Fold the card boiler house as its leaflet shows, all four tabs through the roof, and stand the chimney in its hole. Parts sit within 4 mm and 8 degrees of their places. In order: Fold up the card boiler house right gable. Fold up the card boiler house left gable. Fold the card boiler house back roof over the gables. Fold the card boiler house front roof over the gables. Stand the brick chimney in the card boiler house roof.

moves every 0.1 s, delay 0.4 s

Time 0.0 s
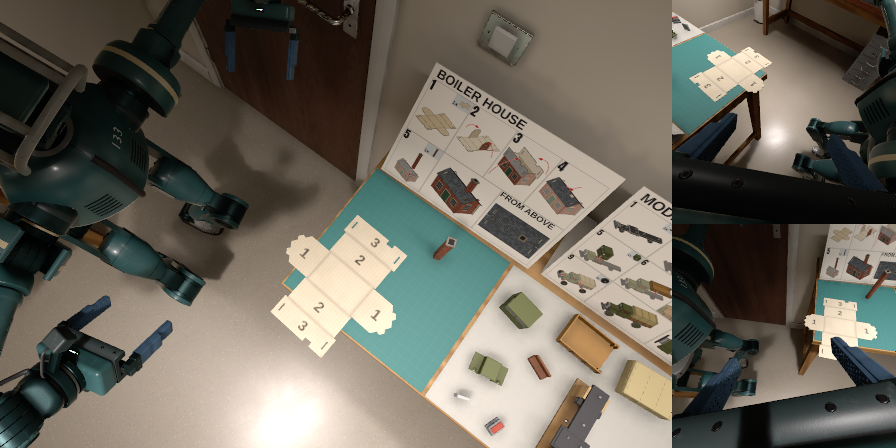C574 R417683268537566565592483466110e343698227 L460696385487564424402503519110e427708470

hold
R500498500 L500498500
R500492500e500492500 L500492500e500492500
R500483500e500483500 L500484500e500484500
R500477500e501478500 L500477500e500477500
R500473500e502475501 L500473500e499472500
R500474500e501475501 L500474500e499473500
R500478500e500478500 L500477500e500477500
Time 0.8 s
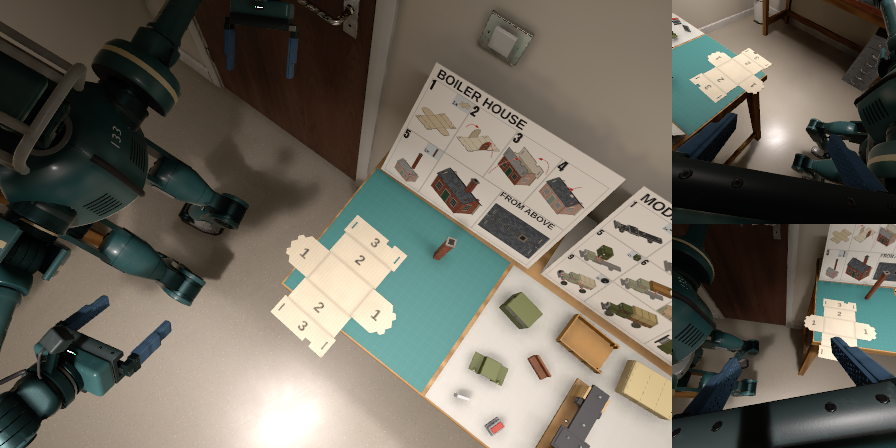C574 R417681268537566565592483465110e343697228 L460693385487564424402503519110e427706470

R500478500e500479500 L500478500e500478500
R500479500e500479500 L500479500e500479500
R500479500e500479500 L500479500e500480500
R500484500e498482499 L500483500e501484500
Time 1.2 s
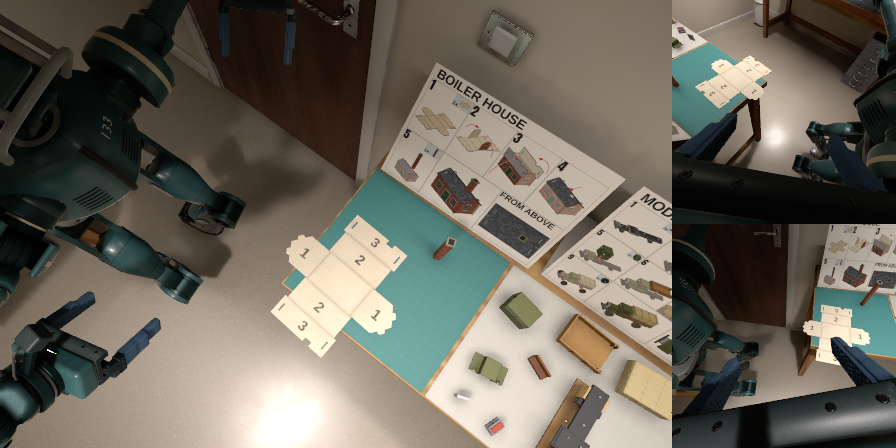C574 R417670268537566565592483466110e343687228 L460683385487564424402503519110e427695470

R500491500e497487499 L500491500e502492501
hold
R500500500
hold
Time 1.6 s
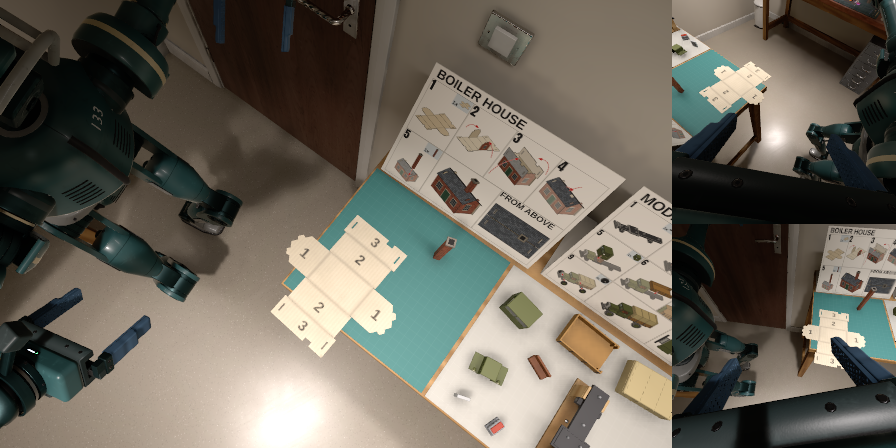C574 R417661268537566565592483466110e343678228 L460673385487564424402503519110e427686470

hold
hold
hold
B501498502
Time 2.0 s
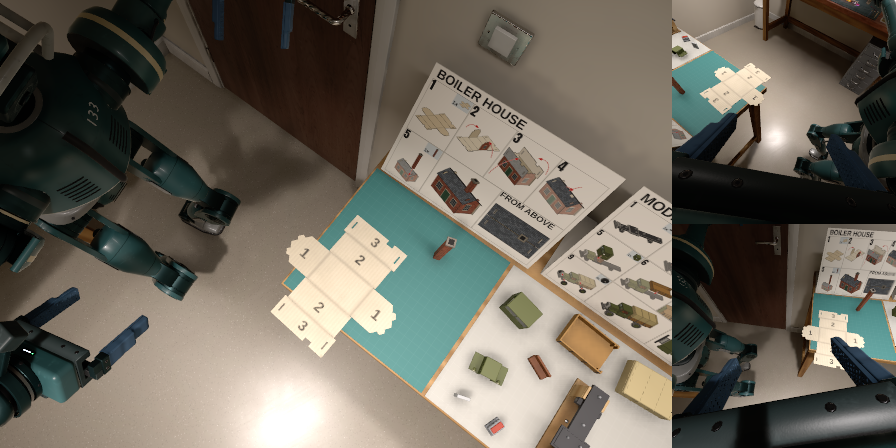C574 R417660268537566565592483465110e342675227 L460672385487564424402503519110e427684470

B501496504
B502494506
B503492508
B503490510
B504488512
B504486514
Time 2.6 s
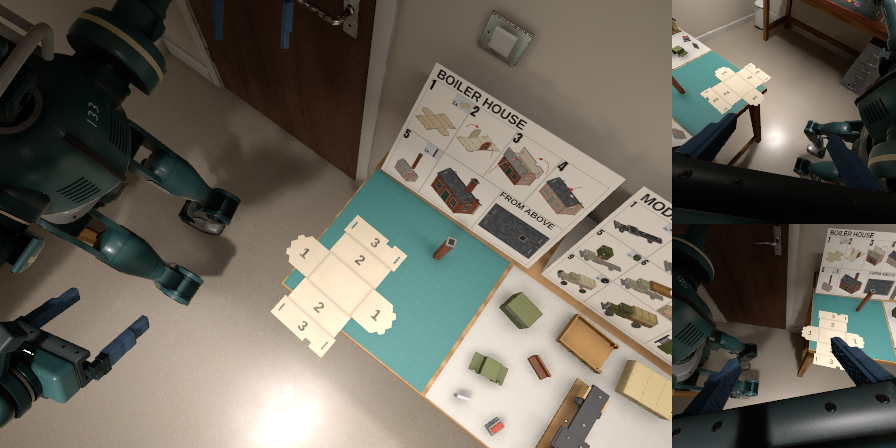C574 R417660267537566565592483466110e343675227 L460672385488564424402503519110e426684470

B505484515
B506482517
B507481519
B507479521
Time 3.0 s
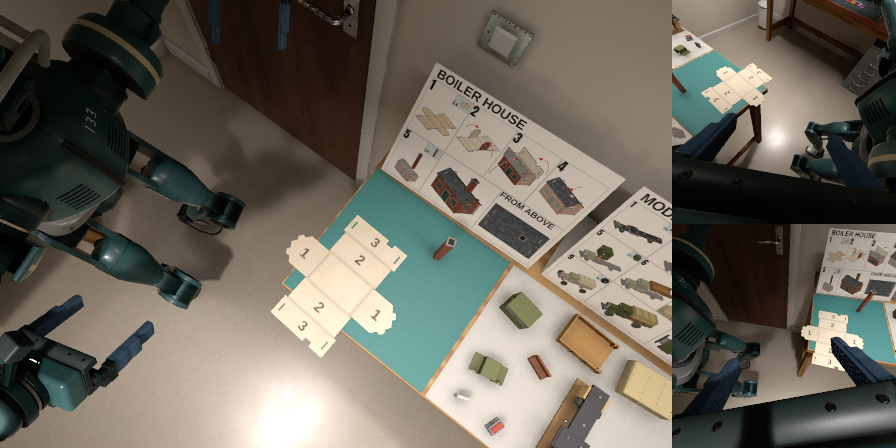C574 R419660265535566566593483469110e346674222 L458672384490564423401503516110e423684468

B508477523
B508476524
B509475525
B509473527
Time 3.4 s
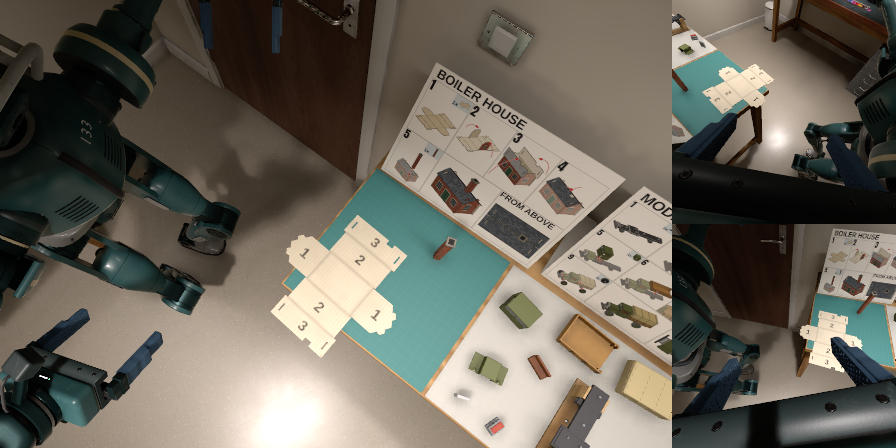C574 R423660261531566568595483473110e352674214 L456672381494564423401503511110e416684463

B510471529
B510469530
B511468531
B512468533
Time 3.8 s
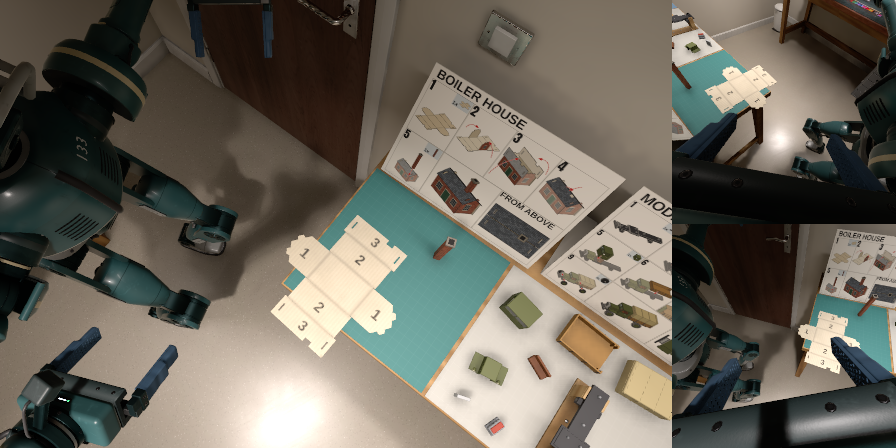C574 R428660255526566570596483480110e361674204 L452672378499564423400503503110e407684457

B512467534
B512465535
B512464535
B513463537
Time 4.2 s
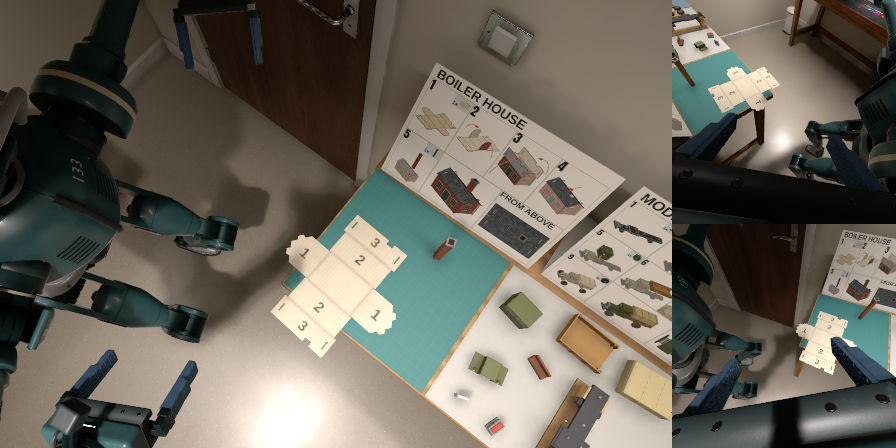C574 R435660249520566572598483489110e372674192 L448672373506564423400503494110e396684448

B514462538
B514462538
B514461539
B514460539
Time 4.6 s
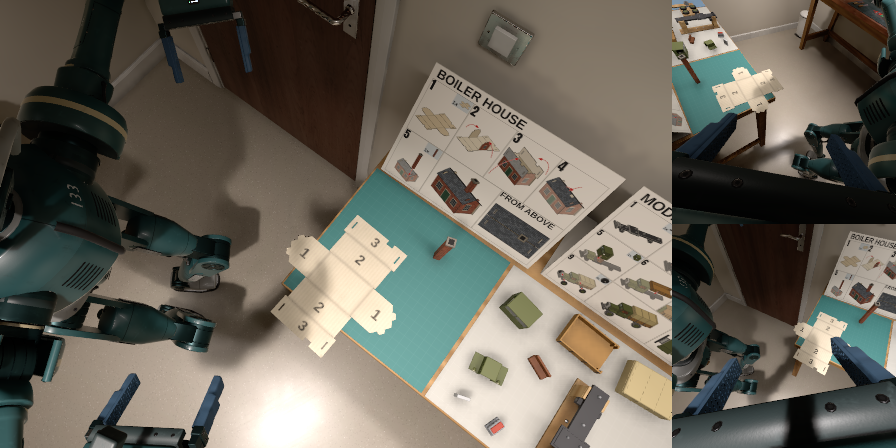C574 R442660243513566574598483498110e388674179 L445672368513564424401503486110e384684436

B514460540
B514459541
B515459541
B515459541
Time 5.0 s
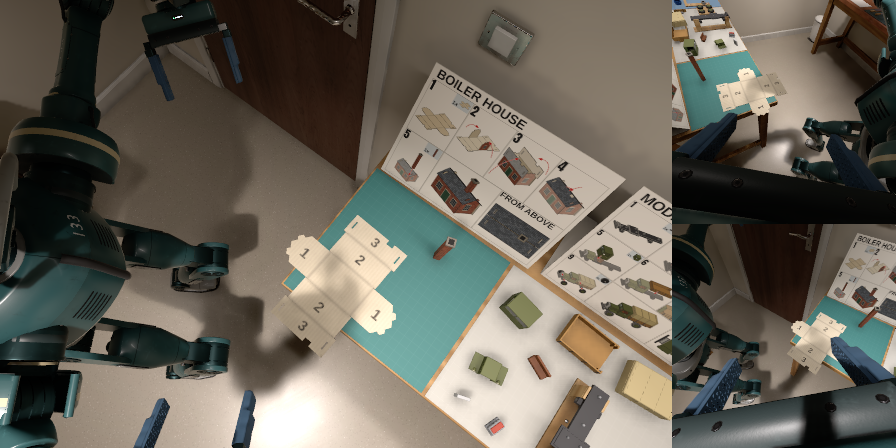C574 R454660236504566575598483510110e406674167 L441672361523564426404503473110e373684422

B515460541
B514459541
B515459541
B515459541
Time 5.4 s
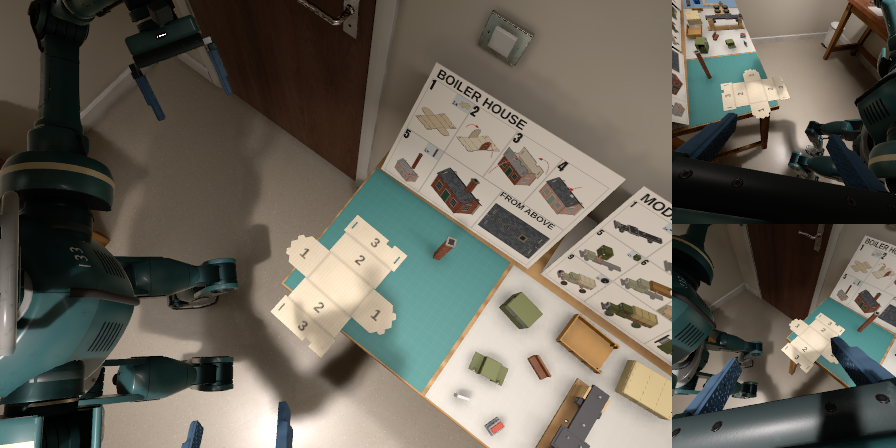C574 R466660231495566575596483522110e426674157 L437672353532563430408503462110e363684406

B514460540
B514460539
B514461539
B514461539
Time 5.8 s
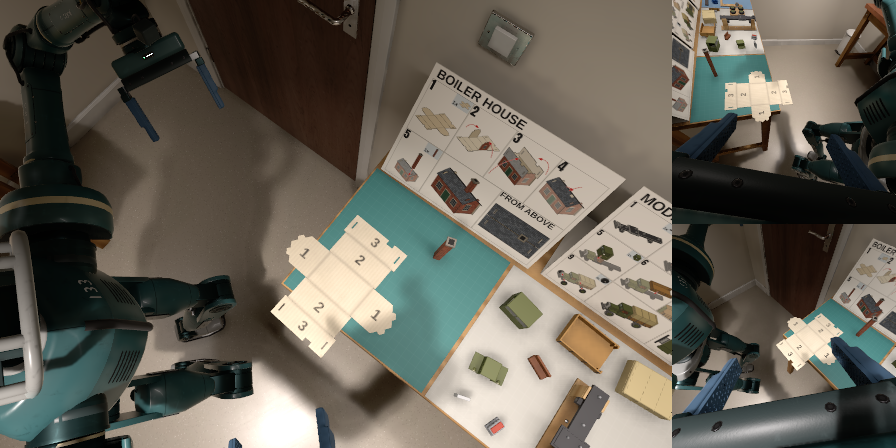C574 R479660227486566573592483534110e448674149 L435672345540564434413503450110e355684388

B513461539
B513462537
B513464536
B513465535
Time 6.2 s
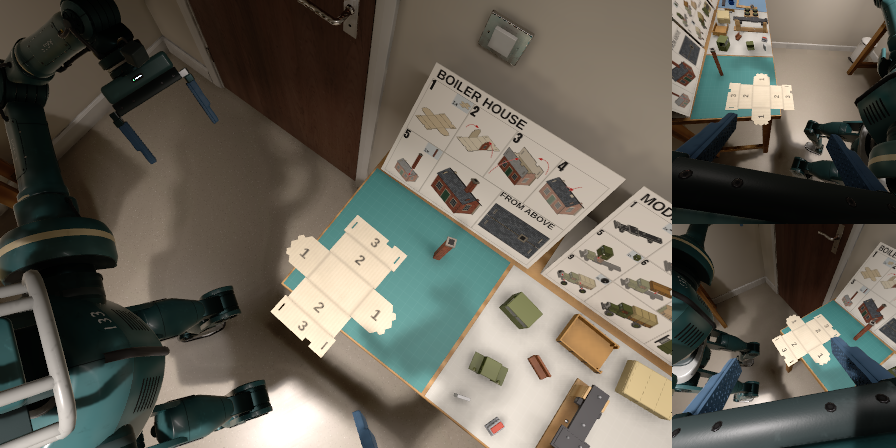C574 R491660225477566571588483544110e470674144 L434672337548564439420503441110e349684370

B512466535
B512466534
B511467532
B511469531
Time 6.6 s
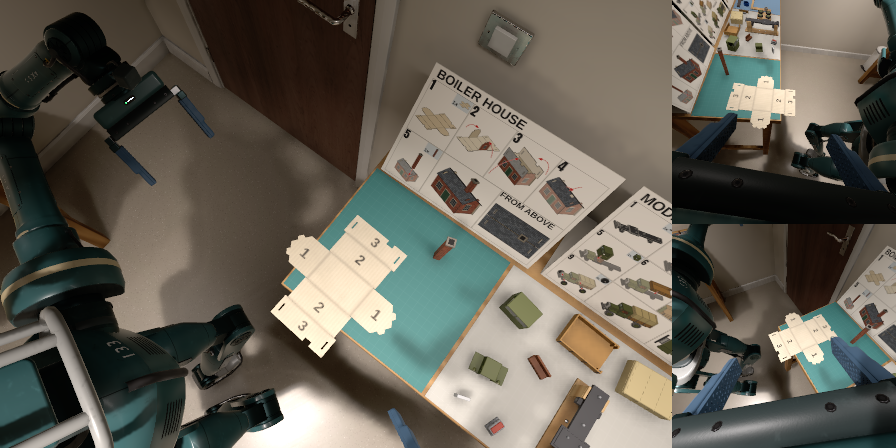C574 R502660224470566569583483553110e492674141 L434672330553564444426503433110e346684353

B510471530
B510472529
B509473527
B509474525
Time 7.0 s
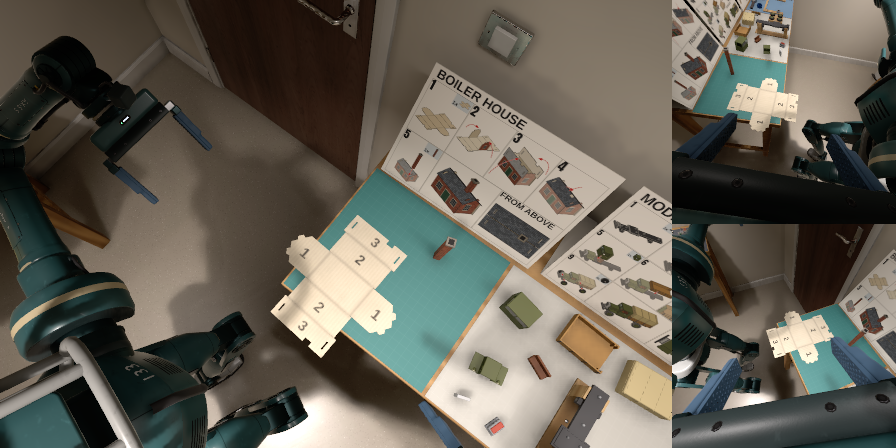C574 R514660225462566565576483562110e511674141 L435672322559564451434503425110e345684337

B508476523
B508477522
B507479520
B506482519
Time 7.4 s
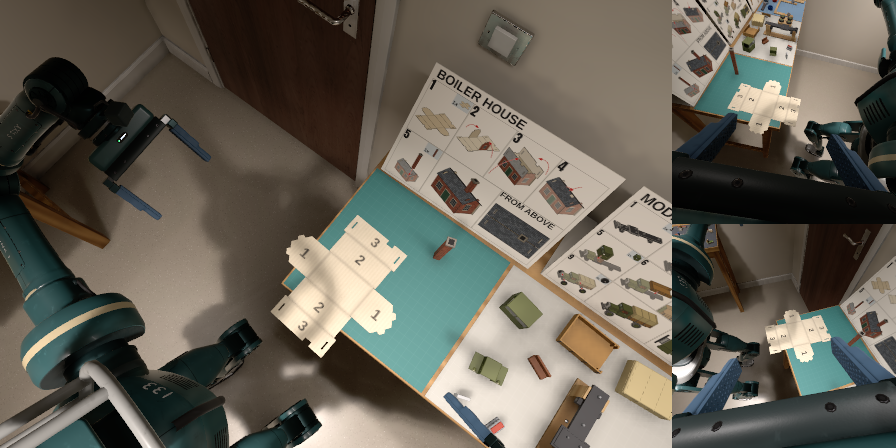C574 R522660227458566562571483568110e527674143 L435672317563564455440503420110e344684323

B505483517
B505485515
B504487513
B504489511
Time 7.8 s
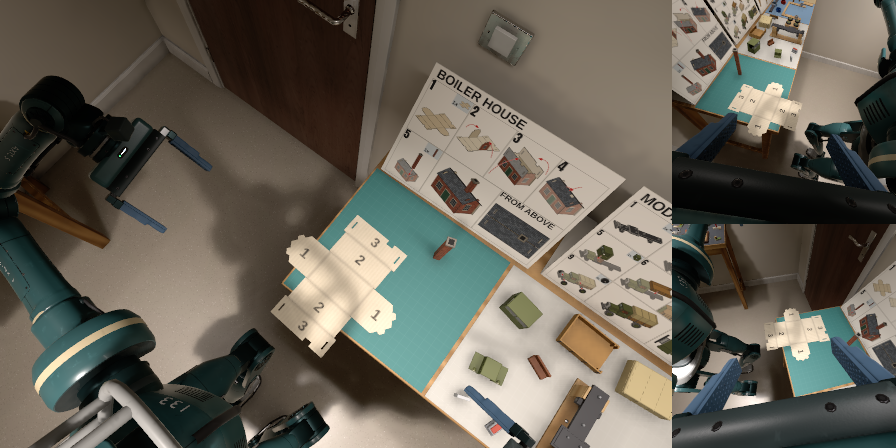C574 R530660228453566558566483573110e540674145 L437672312566564460446503416110e346684313

B503491509
B503493507
B502494506
hold
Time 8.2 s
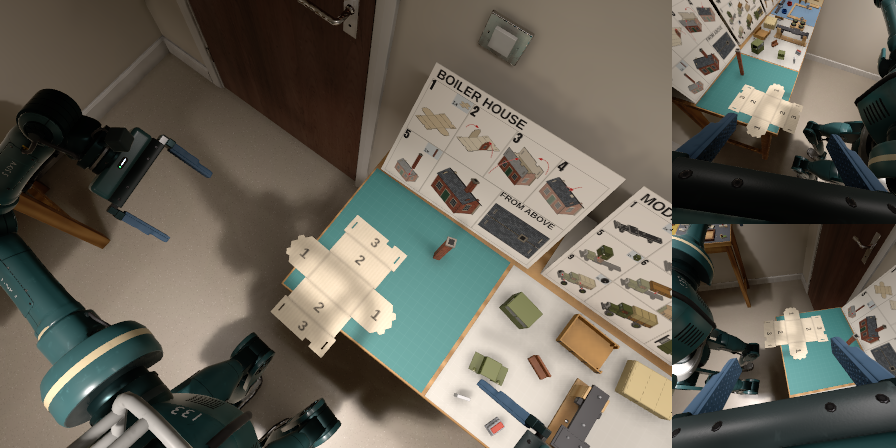C574 R534660230451566556563483576110e548674147 L438672309568564463450503414110e346684305

B500498502
hold
hold
hold
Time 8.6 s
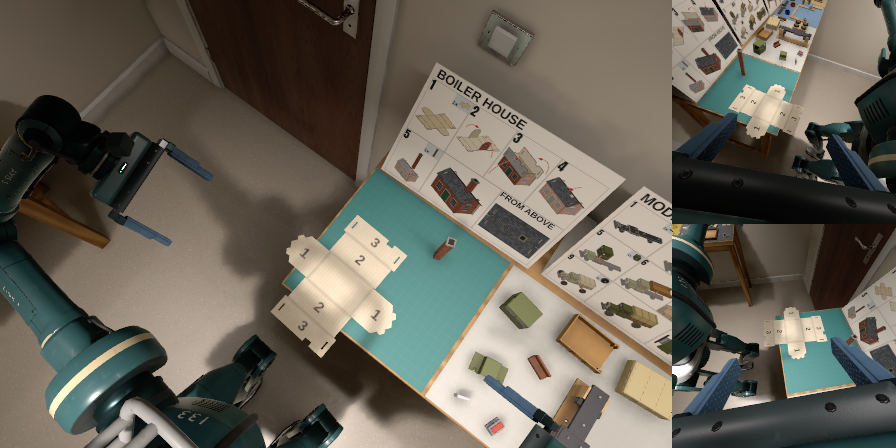C574 R537660231449566555561483577110e553674148 L438672308569564465452503412110e347684302

R500501501
R501509507497501499500
R503524517492502497500
R504541529486503495500e505504525
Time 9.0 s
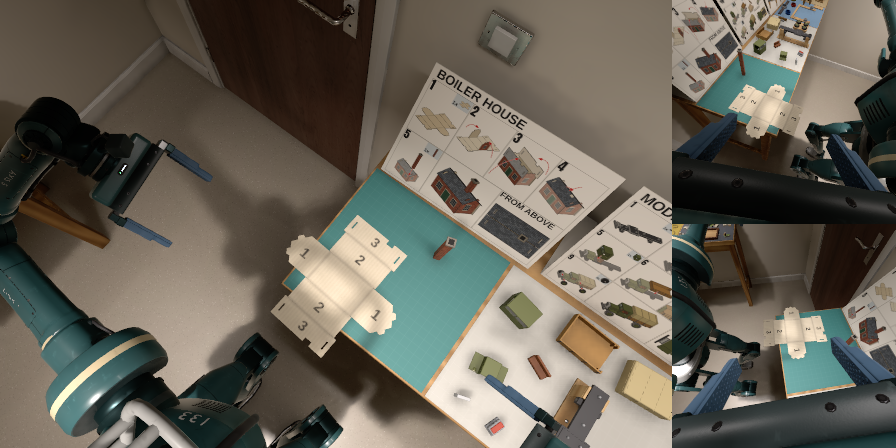C574 R537660231449566555561483578110e553674148 L438672307569564465453503412110e347684301

R504558537481505493500e507509537
R502572542479505491500e507515545
R499584543478505488500e505520551
R493589541478504485500e501525554
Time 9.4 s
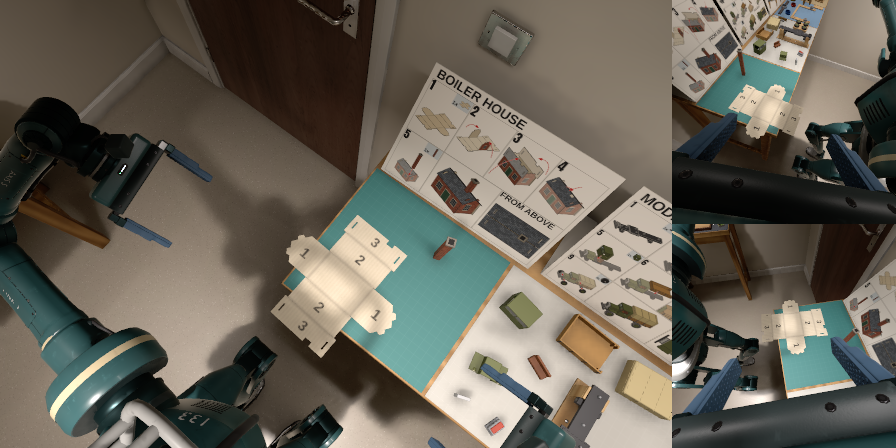C574 R538666236452572550562487578110e554674150 L438672307569564465453503412110e347684301

R487591537480502484500e497531554
R481586532483501484500e492535552
R476578527487500484500e488536548
R473566522491499486500e485535541
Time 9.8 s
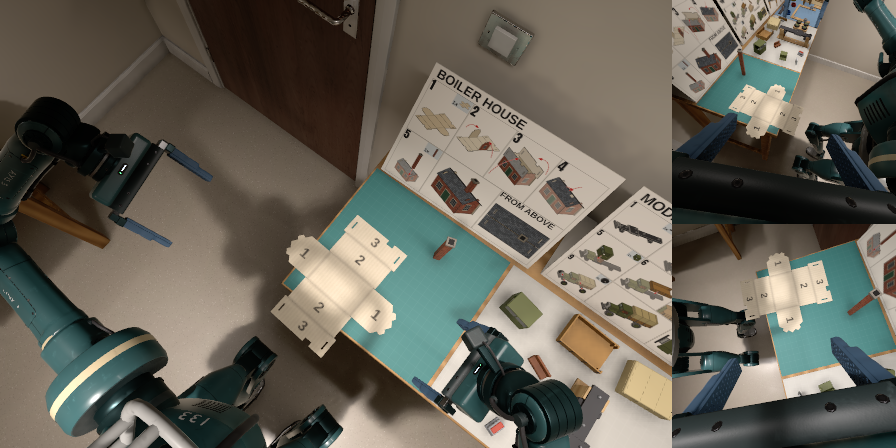C574 R539698253467590527566502575110e557680168 L438672307569564465453503412110e347684301

R474552517495498488500e485531532
R478539512498498491500e487525523
R484524508499499495500e491515514
R492511504500500498500e495509507
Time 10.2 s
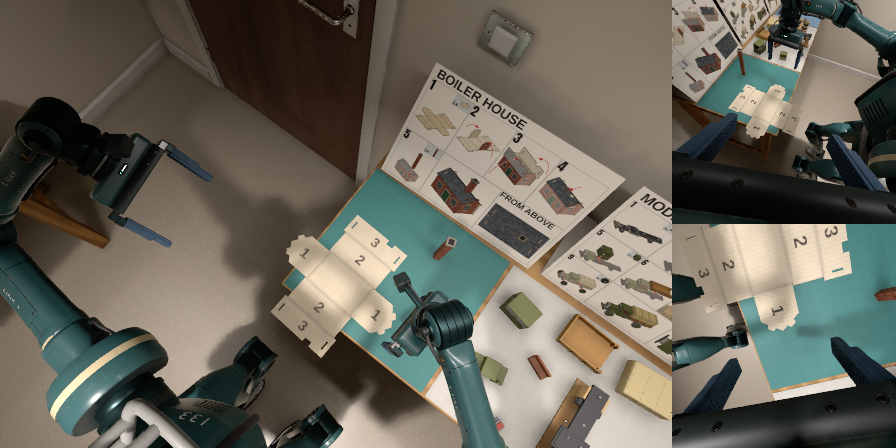C574 R532730265486599506568505573110e554695191 L438672307569564465452503412110e347684301

R498504501e499503501
Re500501500
hold
hold
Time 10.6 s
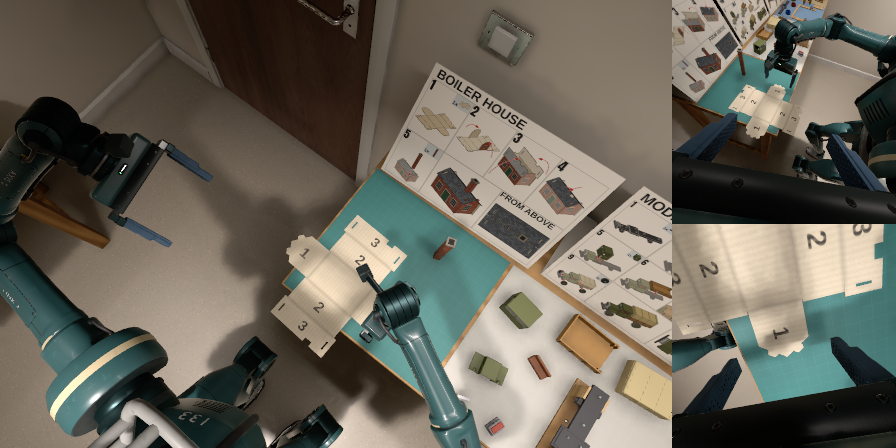C574 R522748271500600500567501575110e548705202 L438672307569564465453503412110e347684301

L502507499
R500500500 L504516497500501500500
R500501500 L507528495499502500500
L510538494499502499497
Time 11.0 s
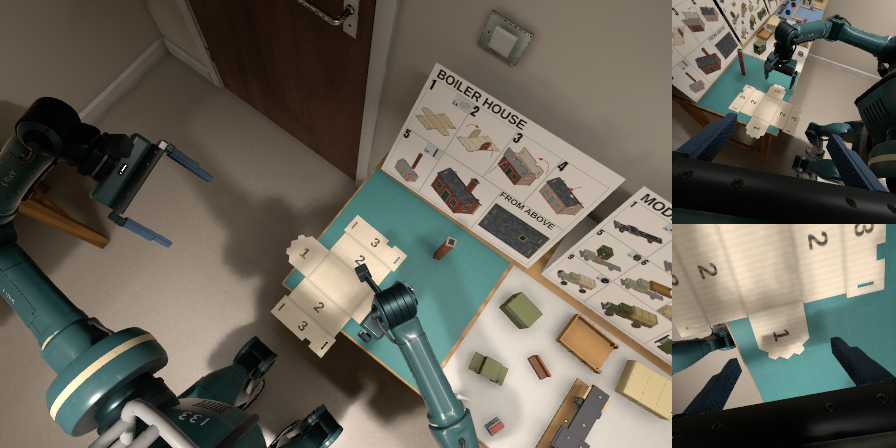C574 R522749271500600500567500574110e548706202 L438672307569564465453503412110e347684301

R500501500 L512547493499503499500
R500502500500500500497 L513551492499503499500
R500502500 L517551491499503500500e506538500
R500502500500499500496 L520548491499503500500e501522497
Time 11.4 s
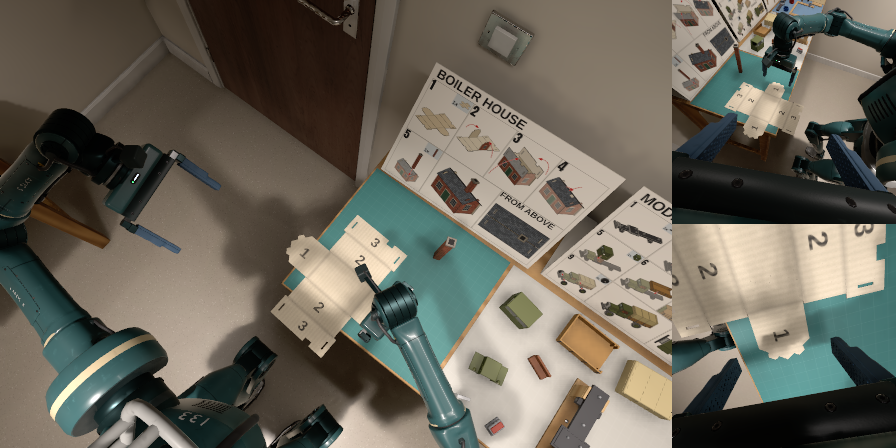C574 R522749271500600500567500574110e548706202 L441681306568563463451503413109e348690303

R500502500 L524543491499503500500e500506499
R500502500 L527537492499502499497
R500501500 L527529494500502499497e506487507
R500502500 L525523496e514506510
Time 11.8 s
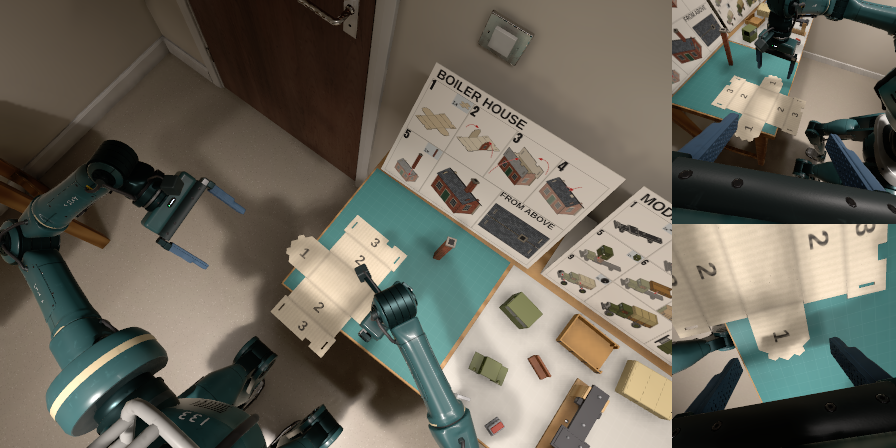C574 R522749271500600500567500575106e548707202 L447702302567562459447502415107e351709305

L524518497500501500500
R500502500500500500497 L526517497499501500500
L534520496499502499500
R500502500 L543522494499502499500
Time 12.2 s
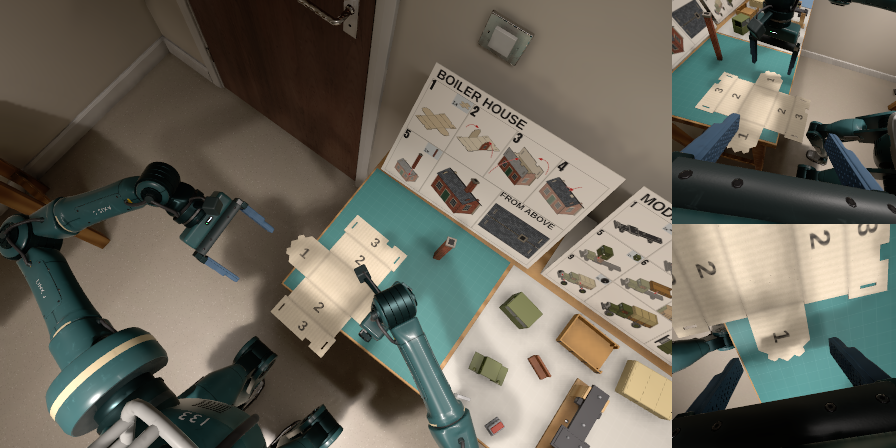C574 R522750271500600500566500575106e548707202 L457716299566561456444501417104e352708306

R500502500 L549521493499502500500
R500502500 L550520493500502500500
R500502500 L550520493500502499500
R500502500500500499497 L548521494499502499500
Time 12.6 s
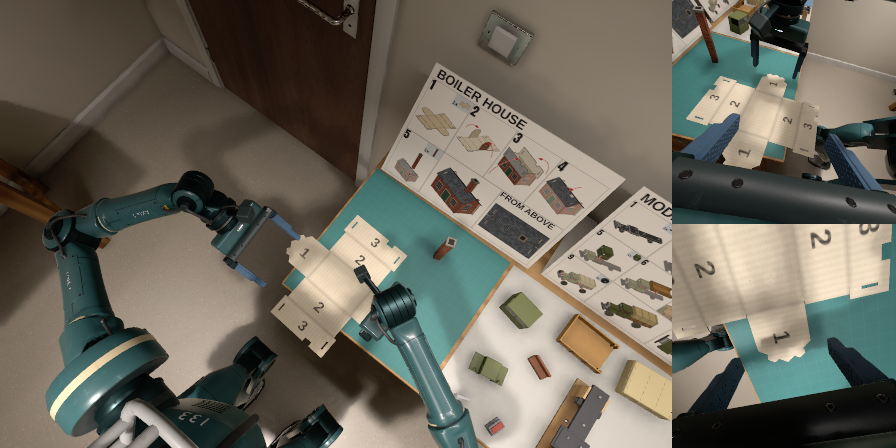C574 R522751271500600500566500575103e548707202 L471726297565560454442501419104e365720311

R500501500500500499497 L541525495
R500501500500500500500 L530528497
L516526500
L506520501500500499500
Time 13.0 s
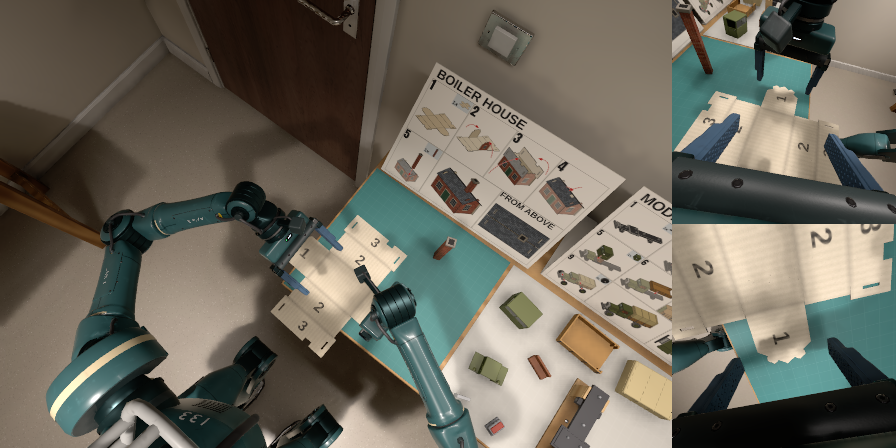C574 R522752271500600500566500575103e548708202 L493735293564559450439500421104e387732314

L500511501
hold
hold
hold
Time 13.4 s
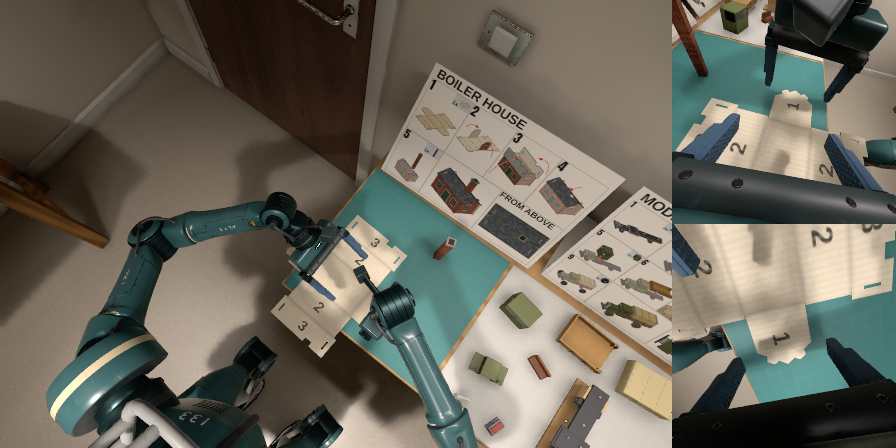C574 R522752271500600500566500575100e548708202 L503745291563559450438500422104e399738312

R501506499500500500497
R501513498500500500493
R501519498
R501520498
R501517498
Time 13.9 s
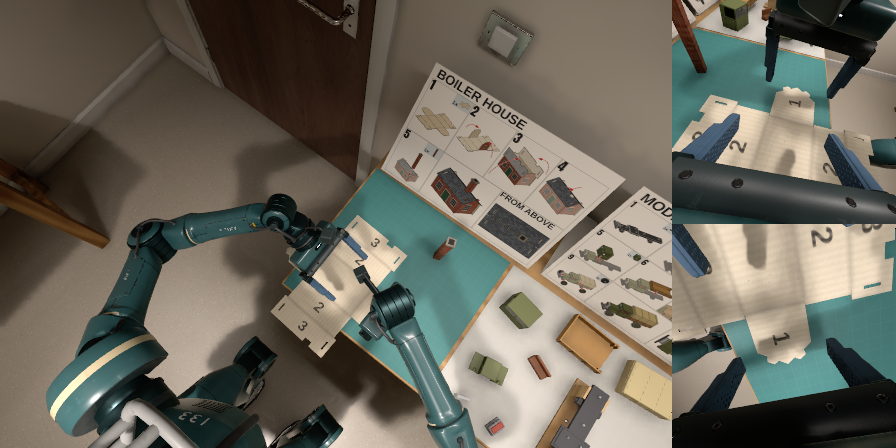C574 R522752271500600500566500575100e548708202 L503748292563558449438500422104e398739311

R500513499500501500500
hold
hold
R500502501500500500487
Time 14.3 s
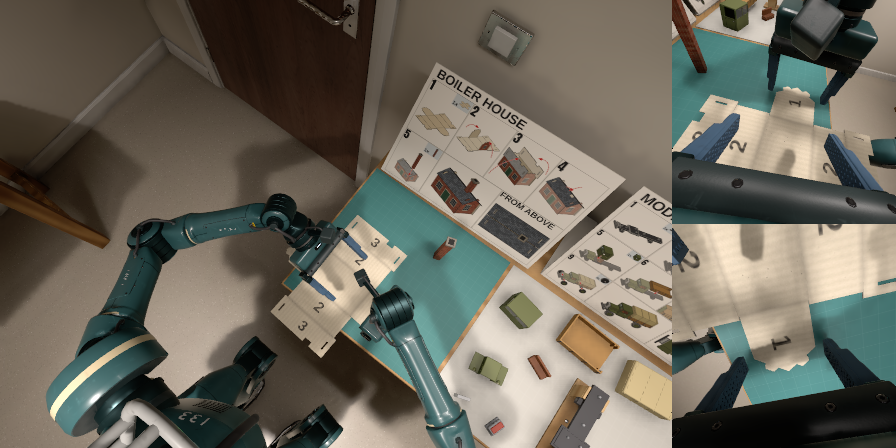C574 R522759270500600500566500575093e548711201 L503748292563558449438500422104e398739311

hold
hold
hold
hold
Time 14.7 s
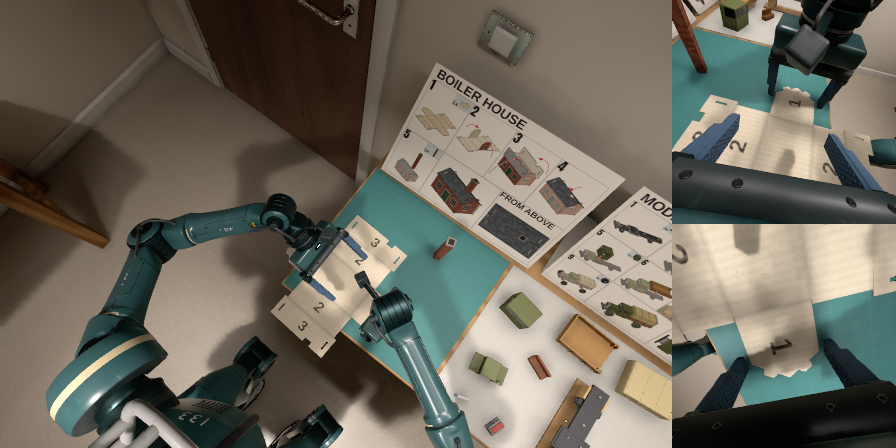C574 R522762270500600500567500574093e548713200 L503748292563558450438500422104e398739311

hold
hold
hold
hold
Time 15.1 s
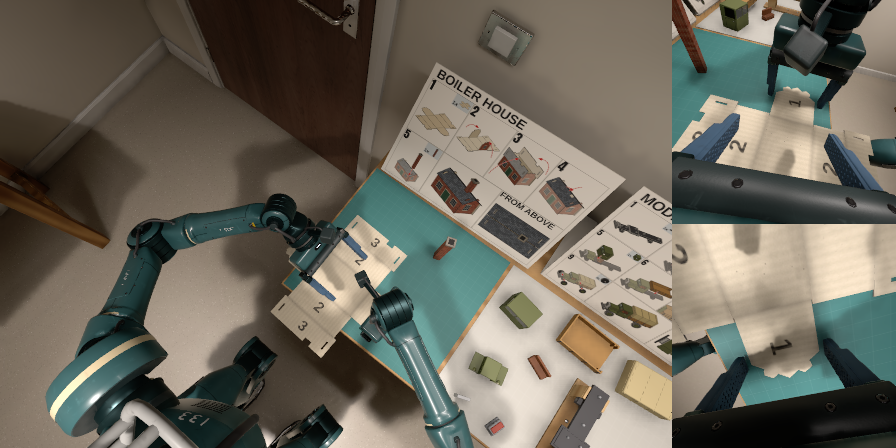C574 R522762270500600499567501575091e548713200 L503748292563559450438500422104e398739311

hold
R504501500501499500500 L501503500
R509501499 L501507500
R515501496500498500500 L502513498
R519501495500498499500 L502516497
R520500495501497499500 L502518497
R520500495 L502517498
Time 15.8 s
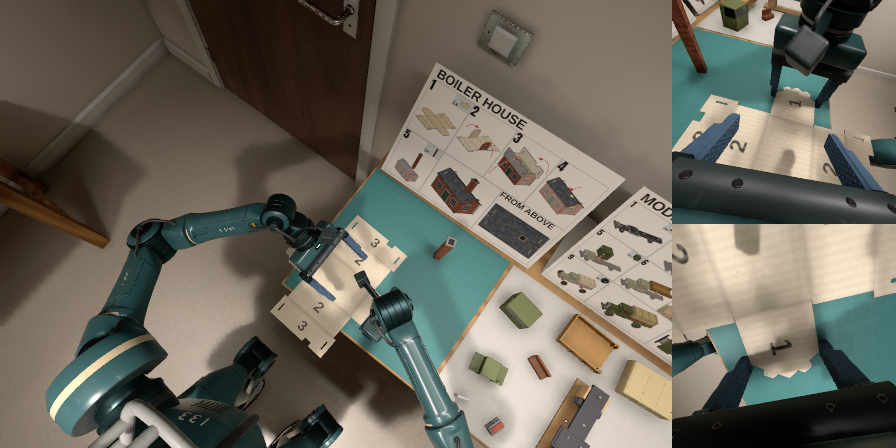C574 R522762270500600500566501575082e548713200 L503748292564558450438500422104e398739311

R517500495500498500500 L502514498
R511500497 L502510499
R505500499500499500500 L501508500
L500508500
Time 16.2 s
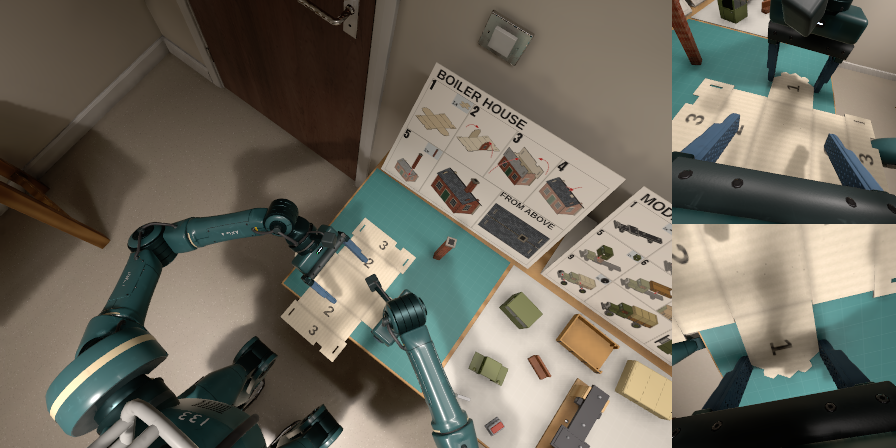C574 R529762268500600500564500577082e550712197 L504754291563558449438500422104e397741309

R500500500 L500508500
L500507500
hold
L499505500501500501500
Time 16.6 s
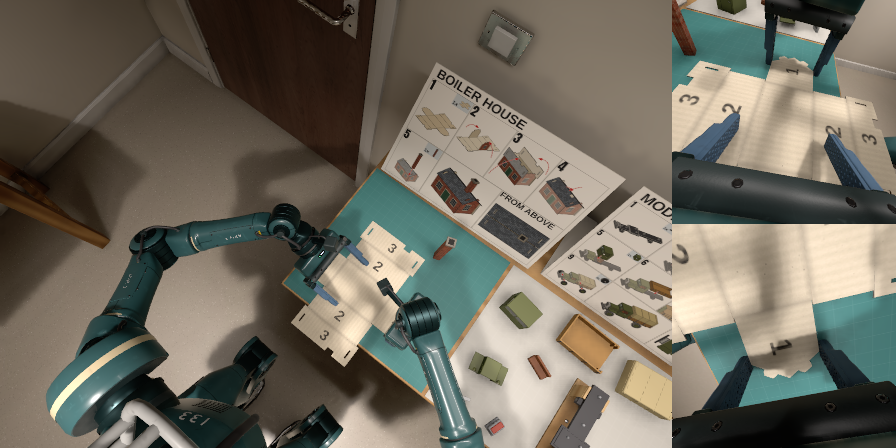C574 R534762267500600500563501578082e551711194 L505759290563558449438500422104e397743308

hold
hold
R500497500 L500505501
R500493500
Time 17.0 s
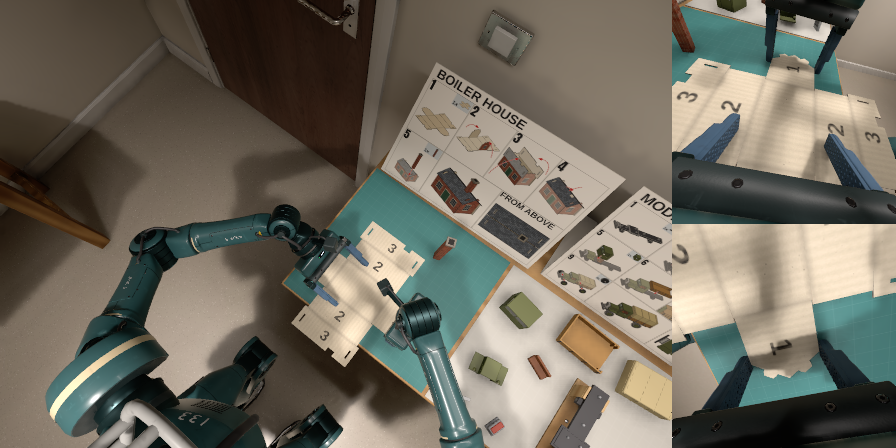C574 R534762267500600500563501578082e551711194 L505760290564558449438500422104e397744307

R498485502
R495480504500500500497
R492479507
R489481509
R486484511
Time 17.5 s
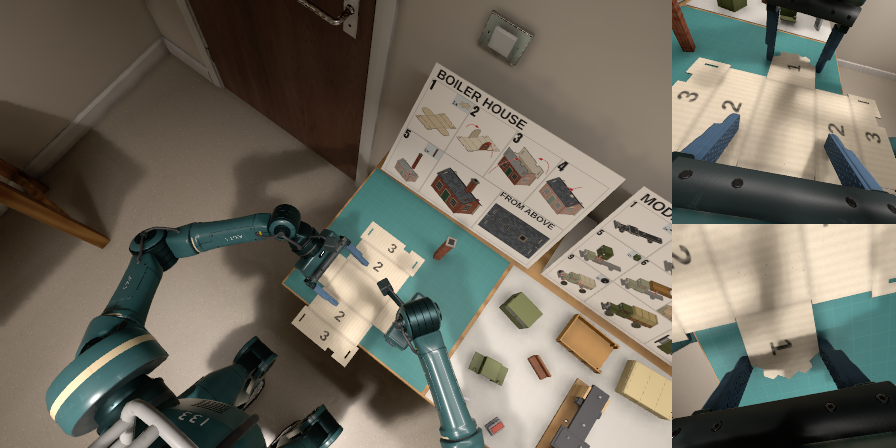C574 R534761266500600500563501578082e551711194 L505760290564558449438500422104e397744307

R485488512501500500500
R483492514503500502500
R482496515505500505500
R481500515507500509500
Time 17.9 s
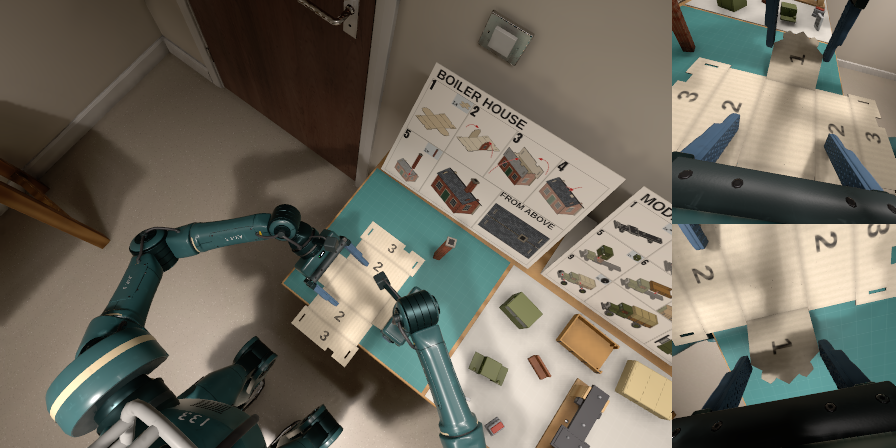C574 R531752269500600499563501578082e550707198 L505760290564558449438500422104e397744307

R481504515509500513500
R481509514510500514500
R483512513511500514500
R485516512510500514500
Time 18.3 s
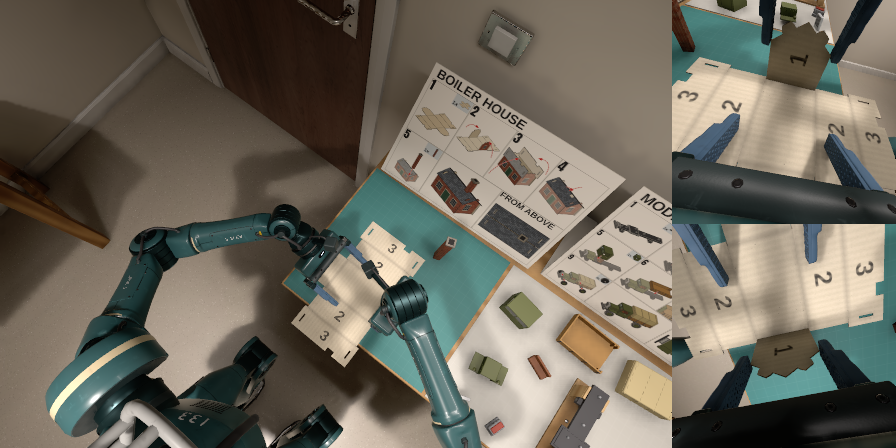C574 R525748274498600502563500578082e548706203 L505760290564558449438500422104e397744307

R487518510510500513500
R490520508509500512500
R494519505508500510500
R497515503505500506500
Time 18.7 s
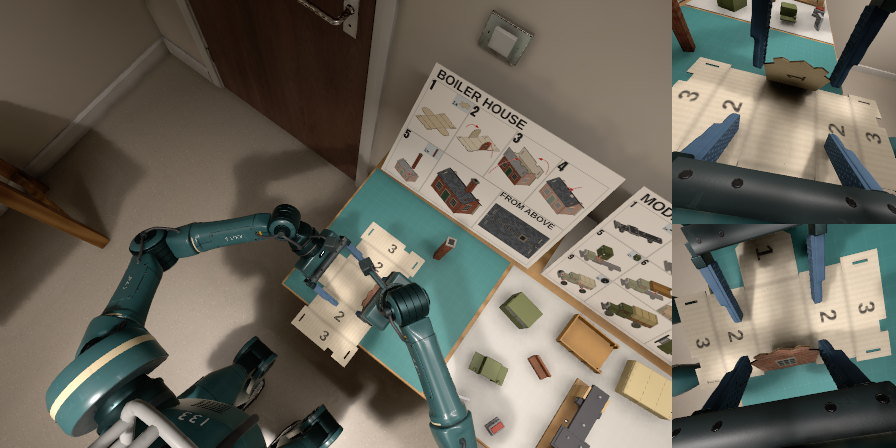C574 R517750280481597515563500578082e548712201 L505760290564558449438500422104e397744307

R499510501
hold
hold
hold
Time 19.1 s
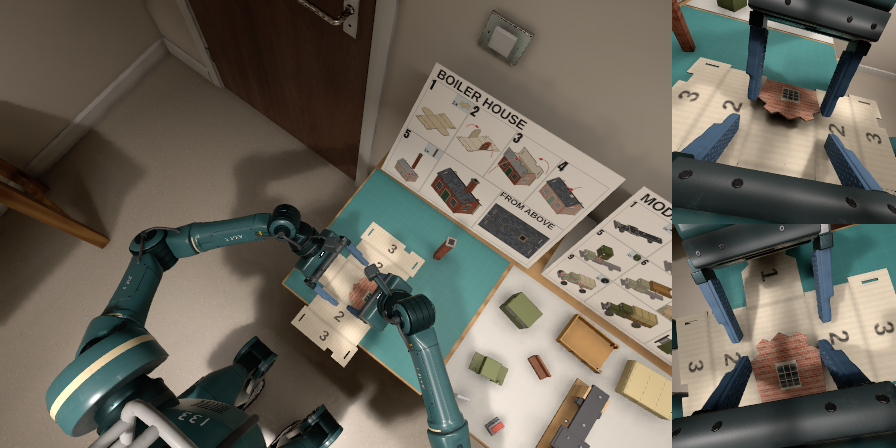C574 R512758284462588530563501578082e547722196 L505760290564558449438500422104e397744307

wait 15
R500500500
R501496499499500498500
R504487497495500493500
R508480494491500488500
R513479490489500486500
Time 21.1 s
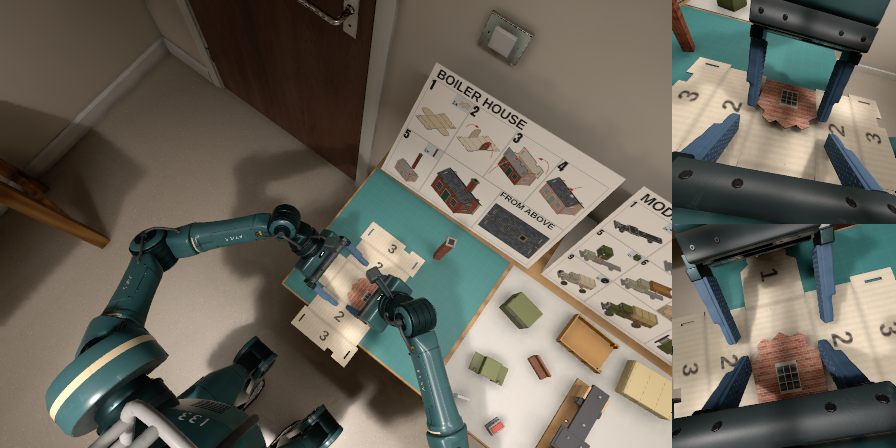C574 R512760285460586531563500578082e547724195 L505760290564558449438500422104e397744307

R516482488489500486500
R518486486488500486500
R518491486488500486500
R515495489491499490500
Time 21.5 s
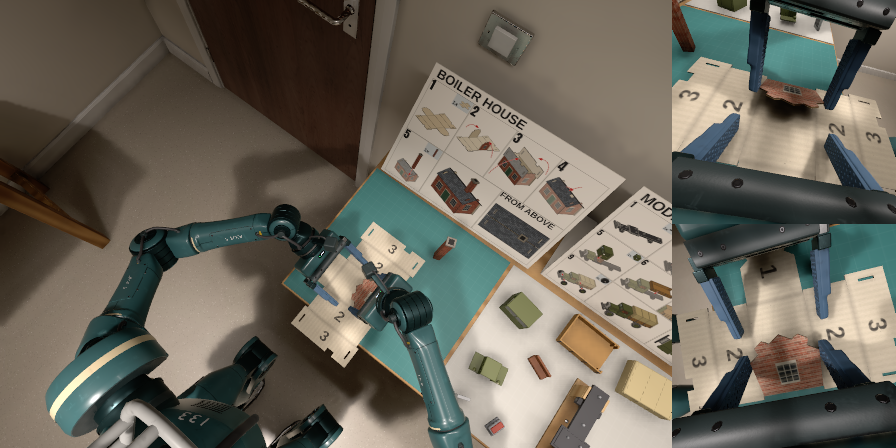C574 R514754283471593524563500578082e547718198 L505760290564558449438500422104e397744307

R510497493494499494500
R505499496497499497500
hold
hold
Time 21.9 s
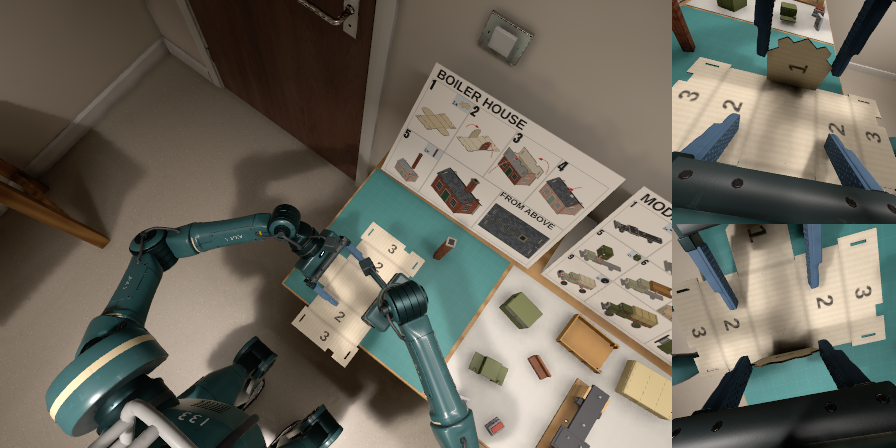C574 R521749277491599508564500577082e548708202 L505760290564558449438500422104e397744307

hold
R500500500500500500511
hold
R500500501
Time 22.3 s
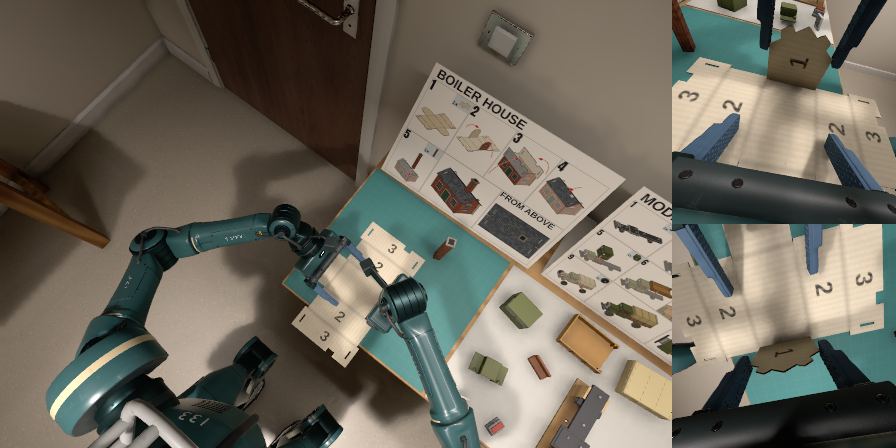C574 R523748275495600504563500578082e547706203 L505760290564558449438500422104e397744307

hold
hold
hold
R499501500501500502500 L499498500
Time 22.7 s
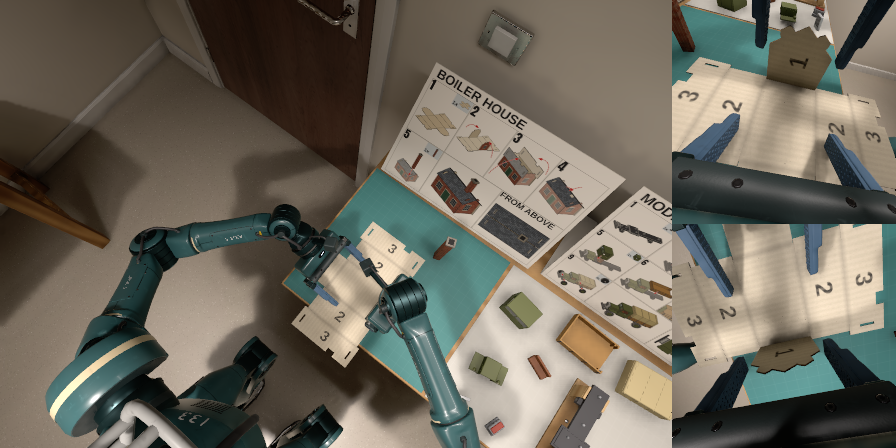C574 R523748275495600504563500578093e548706203 L505760290564558449438500422104e397744307

R499503501503500504503 L498492501502500501500
R498504502505500506500 L496489503504500504500
R497505503507500508504 L493492506507500508500
R495506504509500511500 L491496507509500512500
R495508504510500513500 L490500508511500514500
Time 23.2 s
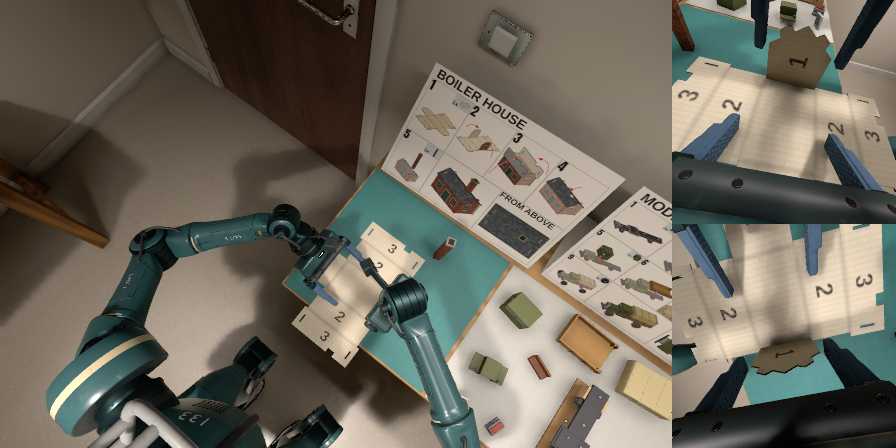C574 R523748276493600505563501578093e548706203 L505760290563559449438500422104e397743308

R495507504510500513500 L489501508512500515500
R495507504510500513503 L488502510512500515500
R495507504511500513500 L487502510511500514500
R495507504511500513500 L487501510511500514497
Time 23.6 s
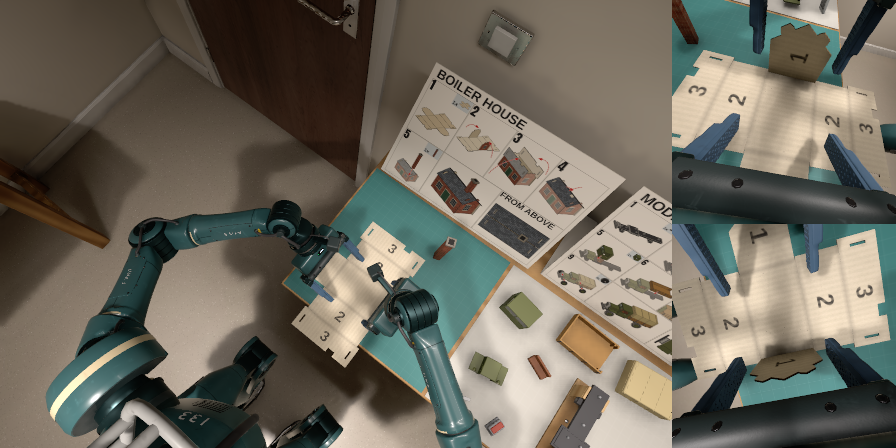C574 R521750277482597514563500578097e549711198 L502757292557569455438500422104e399738311

R495506504510500513500 L488501510512500515500
R496506504510500513503 L488501510512500515500
R496506504511500513500 L487501511511500515500
R495506503510500513500 L486500511511500515500
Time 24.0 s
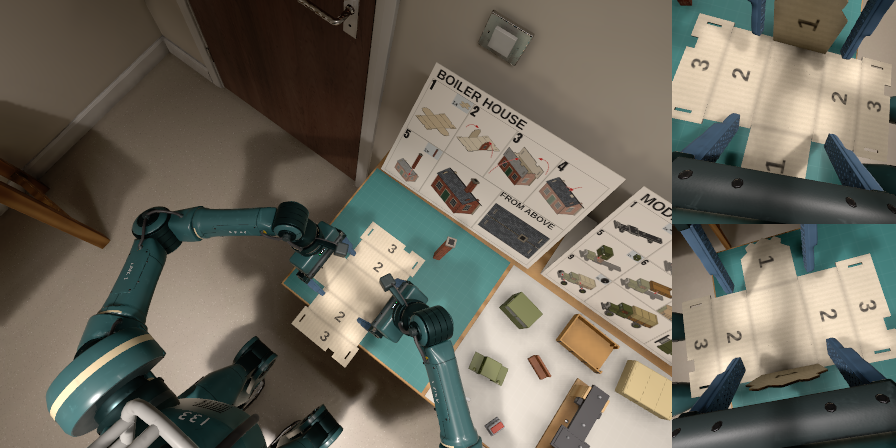C574 R519754279462587531563500578100e550719190 L496758297538588470438500422103e403731315

R496505503509500512500 L488499510511500514500
R497504503508500510500 L490499508510500512500
R498506502506500507500 L492500506507500509500e508488503
R499508501504500505503 L494500504504501506500e504488503
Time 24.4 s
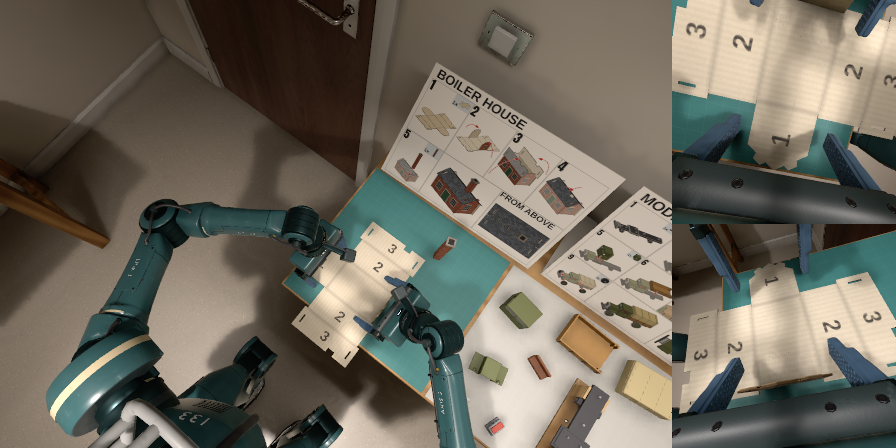C574 R517756280448575542563500578103e549727184 L492758301520597484438500422101e409726317

R499508501 L497500503502500503500e502492502
R499506500 L499500500501500501500
R499504500 L500500500
hold
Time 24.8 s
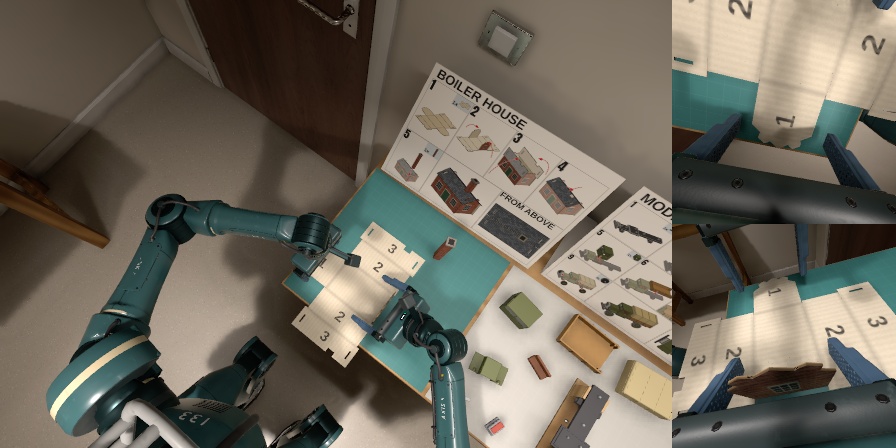C574 R516759281438560550563500578103e547734180 L487757305502600499438500422101e414721318

hold
hold
hold
hold
L500503500500500500495
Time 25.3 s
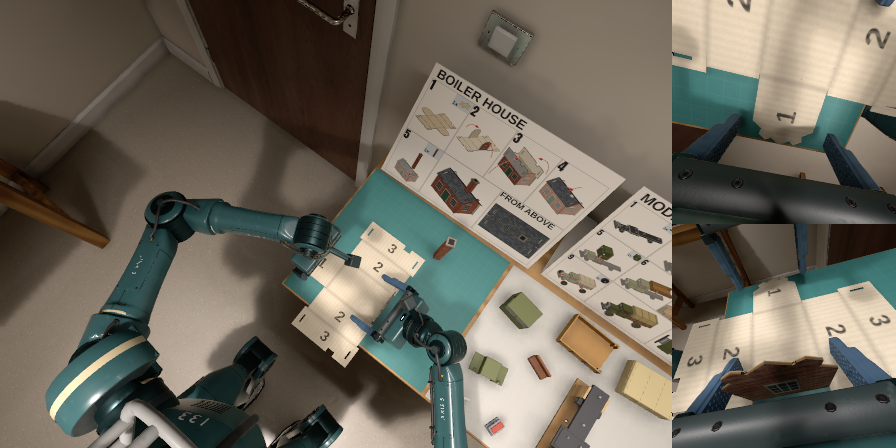C574 R516760282437558551563500578106e546736180 L486757305500600501437500422101e414719319

L500507500500500500491e497498501
L499509501
L499509502
L500509501
L500507501
L500504500
hold
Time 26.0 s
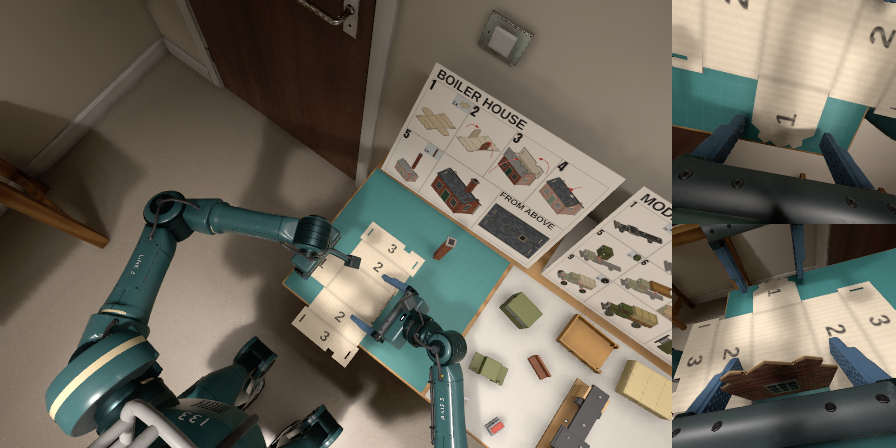C574 R516760282437558551563500578106e546736180 L486759305500600501437501422092e414718319

hold
L501501500500500500487
hold
hold
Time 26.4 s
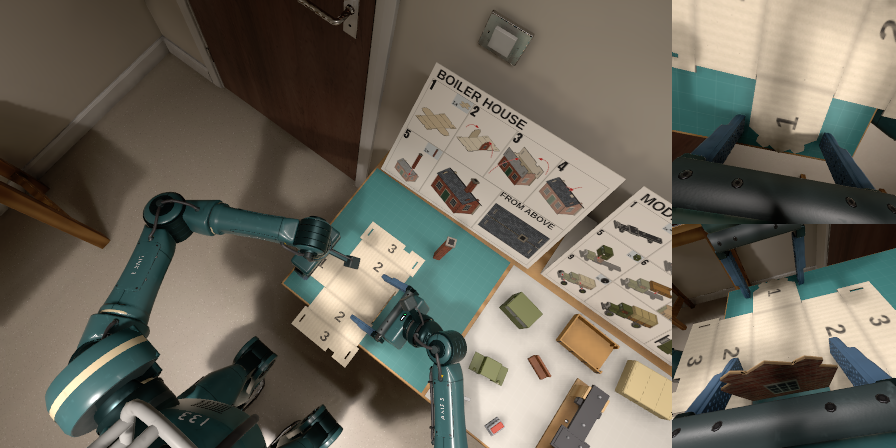C574 R516760282437558551563500578106e546736180 L486762305500600501437500422092e413719319

hold
hold
hold
L500497501
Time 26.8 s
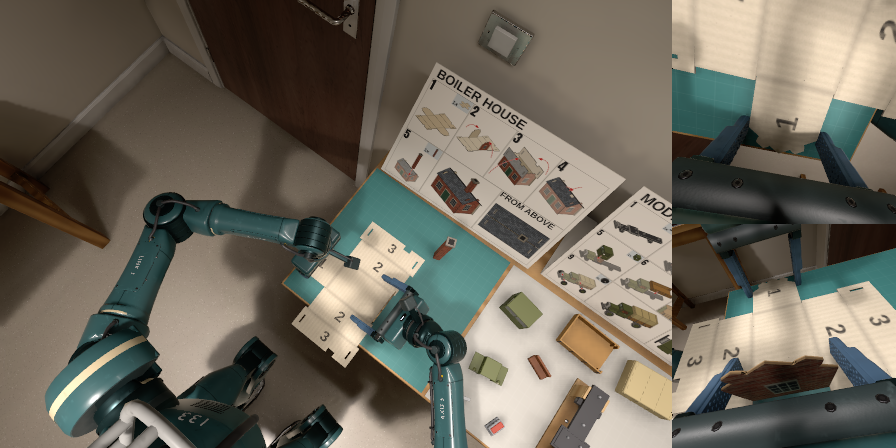C574 R515760282437558551563500578106e546736180 L486762305500600500437500422082e413720319

L500492500
L502485498
L505480496e507486503
L508479494e509479504
L511480491e511478503
R501504499 L514483489e516481500
L516487488499500499500e516488498
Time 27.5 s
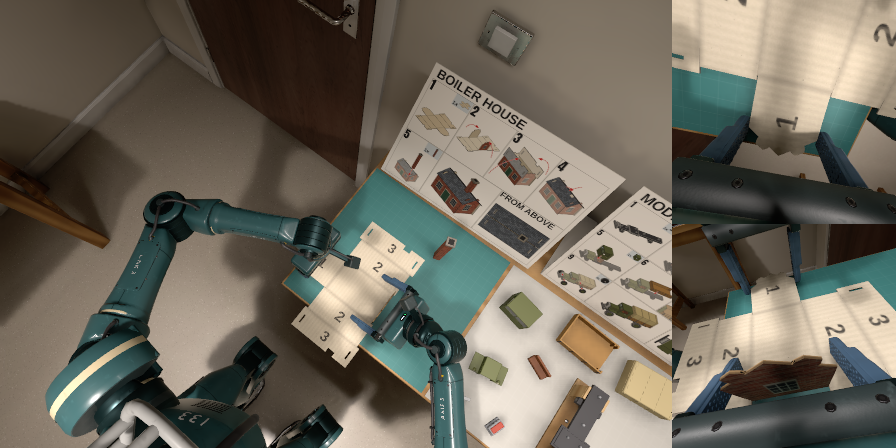C574 R516760282437558551563500578106e546736180 L486759305500600501437500422082e414718319

L517492487498500497500
L518495486496500494500
L519500485493500491500
L519504485490500488500
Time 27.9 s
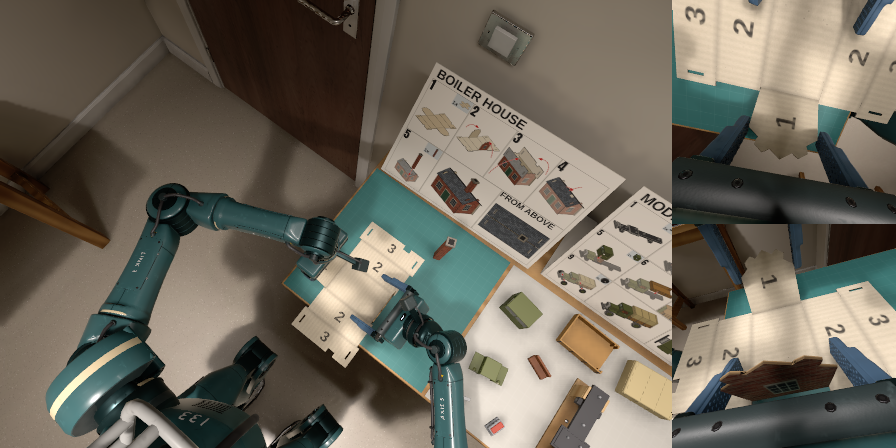C574 R516760282437558551563500578106e546736180 L490751302500600501437500422082e419710320

L518508486489500487500
L517512487489500487500
L515515488489500486500
L512518491490499487500
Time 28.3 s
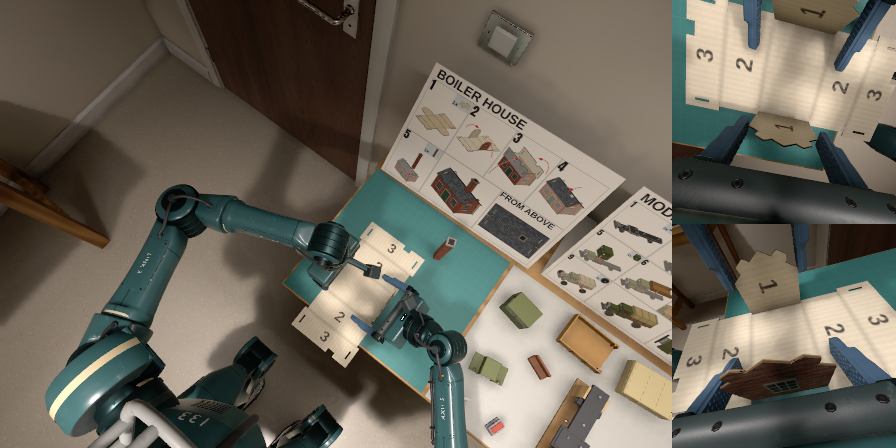C574 R516760282437558551563500578106e546736180 L498748296508600495437501422082e423710319

L509519493491500488500
L507519495493500491500
L504515498496500495500
L502510499
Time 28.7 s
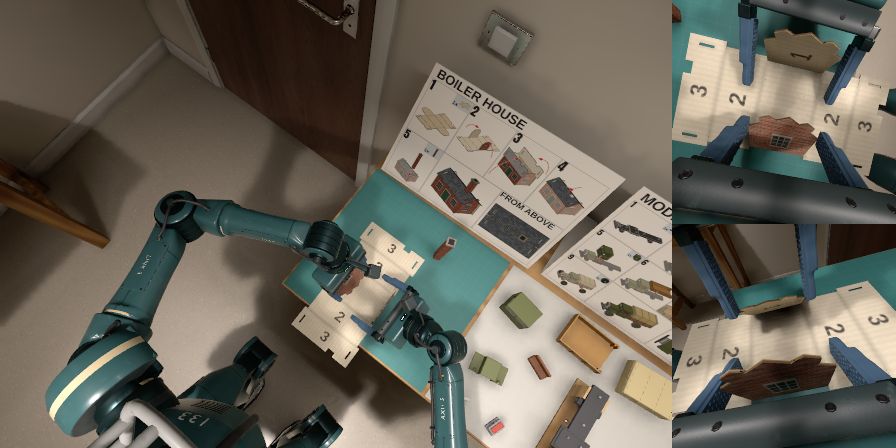C574 R516760282437558551563500578106e546736180 L505753290527594479437500422082e419717318

L501505500500500499500
hold
hold
hold
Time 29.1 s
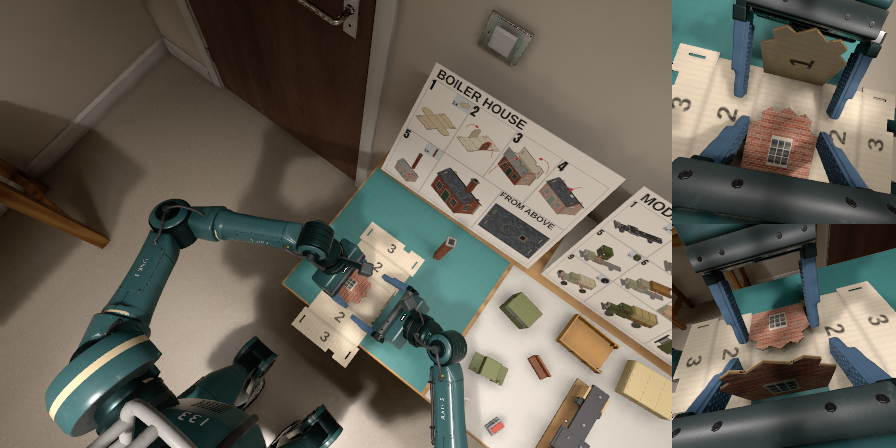C574 R516760282437558551563500578106e546736180 L508760287539587469438500422082e414725317

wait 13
L500502500
L500499500
L499495501502500501500
L496486503505500506500
L492479506509500511500
L488479510511500514500
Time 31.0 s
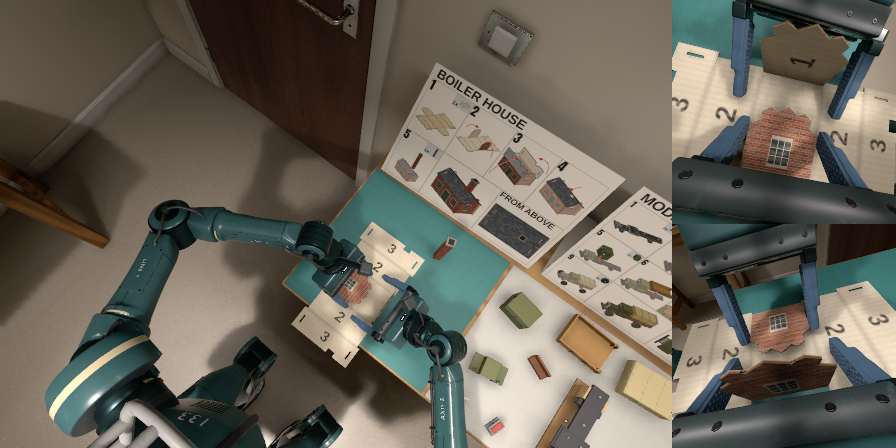C574 R516760282437558551563500578106e546736180 L508761287539586468438500422081e414725317

L486482512512500515500
L483486514512500515500
L482489515511500514500
L485494512509500510500
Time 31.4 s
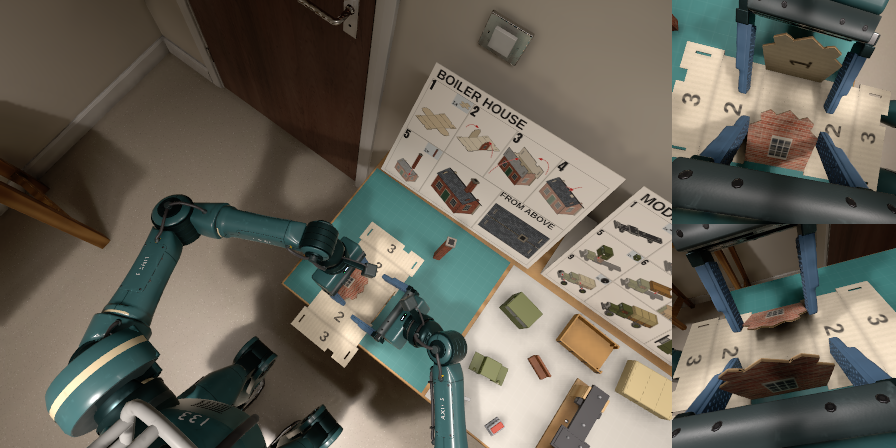C574 R516760282437558551563500578106e546736180 L506754289530593477438500422082e417720318

L491497507506500507500
L496499503
L499499501
hold
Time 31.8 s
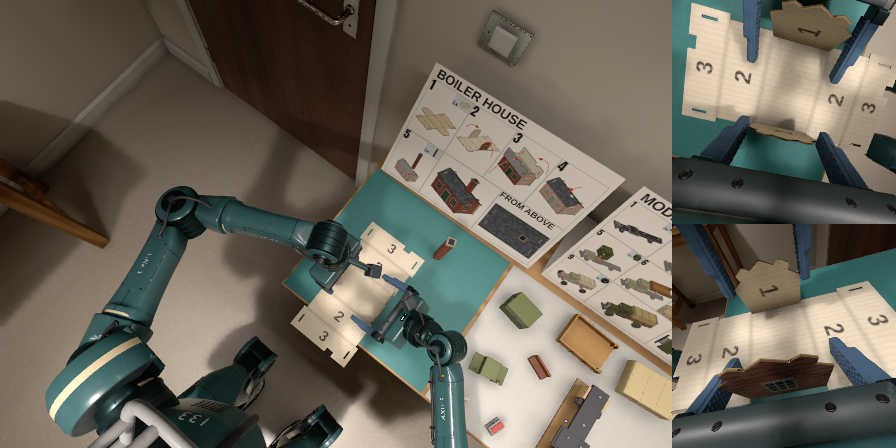C574 R516760282437558551563500578106e546736180 L500749294512599491438500422082e422711319

hold
L502500499
L503500498
L501500499
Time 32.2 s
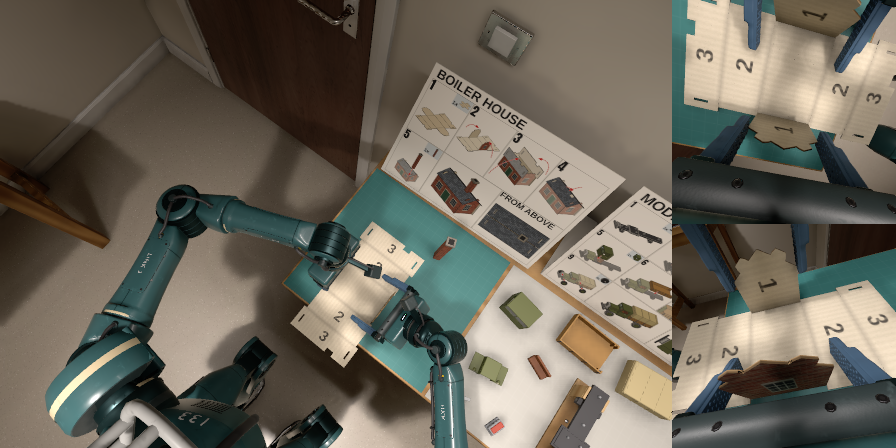C574 R516760282437558551563500578106e546736180 L497748296506600496438500422082e423709319

L499499501
hold
hold
hold
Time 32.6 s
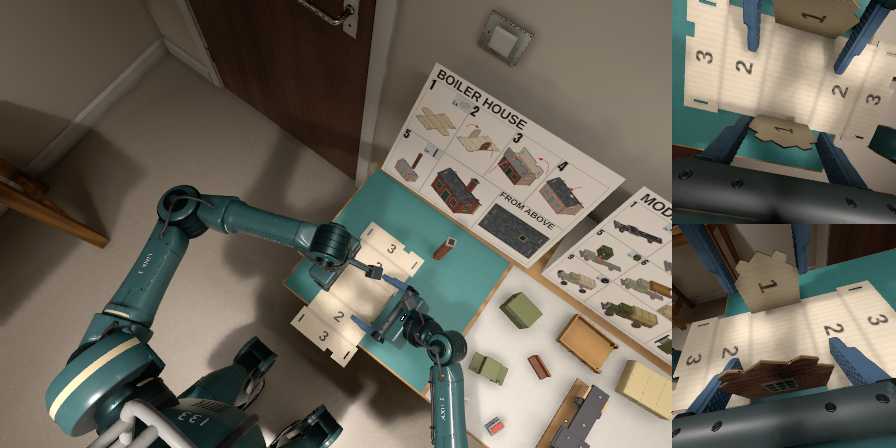C574 R516760282437558551563500578106e546736180 L498748296505600496438500422082e424709318

L500501501500500500511
hold
L500500500
hold
hold
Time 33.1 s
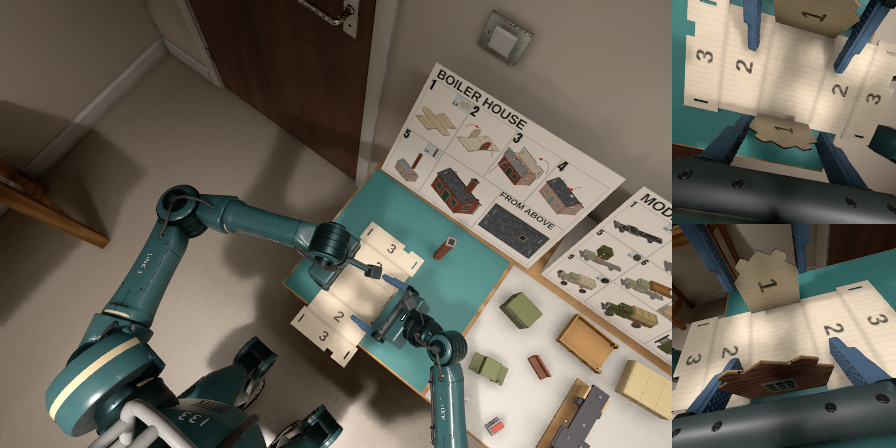C574 R516760282437558551563500578106e546736180 L497748296506600496438500422082e424709319

hold
R500497499499501499500 L498500502
R500489498498503498500 L496499504499500499503
R501474498498506498500 L494498506498500497500
R501464497498508498496 L492497507497501496506
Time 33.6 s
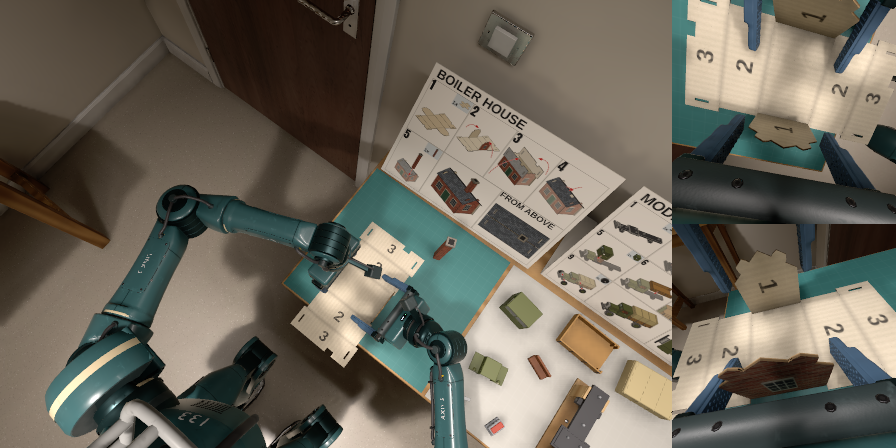C574 R516760282437558551563500578106e546736180 L497748296506600496438500422093e424709319

R499460497497511497500 L490497510496501495500
R496462498496513497485 L490497512495500494492
R495475500496515498500 L494497515494500493500
R496490502496516499481 L501499517494500493478
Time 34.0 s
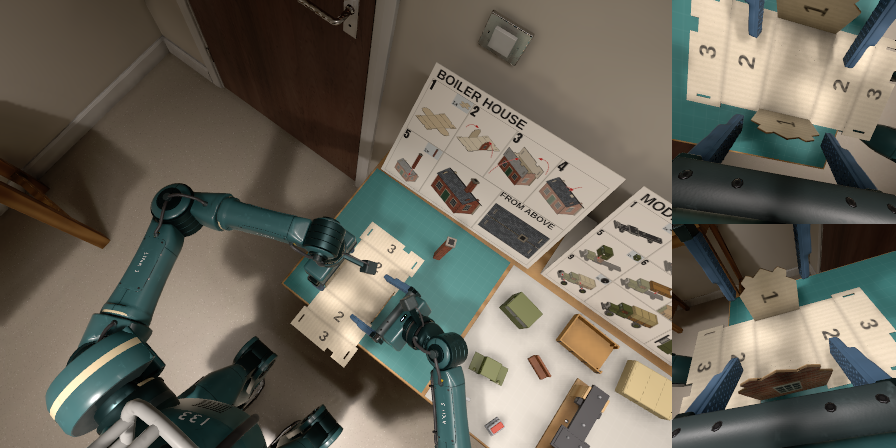C574 R516753281441561554568500574106e548733178 L495748298508599494438501422099e421709319

R497497502496517499500 L510501520494499492500
R496498502496517499481 L517503520494499492475
R495499502495517499500 L520503520494499492500
R495500503495517499481 L521504520494499492476
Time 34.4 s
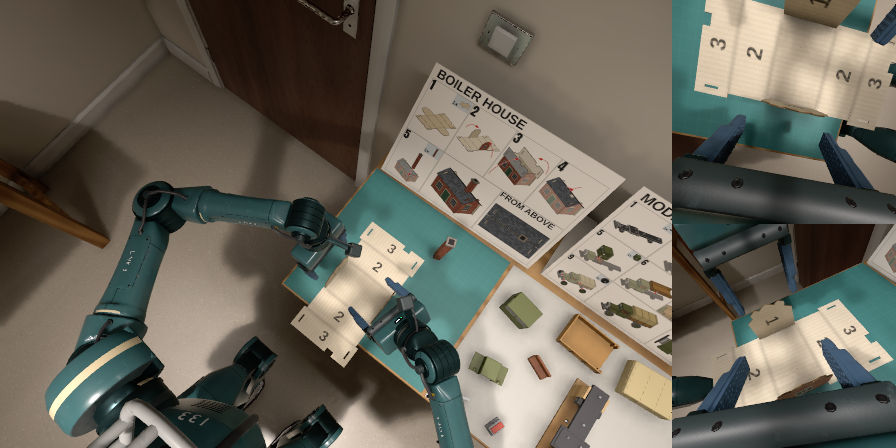C574 R515740281456566561581501558084e552725177 L492746303517597486437500422086e412711321

R495501503496518499500 L520504520494499492500
R494502502496518499480 L520503520494499491476
R494502502496517499500 L521503518494499491500
R495503502496517499481 L521504516494499492478
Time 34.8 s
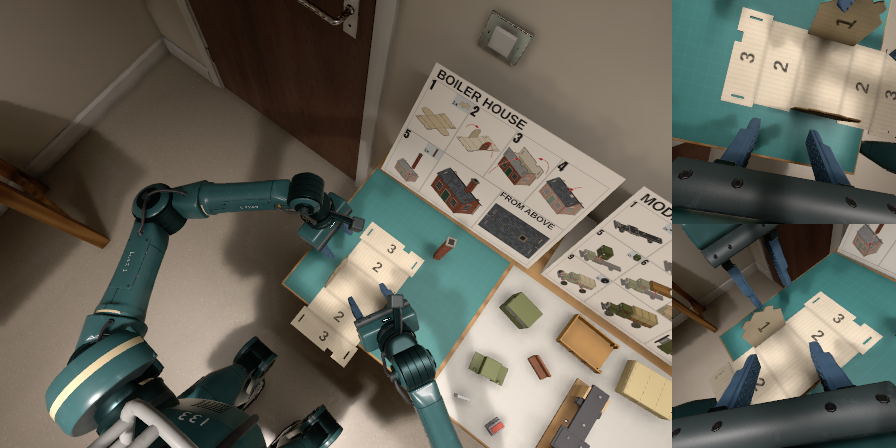C574 R513739281471570565592502539061e552722178 L498747311527594479438500421057e410713321

R496505501496518499500 L522505513494499492500
R497506501496518499487 L523506510494499491493
R496508501496517500500 L526508506495499491500
R496510502498518500500 L528509503495499492500
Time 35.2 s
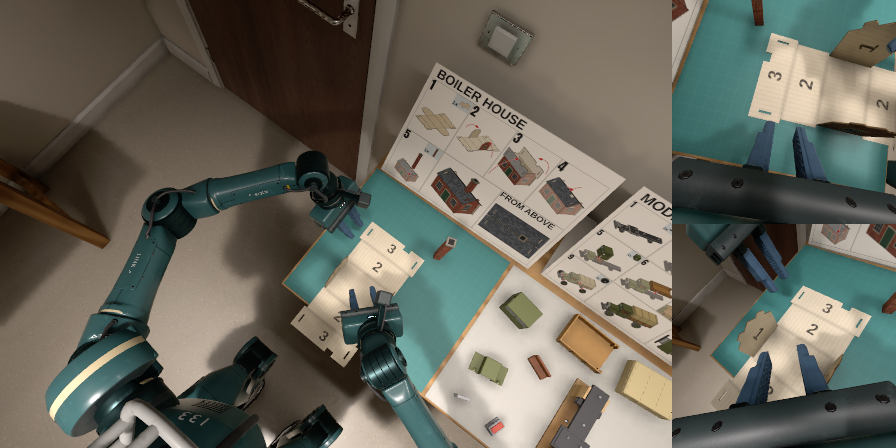C574 R511740283492575566599502510028e551722184 L508749320540586469439500421020e414716320

R497515501499518500500 L528510498495499493500
R497518501500518500496 L527511495495499493494
R498521501500518500500 L524510494496499493500
R499523501501517500495 L521508494496499494500
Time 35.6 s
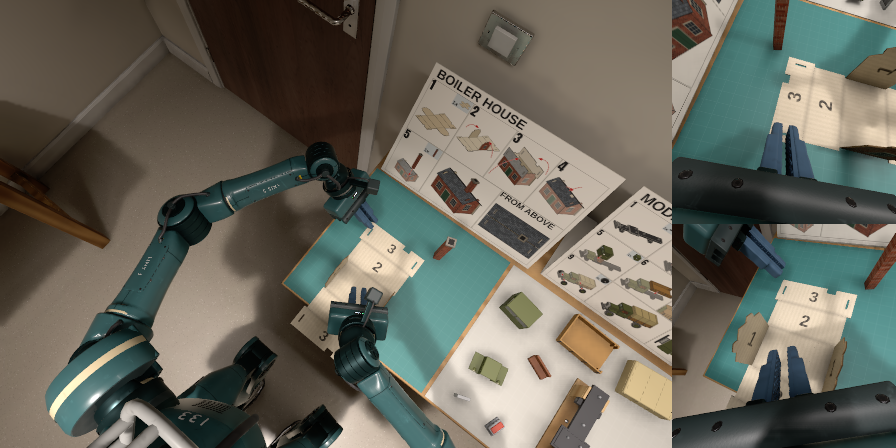C574 R509743283510578561599501484011e548722193 L519752324550578463440500420006e421719317

R500523500500516500500e491506511 L518507495497499495500
R500521500500514499500e495497511 L515506496497499496500
R500517500500511499500e497496509 L510506498
R500514499500507500500e498498505 L507506498499500498500
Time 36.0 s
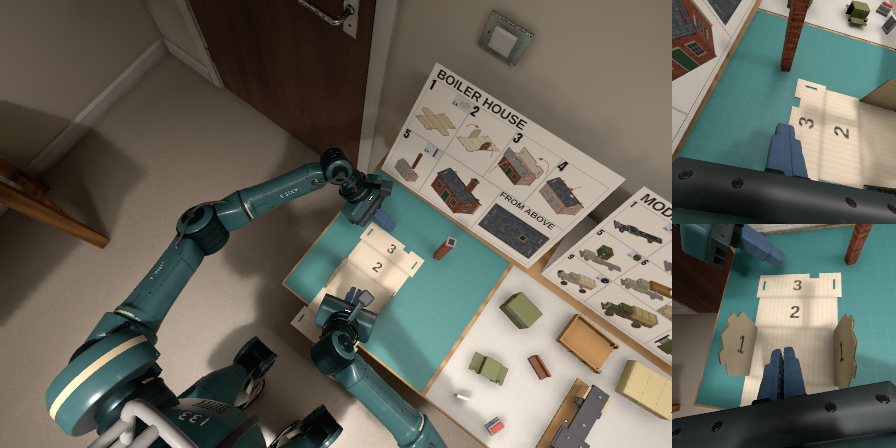C574 R508751284526578556591500458000e543727199 L530757321558570458441500419000e429722313

R500511500e500498502 L504506499
R500509500500501500500e501496501 L502505500
R500507500e501497500 L500504501
hold
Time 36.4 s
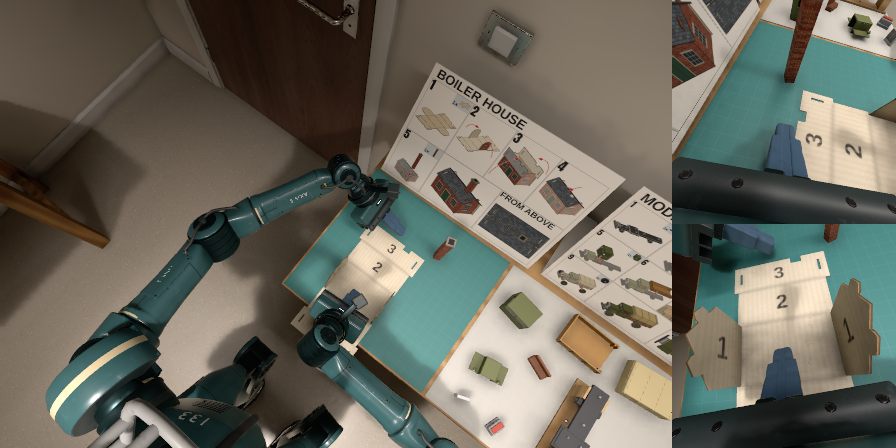C574 R508759284537578551581500441000e540728203 L535759320562565456442500419000e435724310

hold
hold
hold
hold
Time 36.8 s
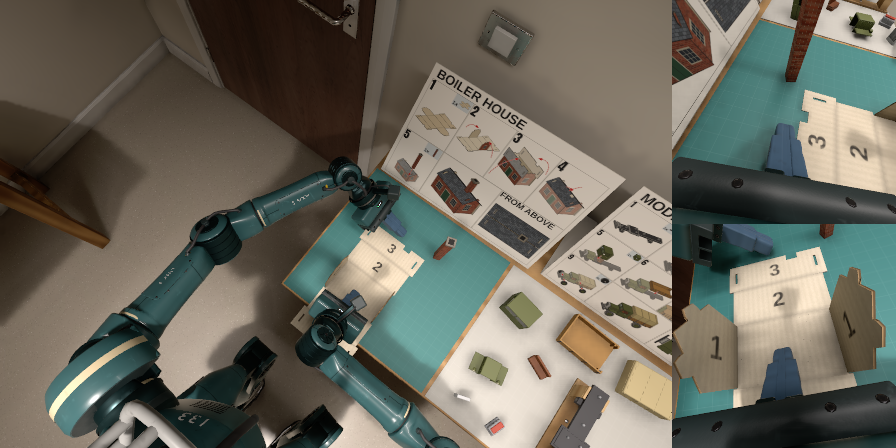C574 R509760284539577551580500440000e540726204 L536761319562564455442500419000e436724309

hold
L500501501
hold
hold
L500503501
L500504501
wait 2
L499503499
L497502496
L495502494500501501500
L496501494
L498499496
L499496498
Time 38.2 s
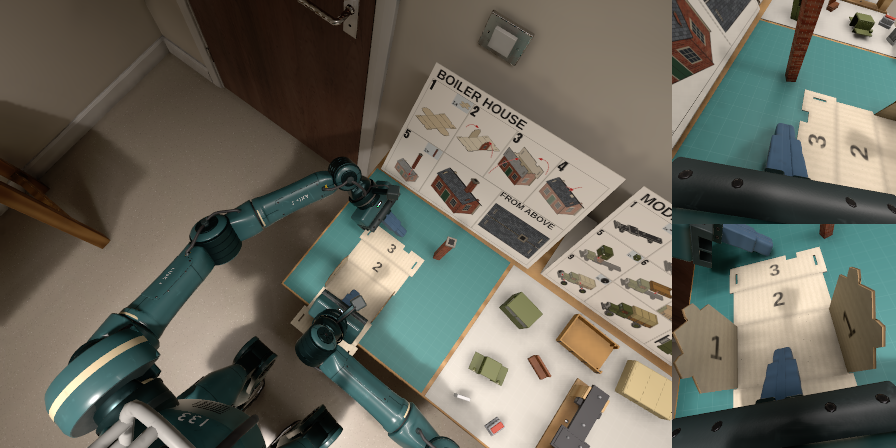C574 R509760284539577551580500440000e540726204 L536761320563564455442500419000e435725309

L499493498
L499490498
L499488497
L498486497
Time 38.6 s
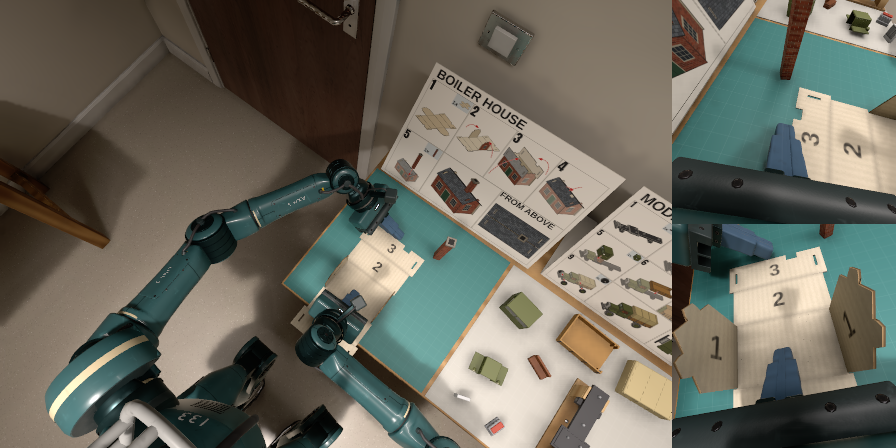C574 R509760284539577551580500440000e541726204 L534761318562565456441501419000e433726310

L498486496
L497486495
L496485494
L496485494
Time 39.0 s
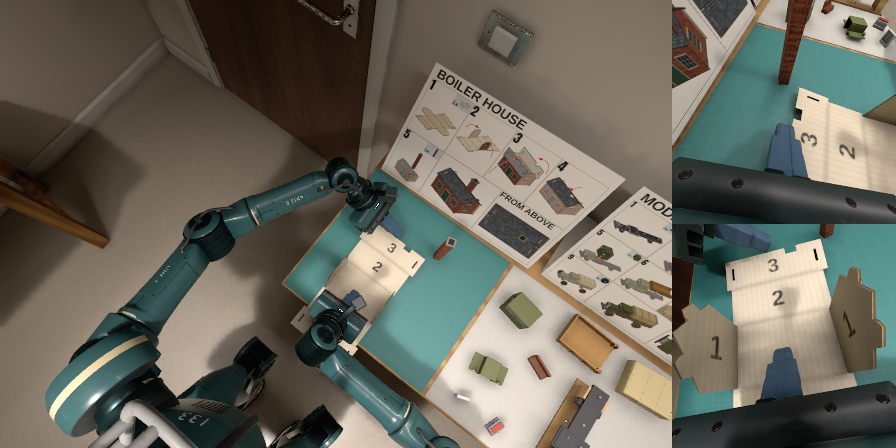C574 R509760284539577551580500440000e541726204 L534757318562565456442501419000e432725311

L496487494
L496491494
L500499498
L503509503
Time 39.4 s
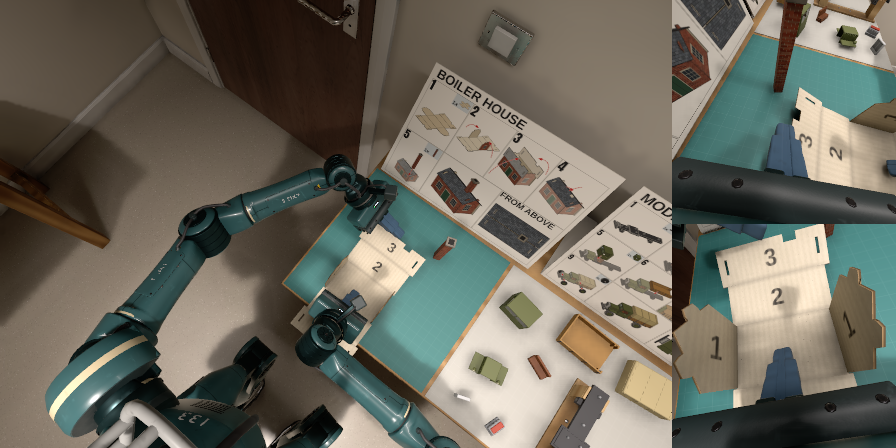C574 R509760284539577551580500440000e541726204 L533751316562565456442501419000e430723312

L506516506
L506519507
L506520506
L506520506
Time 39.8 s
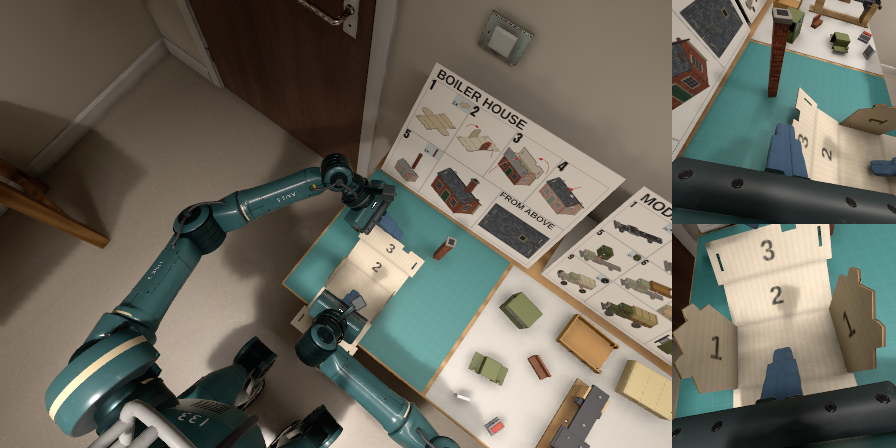C574 R508760284539577551580500440000e541726204 L532747315562565456442501419000e428722313

L504518505
L502514503
L501508501
L501503501
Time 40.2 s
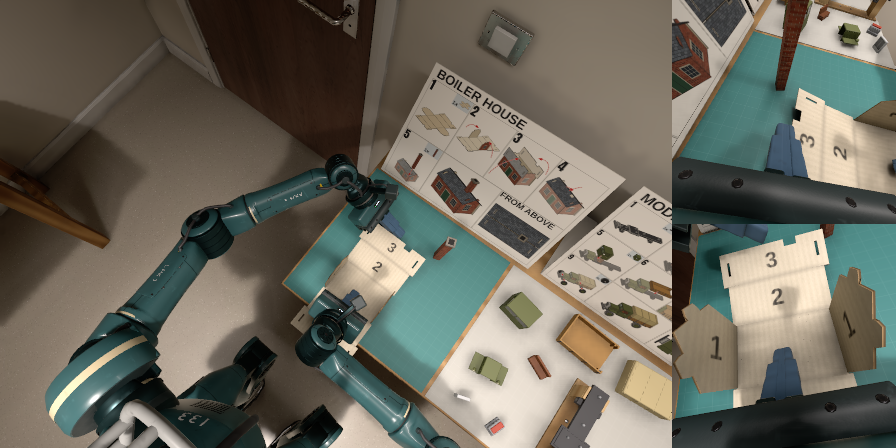C574 R508760284539577551580500440000e540726204 L534755317562565455441500419000e432724311

hold
hold
L499500499
L497499498
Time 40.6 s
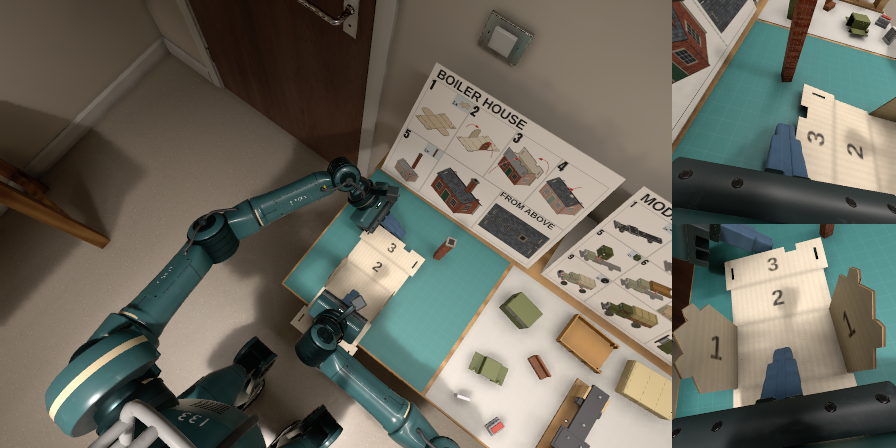C574 R508760284539577551580500440000e540726204 L535760318562564455441500419000e434725309

L496490497
L496480495
L494475492
L492476490
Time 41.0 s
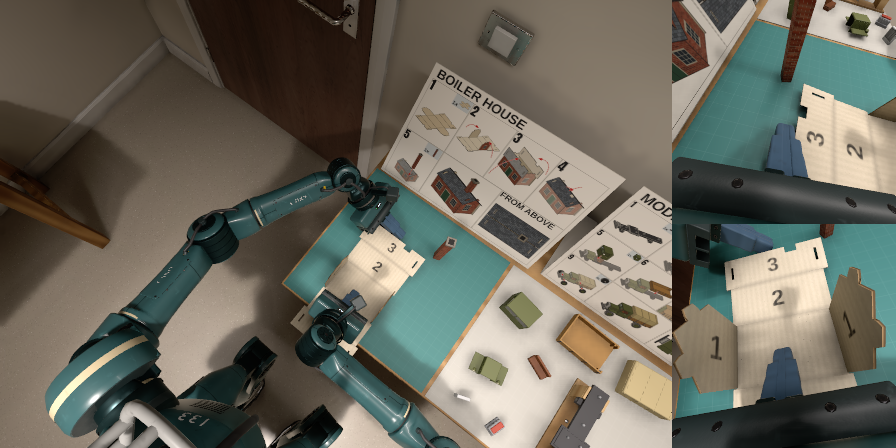C574 R508760284539577551580500440000e540726204 L535760318562565455441500419000e434725309

L490478487
L489479485
L486481483
L485483480
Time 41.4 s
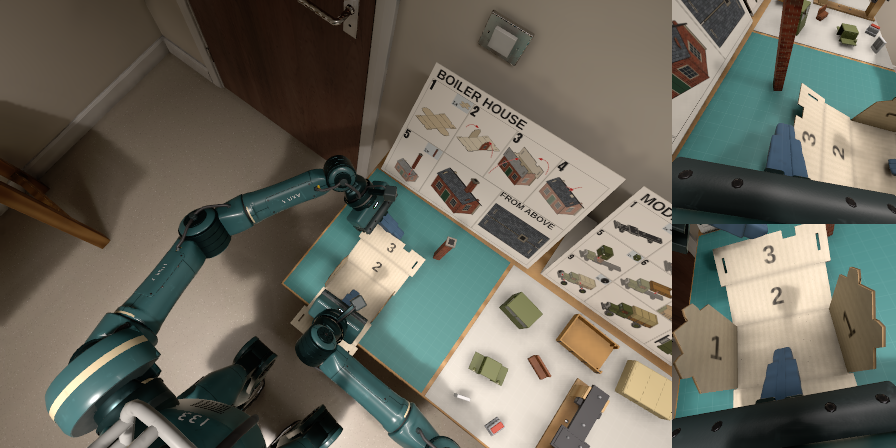C574 R508760284539577551580500440000e541726204 L533753316562565456441501419000e430724312

L484487479
L484490479
L484493480
L485495481
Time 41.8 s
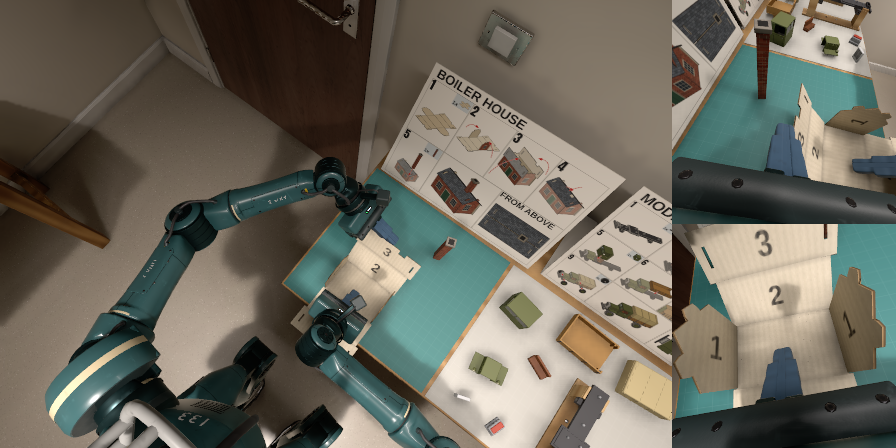C574 R508760284538577551580500440000e541726204 L528742310562565456442501419000e423722315

L486497483
L488499484499500500500
L490501487
L490502488
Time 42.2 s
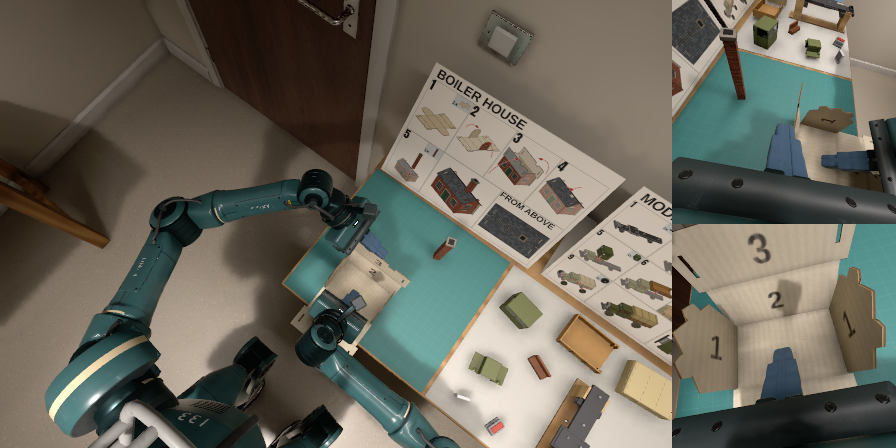C574 R508760284539577551580500440000e540726204 L521737301562565456441501419000e416722317

L492503491
L494504493
L495505494
L496506495
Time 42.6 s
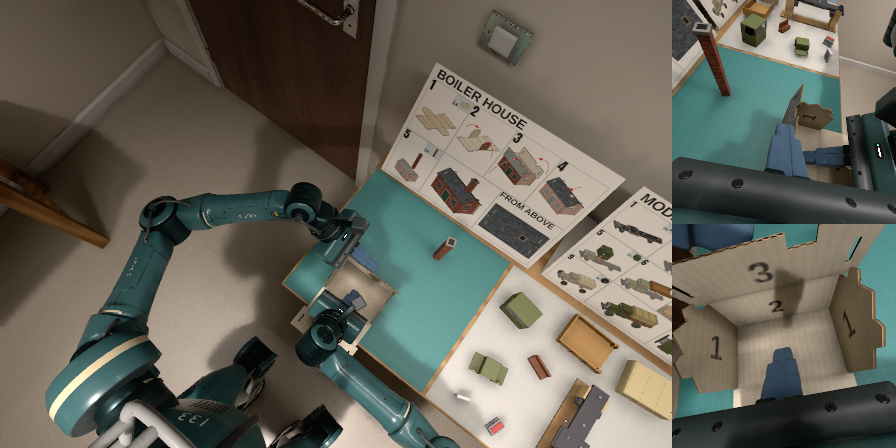C574 R508760284538577551580500440000e541726204 L516737295562564456442500419000e410723318

L497506496
L497506497
L498506499
L500507500
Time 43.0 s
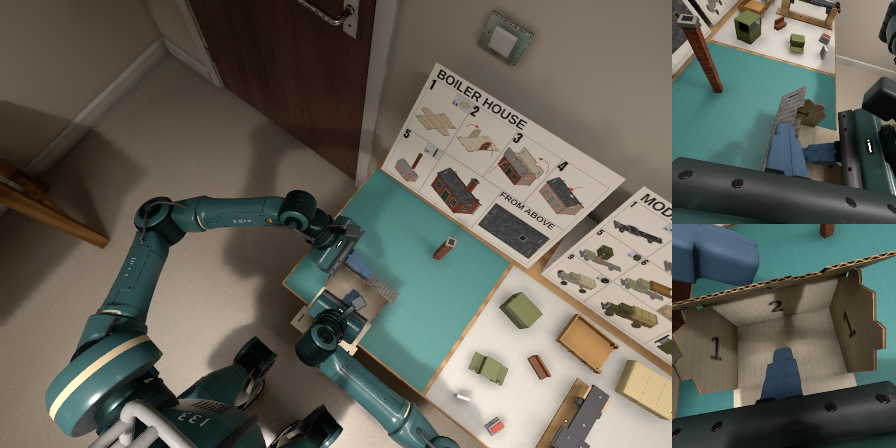C574 R508760284538577551580500440000e541726204 L513738292563564456442501419000e407724318

L500508501
L501510501
hold
hold
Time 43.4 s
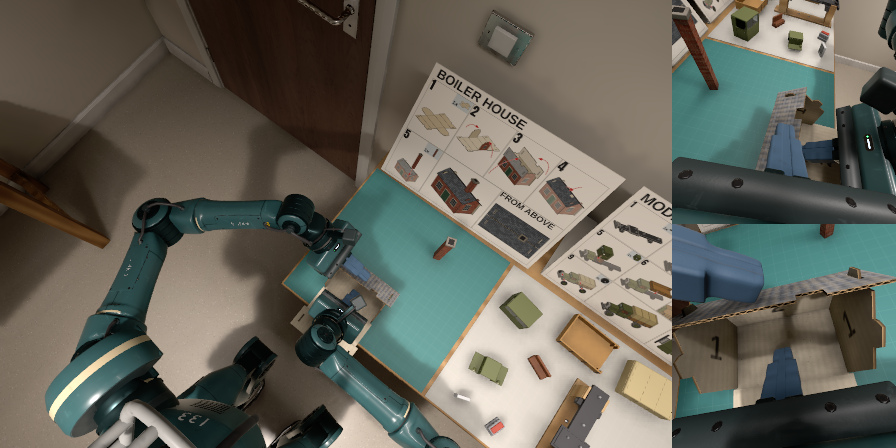C574 R508760284538577551580500440000e540726204 L512740291563564455442501419000e406725318

hold
R498503497499497501500 L501506502
R495498494499494501500 L501505502
R491490488499490500500
R489482486500486499500
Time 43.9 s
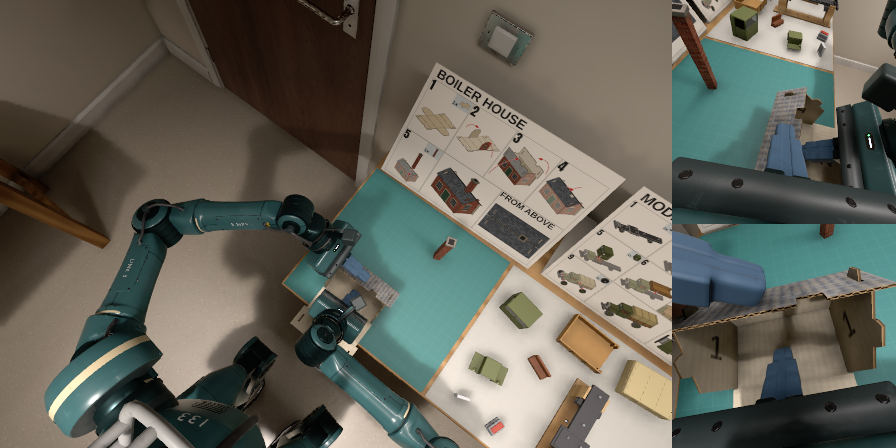C574 R508760284539577551580500440000e540726204 L512741291563563455441500419000e405726317

R488482486501483500500
R489487487502482500500
R489492487502482500500
R490495489502481500500
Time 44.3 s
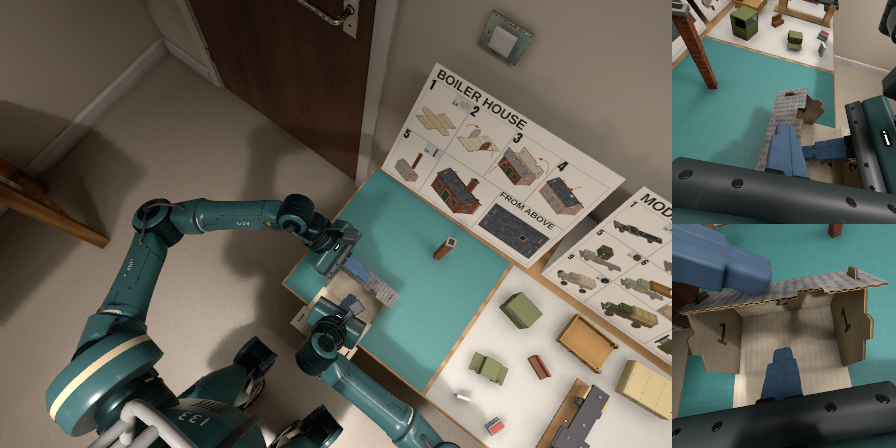C574 R506757280533577555586500448000e542725202 L512741291563564455441500419000e406726318

R491496489501481500500
R491497489502481500500
R490497489502482500500
R491498488502482500500
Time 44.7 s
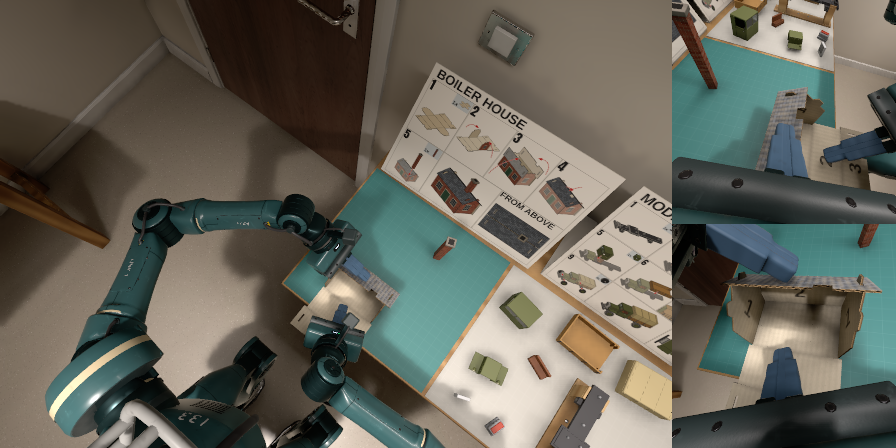C574 R501752275518575563596501473000e548722194 L512741291563564455441500419000e406726317

R491498488502481500500
R490499488502481500500
R490500487502482500500e507490480
R488501485502482501500
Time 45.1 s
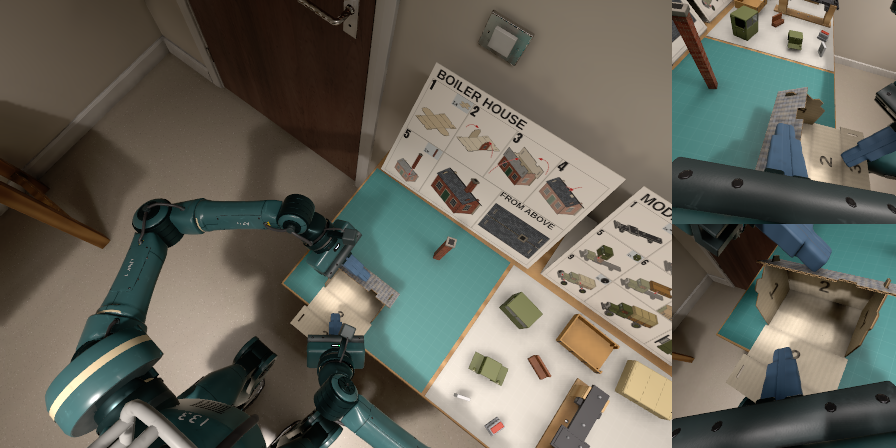C574 R497751271502574567600501497000e552720185 L512741291563564455441500419000e406725317

R487503483502482501500
R485506481502482501500
R485508480503481502500
R486510481503482502500
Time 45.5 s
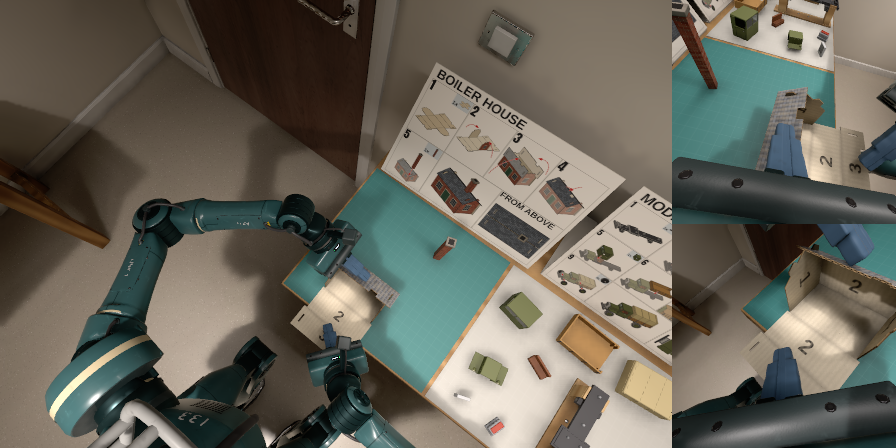C574 R492750265481572567596500528000e555717175 L512741291563564455441500419000e406726318

R490516486503484502500
R494523491503486502500
R499523497503491502500
R502518501502495501500
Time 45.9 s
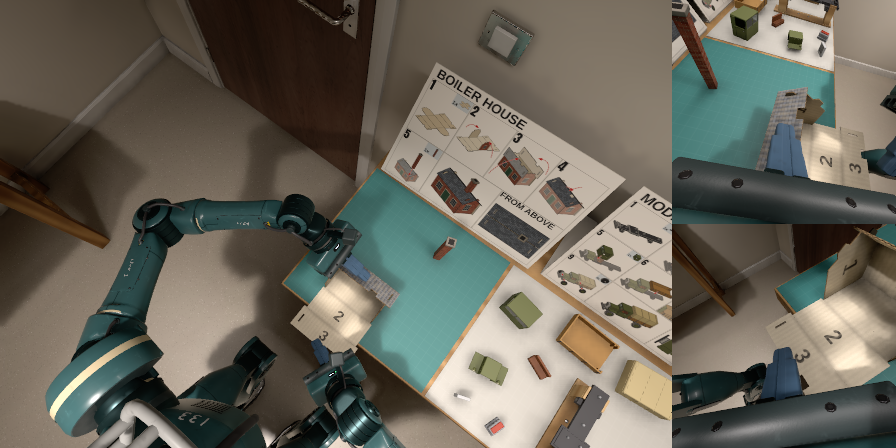C574 R486753256461568562585500553000e556715167 L512741291563564455441500419000e406726318

R502510502
hold
hold
hold
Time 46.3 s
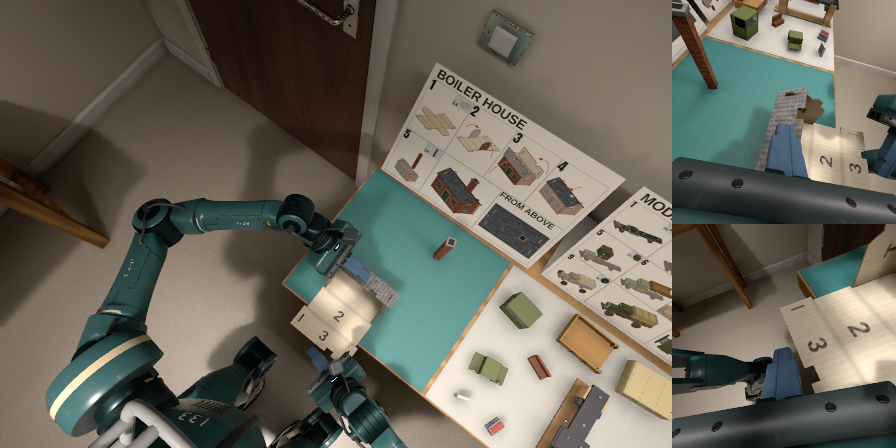C574 R484761253449565557575500566000e555717162 L512741291563564455441500419000e406726318

R502501503
R503501505500499500500
R503498504e502494504
R502494502
R502490502
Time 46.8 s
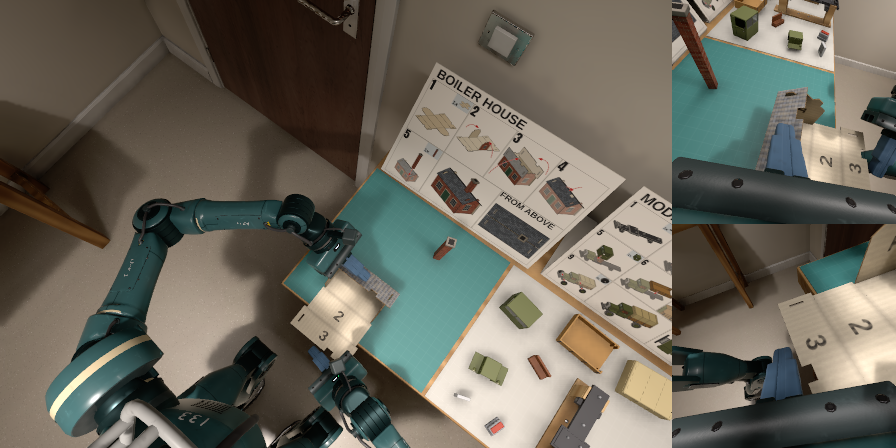C574 R484763254449565556574500567000e555718162 L512741291563564455441500419000e406726318

R502487503
R503483504
R505479505
R507477508
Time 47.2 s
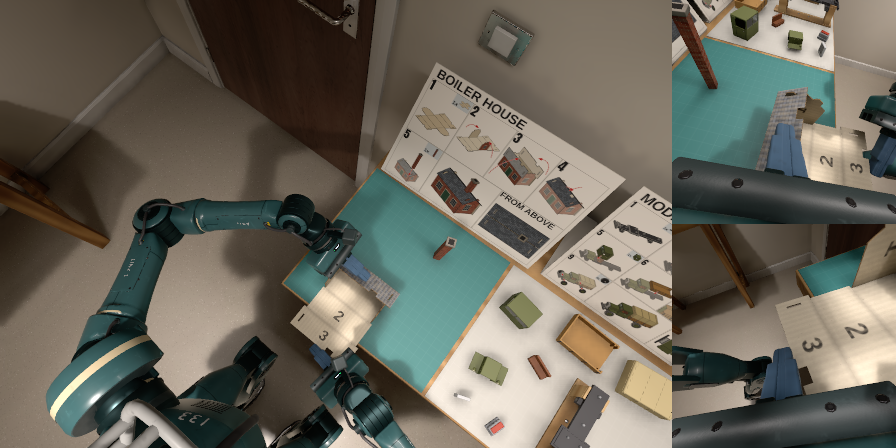C574 R485762255448565556573500568000e556716164 L512741291563564455442500419000e406726318

R509476510
R511476513
R513478516500501500500
R515479519
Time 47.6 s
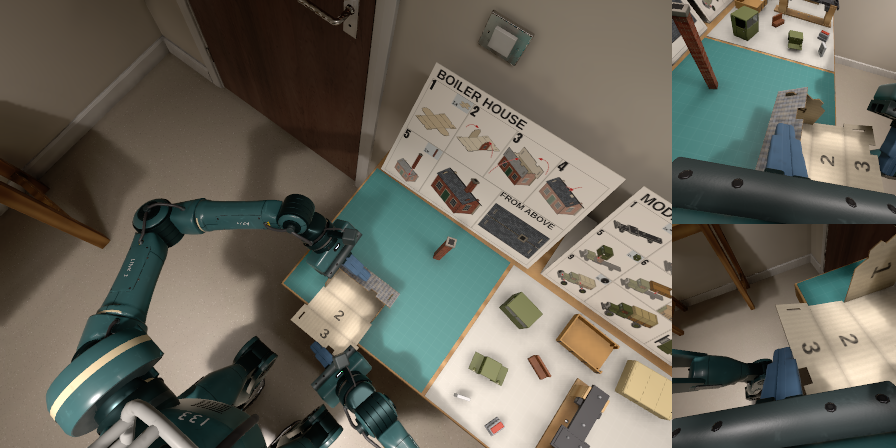C574 R486754256448565556573500568000e557713164 L512741291563564455442500419000e406726318

R517482520
R518485521e500492511
R518489521e500492511
R518492521
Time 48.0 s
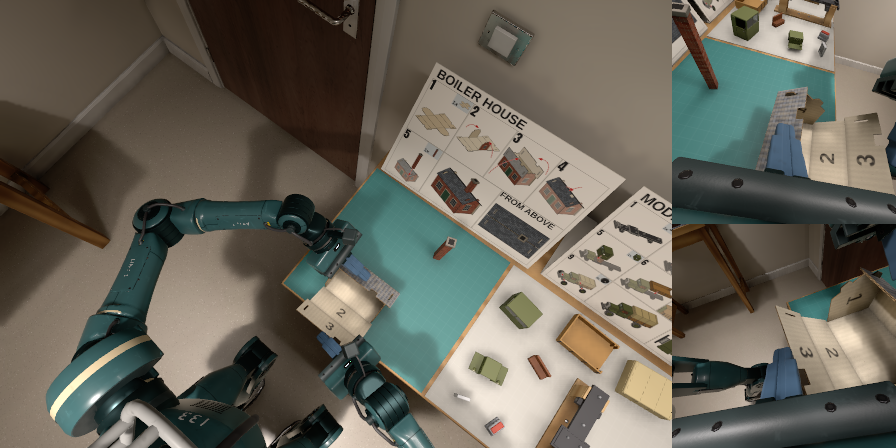C574 R490744261448564556573500568000e557708166 L512741291563564455442500419000e406726318

R517495520
R515497519500501500500
R514499517
R512501515
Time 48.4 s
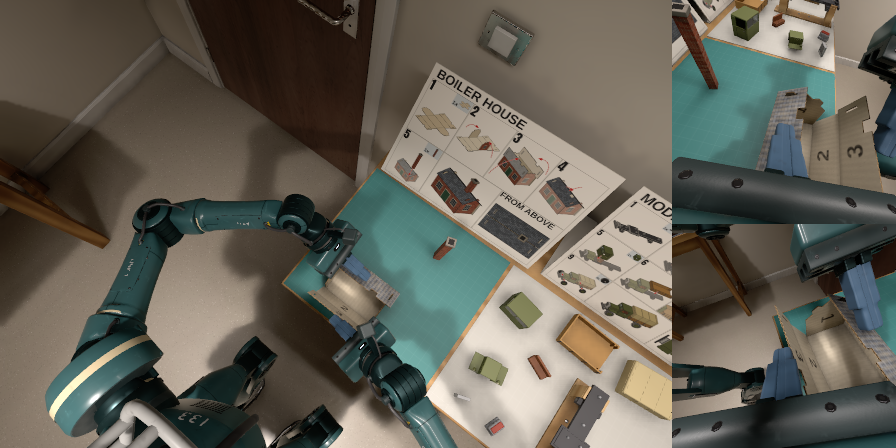C574 R497737270448564556573500568000e558705171 L513741291563564455442500419000e406726318

R511502512
R508504510
R507504508
R506504506
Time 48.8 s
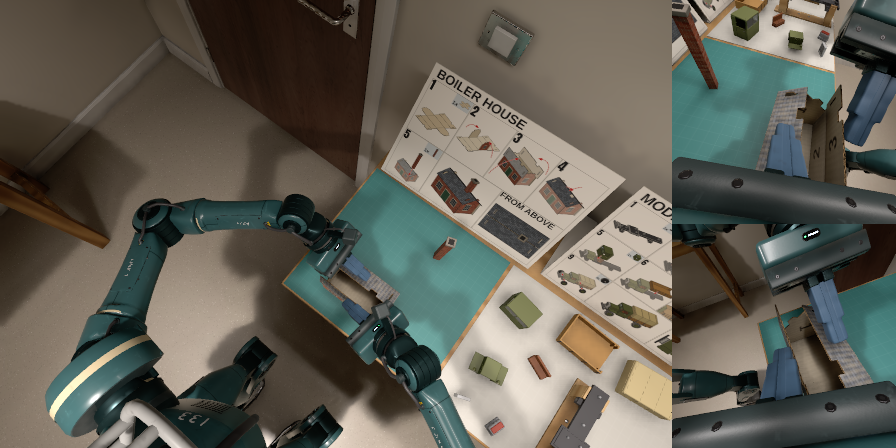C574 R503736277448564556574501568000e557705175 L513741291563564455442500419000e406726318

R505504506
R505504505
R504505504
R503506503
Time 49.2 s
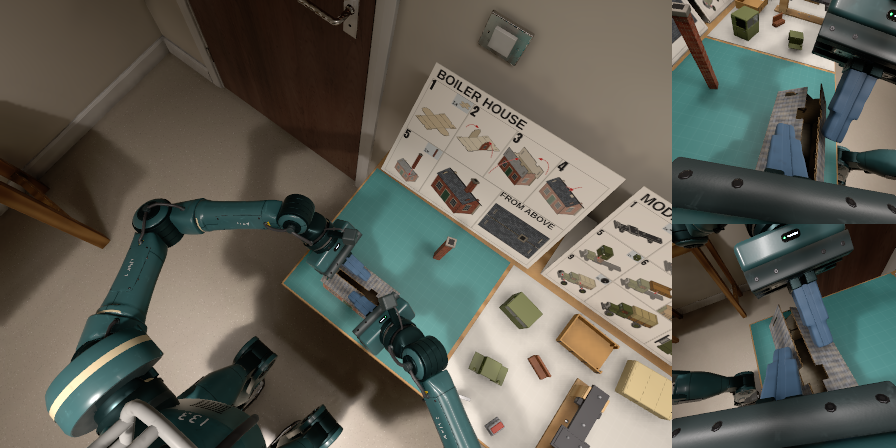C574 R506737280448564556573501568000e556706178 L513741291563564455442500419000e406726317

R501507501
R500508500
R500509500
R500509499
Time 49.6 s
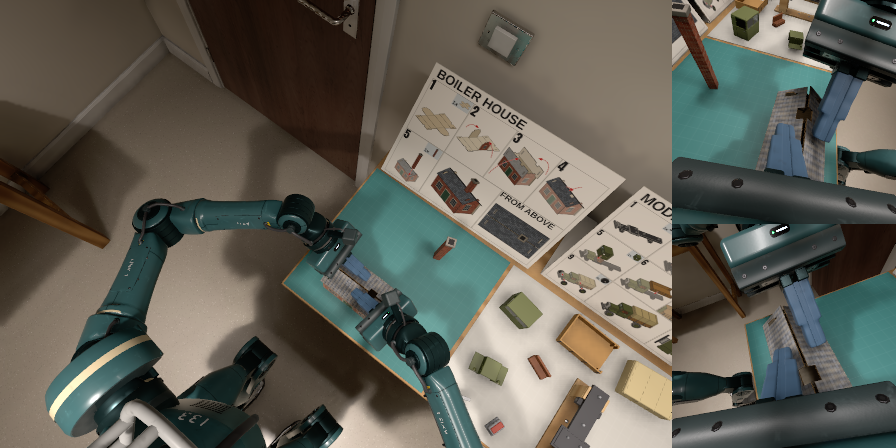C574 R507739282448564556573501568000e556707179 L513741291563564455442500419000e406726317

hold
R500508499498500499500
hold
hold
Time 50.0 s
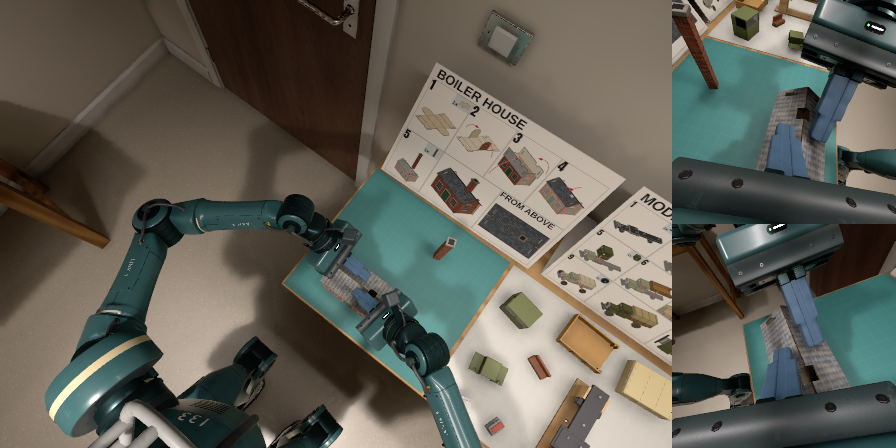C574 R508740282448563557574500568000e556708179 L513741291563564455442500419000e406725317

R500501499
R500494499498501500510 L500503500
R500488500499506500507 L500498500
R503484502501511500509 L499492501
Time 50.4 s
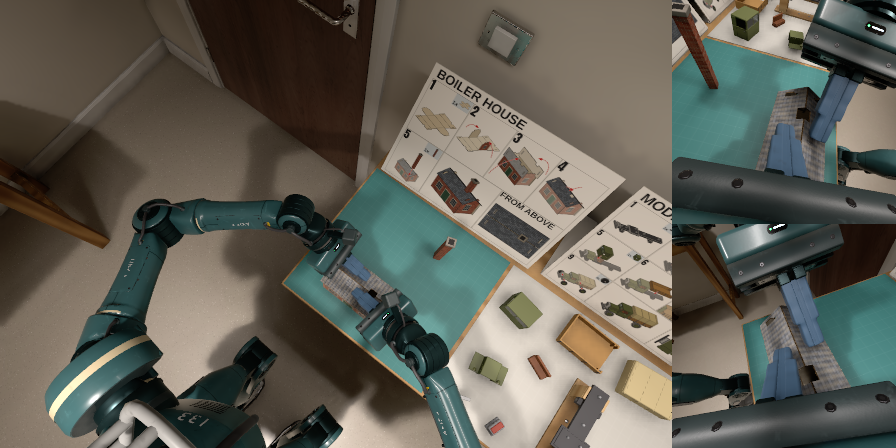C574 R508740282448563558574499567000e556708179 L512741291563564455442500419000e406726317

R506484502501515500500 L499484506500501499500
R511486503501517501510 L498481513499501498500
R517488505501518501500 L496489523497502497500
R522491506501517501506e501487495 L495500528497503496500
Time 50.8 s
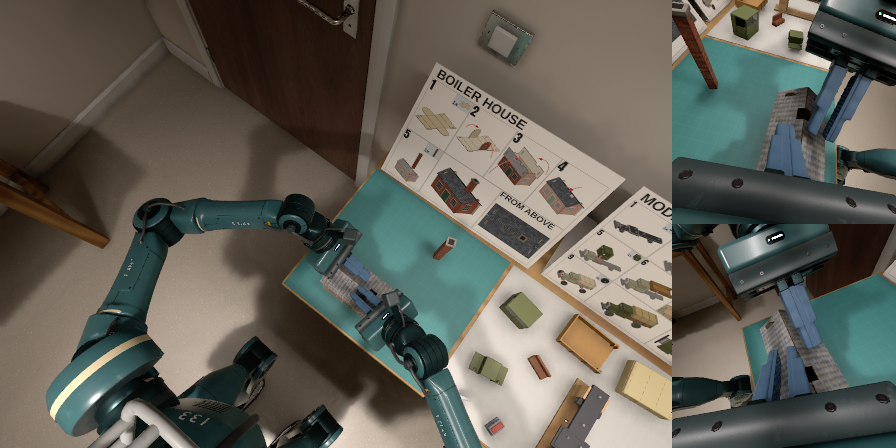C574 R508737282452564560578500563005e556706179 L512740291562564455442500419000e406725318

R527493507502518500500 L496505525497503496500
R530494507502518500506 L497503516498502497500
R531495507501518501500 L499502507
R532494507501518501506
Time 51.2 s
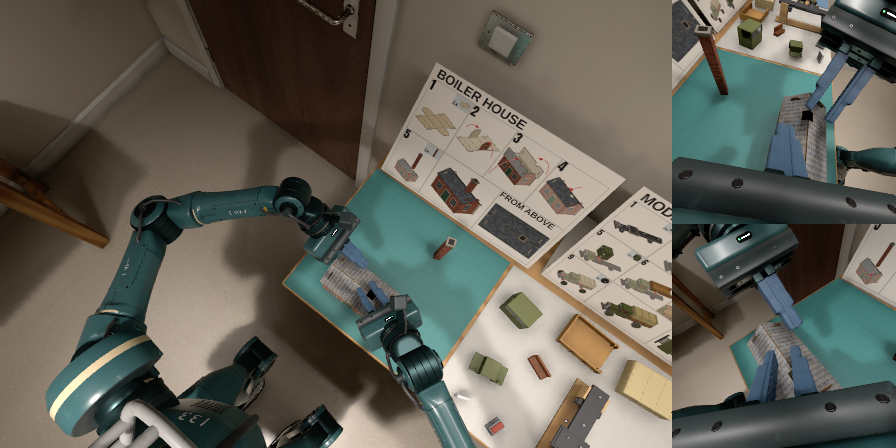C574 R514731284468563571591499542022e557700175 L511735298563561452440500420000e405723318

R532494507502518500500
R531495507502518500506
R531495507501518500500e500499503
R531495506501518500506e499496506
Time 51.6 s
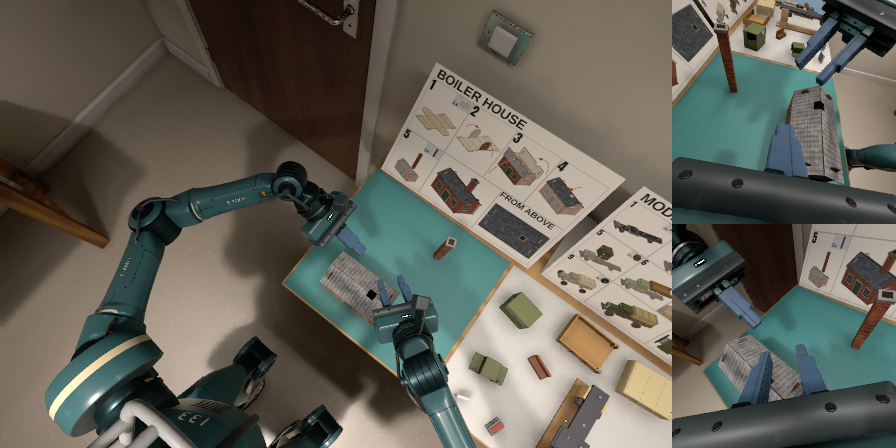C574 R527729287488561578599499516034e558697173 L510736304564557449438500422000e404724318

R528496506501518500500
R525498507501518501500
R524502512501513500500 L500500501
R522507517501508500500
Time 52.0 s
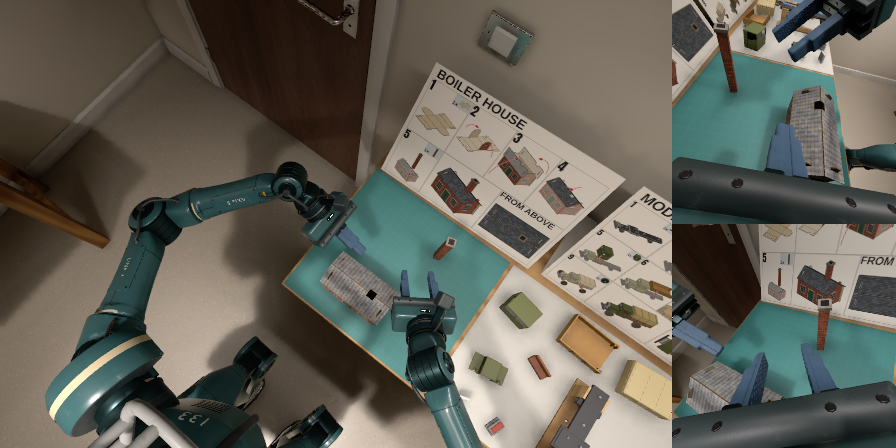C574 R540726290509559580599499489046e558698174 L510736304564558449438500422000e404725318

R515510516
R507509513500501500503
R503505508
hold
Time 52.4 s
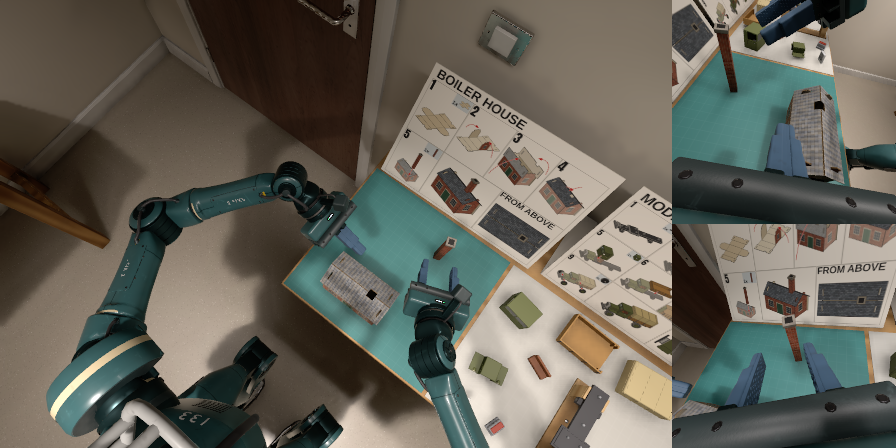C574 R551726294526558577595500468048e557698179 L510736304564558449438500422000e404725318

hold
hold
hold
hold
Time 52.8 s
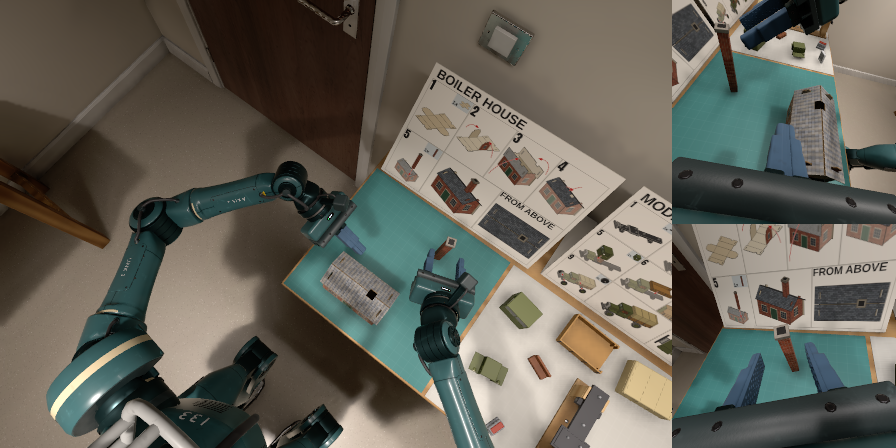C574 R554729298528558577594500466051e556700183 L510736304564557449438500422000e404725318

hold
hold
L500500499
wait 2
L500500500
hold
R500501501
R502504505
R505508510500501500494
R507512515500502500500
R508514518500501500494e495503515
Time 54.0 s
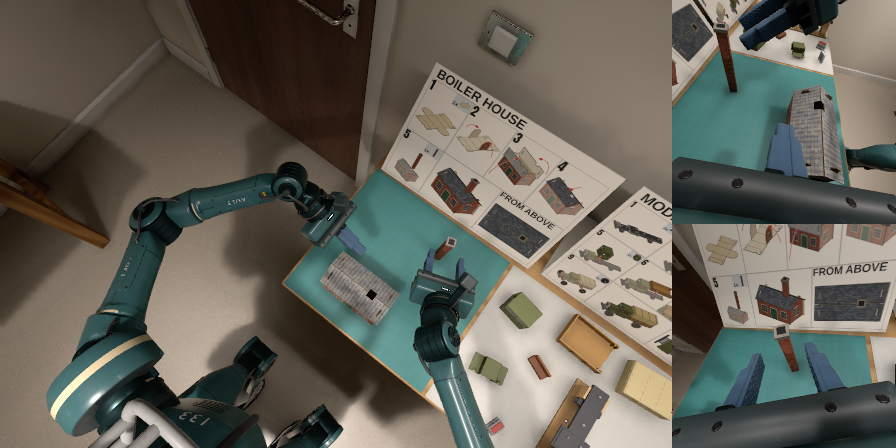C574 R554729298527558577594500466051e556700183 L510736303564558449438500422000e404725318

R507513517
R505509513
R502505507
hold
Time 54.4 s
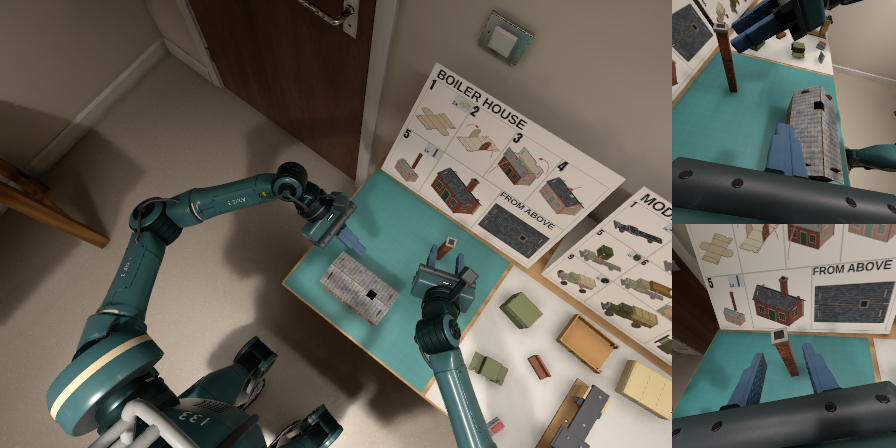C574 R556732302529558576594500465045e555702187 L510736303564558449438500422000e404725318

R501500500
R501500500501501500471
hold
R500500499500500500500
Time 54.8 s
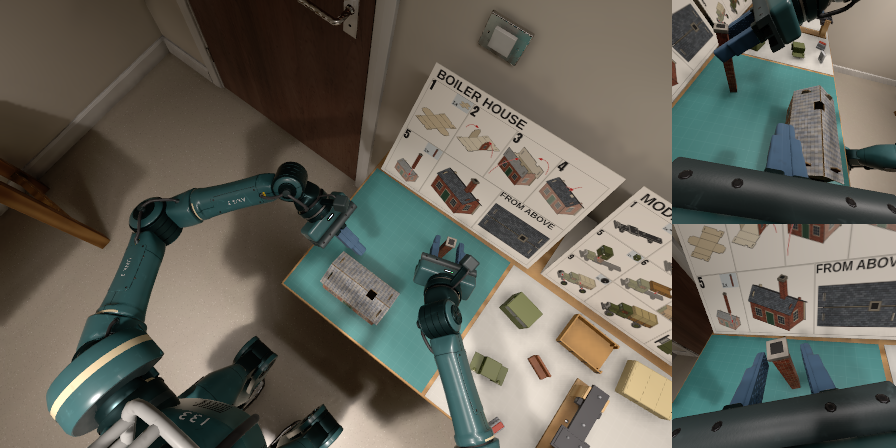C574 R558736308528558576594500465041e553703192 L510736304564558449438500422000e404725318

hold
R500500500
hold
hold
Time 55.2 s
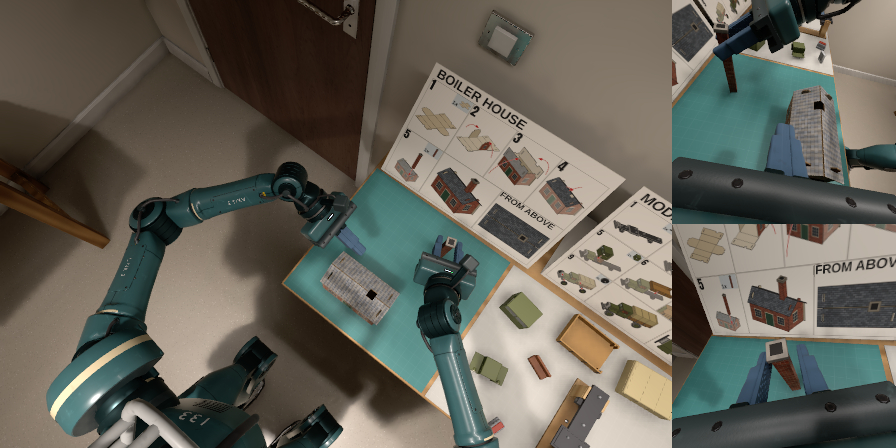C574 R559736308529557577593500464027e553703192 L510736304564558449438500422000e404725318

R500500500500500500495
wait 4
R500493500
R500485500
R500473500
R500464500
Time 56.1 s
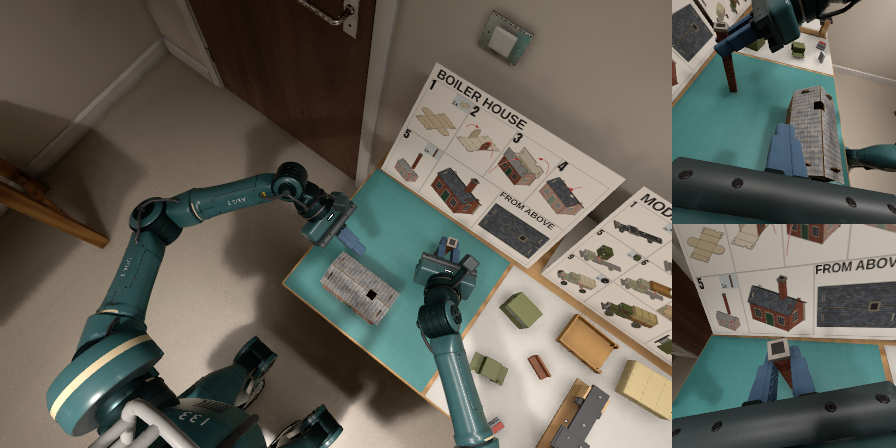C574 R559736308529557577593500464016e553703192 L510736303564557449438500422000e404725318

R499456499
R495452497
R485455491500503500500e499474499
R476463485500506500500e499475497
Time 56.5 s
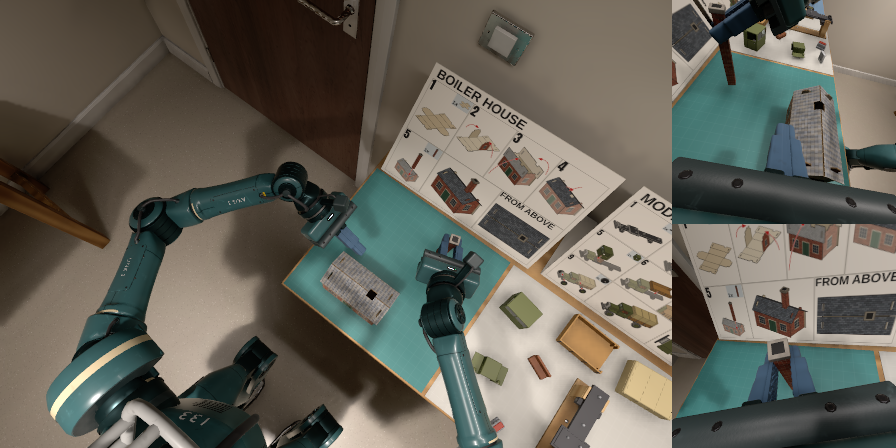C574 R559728308529557577593500464016e553700192 L510736304564557449438500422000e404725318

R467477479500508500500
R461490475500509500500
R458498473499510500500
R458500473499510500500
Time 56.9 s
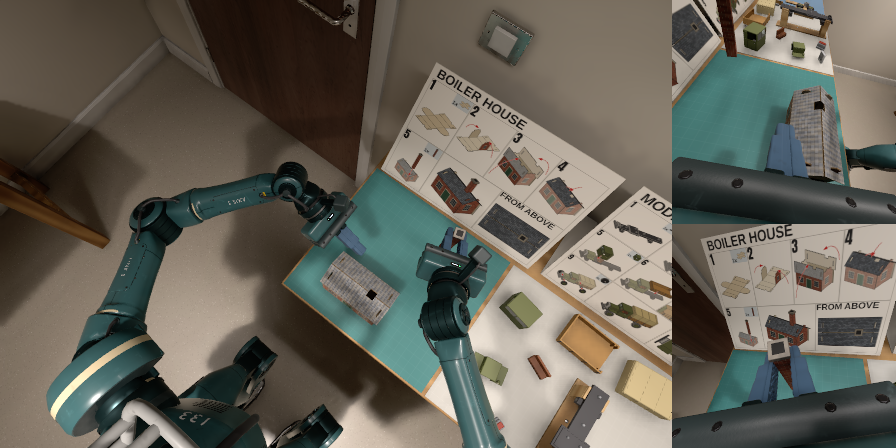C574 R556711306530557576593501463016e553690192 L510736304564557449438500422000e404725318

R458501473500510500500
R458502474500510500500e491488516
R463505477499509500500e489489519
R470509482499507501500e490493517
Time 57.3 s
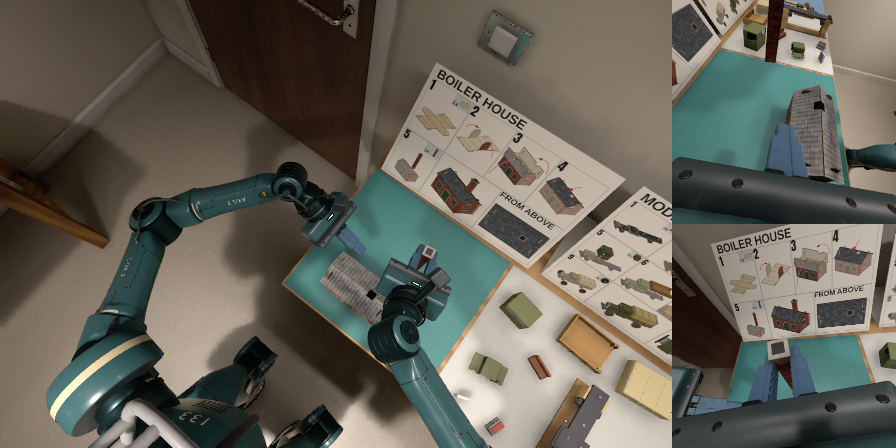C574 R538704295541557571586500450016e553685191 L510736303564557449438500422000e404725318

R483513490e494501511
R493515496
R499510499
R500504500500500500500
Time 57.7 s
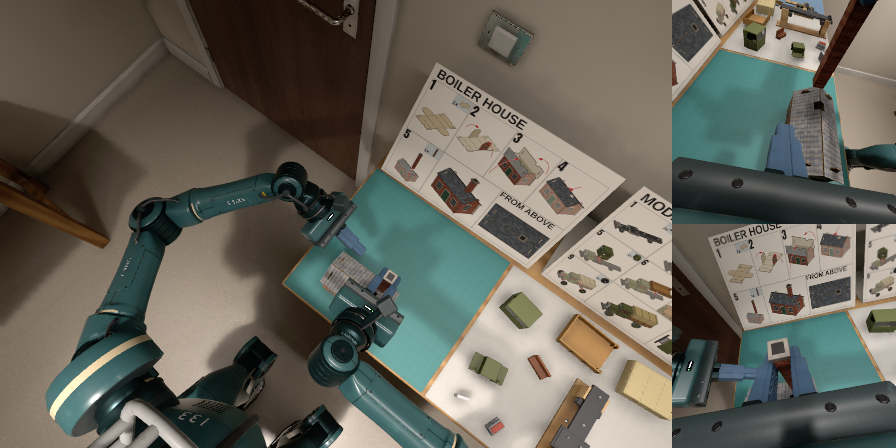C574 R521705284550557565579500439016e549680198 L510736303564557449438500422000e404725318

R500500500
hold
R500500500
R499503501500500499500
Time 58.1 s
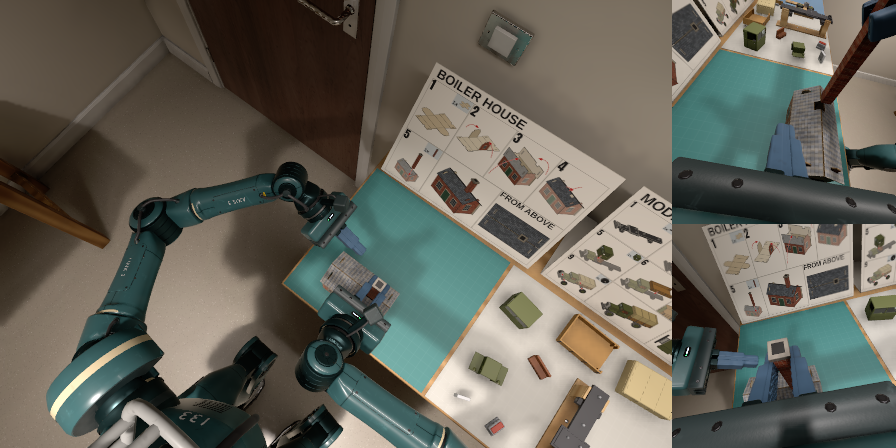C574 R518710283551558564578500437016e548681200 L510736303564558449438500422000e404725318

R499505503500500498500
R499506502
R500506500
R500506500
R500507500
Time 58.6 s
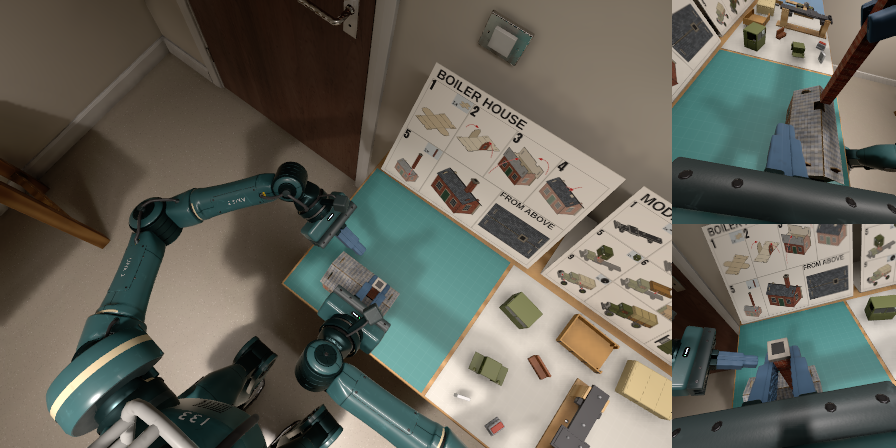C574 R518710283552557564578500437016e548682201 L510736303564558449438500422000e404725318

R500507500
R500506500
R500504500
hold
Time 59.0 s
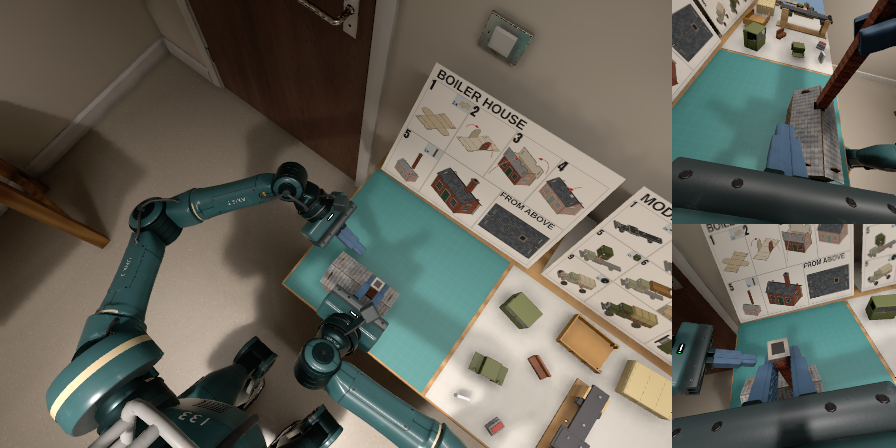C574 R518713283552557564578499437016e548683202 L510736303564558449438500422000e404725318

hold
hold
R500506500
R500513500
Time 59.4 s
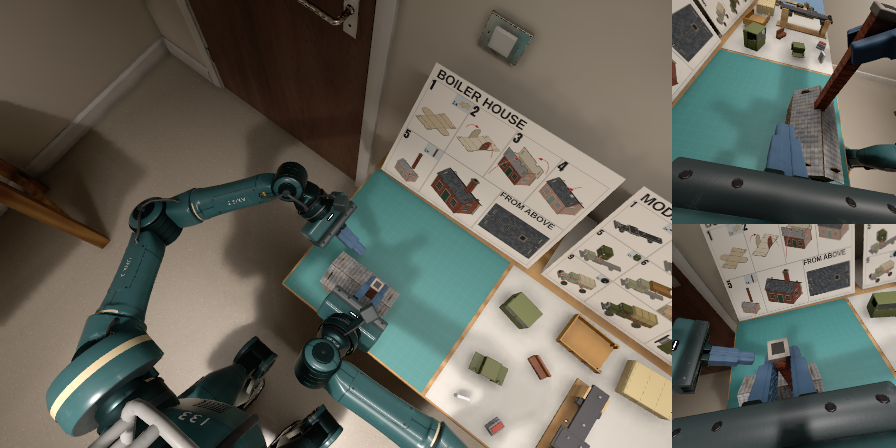C574 R518715283552557564578499437016e548684202 L510736304564558449438500422000e404725318

R500520500
R500524500
R500528499
R500527499
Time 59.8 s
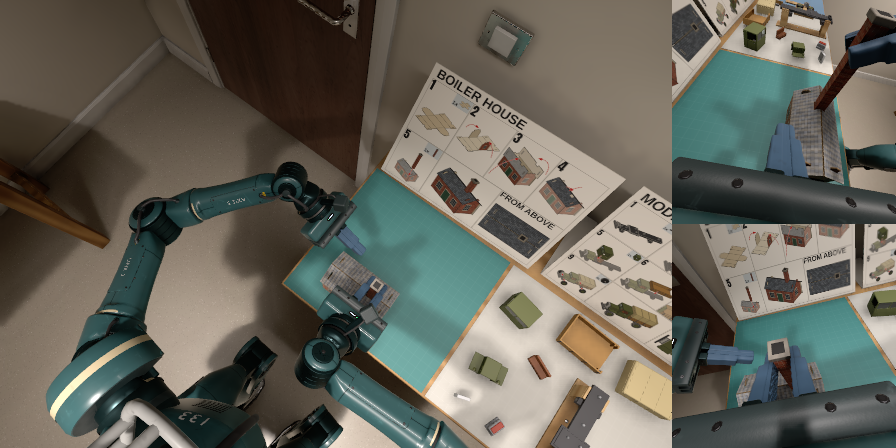C574 R518717283552557564578499437016e548685202 L510736303564557449438500422000e404725318

R500523500
R500517500e500506501
R500512500
R500508500
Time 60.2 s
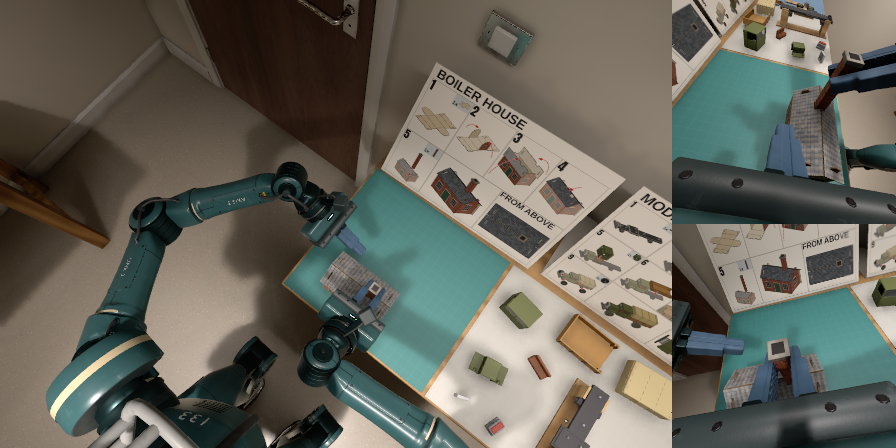C574 R518728283552557564578499437016e548691203 L510736304564558449438500422000e404725318

R500505500
R500501500
hold
hold
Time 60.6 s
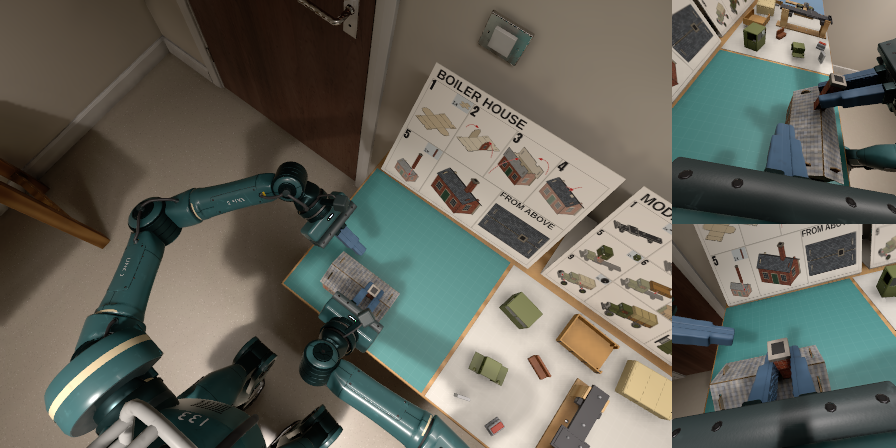C574 R518735283553556564578499437016e548694203 L510736303564558449438500422000e404724318

R500501500499500500525
hold
hold
hold
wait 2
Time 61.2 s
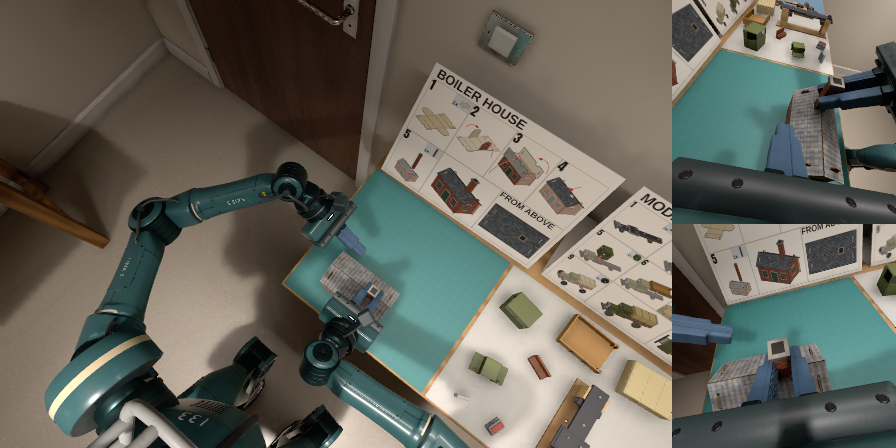C574 R518735283553556564578499437016e548695203 L510736303564558449438500422000e404724318

R498498498500500500503 L499499501500500500510
R496495494 L497497502500500500508
R492491490500500500507 L494495504500500500514
R489487486 L492493506
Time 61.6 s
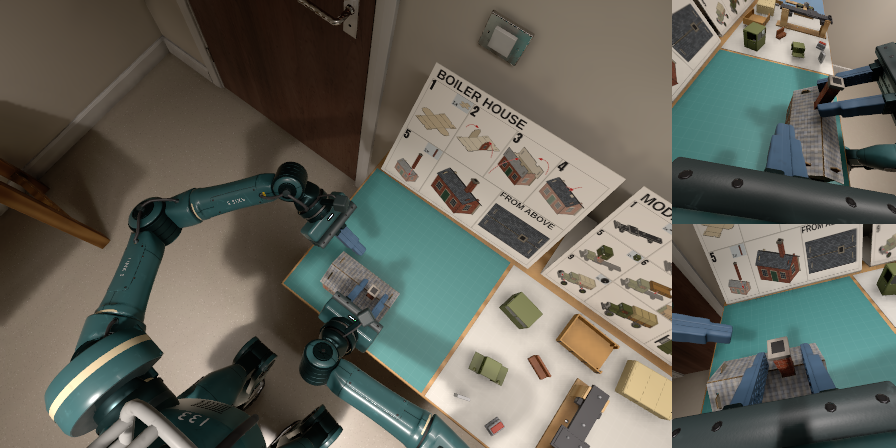C574 R518736283553557563578498437041e548695203 L510736303564557449438500422000e404724318

R484483481500500500504 L489490509500500500527
R481480476e496478503 L487488511
R480479476500500500504e493464504 L486488511500500500520
R481480477e490457503 L487489510
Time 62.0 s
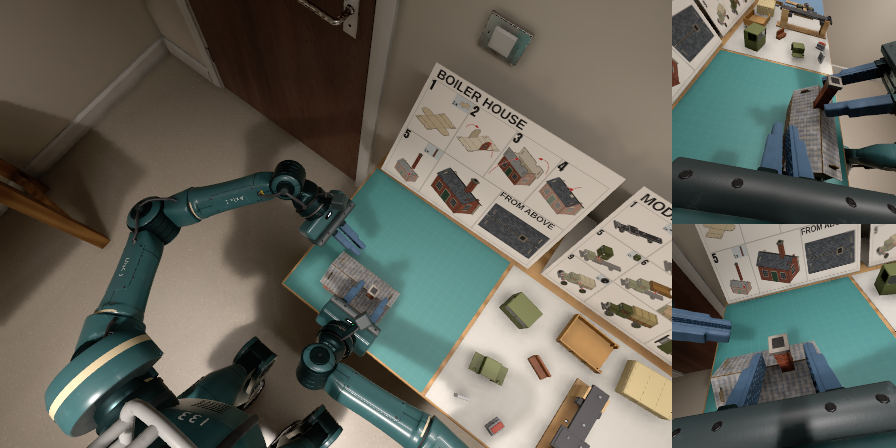C574 R516734281553557563578498437051e548694203 L509735304564557449438500422007e403724318

R485484481e490463502 L490491507500500500508
R490490487e492476501 L494494505
R495494493e495486500 L497496503
R498497497
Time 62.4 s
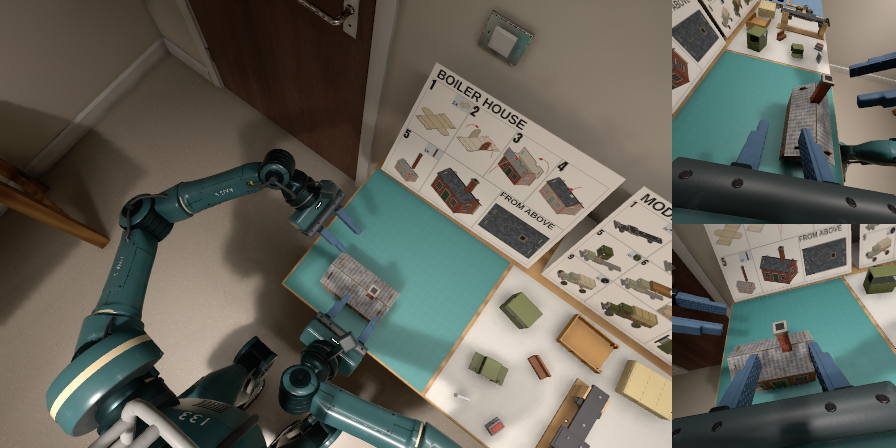C574 R509725272552557564578499437059e547685204 L504730309564557449438500422042e399722319

hold
hold
hold
hold
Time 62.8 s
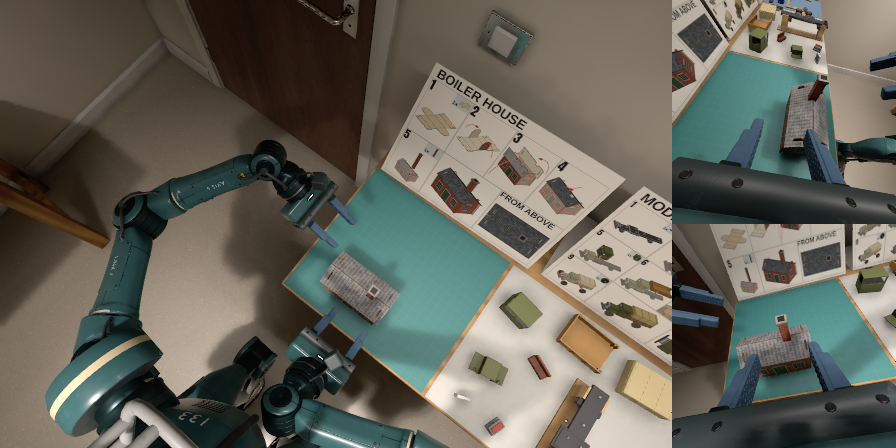C574 R504720266552557564578499437059e543674205 L501727311564557449438500422050e397720320

hold
hold
hold
hold
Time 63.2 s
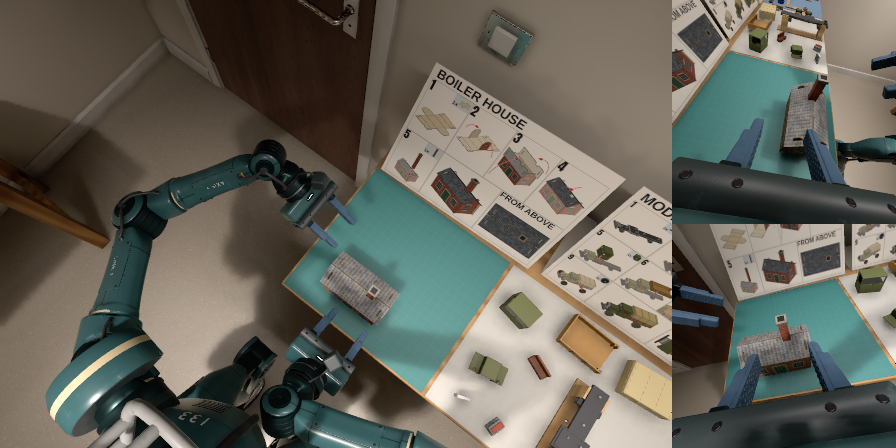C574 R504720266552557564578499437059e543673204 L501727311564557449438500422050e397720320

hold
hold
hold
hold
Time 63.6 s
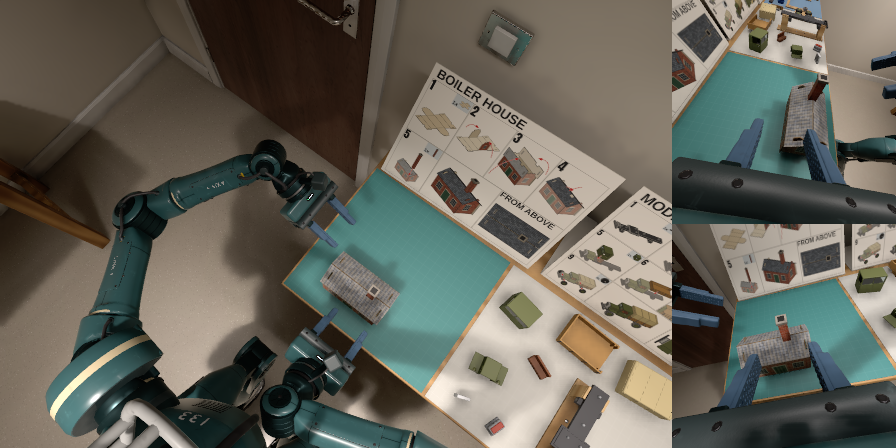C574 R504720266552557564578499437059e543673205 L501727311564557449438500422050e397720320

done
